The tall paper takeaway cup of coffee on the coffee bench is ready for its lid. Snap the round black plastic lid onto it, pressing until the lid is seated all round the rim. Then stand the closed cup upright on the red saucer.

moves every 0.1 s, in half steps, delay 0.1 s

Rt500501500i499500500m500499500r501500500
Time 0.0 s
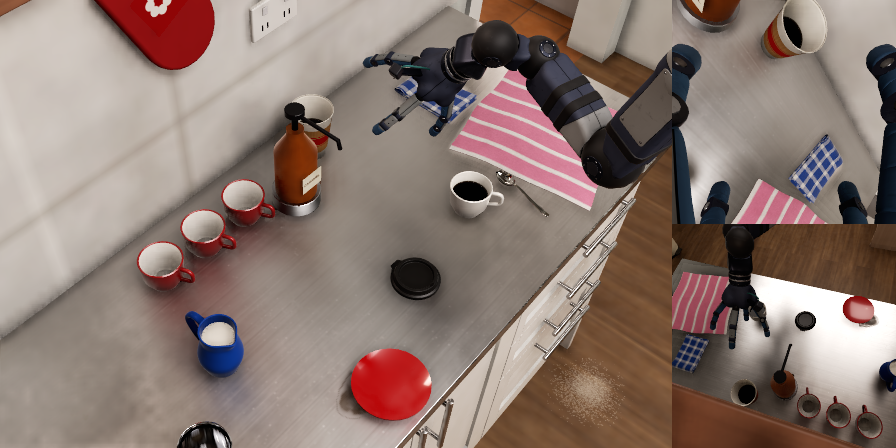C550 R536758539452578539551489585150t500414647i586500647m500586647r414500647e609728474

Rt500499499r505500501
Rr517500505
Rt500500499i498500499m500498499r517500504
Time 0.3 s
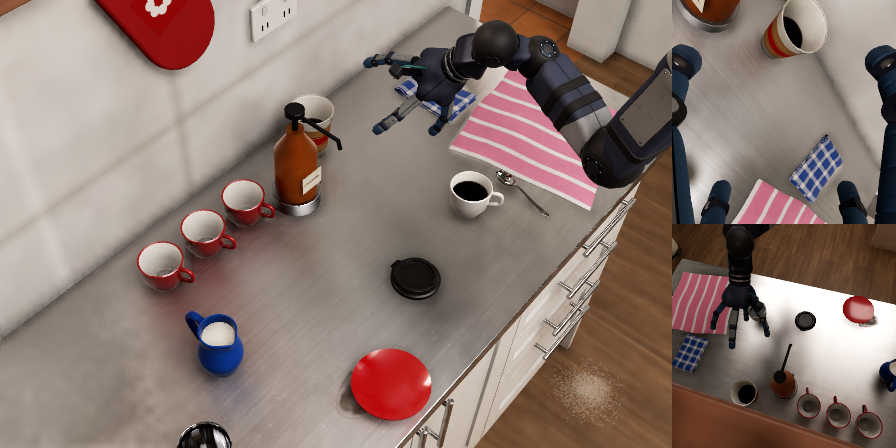C550 R536758538452578539551489585150t500414646i585500647m500585647r417500647e609728474

Rt500502500i498500500m500498500r517500504
Rt500503500i497500500m500497500r517500502
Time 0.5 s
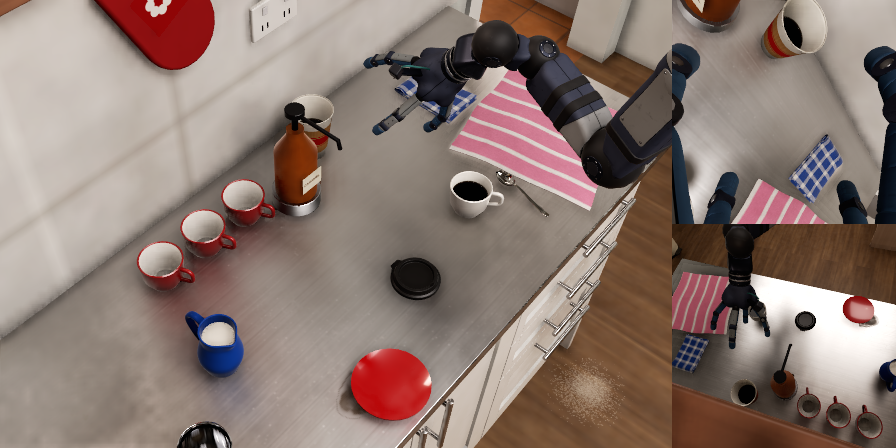C550 R536758538452578539551489585150t500414646i583500647m500583647r429500651e609728474

Rt500504500i495500500m500495500r517500501
Rt500504500r517500500
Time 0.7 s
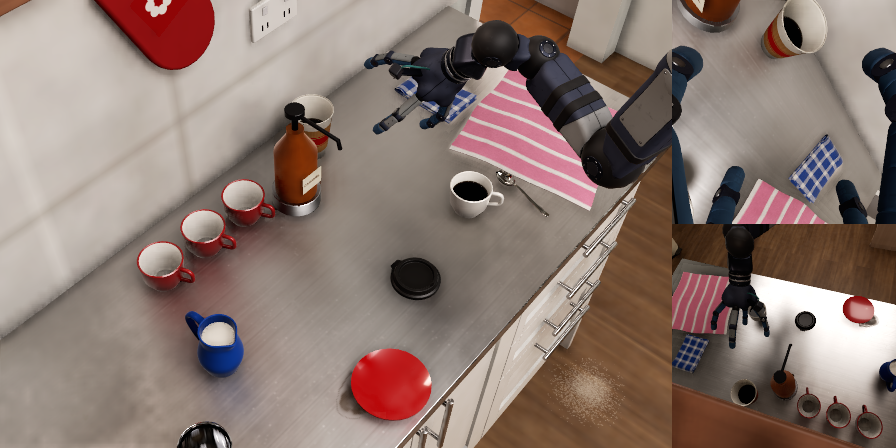C550 R536758538452578539551489585149t500416646i582500647m500582647r438500652e609728474

Rt500506501i495500500m500495500r517500500
Rt500507501i494500500m500494500r517500499
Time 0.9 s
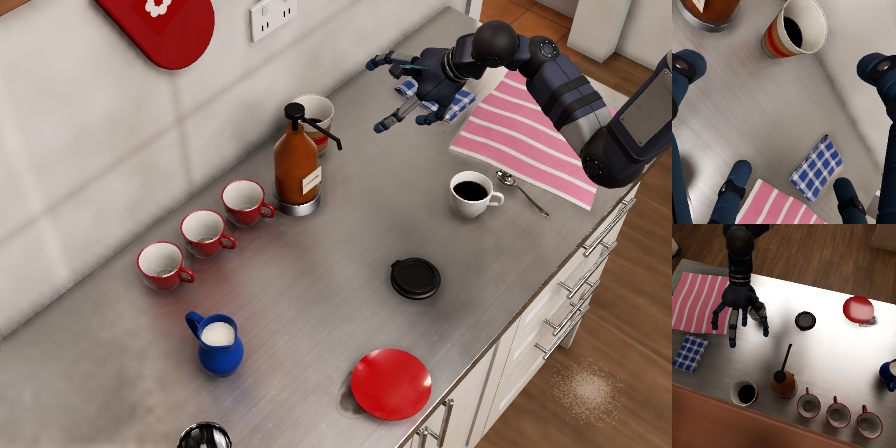C550 R536758538452578539551489585143t500419646i578500647m500578647r449500652e609728474

Rt500508501i494500500m500494500r516500498
Rt500508500i494500500m500494500r516500497
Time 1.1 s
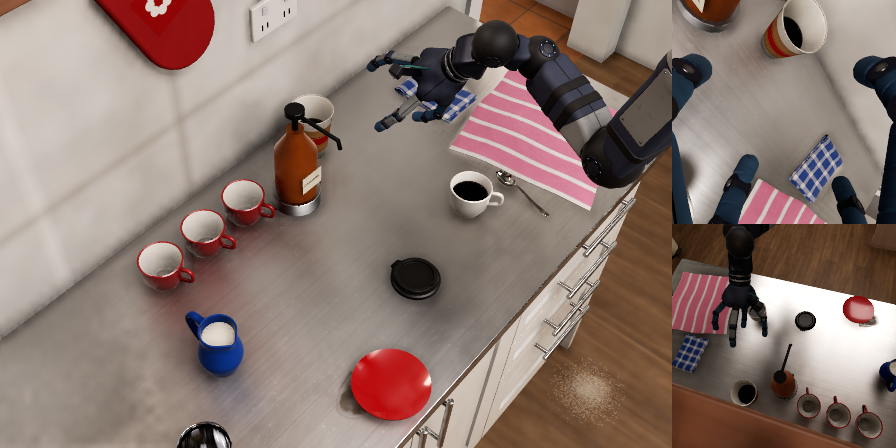C550 R536758538452578539551489585135t500424647i575500647m500575647r458500652e609728474

Rt500507500i495500500m500495500r516500496
Rr516500496
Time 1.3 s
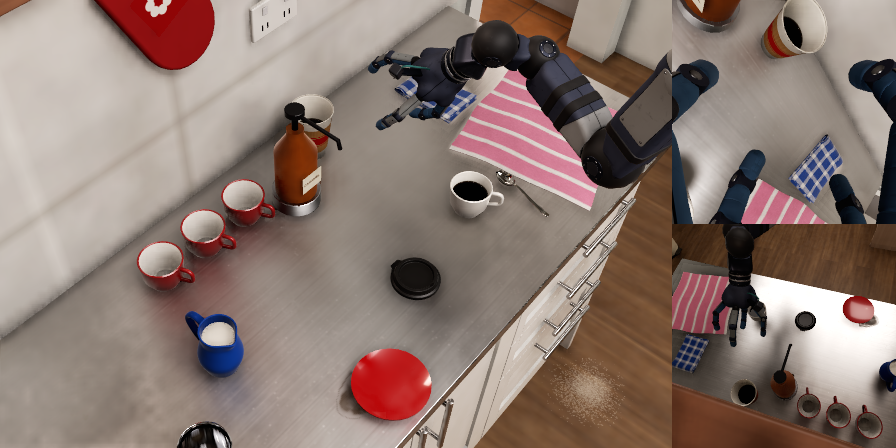C550 R536758538452578539551489585126t500429647i571500647m500571647r468500650e609728474

R500504500r515500495
R500518500r515500494e500518500
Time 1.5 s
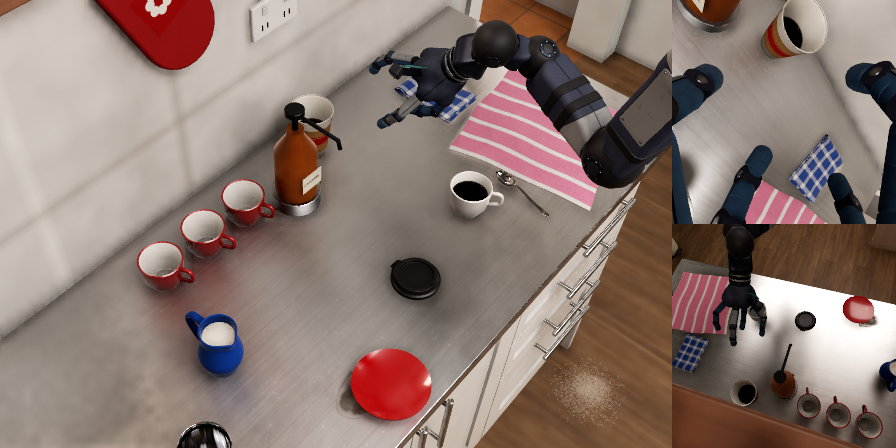C550 R536758539452578539551489585121t500431647i569500647m500569647r477500647e609728474

R500534500r514500493e499536503
R500546500r514500493e501546497
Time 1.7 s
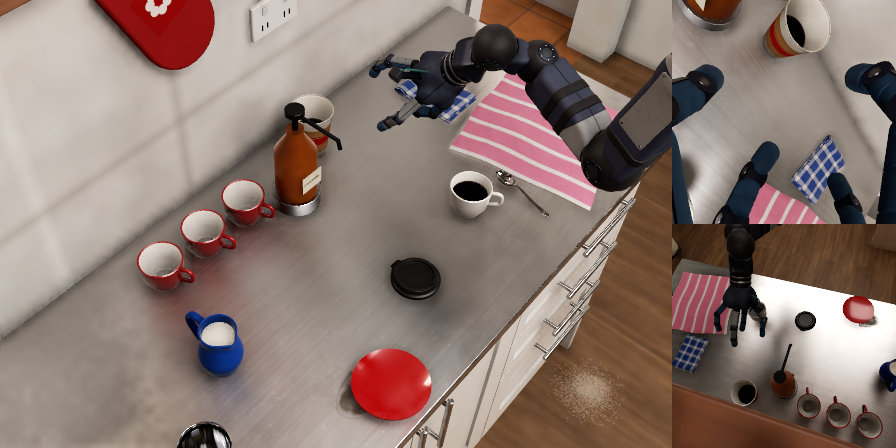C550 R536760538452578539551489586121t500432647i569500647m500569647r486500644e610729473

R500554500r513500492e504546488
R500552500r513500491e504544490
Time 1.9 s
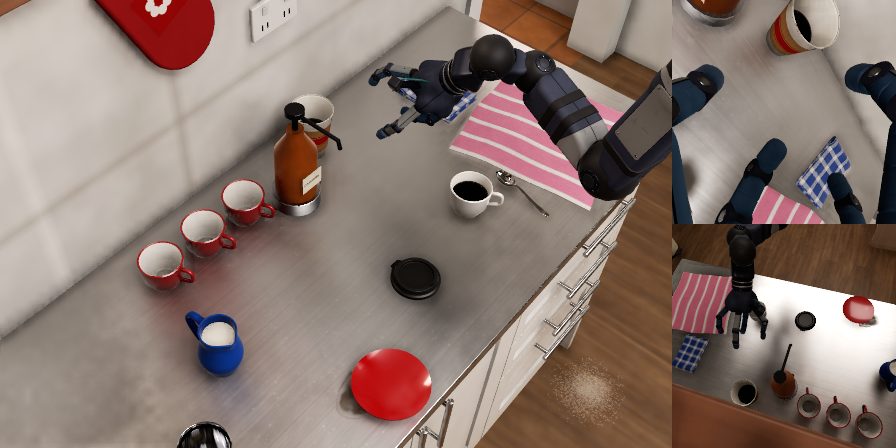C550 R536766538452578539551489585121t500432647i569500647m500569647r494500640e610734473

R500542500r512500491e502542495
R500538500r512500490e500540500
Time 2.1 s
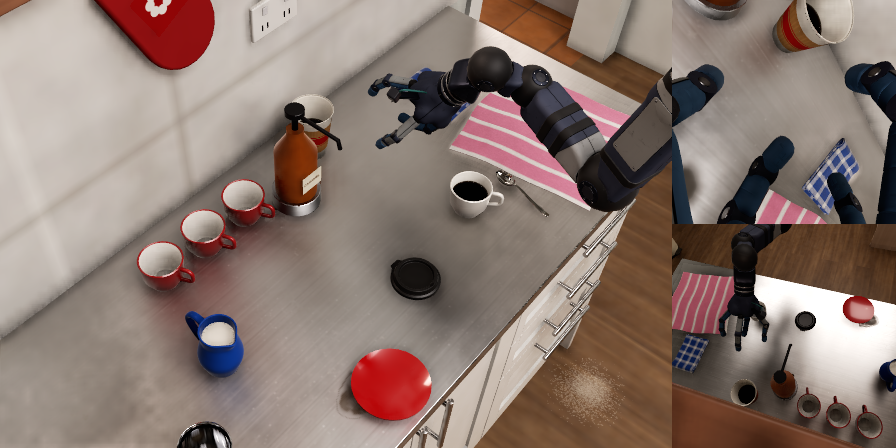C550 R536771539452578539551489585121t500432647i569500647m500569647r501500634e610739472

R500540500r511500490e500540500
R500536500r510500489e499540503
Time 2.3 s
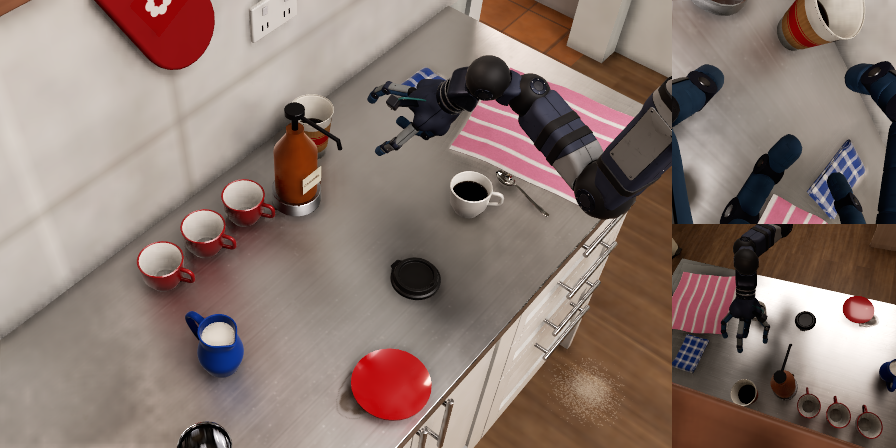C550 R536776539452578539551489585121t500432647i569500647m500569647r508500629e610744472

R499526498r510500489e495536515
Rr509500488
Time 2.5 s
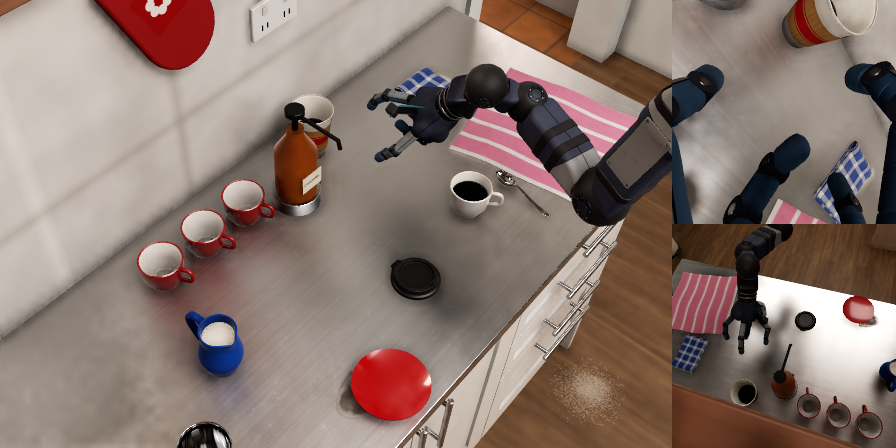C550 R536779538452578539551489586121t500432647i569500647m500569647r514500623e610748472

Rr506500490
Rr504500492
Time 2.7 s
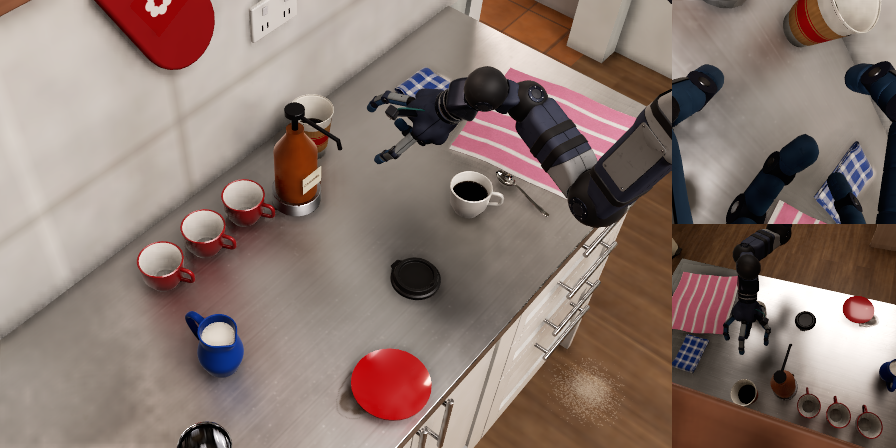C550 R536780538451578539551489585121t500432647i569500647m500569647r519500616e609751474

Rr502500494
Rr501500494
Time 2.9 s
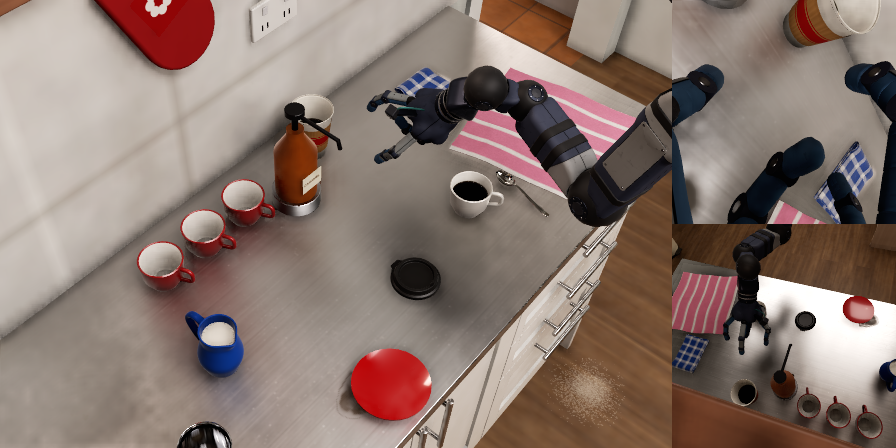C550 R536780538452578539551489585121t500432647i569500647m500569647r521500611e609750474

R499504496r500500495
R491510478497496503500r500500495
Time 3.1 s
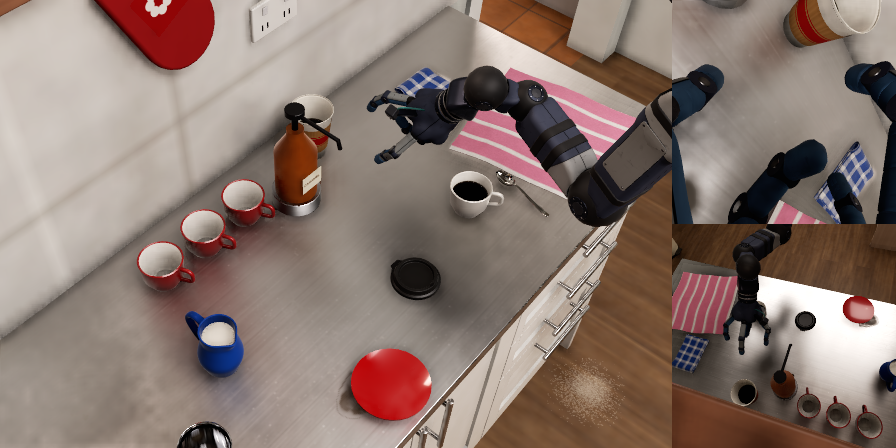C550 R536780538452578539551489585121t500432647i569500647m500569647r522500608e609750474

R482516455497494508500r500500495
R476522434494492511500r500500495
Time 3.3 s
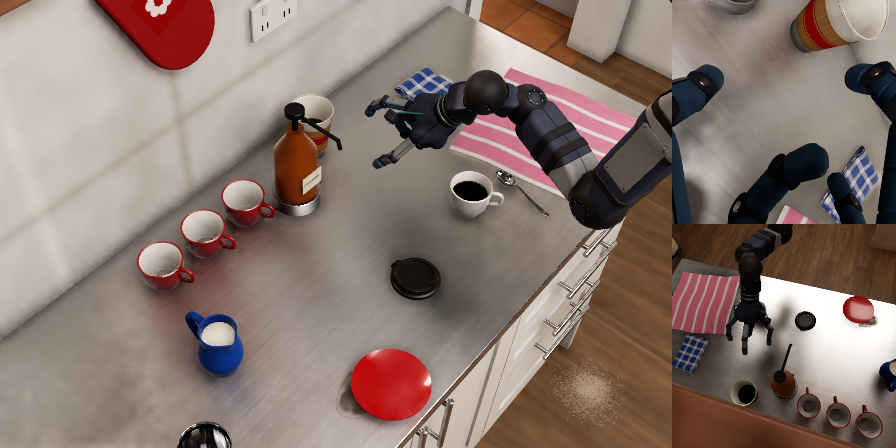C550 R535781535450578537549491586121t500432647i569500647m500569647r522500605e610751473

R472530414492488512500r500500495
R475528409493488514500r499500495
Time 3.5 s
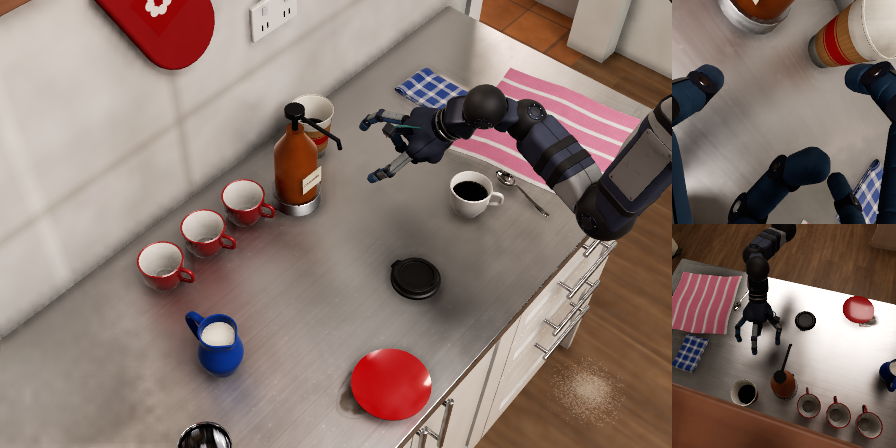C550 R532784527445577533547495588121t500432647i569500647m500569647r522500602e612752468

R481530404493488514500r499500495
R491530402495488515500r499500495
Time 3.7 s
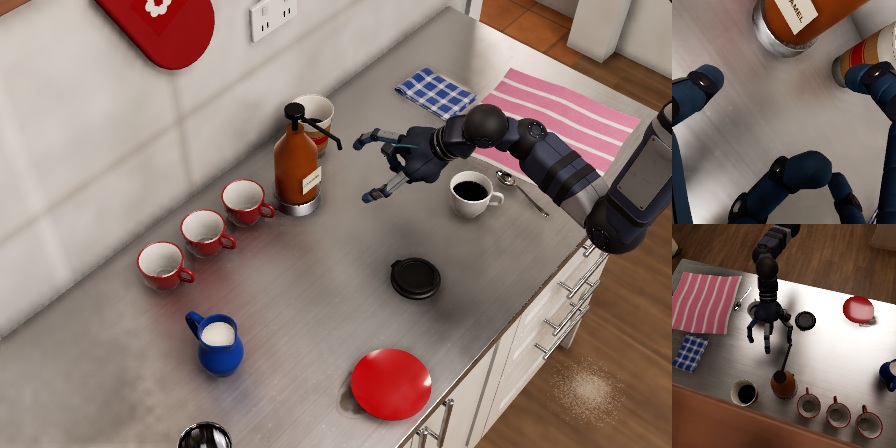C550 R529787517440575528543500590121t500432647i569500647m500569647r521500598e615753462

R499528401495490515500
R512528400495490515500
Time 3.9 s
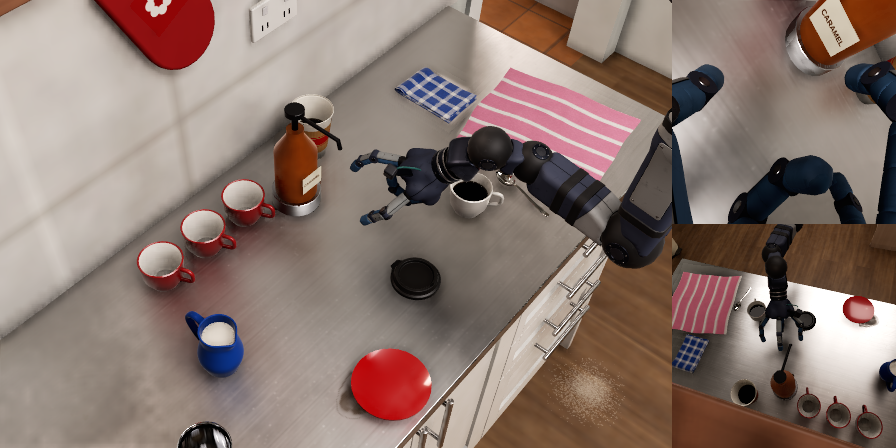C550 R528790506435572524539504592121t500432647i569500647m500569647r521500595e620754456

R522524405499490513500
R539524409501492513500
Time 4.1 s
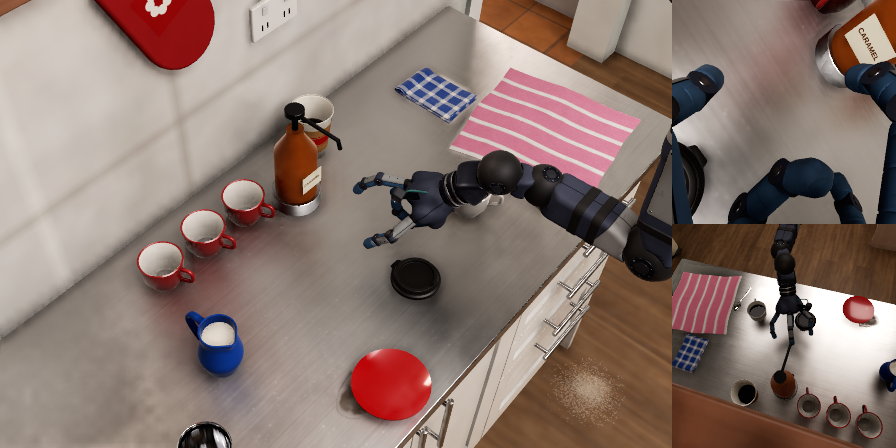C550 R529793495431569521535507593121t500432647i569500647m500569647r521500595e627754450

R555522416504494511500
R571516431508494510500
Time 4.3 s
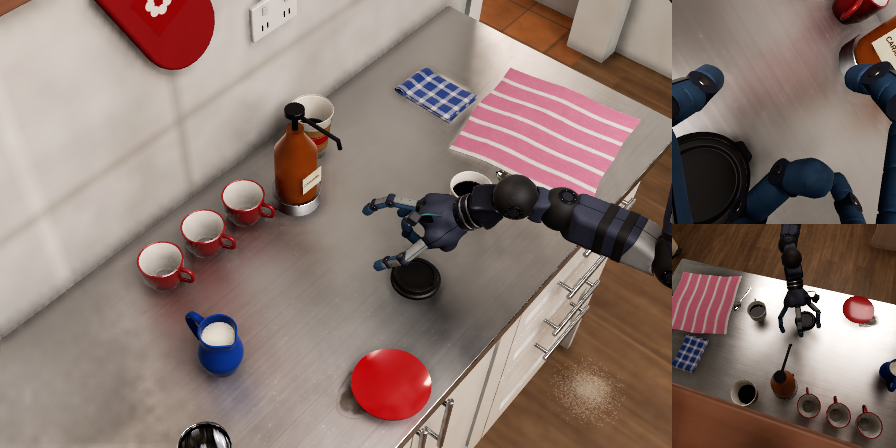C550 R534795485427566519533508594121t500432647i569500647m500569647r521500595e636752445

R578510447511494506500
R570506466512496504500
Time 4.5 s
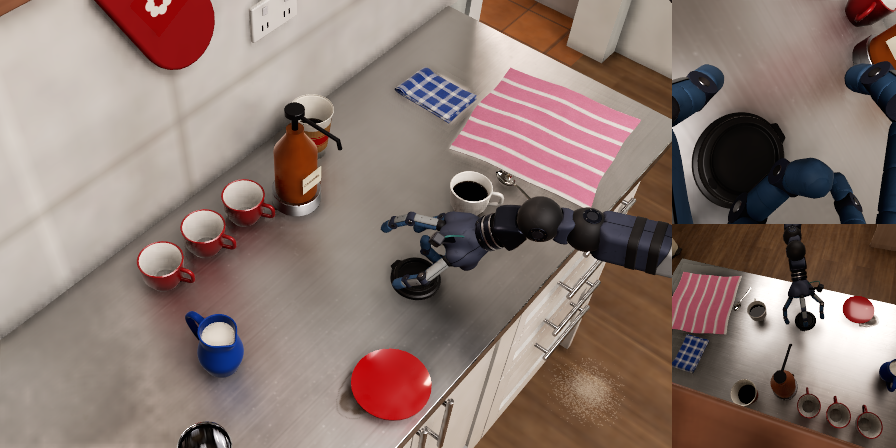C550 R542797478425563520530506595121t500432647i569500647m500569647r521500595e648749441

R554502483512498504500
R528500495
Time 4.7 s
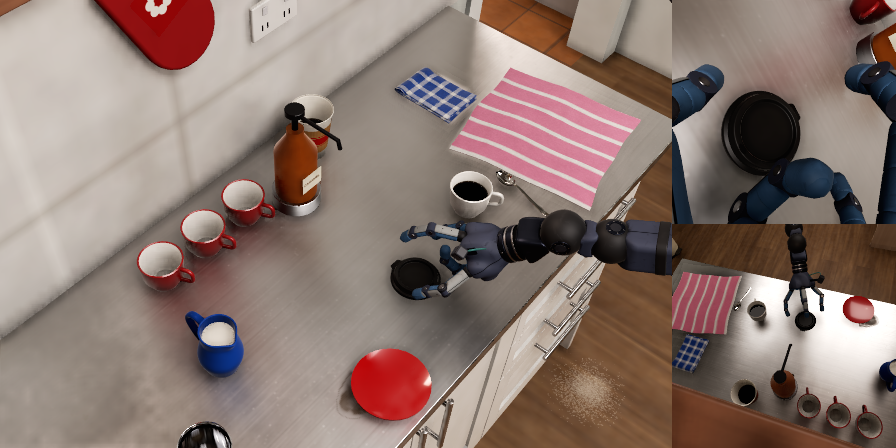C550 R549797475424561522529502596121t500432647i569500647m500569647r521500595e658745441

hold
hold
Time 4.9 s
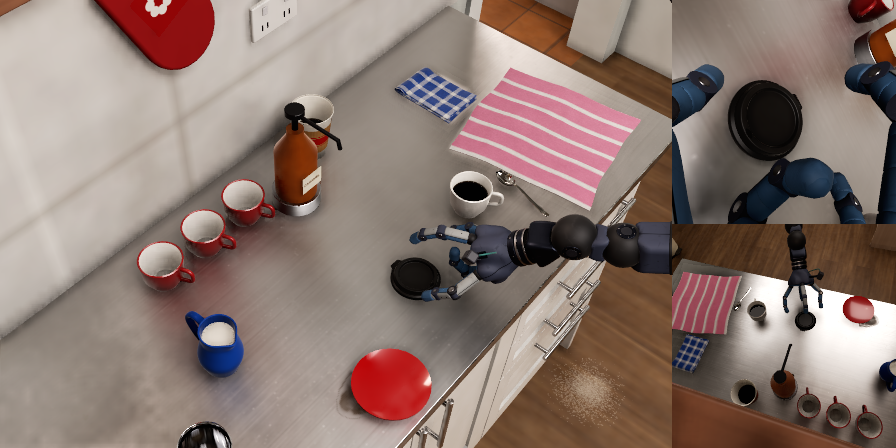C550 R552797475423560523529500596121t500432647i569500647m500569647r521500595e662743443

hold
R487508501500498500500
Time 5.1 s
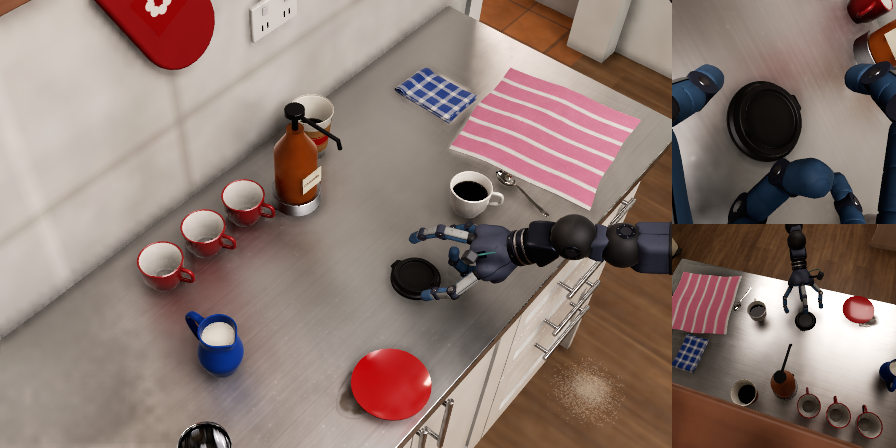C550 R552797475423560523529500596121t500432647i569500647m500569647r521500595e662743443

R475518501
R465528505500498500500
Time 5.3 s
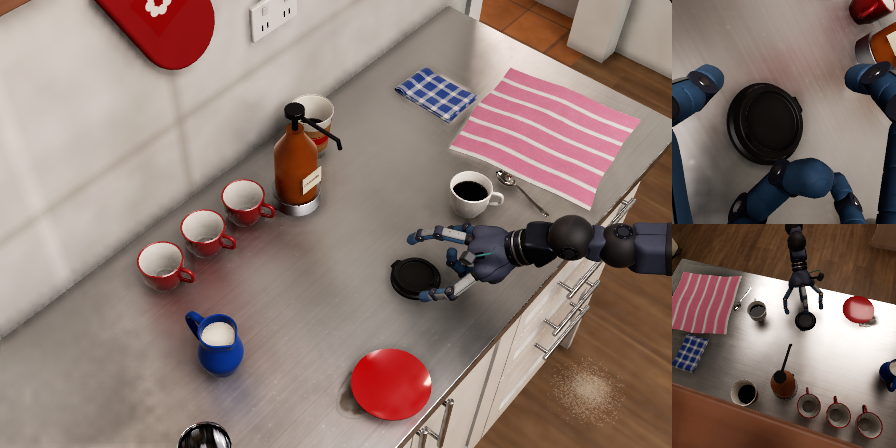C550 R550798475423560522528500596121t500432647i569500647m500569647r521500595e661744442

R467536504
R477536503
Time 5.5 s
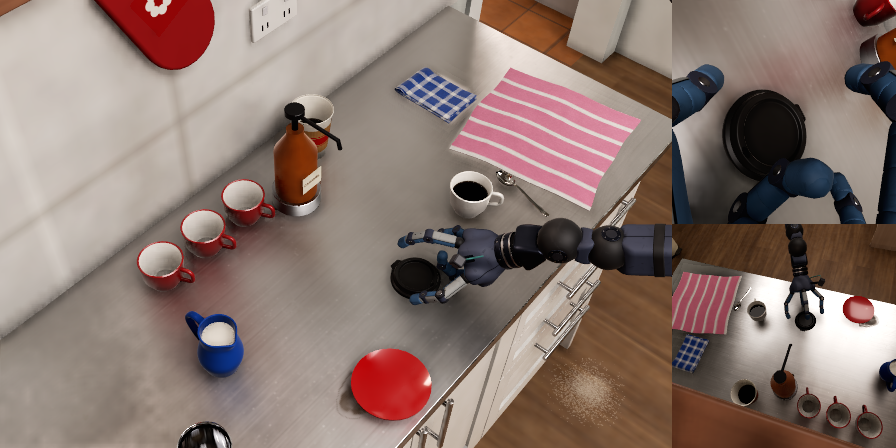C550 R546802476423560522528500596121t500432647i569500647m500569647r521500595e657746444

R492528501
R500516500
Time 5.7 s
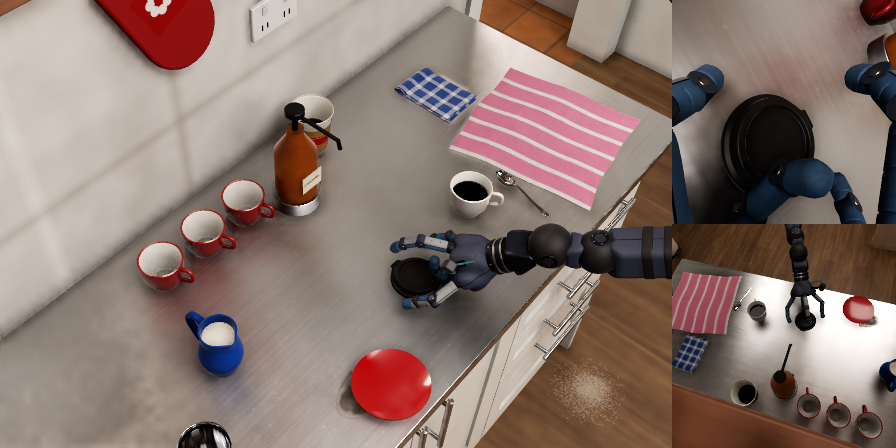C550 R544805476423560522527500596121t500432647i569500647m500569647r521500595e654747445

hold
hold
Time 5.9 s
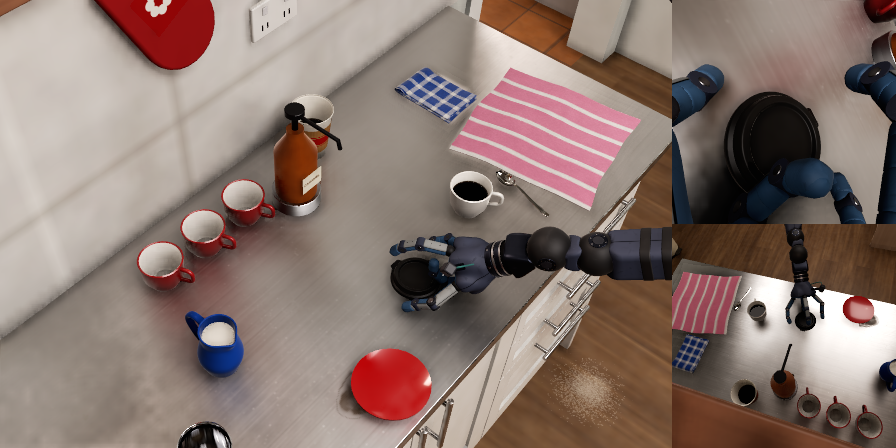C550 R544807476423560522527500596121t500432647i569500647m500569647r521500595e654748446

hold
Rt500527500m500484501
hold
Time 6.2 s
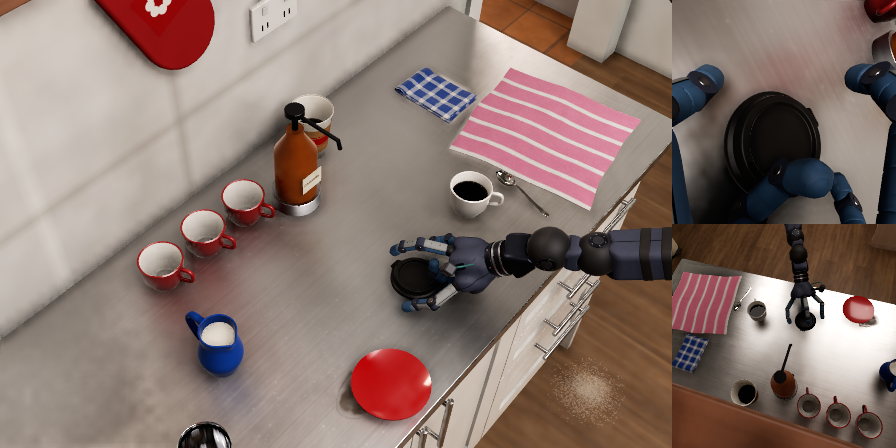C550 R544806476423560522527500596120t500432647i569500647m500569647r521500595e654748446

Rt500526500m500484501
Rt500513499m500484499
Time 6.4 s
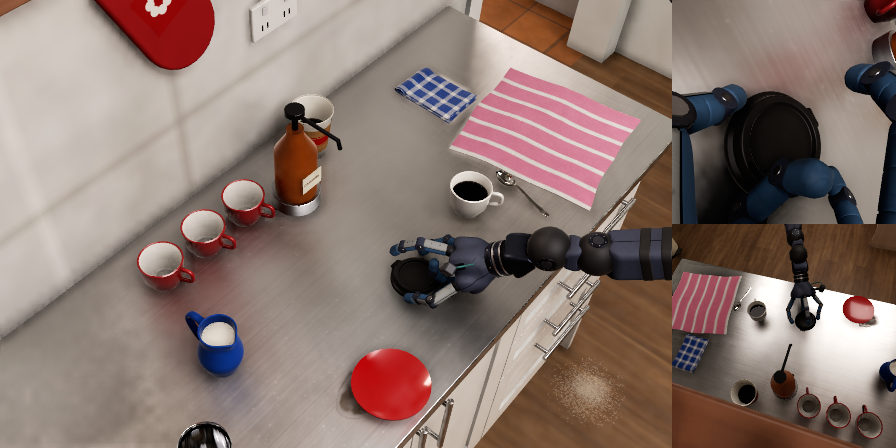C550 R544806476423560522527500596085t500455647i569500647m500556648r521500595e654748446

Rt500510499m500484499
R502502499t500512498m499484498
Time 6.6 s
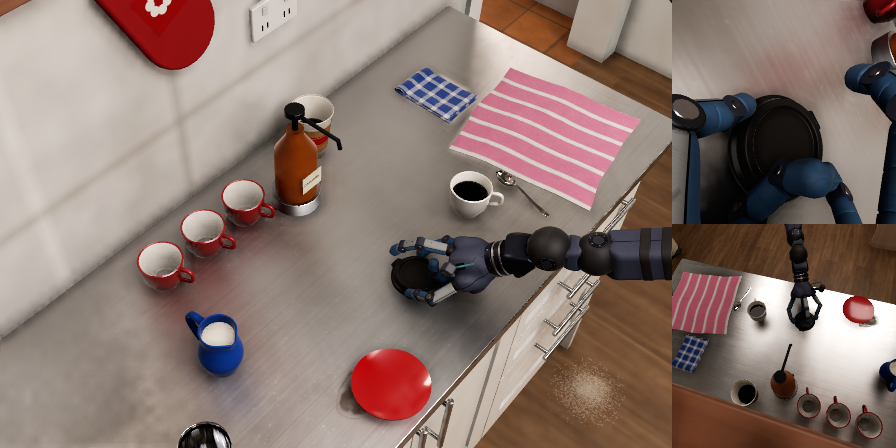C550 R544806476423560522527500596074t500461647i569500647m501551648r521500595e654748446

Rt500514497m499484498
Rt500517496m498484498
Rt500518494
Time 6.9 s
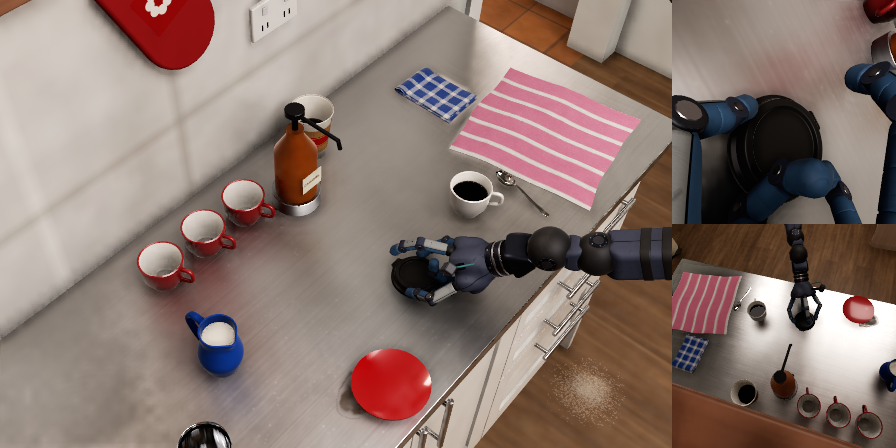C550 R544806476423560522527500596071t500462648i569500647m501550648r521500595e654747446

Rt500518493
Rt500518492
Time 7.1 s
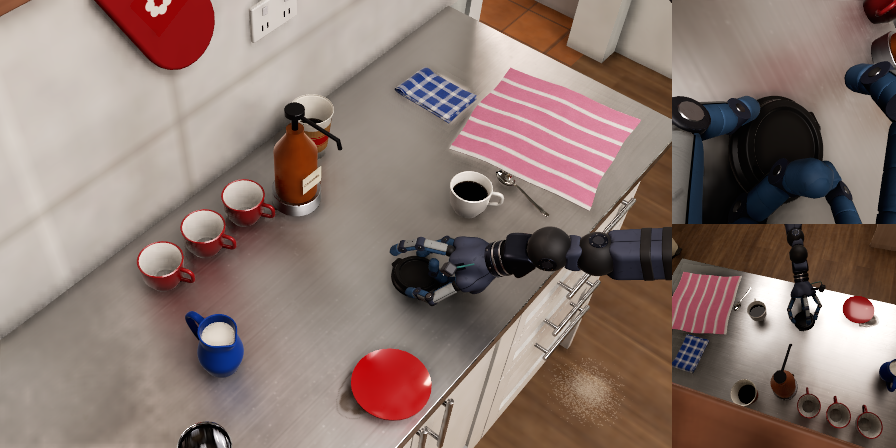C550 R544806476423560522527500596071t500464647i569500647m501551648r521500595e654747446

hold
R499500503
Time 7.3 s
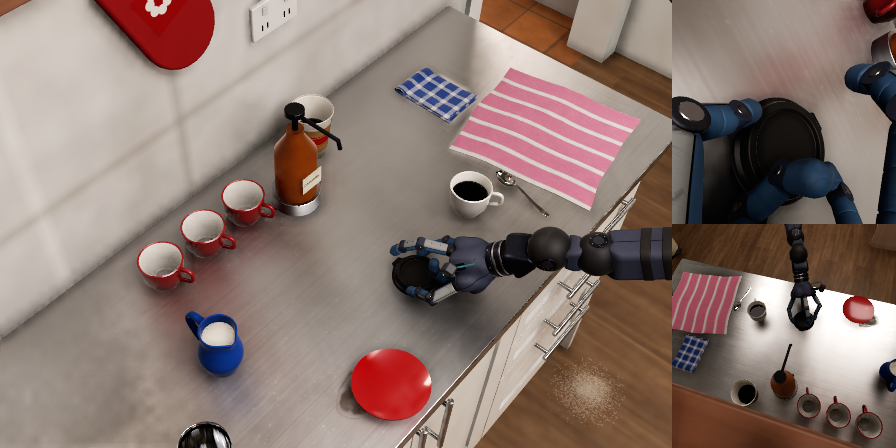C550 R544806476423560522527500596070t500466646i569500647m501553648r521500595e654747446

R494488513500504500500
R488472529500508500500
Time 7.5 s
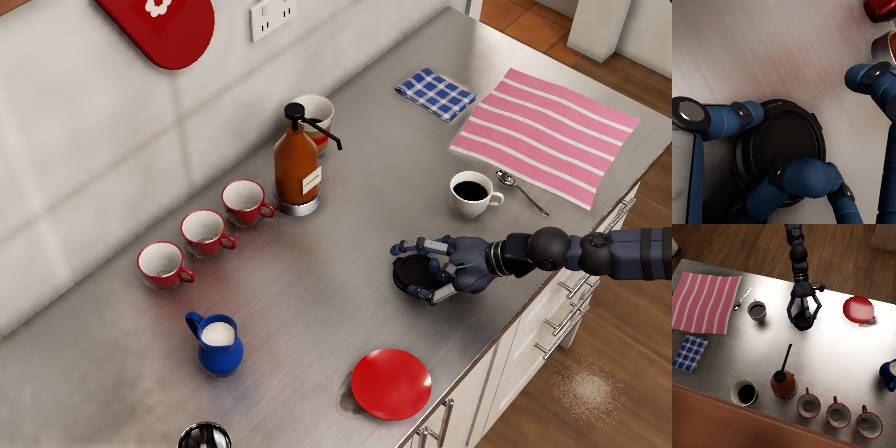C550 R544806476423560522527500596070t500468645i569500647m501554648r521500595e654747445

R477454546500510500500
R472442560498512501500
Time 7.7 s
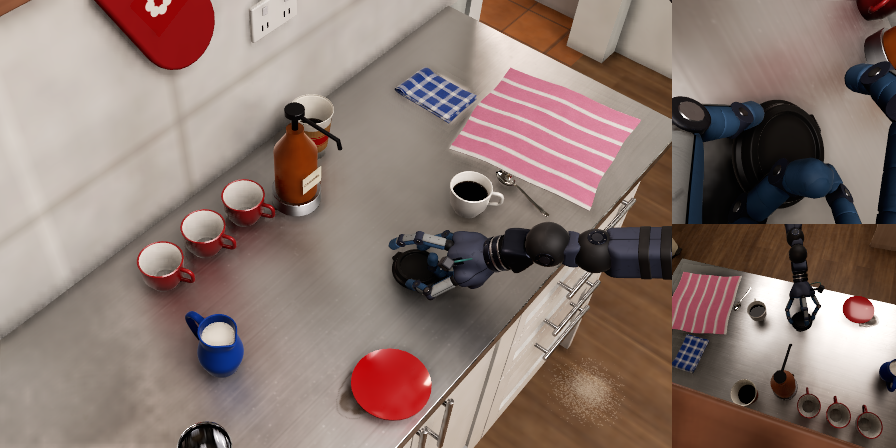C550 R543804479424560524530500595070t500468645i569500647m499555648r521500595e652748445

R470434570
R468434577
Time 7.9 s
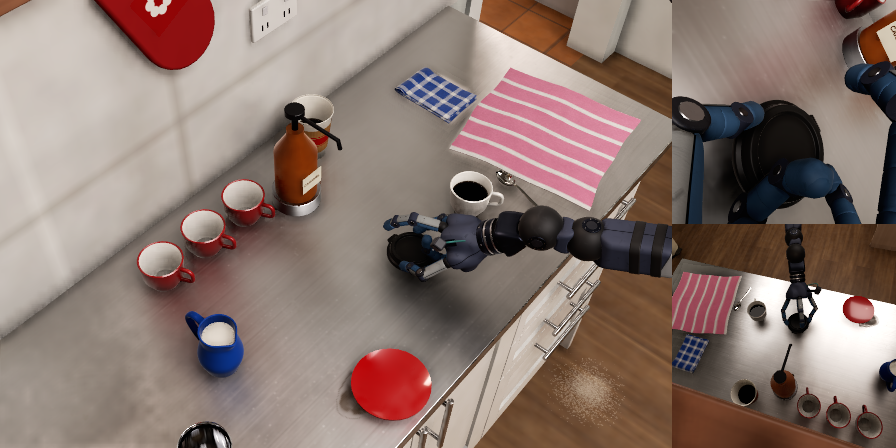C550 R540797485425560527534500594070t500468645i569500647m499555648r521500595e648749442

R465438585
R466442589502498499500
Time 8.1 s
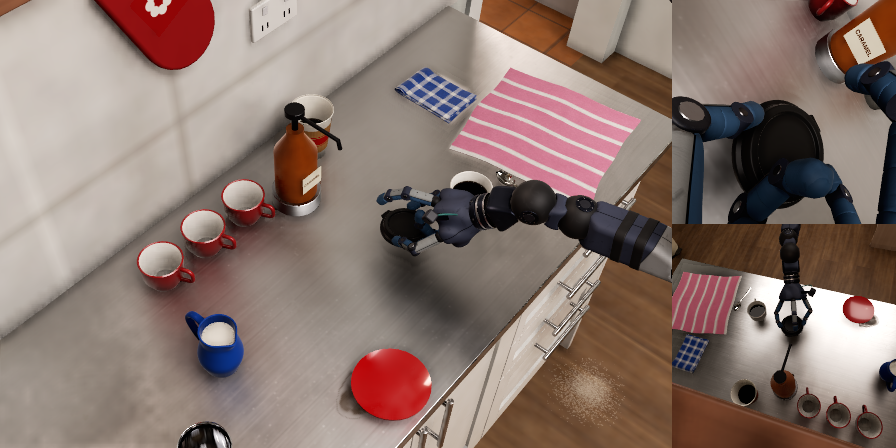C550 R537790494425560528535500594070t500468645i569500647m499555648r521500595e640751441

R465448591502496499500
R464456594499494498500
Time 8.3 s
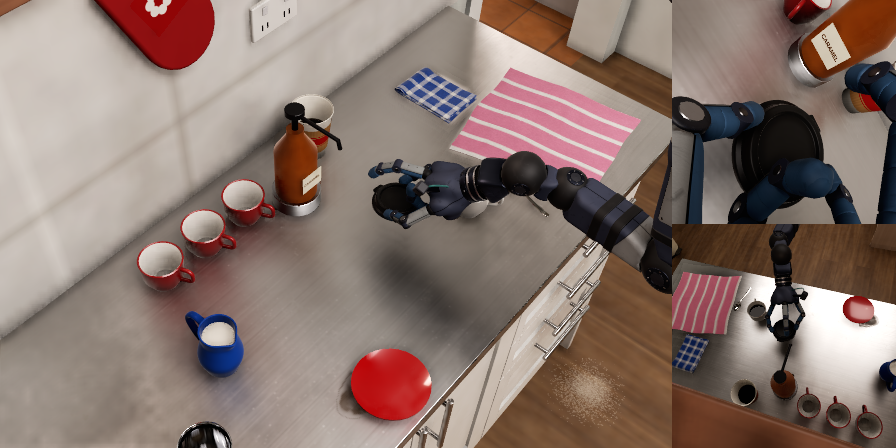C550 R533784503425560528535500594070t500468645i569500647m499555648r521500595e630753445

R463462596499494498500
R464468598500494500500
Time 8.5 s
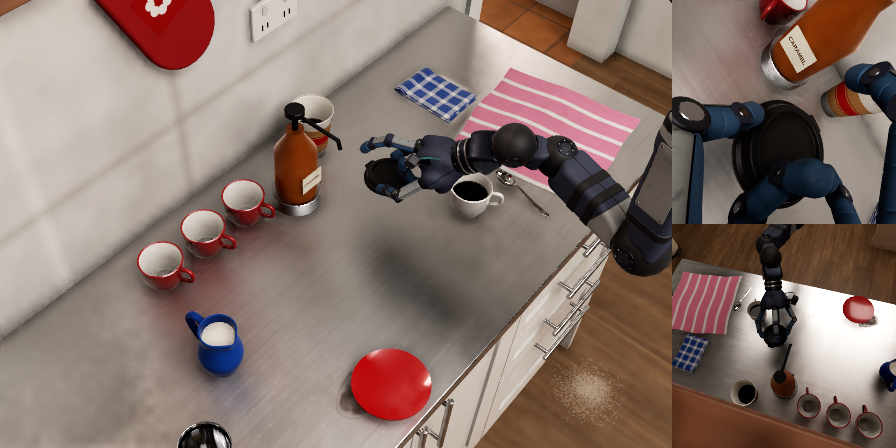C550 R529779513425560527533499594070t500468645i569500647m499555648r521500595e621754456

R461476597498492501500
R460482600498490501500
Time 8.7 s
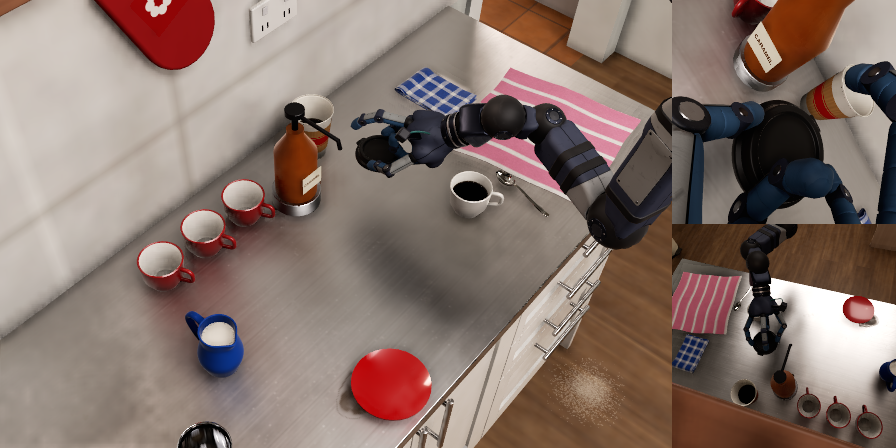C550 R525775524424560526531499595070t500468645i569500647m499555648r521500595e615752467

R461490597499490498500
R465496589499492498500
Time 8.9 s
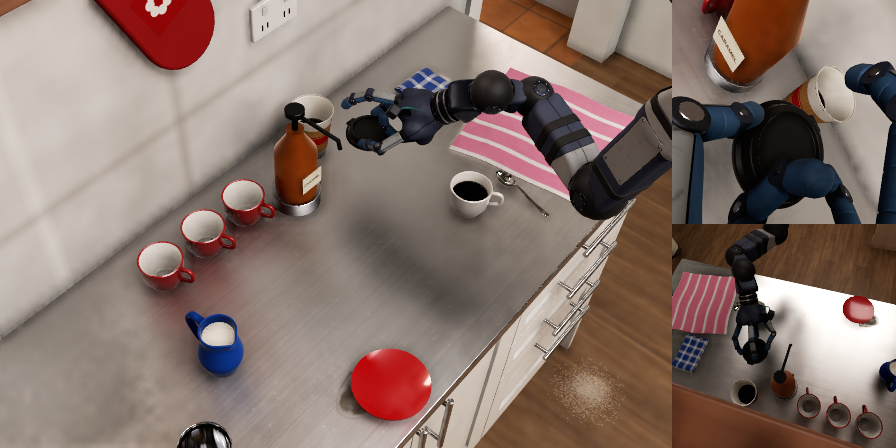C550 R521773535423560522528500596070t500468645i569500647m499555648r521500595e609749480

R471496574500494500500
R481498555500496500500
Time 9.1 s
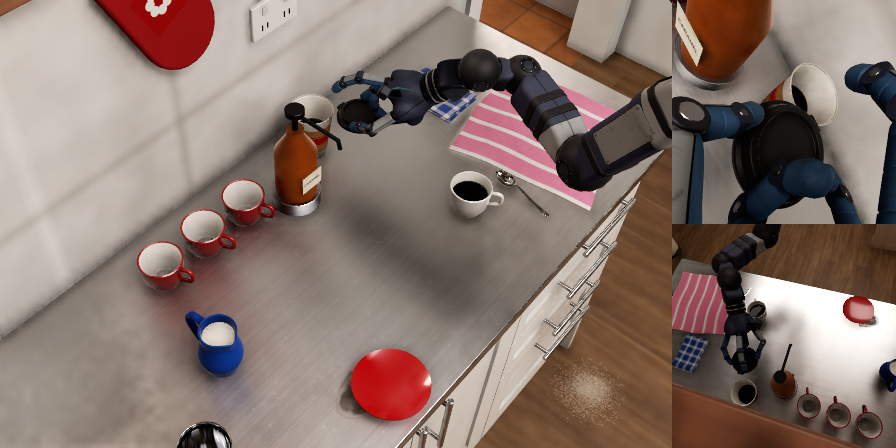C550 R517773545423560519525500597070t500468645i569500647m499555648r521500595e605744490

R490500528500498500500
R497500508
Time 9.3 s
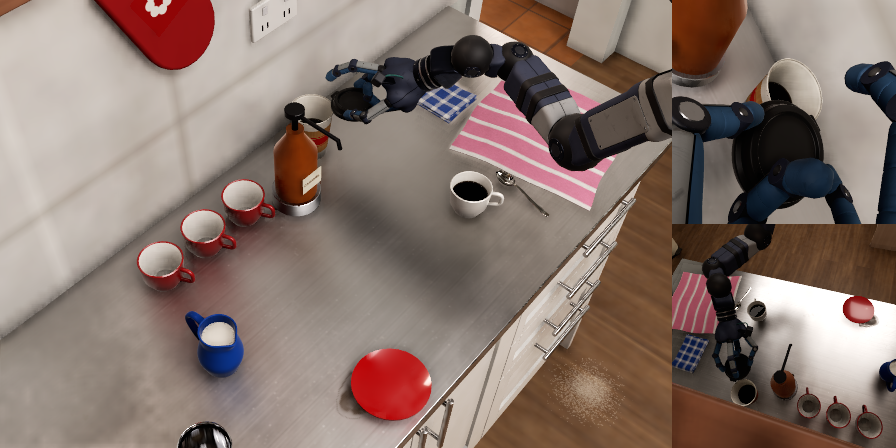C550 R514772552422560518523500597070t500468645i569500647m499555648r521500595e602740496

hold
hold
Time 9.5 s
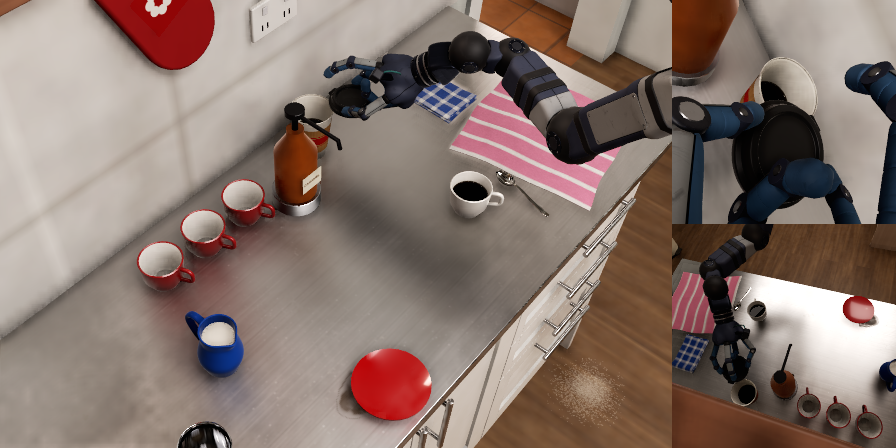C550 R514772553422560518522500597070t500468645i569500647m499555648r521500595e602739497

R483500500502500499500
R467502503
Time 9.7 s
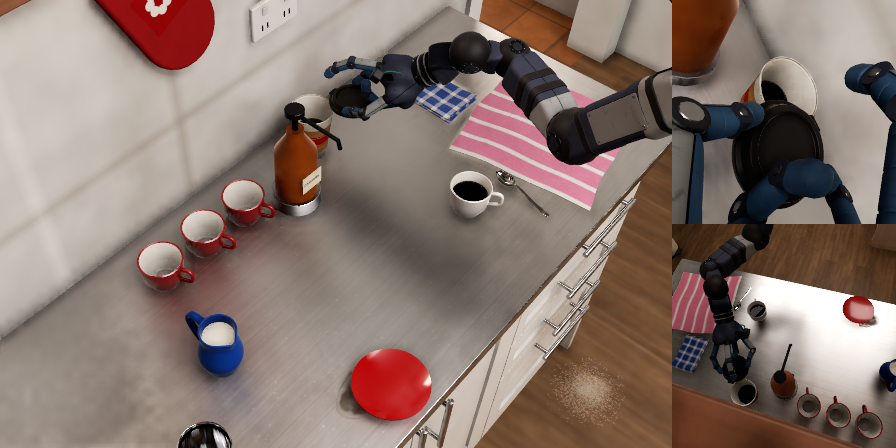C550 R514772553422560518523500597070t500468645i569500647m499555648r521500595e602740497

R446500504504498500500
R435502504
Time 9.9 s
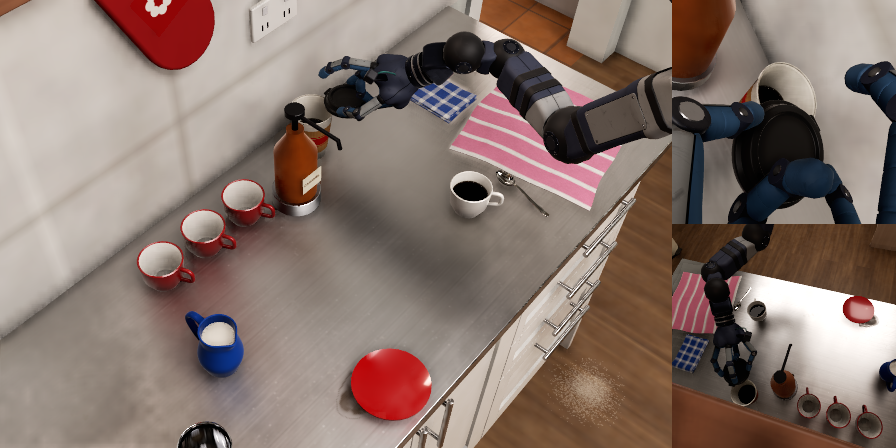C550 R510773553422560518522500597070t500468645i569500647m499555648r521500595e600739497

R432504503504500500500
R441510504504502500500
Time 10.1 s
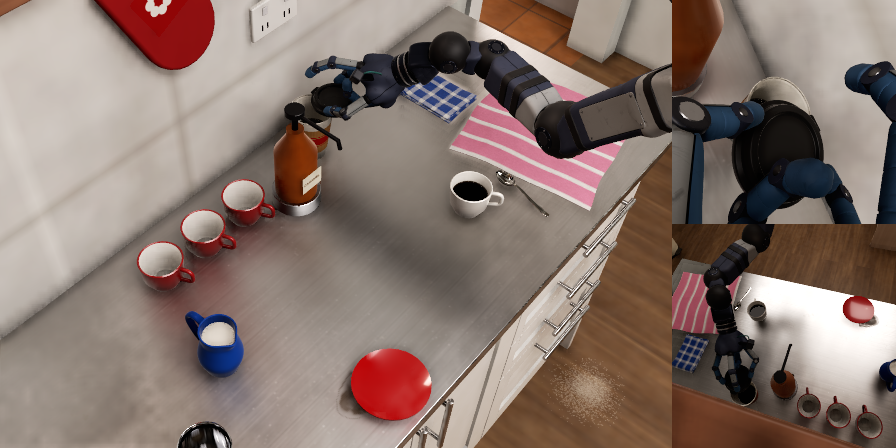C550 R503773553422560518521498598070t500468645i569500647m499555648r521500595e596736498

R462518502
R481520501503502501500
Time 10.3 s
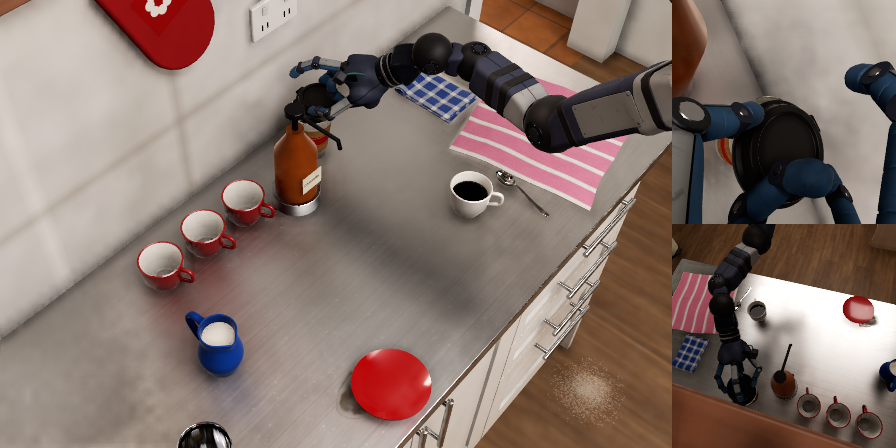C550 R497774554422560519522497598070t500468645i569500647m499555648r521500595e591734498

R496514501
hold
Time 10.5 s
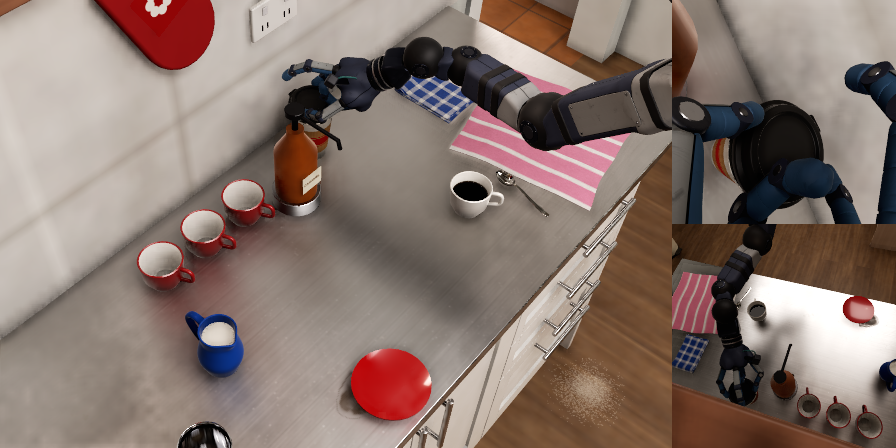C550 R494776554422559520522496597070t500468645i569500647m499555648r521500595e590734498

R500500500
hold
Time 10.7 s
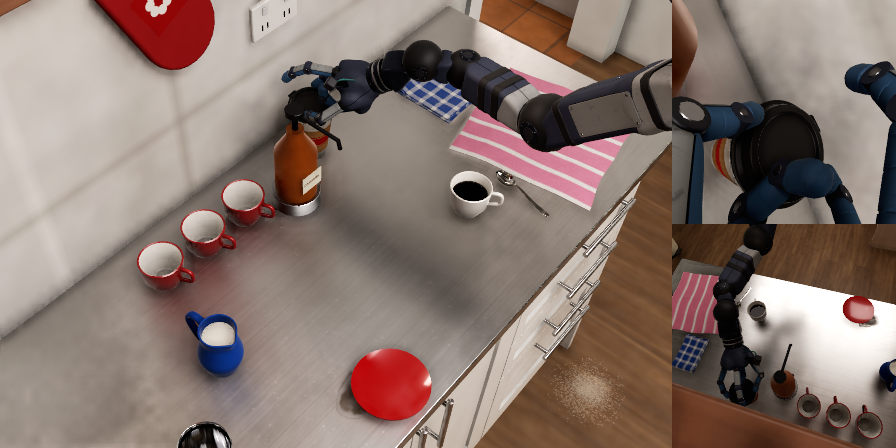C550 R494776554422559521522496597070t500468645i569500647m499555648r521500595e590734498

hold
hold
R500506500
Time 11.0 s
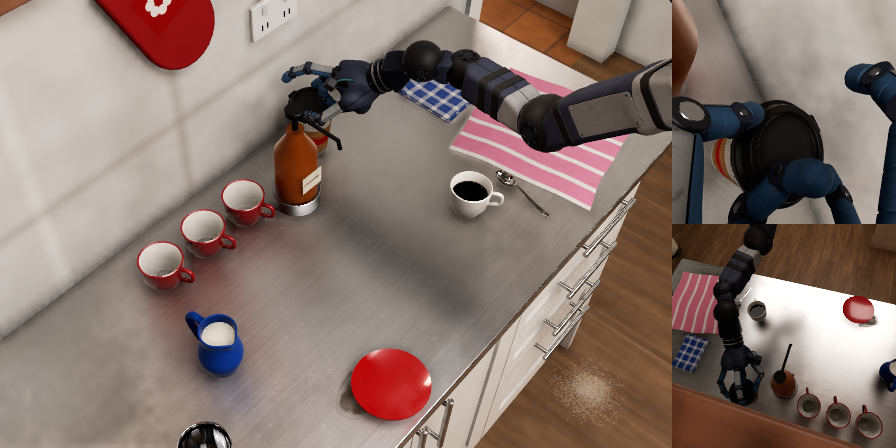C550 R494776554422559521523496597070t500468645i569500647m499555648r521500595e590734498

R500510500
R500512500
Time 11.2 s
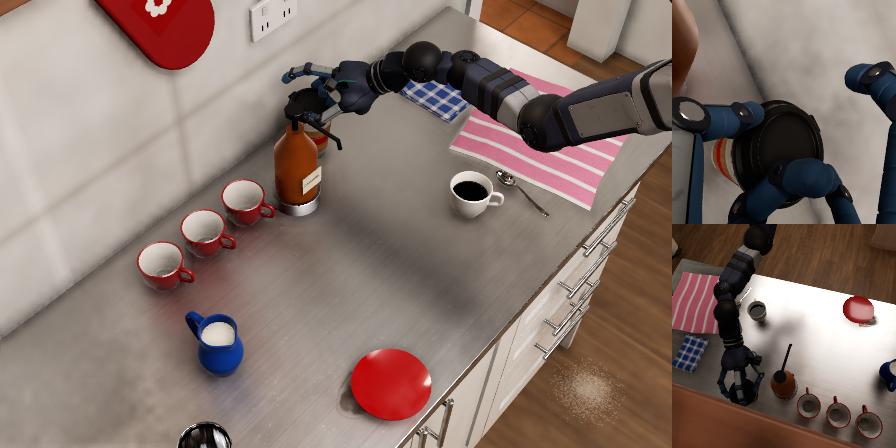C550 R494777554422559521523496597070t500468645i569500647m499555648r521500595e590734498

R500512500
R502512499496500501500
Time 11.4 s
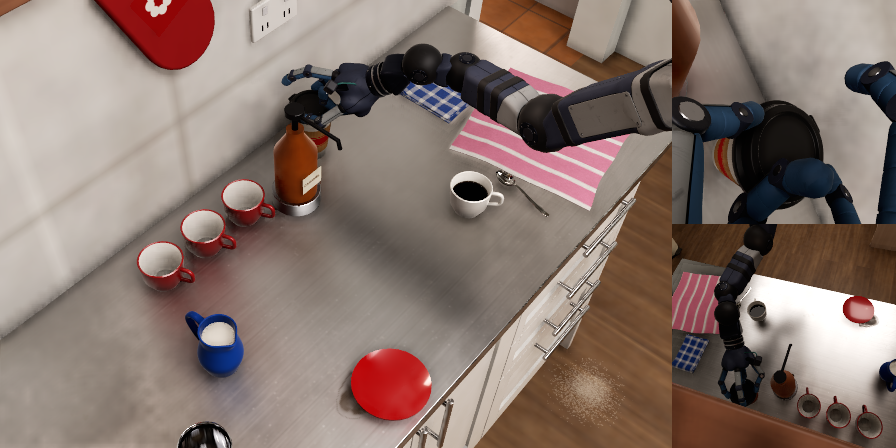C550 R494779554422559521523496597070t500468645i569500647m499555648r521500595e590734498

R504510500494500502500
R504510500492500501500
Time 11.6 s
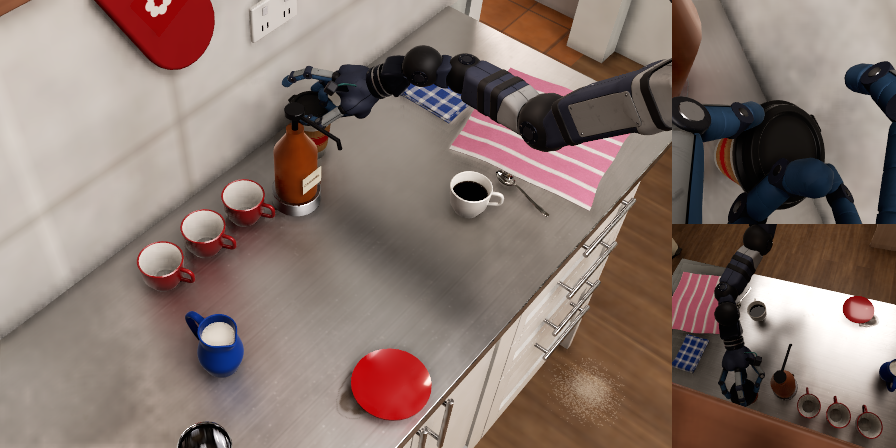C550 R494779554421558520523497597070t500468645i569500647m500555648r521500595e590734498

R504512500492500501500
hold
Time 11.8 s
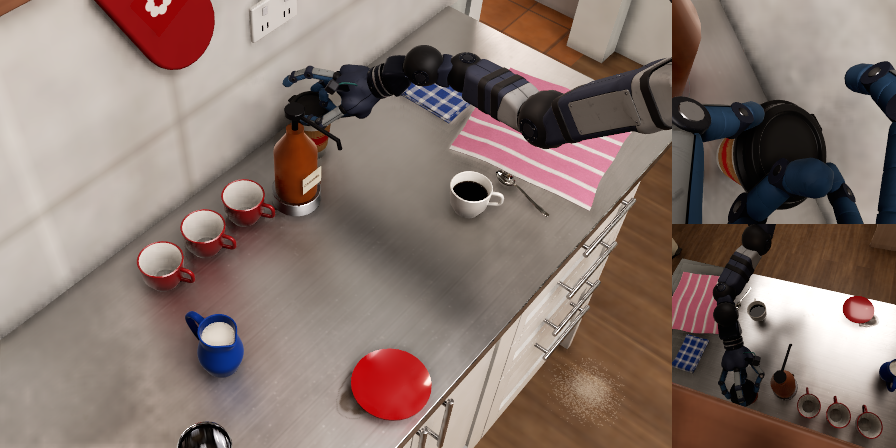C550 R495780554421558518523500597070t500468645i569500647m502555648r521500595e590733499

hold
R502510499497500499500
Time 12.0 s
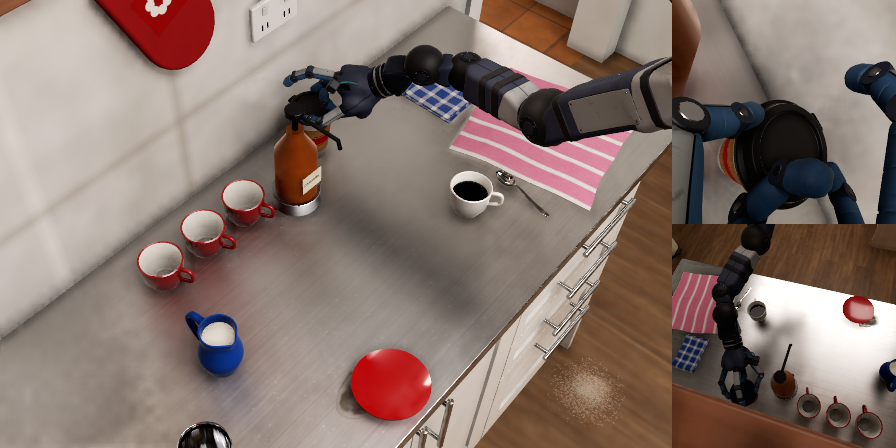C550 R495780554421558518522501597070t500468645i569500647m503555648r521500595e590733500

hold
Rt500495503
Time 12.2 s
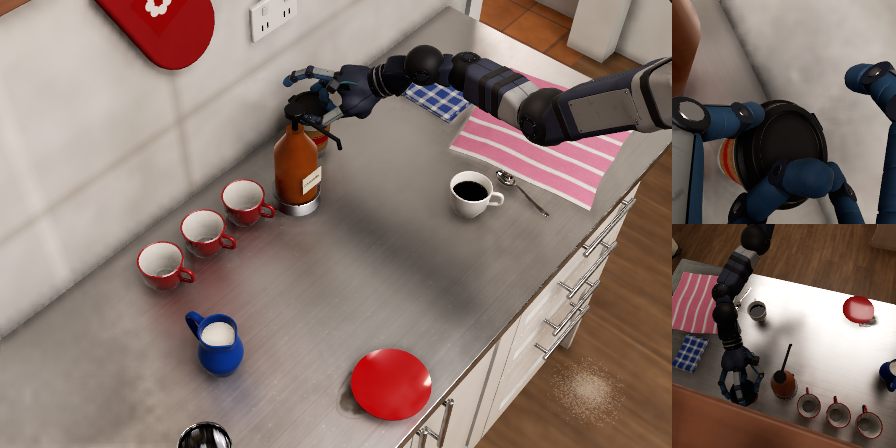C550 R495780554420558518522501597070t500468645i569500647m503555648r521500595e590733500

R504508499t500491504
R502502499499500498500t500489504
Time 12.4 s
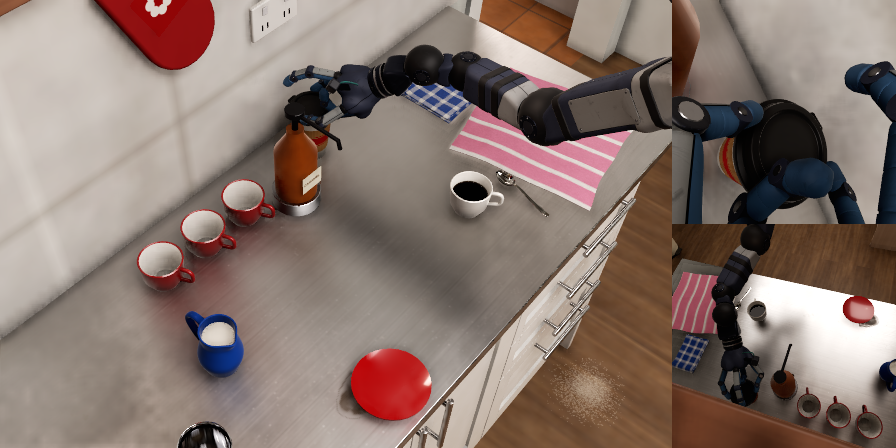C550 R495780555420558518522501597071t500465647i569500647m503552648r521500595e590733500

R500498496501500497500t500495502
R498492494503500497500t500504499
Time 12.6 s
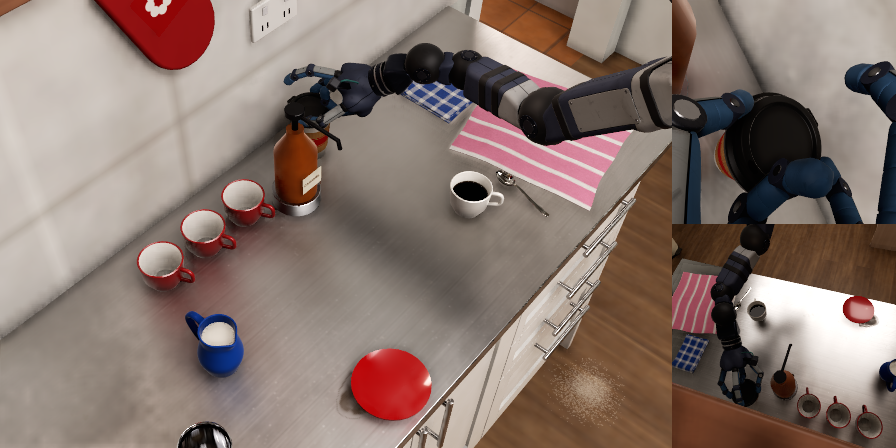C550 R495779555421558518523500597072t500456649i569500647m503544647r521500595e590733500

R497488497506500498500t500515496
hold
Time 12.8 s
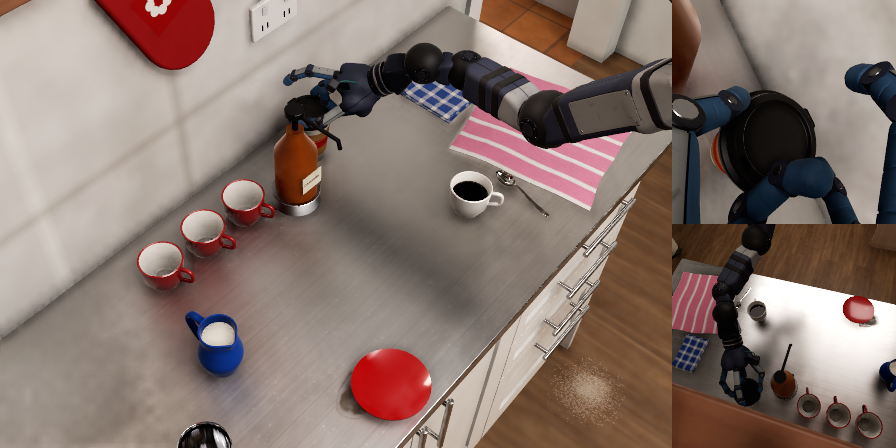C550 R495779554421559519522499597072t500455649i569500647m499543647r521500595e590733499

hold
R500498500t500512496
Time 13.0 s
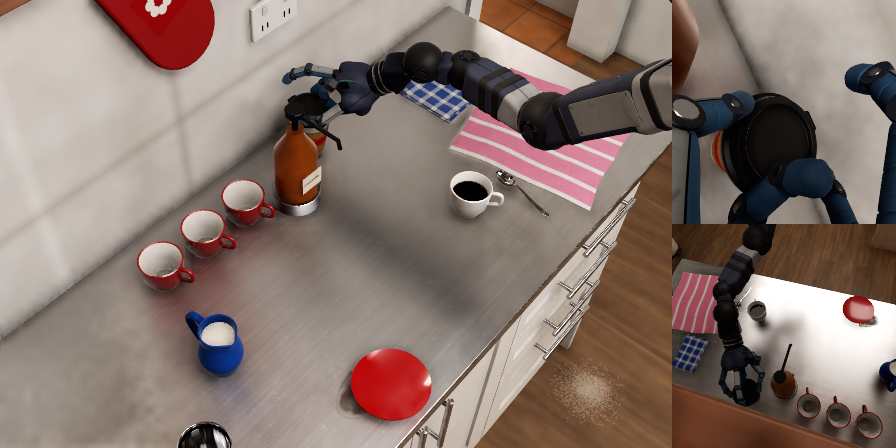C550 R494778554421559520523498597071t500459648i569500647m498546648r521500595e590734499

Rt500516495
Rt500520493
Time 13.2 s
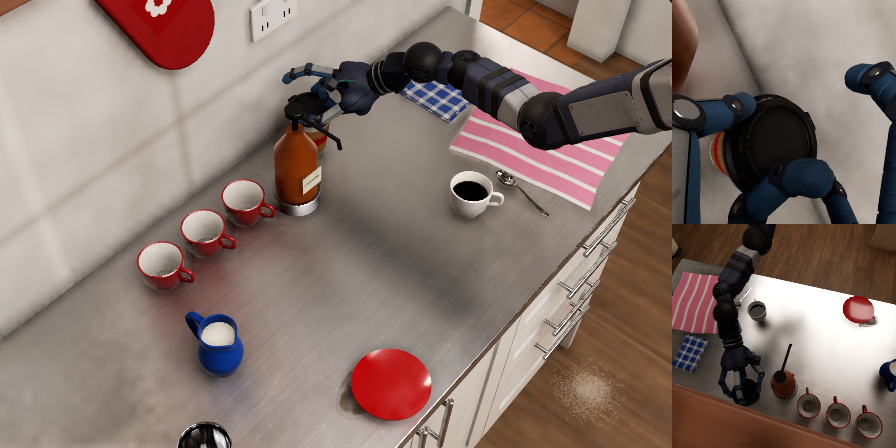C550 R494778554421559520523498597071t500460648i569500647m498547648r521500595e590733499

Rt500523492
Rt500523491
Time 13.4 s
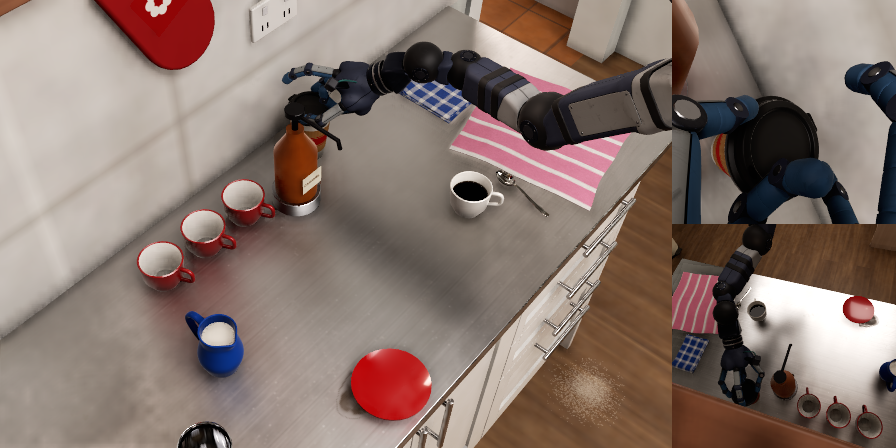C550 R494778554421559520522498597070t500464646i569500647m498550648r521500595e590734499

Rt500521492
hold
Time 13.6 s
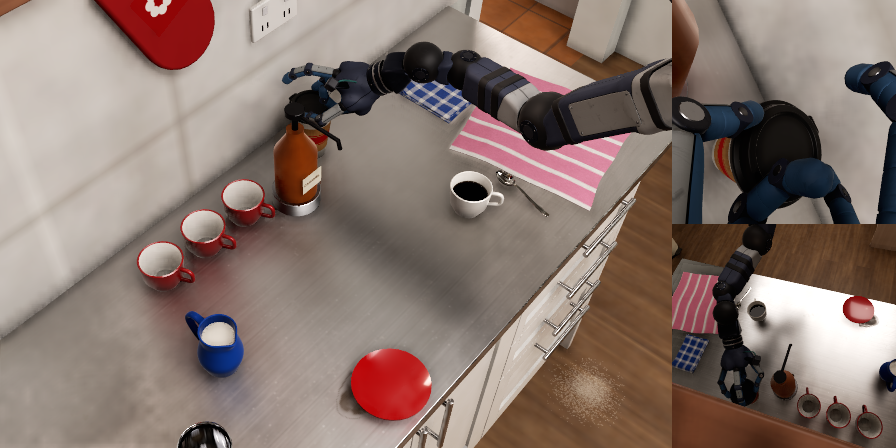C550 R495778554421559520522498597070t500469645i569500647m498554648r521500595e590734499

hold
hold
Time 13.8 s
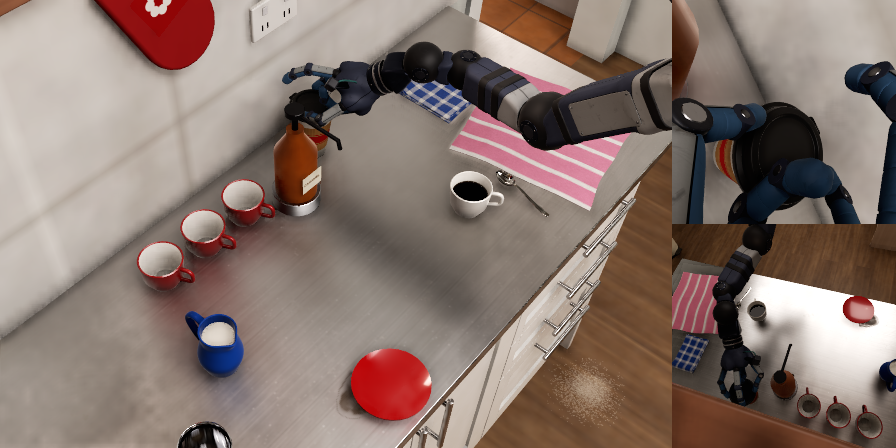C550 R495778554421559520522498597069t500470645i569500647m498556648r521500595e590733499

R501506504
R501512508
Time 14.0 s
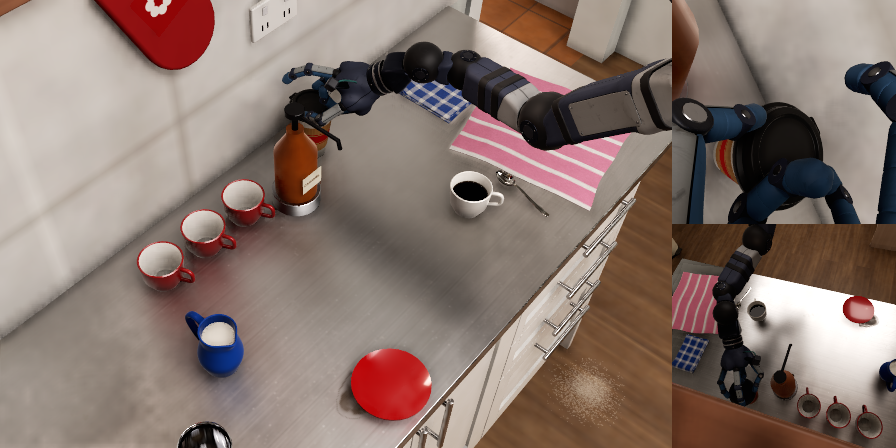C550 R494778554421559520522498597069t500471645i569500647m498556648r521500595e590733499

R501508508
hold
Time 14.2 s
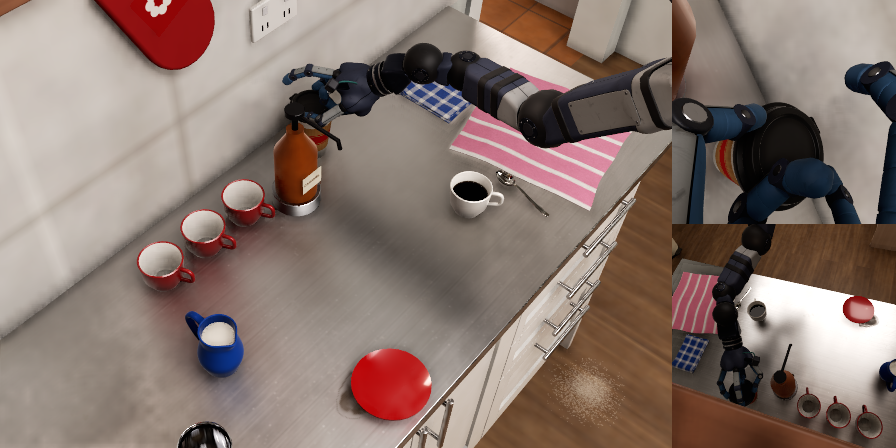C550 R494779555421558520522498597070t500471645i569500647m499556648r521500595e590733499

hold
hold
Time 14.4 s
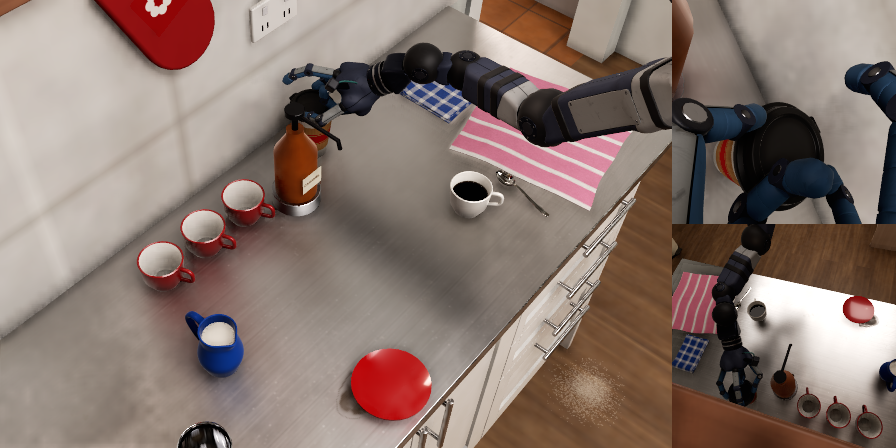C550 R495779555421558520522498597070t500471645i569500647m499556648r521500595e590733500

Rt500489501m500509500
Rt500478502m500516498
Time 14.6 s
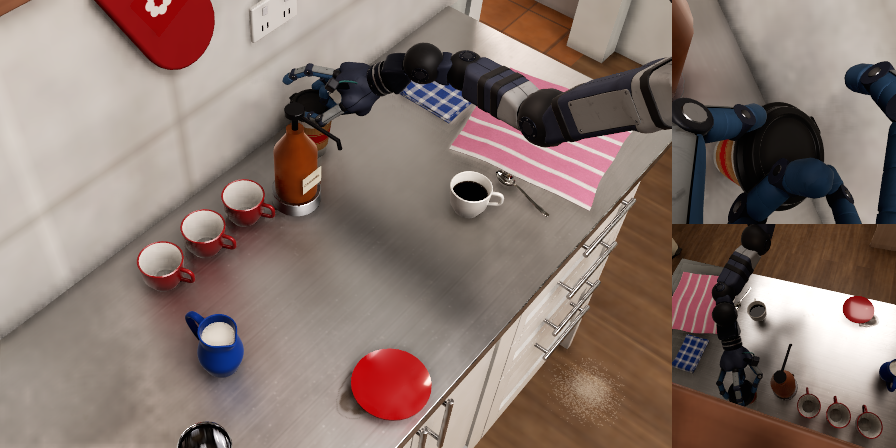C550 R495779555421558520522498597070t500470645i569500647m499556648r521500595e590733500

Rt500475503m500516498
Rt500475501m500514498
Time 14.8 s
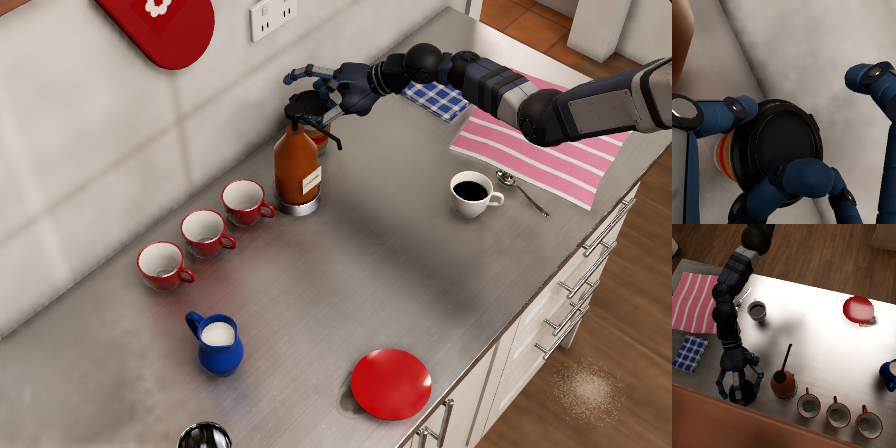C550 R495779555421559520523498597092t500457646i569500647m499565648r521500595e590733499

Rt500486500m500505500
Rt500495499m501500500
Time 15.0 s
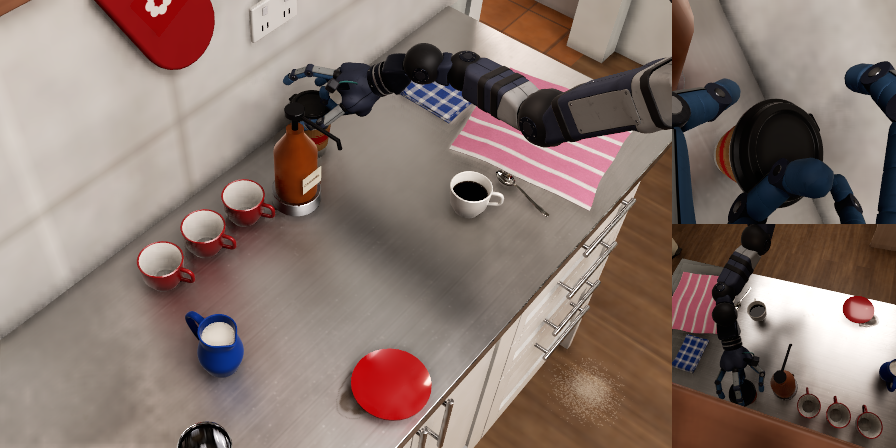C550 R495779555421559520523498597114t500442647i569500647m499573647r521500595e590733500

Rt500501500m501497500
hold
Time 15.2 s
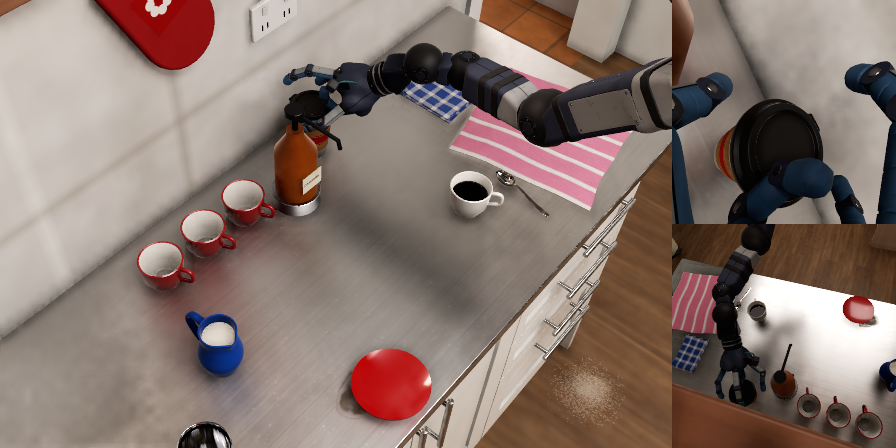C550 R495779555421559520522498597117t500440647i569500647m499573647r521500595e590733500

hold
hold
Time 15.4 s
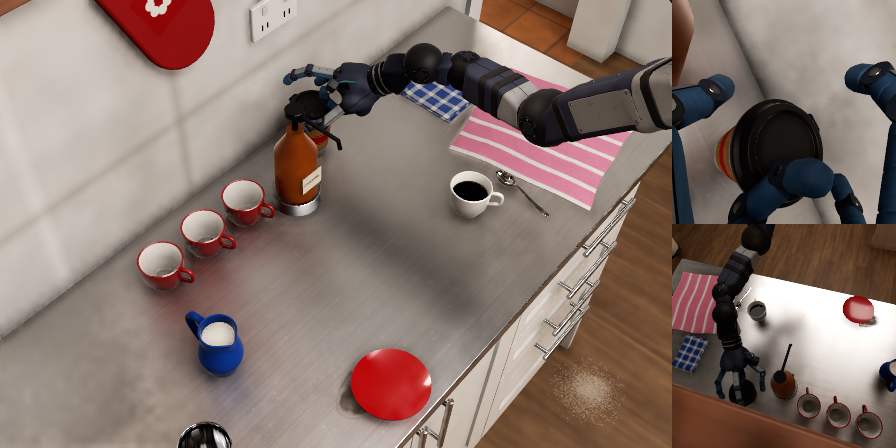C550 R495779555421559520522498597113t500441647i569500647m500571647r521500595e590733500

R514496499
R533492496499500498500
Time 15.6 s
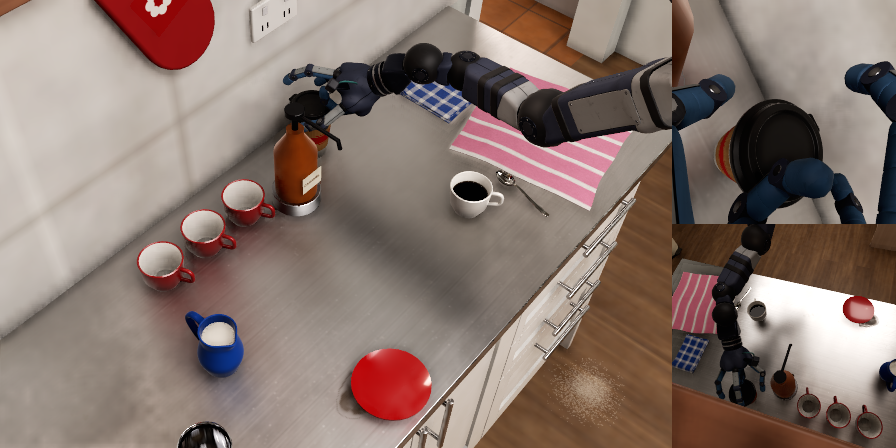C550 R495779555421559520522498597113t500441647i569500647m500570647r521500595e590733499

R553494492497500499500
R561496491496498500500
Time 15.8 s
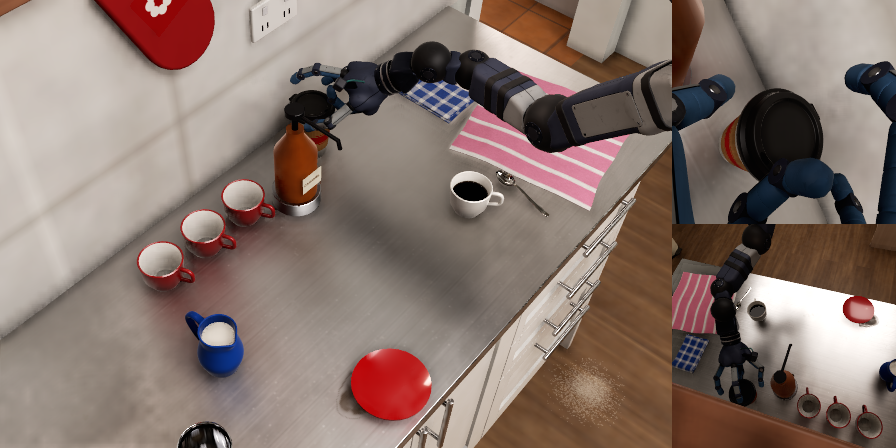C550 R500778555422559519523498597113t500441647i569500647m500570647r521500595e592735498

R561502491
R547502494497500499500
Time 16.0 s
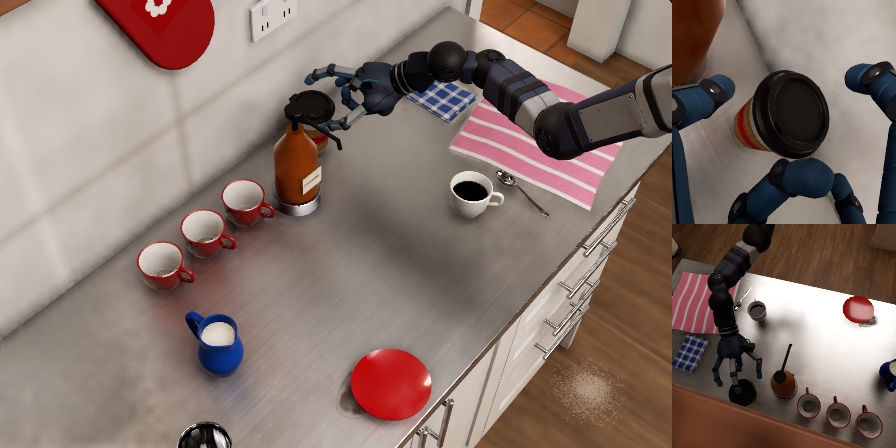C550 R507778554422560518522499598113t500441647i569500647m500570647r521500595e597737497

R526502496
R508500499
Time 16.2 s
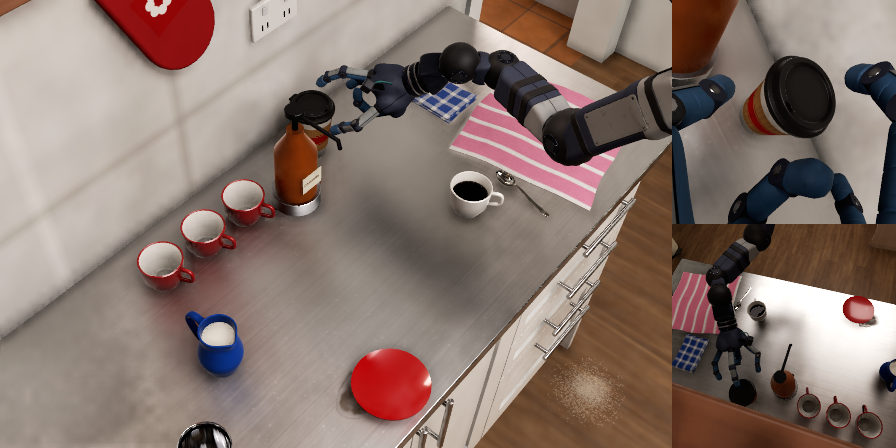C550 R511778553422560518523500597113t500441647i569500647m500570647r521500595e600739496

hold
hold
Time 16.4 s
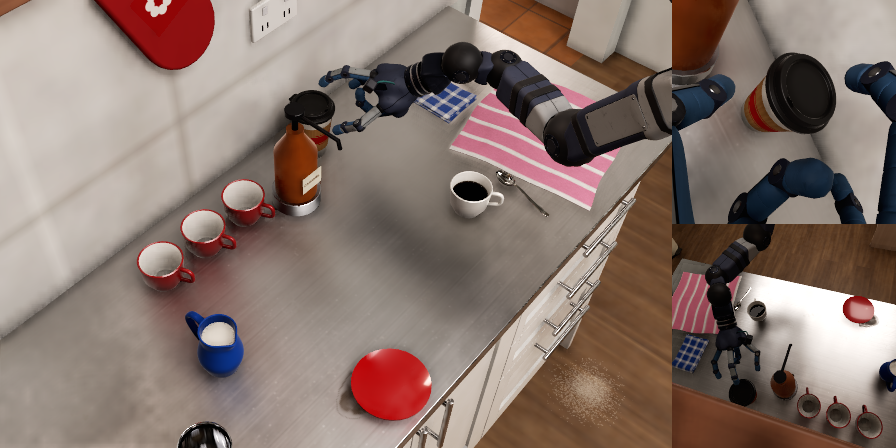C550 R512778553422560518523500597113t500441647i569500647m500570647r521500595e601740496

R497516503i490500500m500488500r489500521
R493534505500502500500t500497500i493500500m500492500r447500549
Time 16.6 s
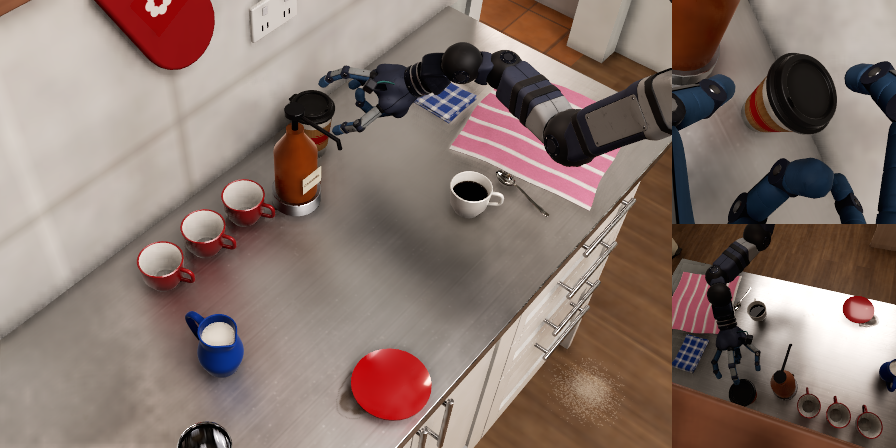C550 R511779553422560518522500597113t500441647i569500647m500570647r521500595e601740496

R483540507t500493500i498500500m500497500r425500550
R473536508t500490500i506500500m500506500r429500532
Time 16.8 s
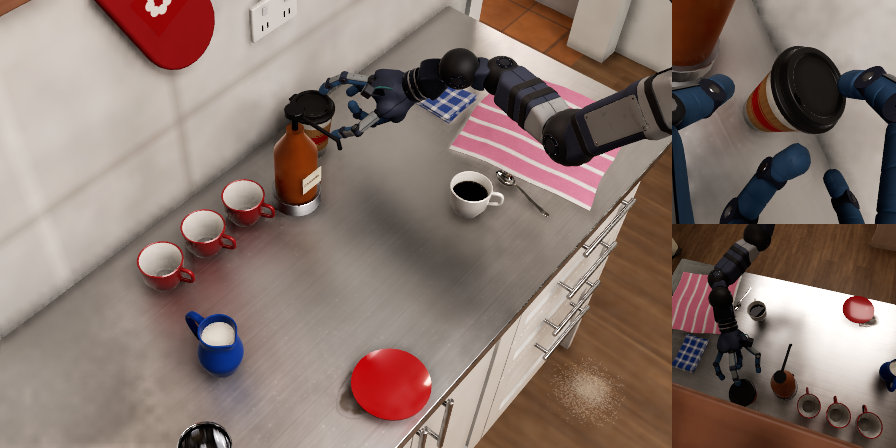C550 R510783554422560518523500597107t500440647i562500647m500563647r499500628e600739496

R464528512t500491500i508500500m500508500r447500509
R459522512r470500500
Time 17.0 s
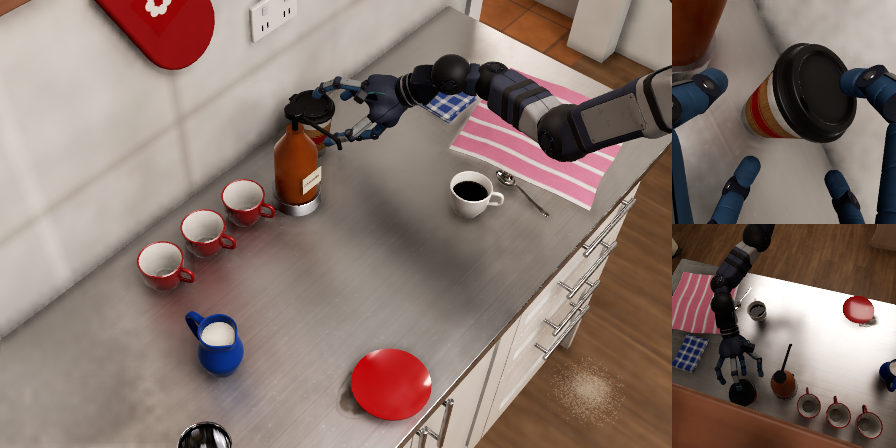C550 R507787555422560518523500597117t500433647i566500647m500566647r452500648e598738497

R457512511
R459506510
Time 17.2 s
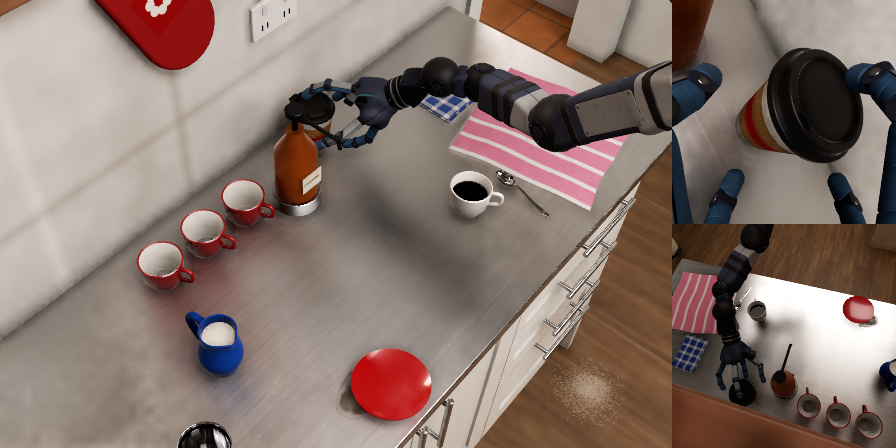C550 R502789556422560518523500597124t500430647i569500647m500570647r434500647e594735499

R466504507
R474502506
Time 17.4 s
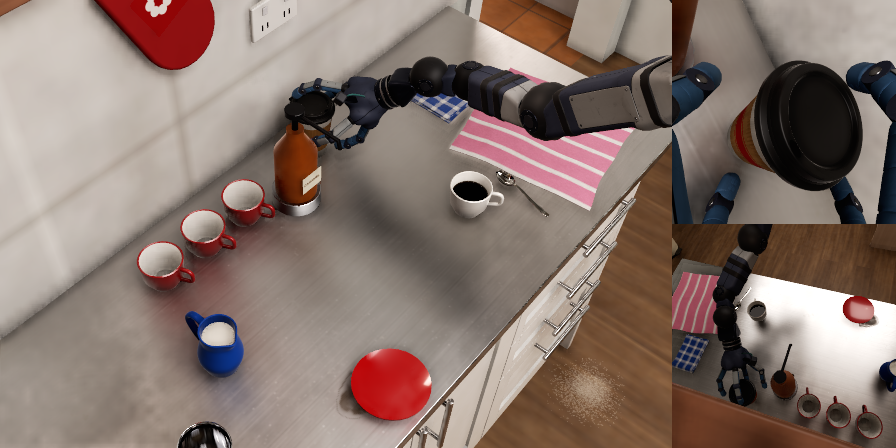C550 R498789557422560518523500597124t500430647i570500647m500570647r430500647e590731502

R488502503
R496500501
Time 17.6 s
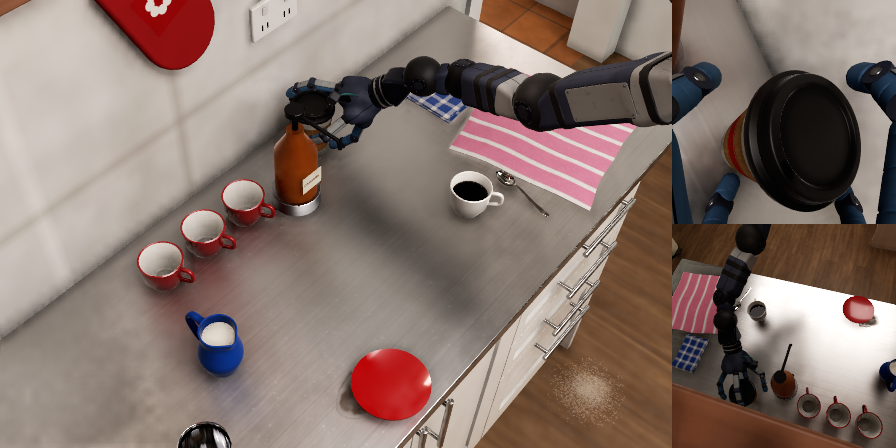C550 R496789557422560518523500597125t500430647i570500647m500570647r430500647e588728504

hold
hold
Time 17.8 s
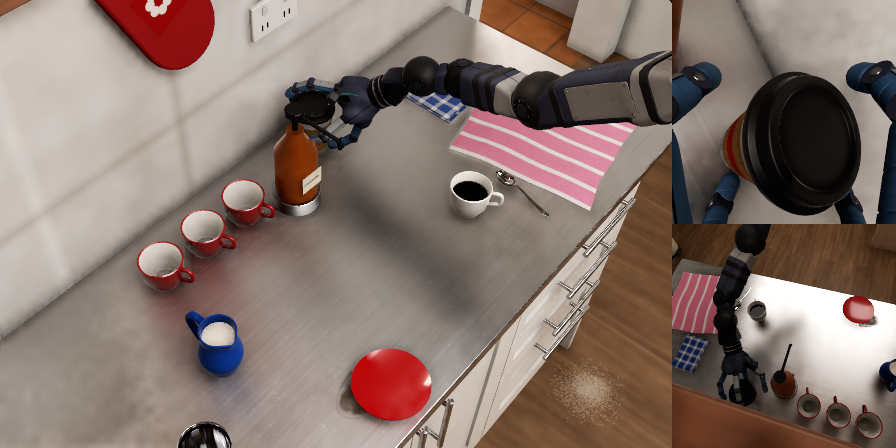C550 R496790558422560519523500597125t500430647i570500647m500570647r430500647e587728504

Rt500502500i499500500m500499500r501500500
Rt500506500i495500500m500496500r504500500
Rt500509500i492500500m500492500r508500500
Rt500510500i490500500m500490500r510500500
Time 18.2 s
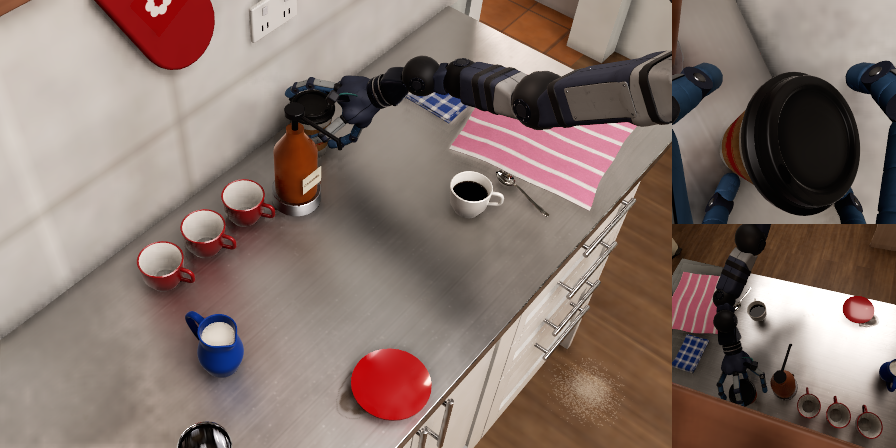C550 R496790558422560519523500597122t500432647i569500647m500570647r431500647e587728504

Rt500508500i489500500m500489500r511500500
Ri488500500m500489500r497500500
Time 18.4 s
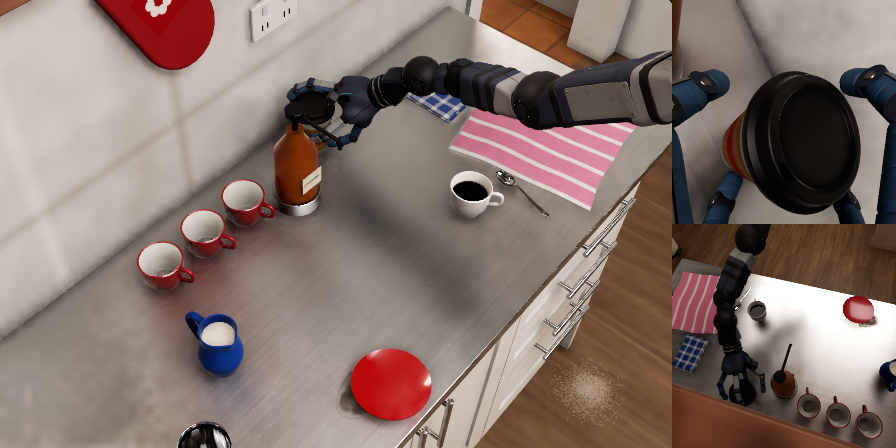C550 R496790558422560519523500597110t500438647i563500647m500564647r436500647e587728504

Rt500504500i501500500m500489500
Rt500504500m500488500
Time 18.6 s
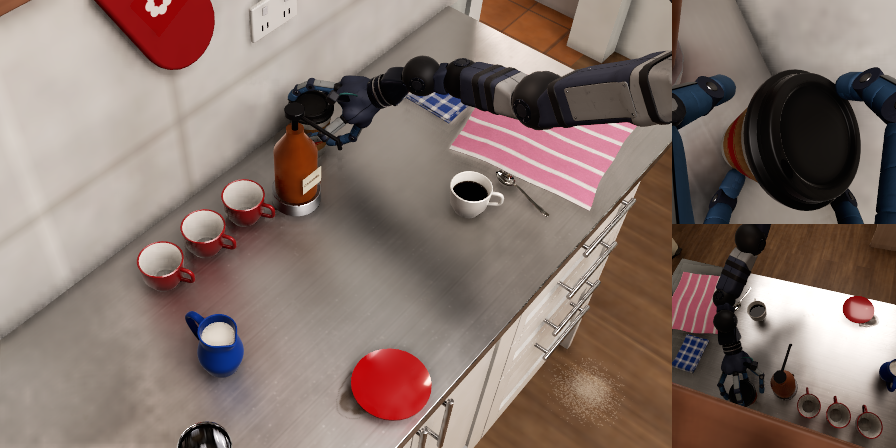C550 R496789558422560519523500597099t500442647i560500647m500558647r437500647e587728504

Rt500506500m500488500
Rt500507500m500489500
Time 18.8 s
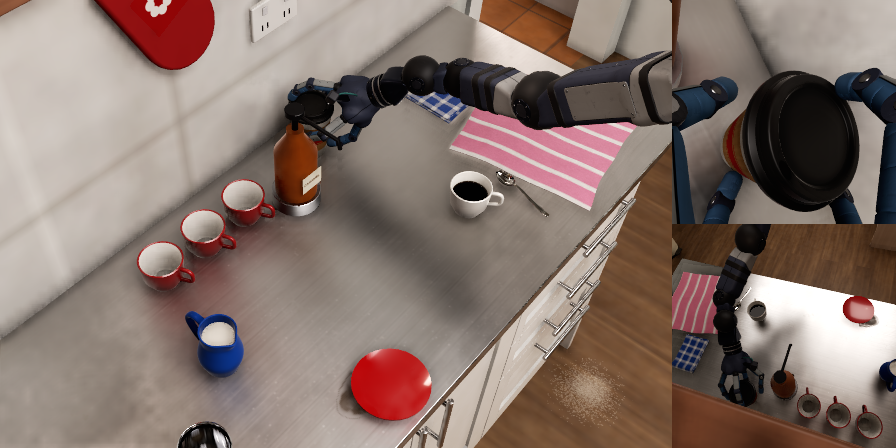C550 R496789558422560519523500597091t500444647i561500647m500551647r433500647e587728504

Rt500508500m500495500
Rt500509500m500501500
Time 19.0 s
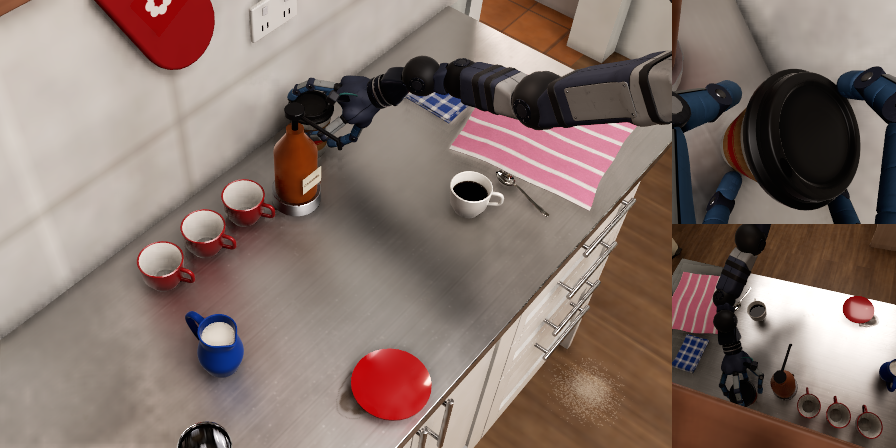C550 R496790558422560519523500597081t500448647i562500647m500545647r433500647e587728504

R500500500500498500500t500505500
Rt500502499i495500500m500493499r504500500
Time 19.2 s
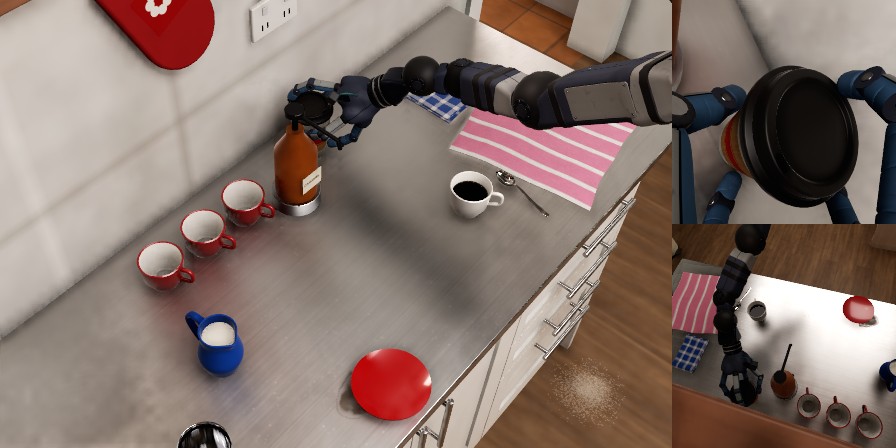C550 R496790558422560519523500597075t500452647i562500647m500544647r433500647e587728504

Rt500506498i486500500m500482496r513500501
Rt500512497i479500499m500477494r521500500
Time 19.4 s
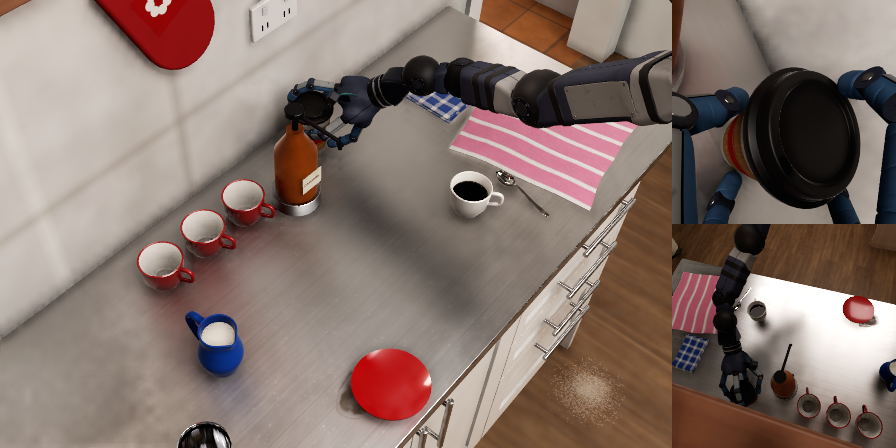C550 R496790558422560518522500597075t500454647i562500647m500545647r433500647e587727505

Rt500514496i480500498r519500499
Ri481501499r516500500
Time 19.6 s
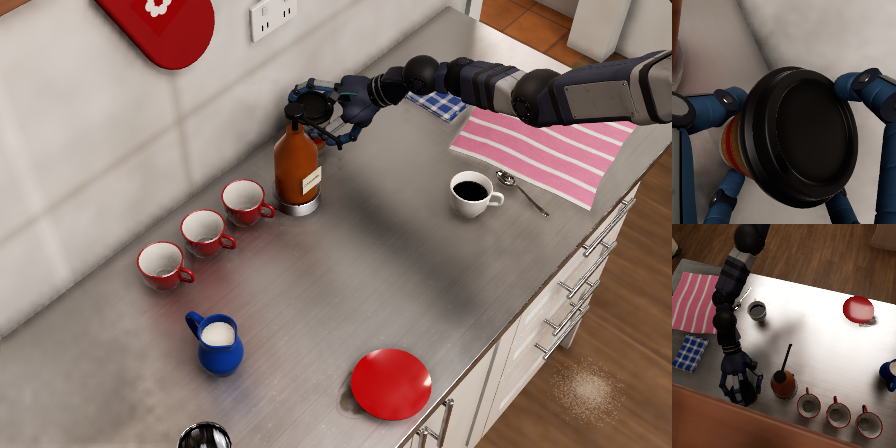C550 R496789558422560518523500597072t500453647i560500647m499542647r438500647e587727505

Rt500513497m501481495
hold
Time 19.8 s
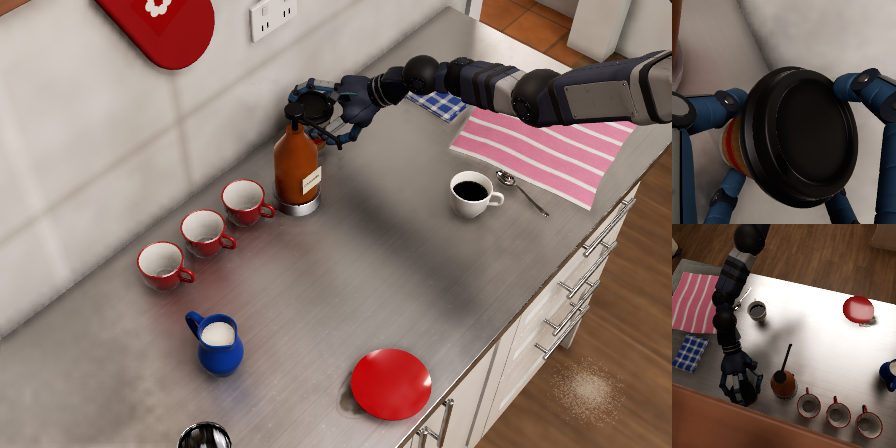C550 R496789558422560518523500597070t500455646i559500647m499541647r439500647e587727505

Ri481500499r516500500
R499498498
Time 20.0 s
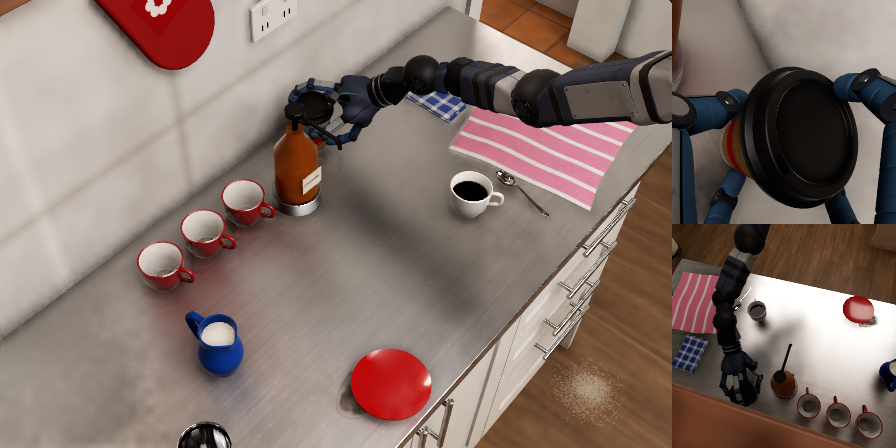C550 R496789558422560518523500597069t500455646i559500647m499540647r439500647e587727505

R507484497
R517468495500502500500
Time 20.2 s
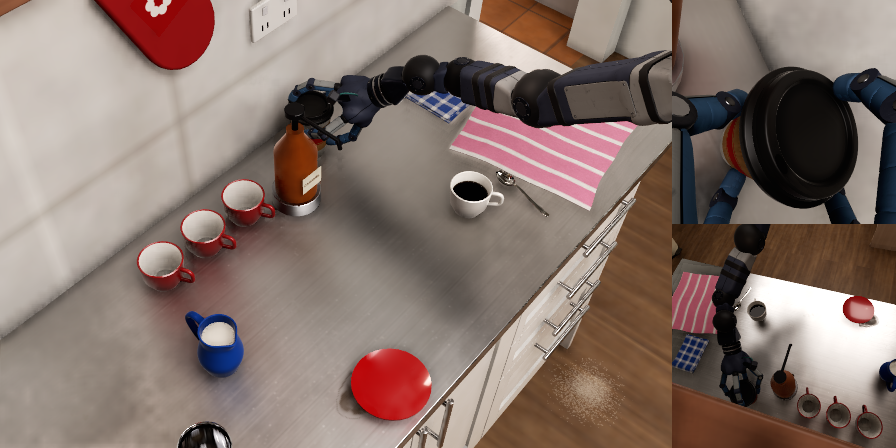C550 R496789558422560518523500597068t500456646i559500647m499540647r439500647e587727504

R538462492500504500500m502483495
R557462482500506500500
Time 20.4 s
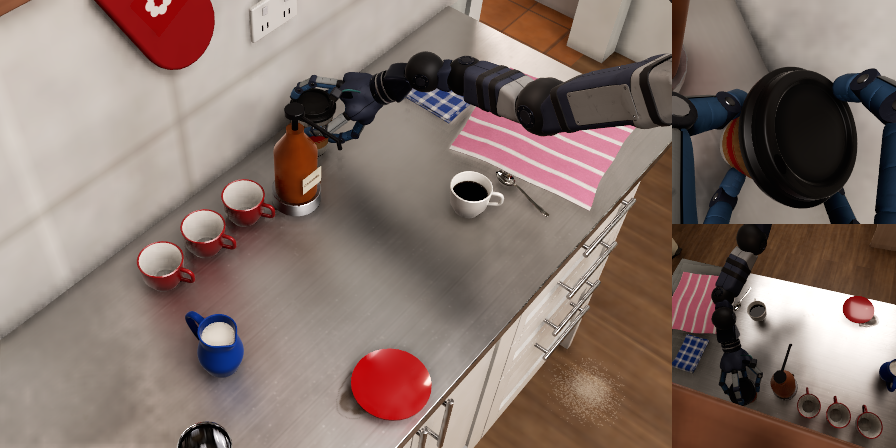C550 R498786557423561519523500597068t500456646i559500647m499540647r439499647e590731502

R574476464500508500500
R575490444500510500500
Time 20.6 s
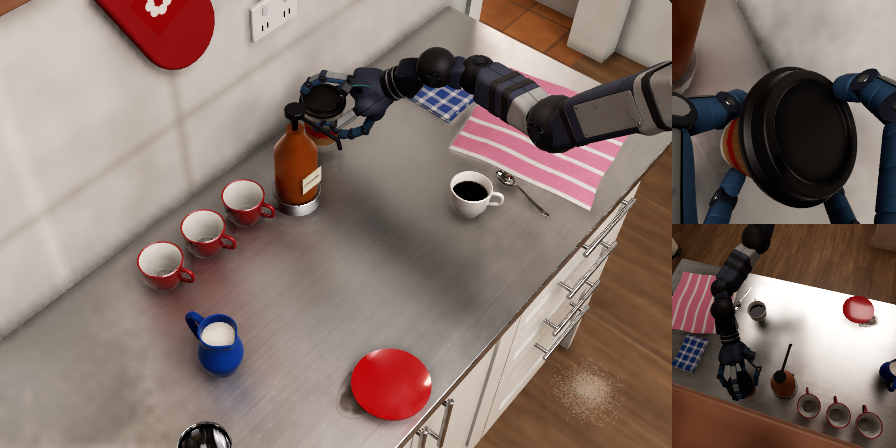C550 R504782555423561520525500597067t500456646i559500647m499539647r439499647e595737497

R564498423
R550500409m503483495r515499500
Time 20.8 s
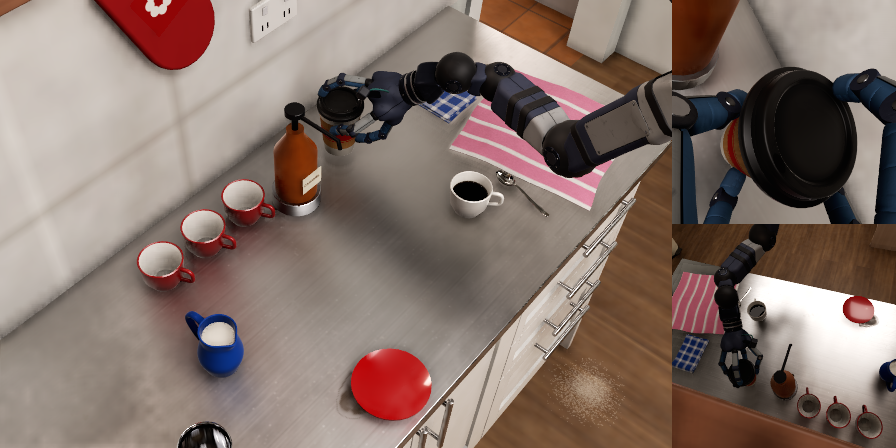C550 R512781550424561523529500596067t500456646i559500647m499539647r439499647e602743489

R541500402498500501500
R535500398498498501500
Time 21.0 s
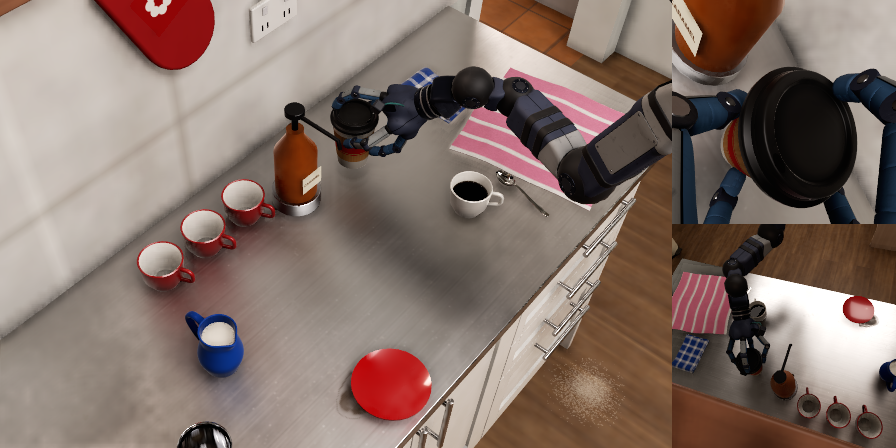C550 R518781540425561524530499595067t500456646i559500647m499539647r440499647e607748480

R530502398500496500500
R528502396500494500500
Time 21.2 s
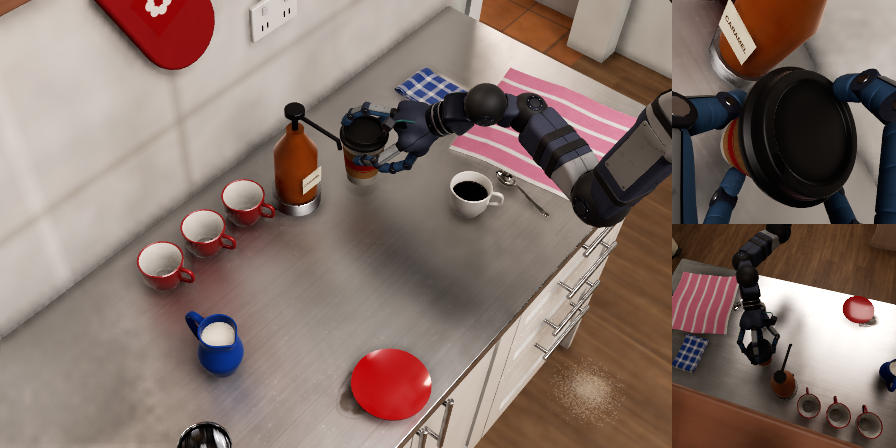C550 R522780529425561524530500595067t500456646i559500647m499539647r440499647e612751471

R523500396500492500500i481499498m504484495r515500499
R522500399500490500500
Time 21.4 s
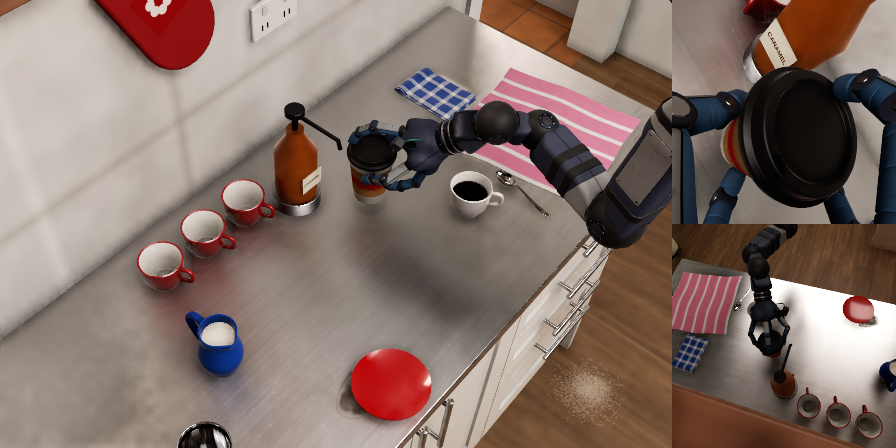C550 R525781518424561522528500596067t500456646i559500647m499539647r440499647e617753463

R521500397497488499500
R519500396497486499500
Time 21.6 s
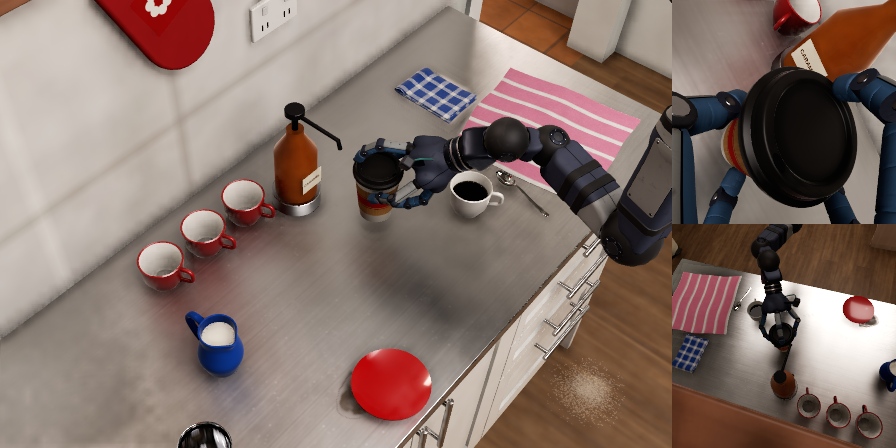C550 R528781507424562520525499597067t500456646i559499647m500539647r440499647e621754455

R512500396500484500500
R512500396500482500500
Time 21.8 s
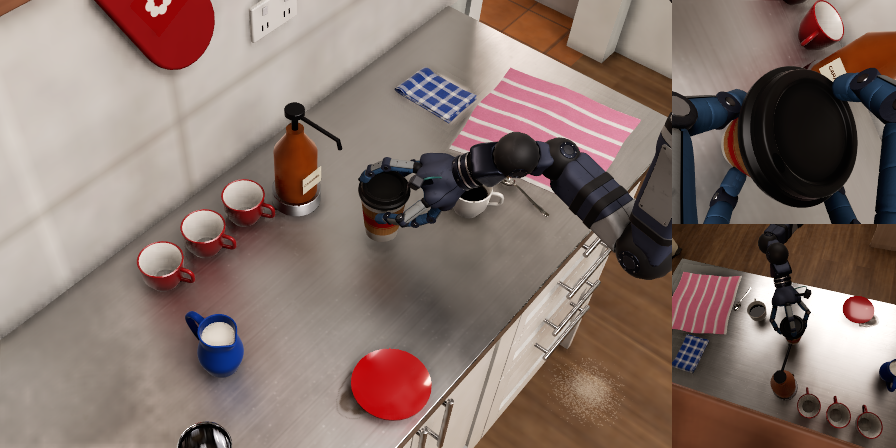C550 R530781495423562516520500598067t500456646i559499647m500539647r440499647e626754450

R511500397500480500500
R506500396500480500500
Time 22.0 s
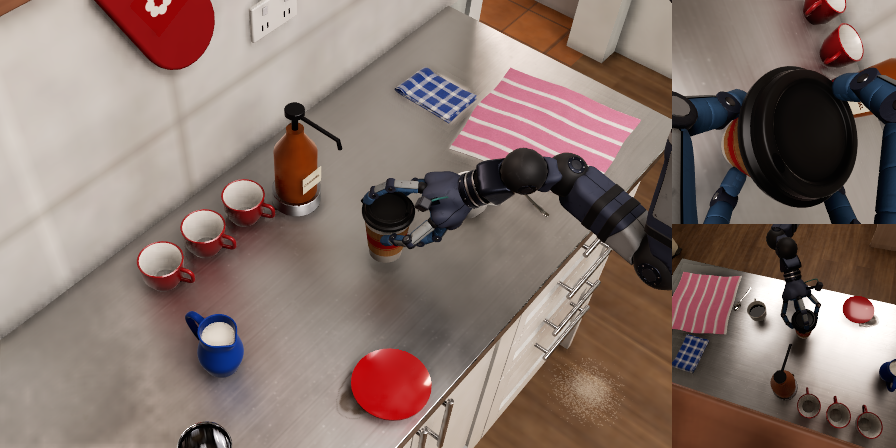C550 R531781484423563511514500599067t500456646i559499646m500539647r441499647e631753445

R502500396500478500500
R502500396500476500500m504484495r513499500
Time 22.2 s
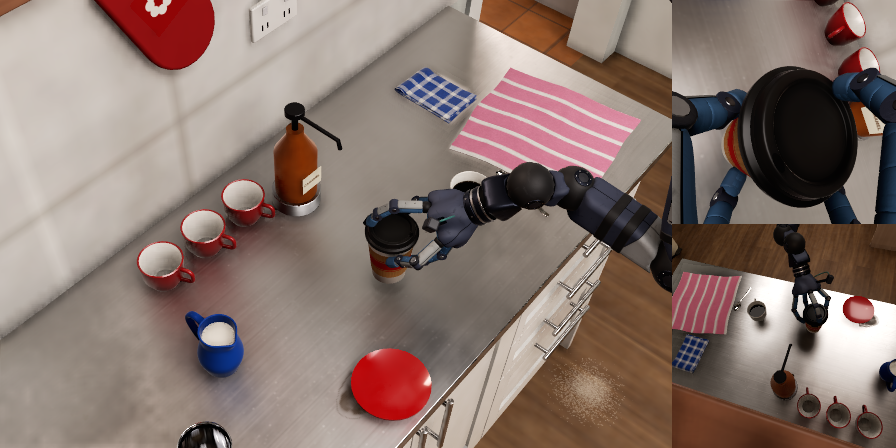C550 R532781472422563505506500600067t500456646i559499646m500539647r441499647e637752443

R500500397500476500500
R497502396500478500500
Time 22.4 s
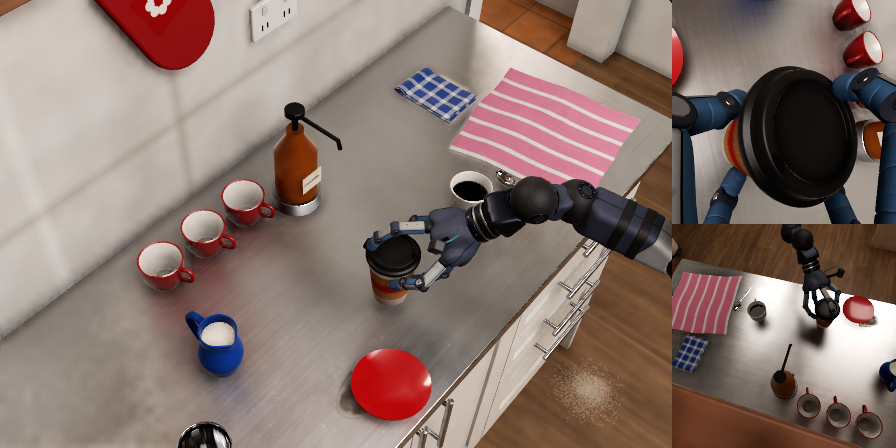C550 R532781461422563498498500600067t500456646i559499646m500539647r441499647e642751445

R495502395500478500500
R497502396500478500500
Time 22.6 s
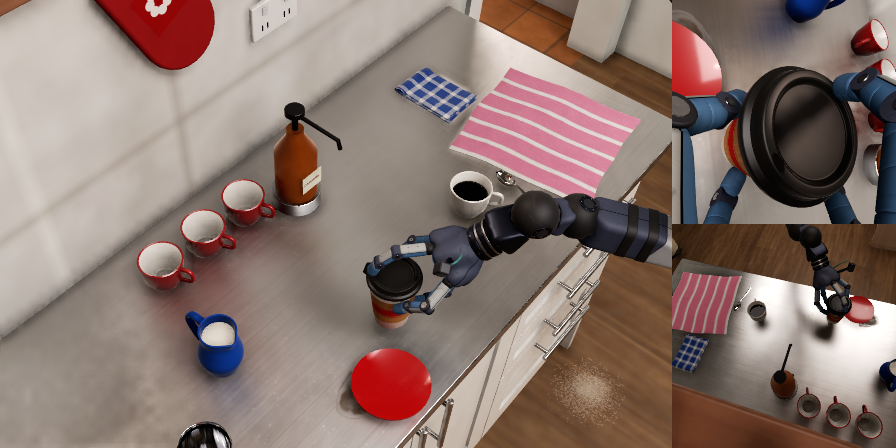C550 R532781449423563492489500599067t500456646i559499646m500539647r441499647e645751450

R497502406498478501500
R498506419498478501500
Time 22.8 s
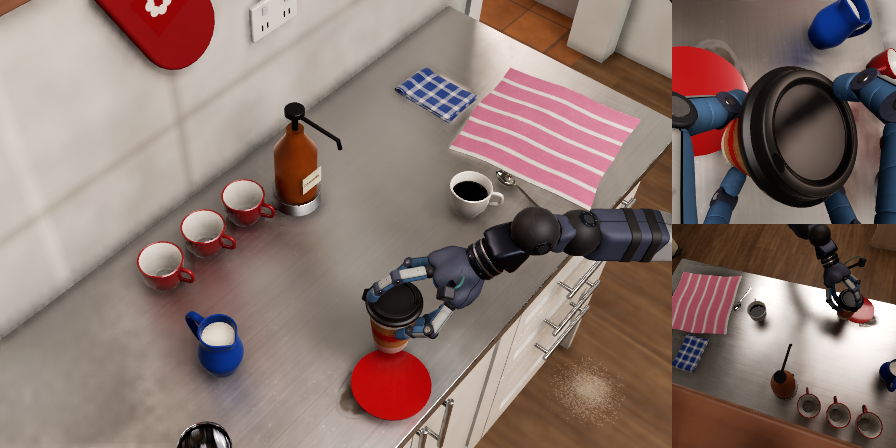C550 R531781438424563486481499598067t500456646i559499646m500539647r441499647e645751457

R498510436500482500500
R499514455500486500500t500511498r513498500
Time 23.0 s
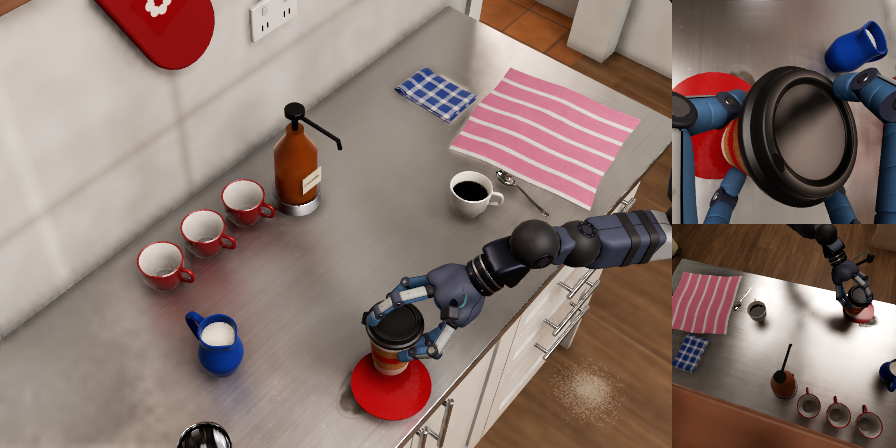C550 R531782429425563479473500596067t500456646i559499646m500539647r441499647e642751459

R499508477
hold
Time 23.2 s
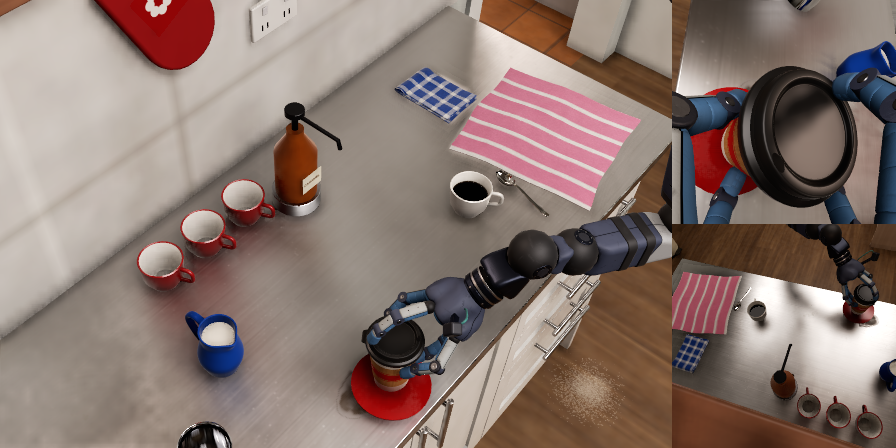C550 R531784423426563476468500595067t500456646i559499646m500539647r441499647e640752460

hold
hold
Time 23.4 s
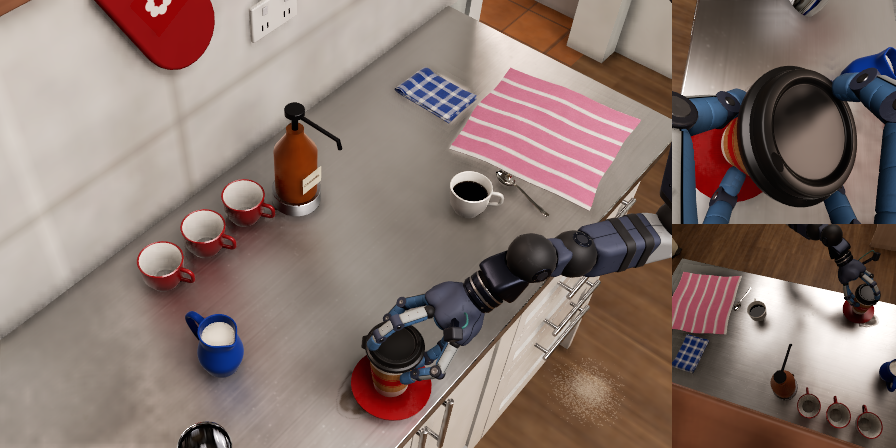C550 R531784422427563475467500595068t500455647i559499646m500539646r441498647e640752460

R501512502499498503500
R501522504500498504500
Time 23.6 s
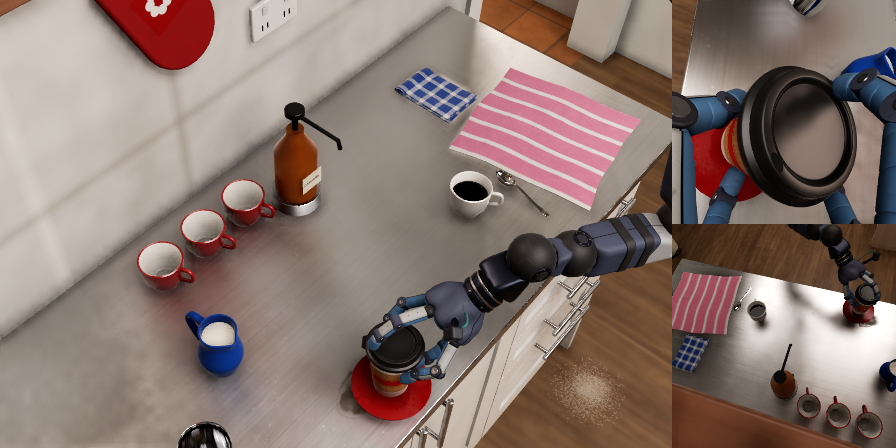C550 R531784423427563475467500595068t500455647i559499646m500539646r441498647e640752460

R501522504500500504500
R501514502
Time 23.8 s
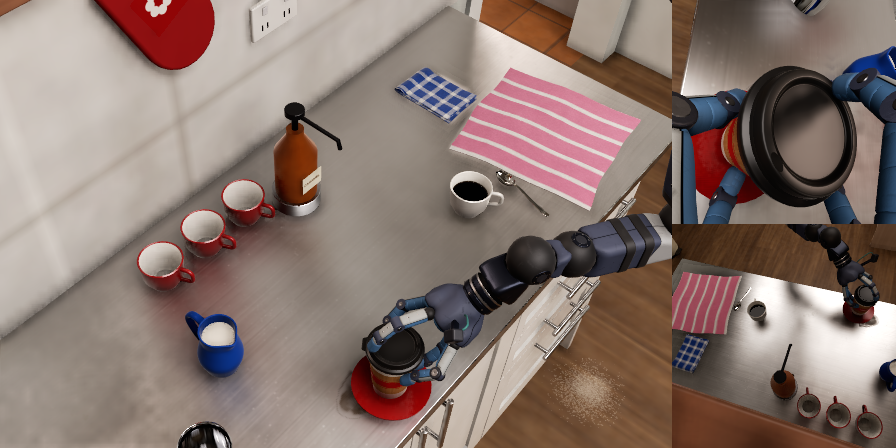C550 R531786423426562474467500594068t500455647i559499646m500539646r441498647e641752460

hold
R501504502
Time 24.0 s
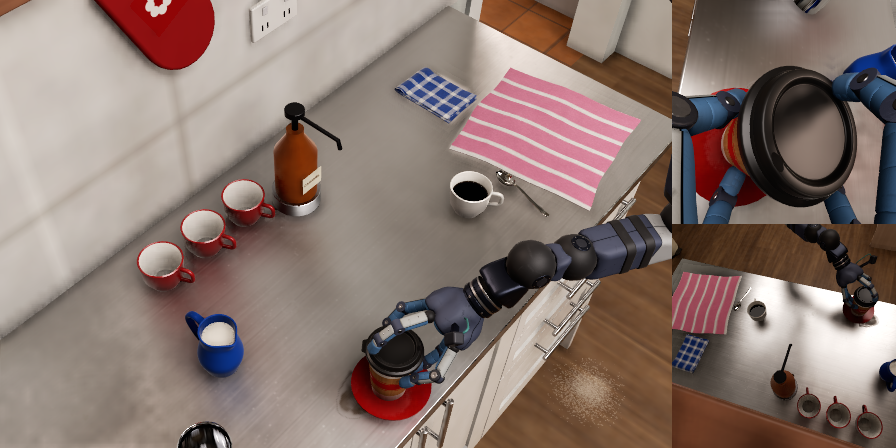C550 R531788423425561474467499594068t500455647i559499646m500539646r441498647e642751460

Ri480498498m504485495
hold
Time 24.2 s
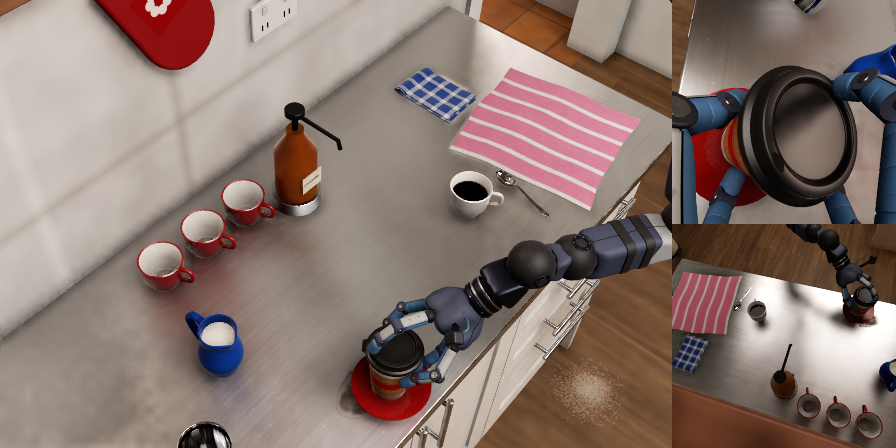C550 R531788423425561474467499594068t500455647i559499646m500539646r441498647e642751460

Rt500509498i485499499m503488497r509500500
Rt500503499i495500500m501496499r503500500
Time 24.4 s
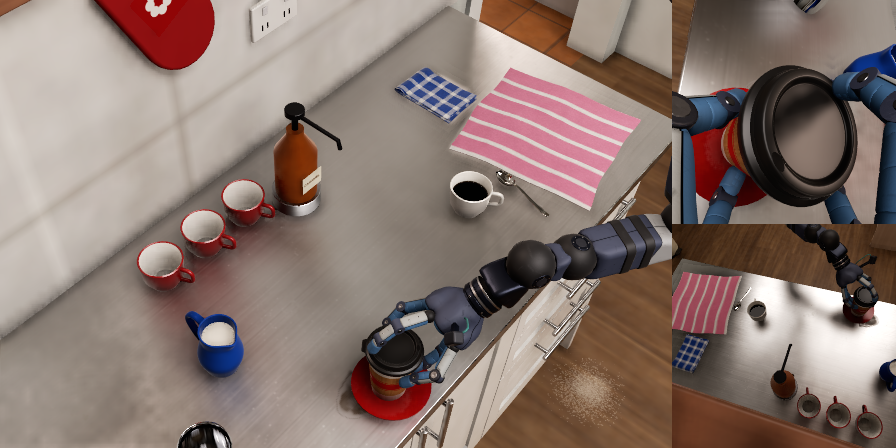C550 R531788423425561474467500594068t500455647i559498646m501539646r441498647e642751460

Rt500499500i500501500m500501500r499500500
Ri500501500
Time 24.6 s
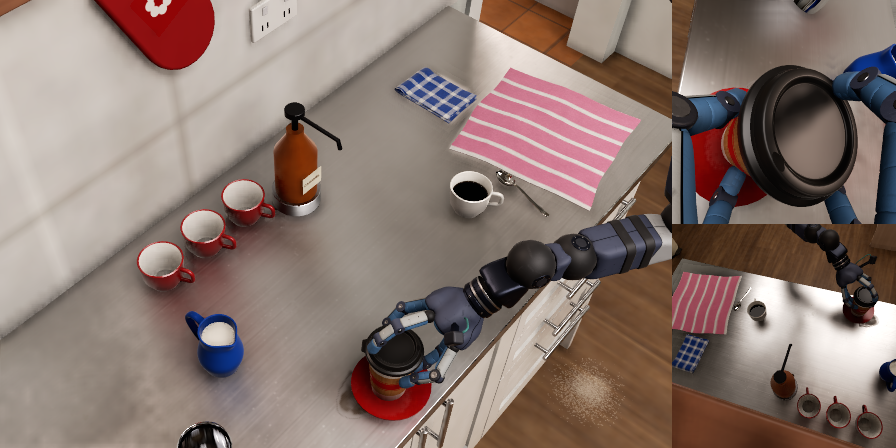C550 R531788423425561474467500594068t500455647i560498646m501539647r441498647e642751460

Ri500500501m500501500r499500500
Rt500499500i500499500r498500500
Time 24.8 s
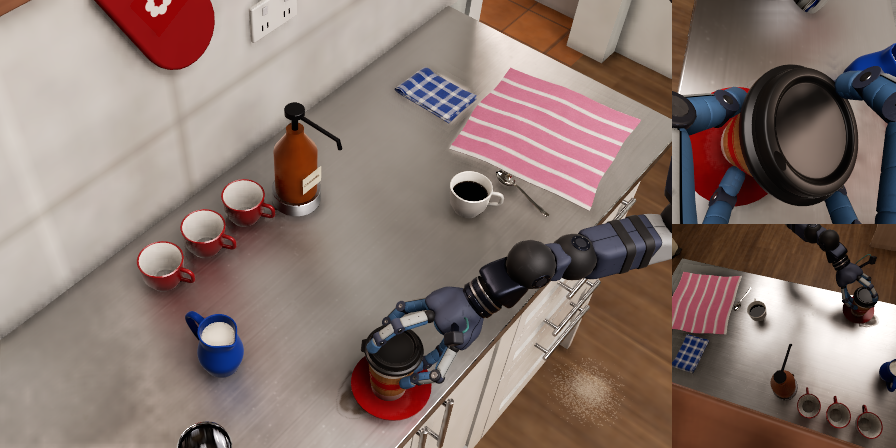C550 R531788423425561474467500594072t500453647i561499646m501541647r440498647e642751460

Rt500497500i502499500m500502500r496500500
Rt500491500i506500500m499508500r492501500
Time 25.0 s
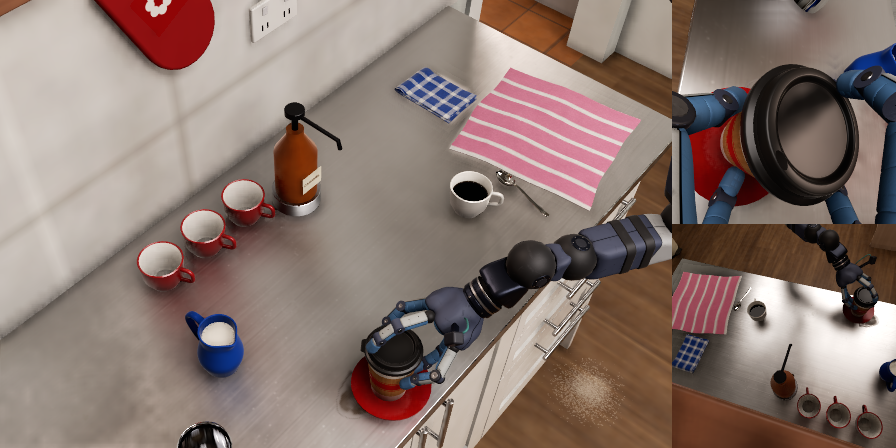C550 R531788423425561474467499594073t500453647i562499647m501542647r439498647e642751460

Rt500485499i510501500m499517499r490501500
Rt500486500i512501500m499521500r489501500
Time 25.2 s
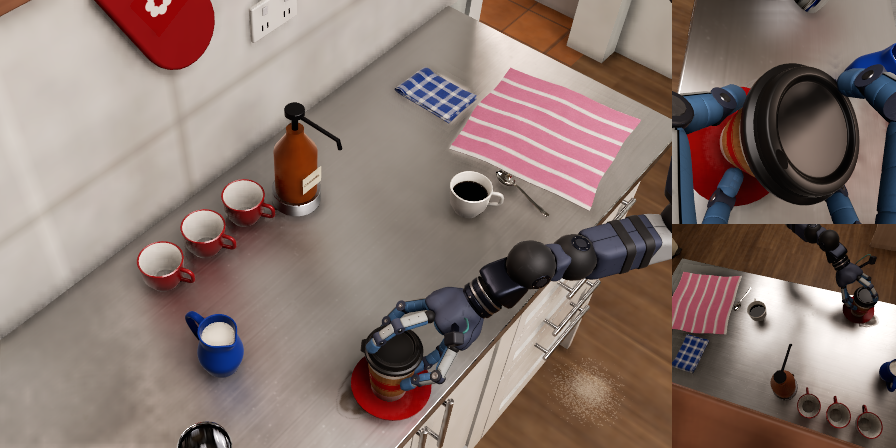C550 R531788423425561474467499594078t500450647i564499646m501544647r436498647e642751460

Rt500488500i511501500m500519500r488501500
Rt500493500i506500500
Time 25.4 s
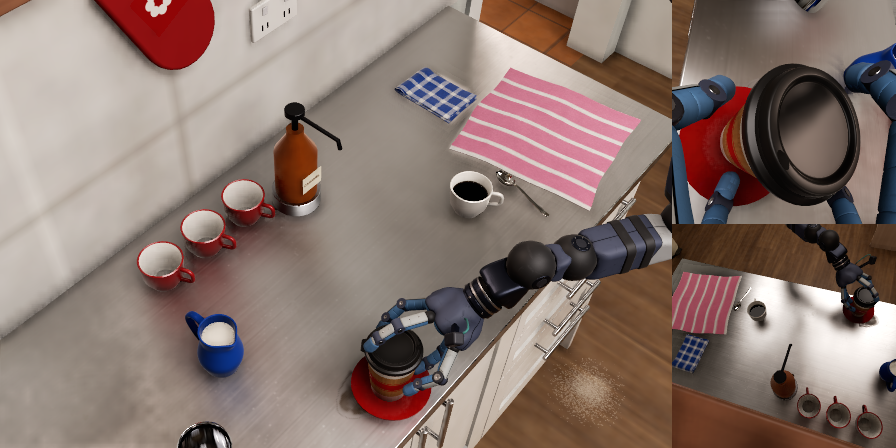C550 R531788423425561474467499594101t500439646i571500647m500556647r430499647e642751460

Ri502500500r496501500
Ri499500500r501501500
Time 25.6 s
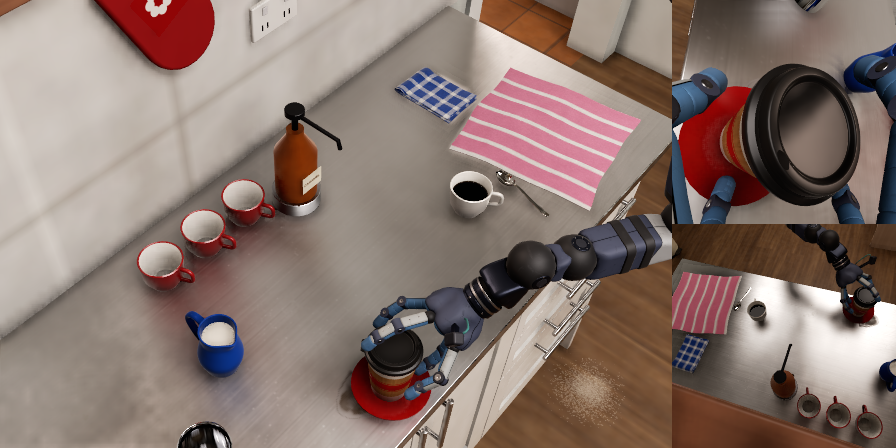C550 R531788423425561474467499594116t500434647i577500647m500566647r422499647e642751460

R503500501i498500500
R512494504i497500500r503500500
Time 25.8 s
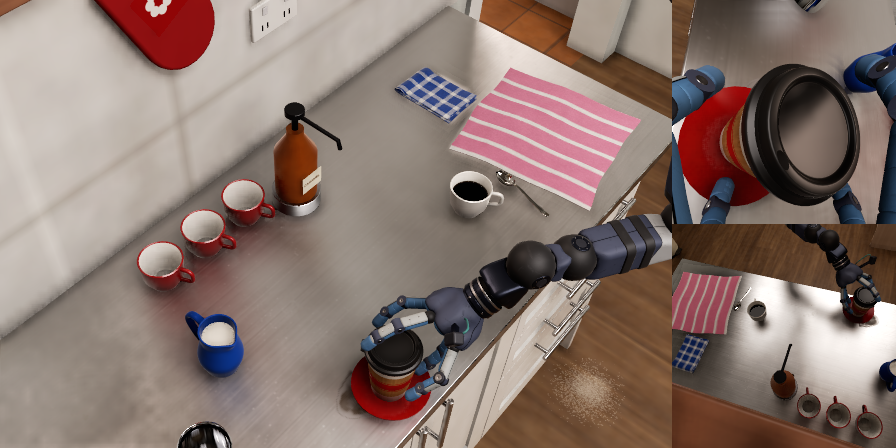C550 R531788423425561474467499594119t500432646i577500647m500567647r422500647e642751460

R527488509i497500500r503500500
R545480515i497500500
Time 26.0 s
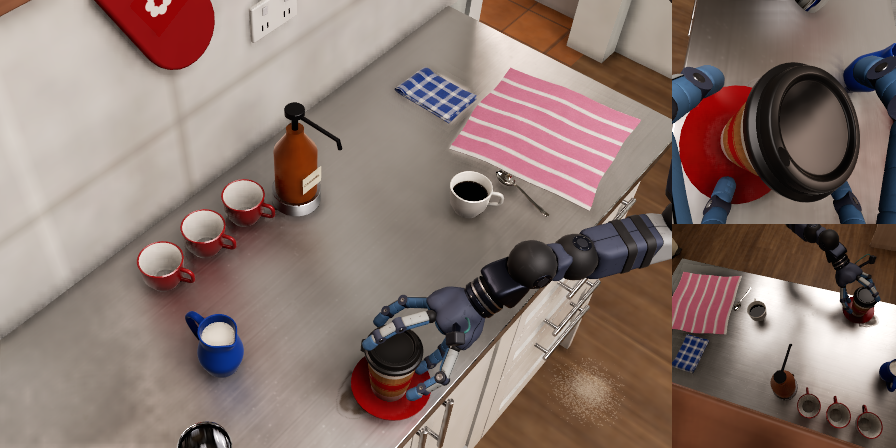C550 R532788424425561474467499594119t500432646i575500647m500567647r424500647e643751460

R555476519i497500500r503500499
R560472521i497500500
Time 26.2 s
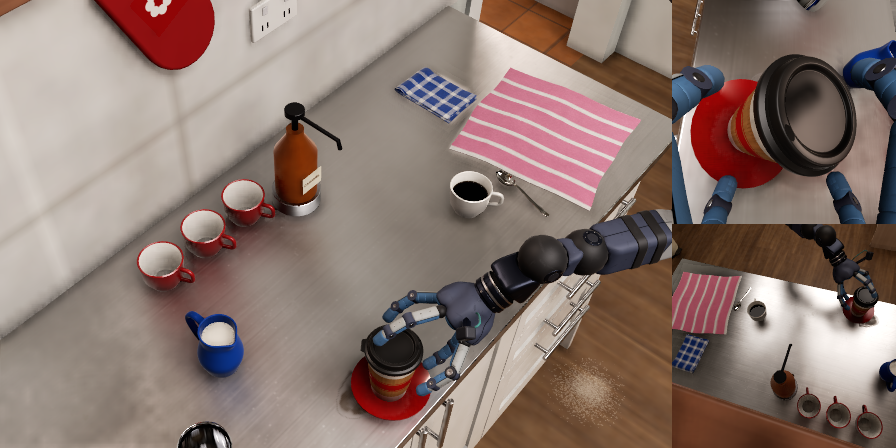C550 R537786425425561474467499594119t500432646i573500647m500567647r426500647e648750461

R559472519i497500500r503500500
R550478517i497500500r502500500
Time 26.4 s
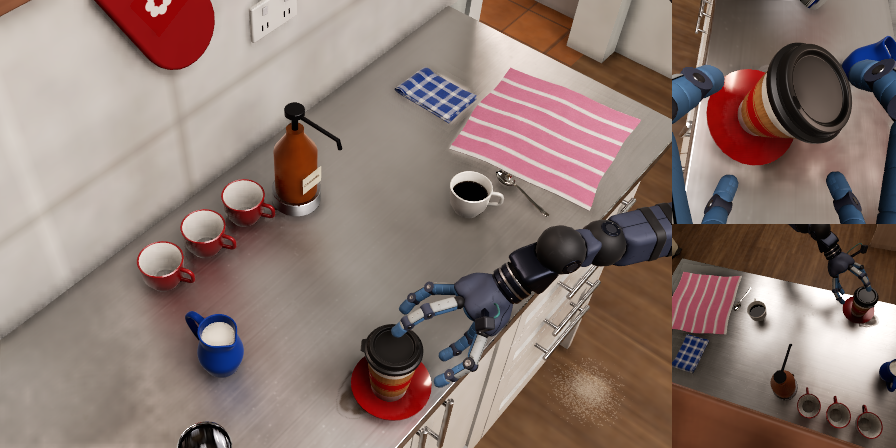C550 R543783427425561474467499594119t500432646i572500647m500567647r428500647e654747463

R537484513i497500500r503500500e544480476
R520490507r503500500e526490474
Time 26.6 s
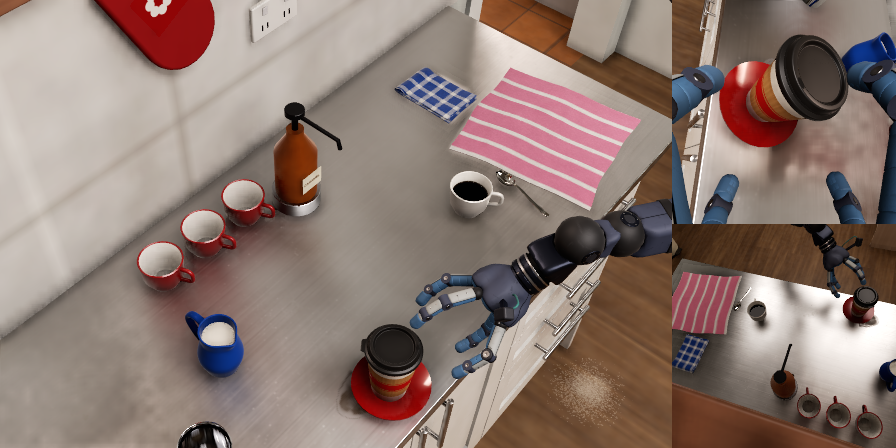C550 R549780429425561474467499594119t500432646i570500647m500567647r429500647e661744463

hold
hold
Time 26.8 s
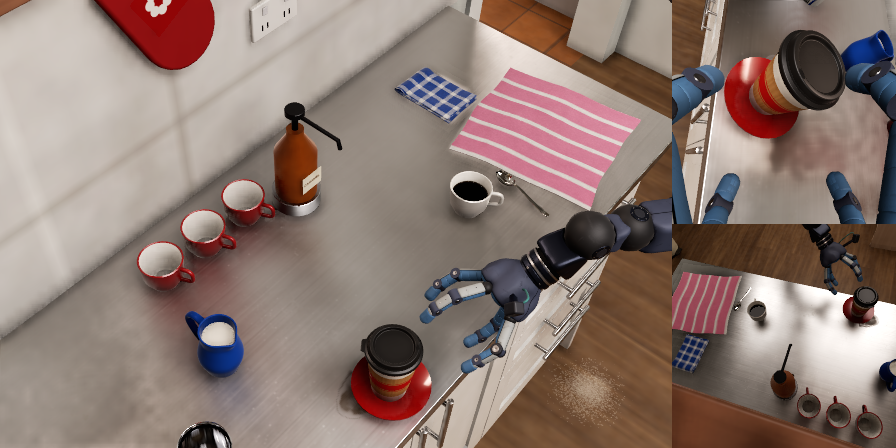C550 R552779430425561474467499594119t500432646i569500646m500567647r430500647e664743460

Rr501500500
hold
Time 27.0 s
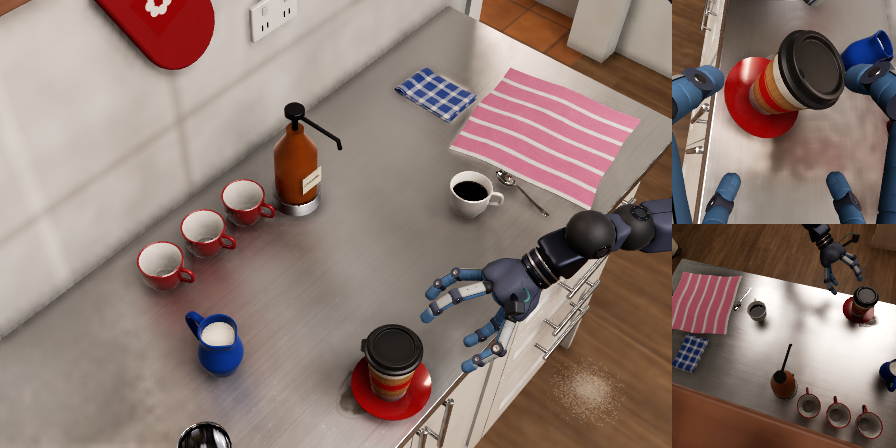C550 R552779430425561474467499594119t500432646i568500647m500567647r431500647e664743459

hold
hold
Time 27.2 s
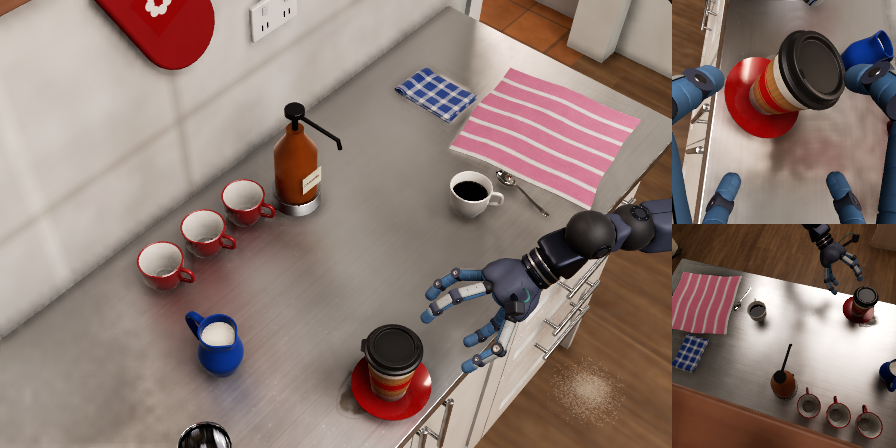C550 R552779430425561474467499594119t500432646i568500647m500567647r431500647e664743460

hold
hold
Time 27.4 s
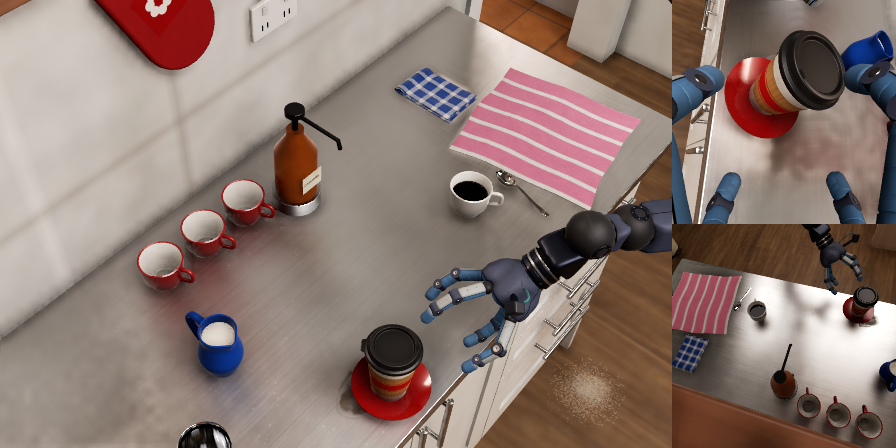C550 R552779430425561474467499594119t500432646i568500647m500567647r432500647e664743460

hold
hold
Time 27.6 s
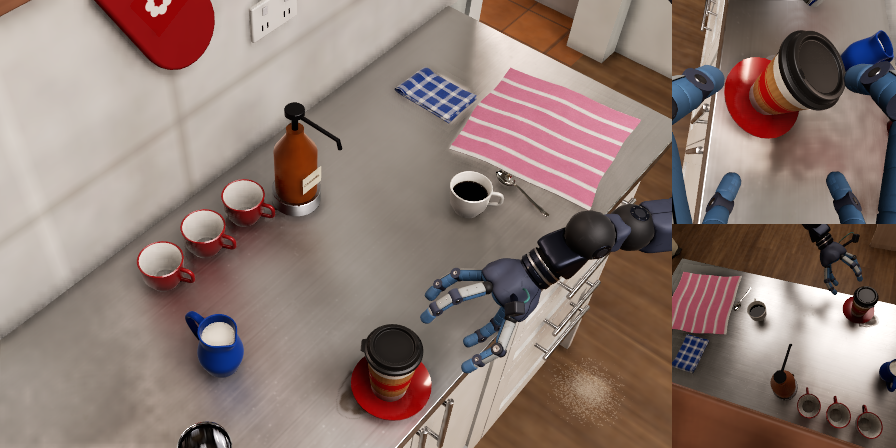C550 R552779430425561474467499594119t500432646i568500647m500567647r432500647e664743460

done
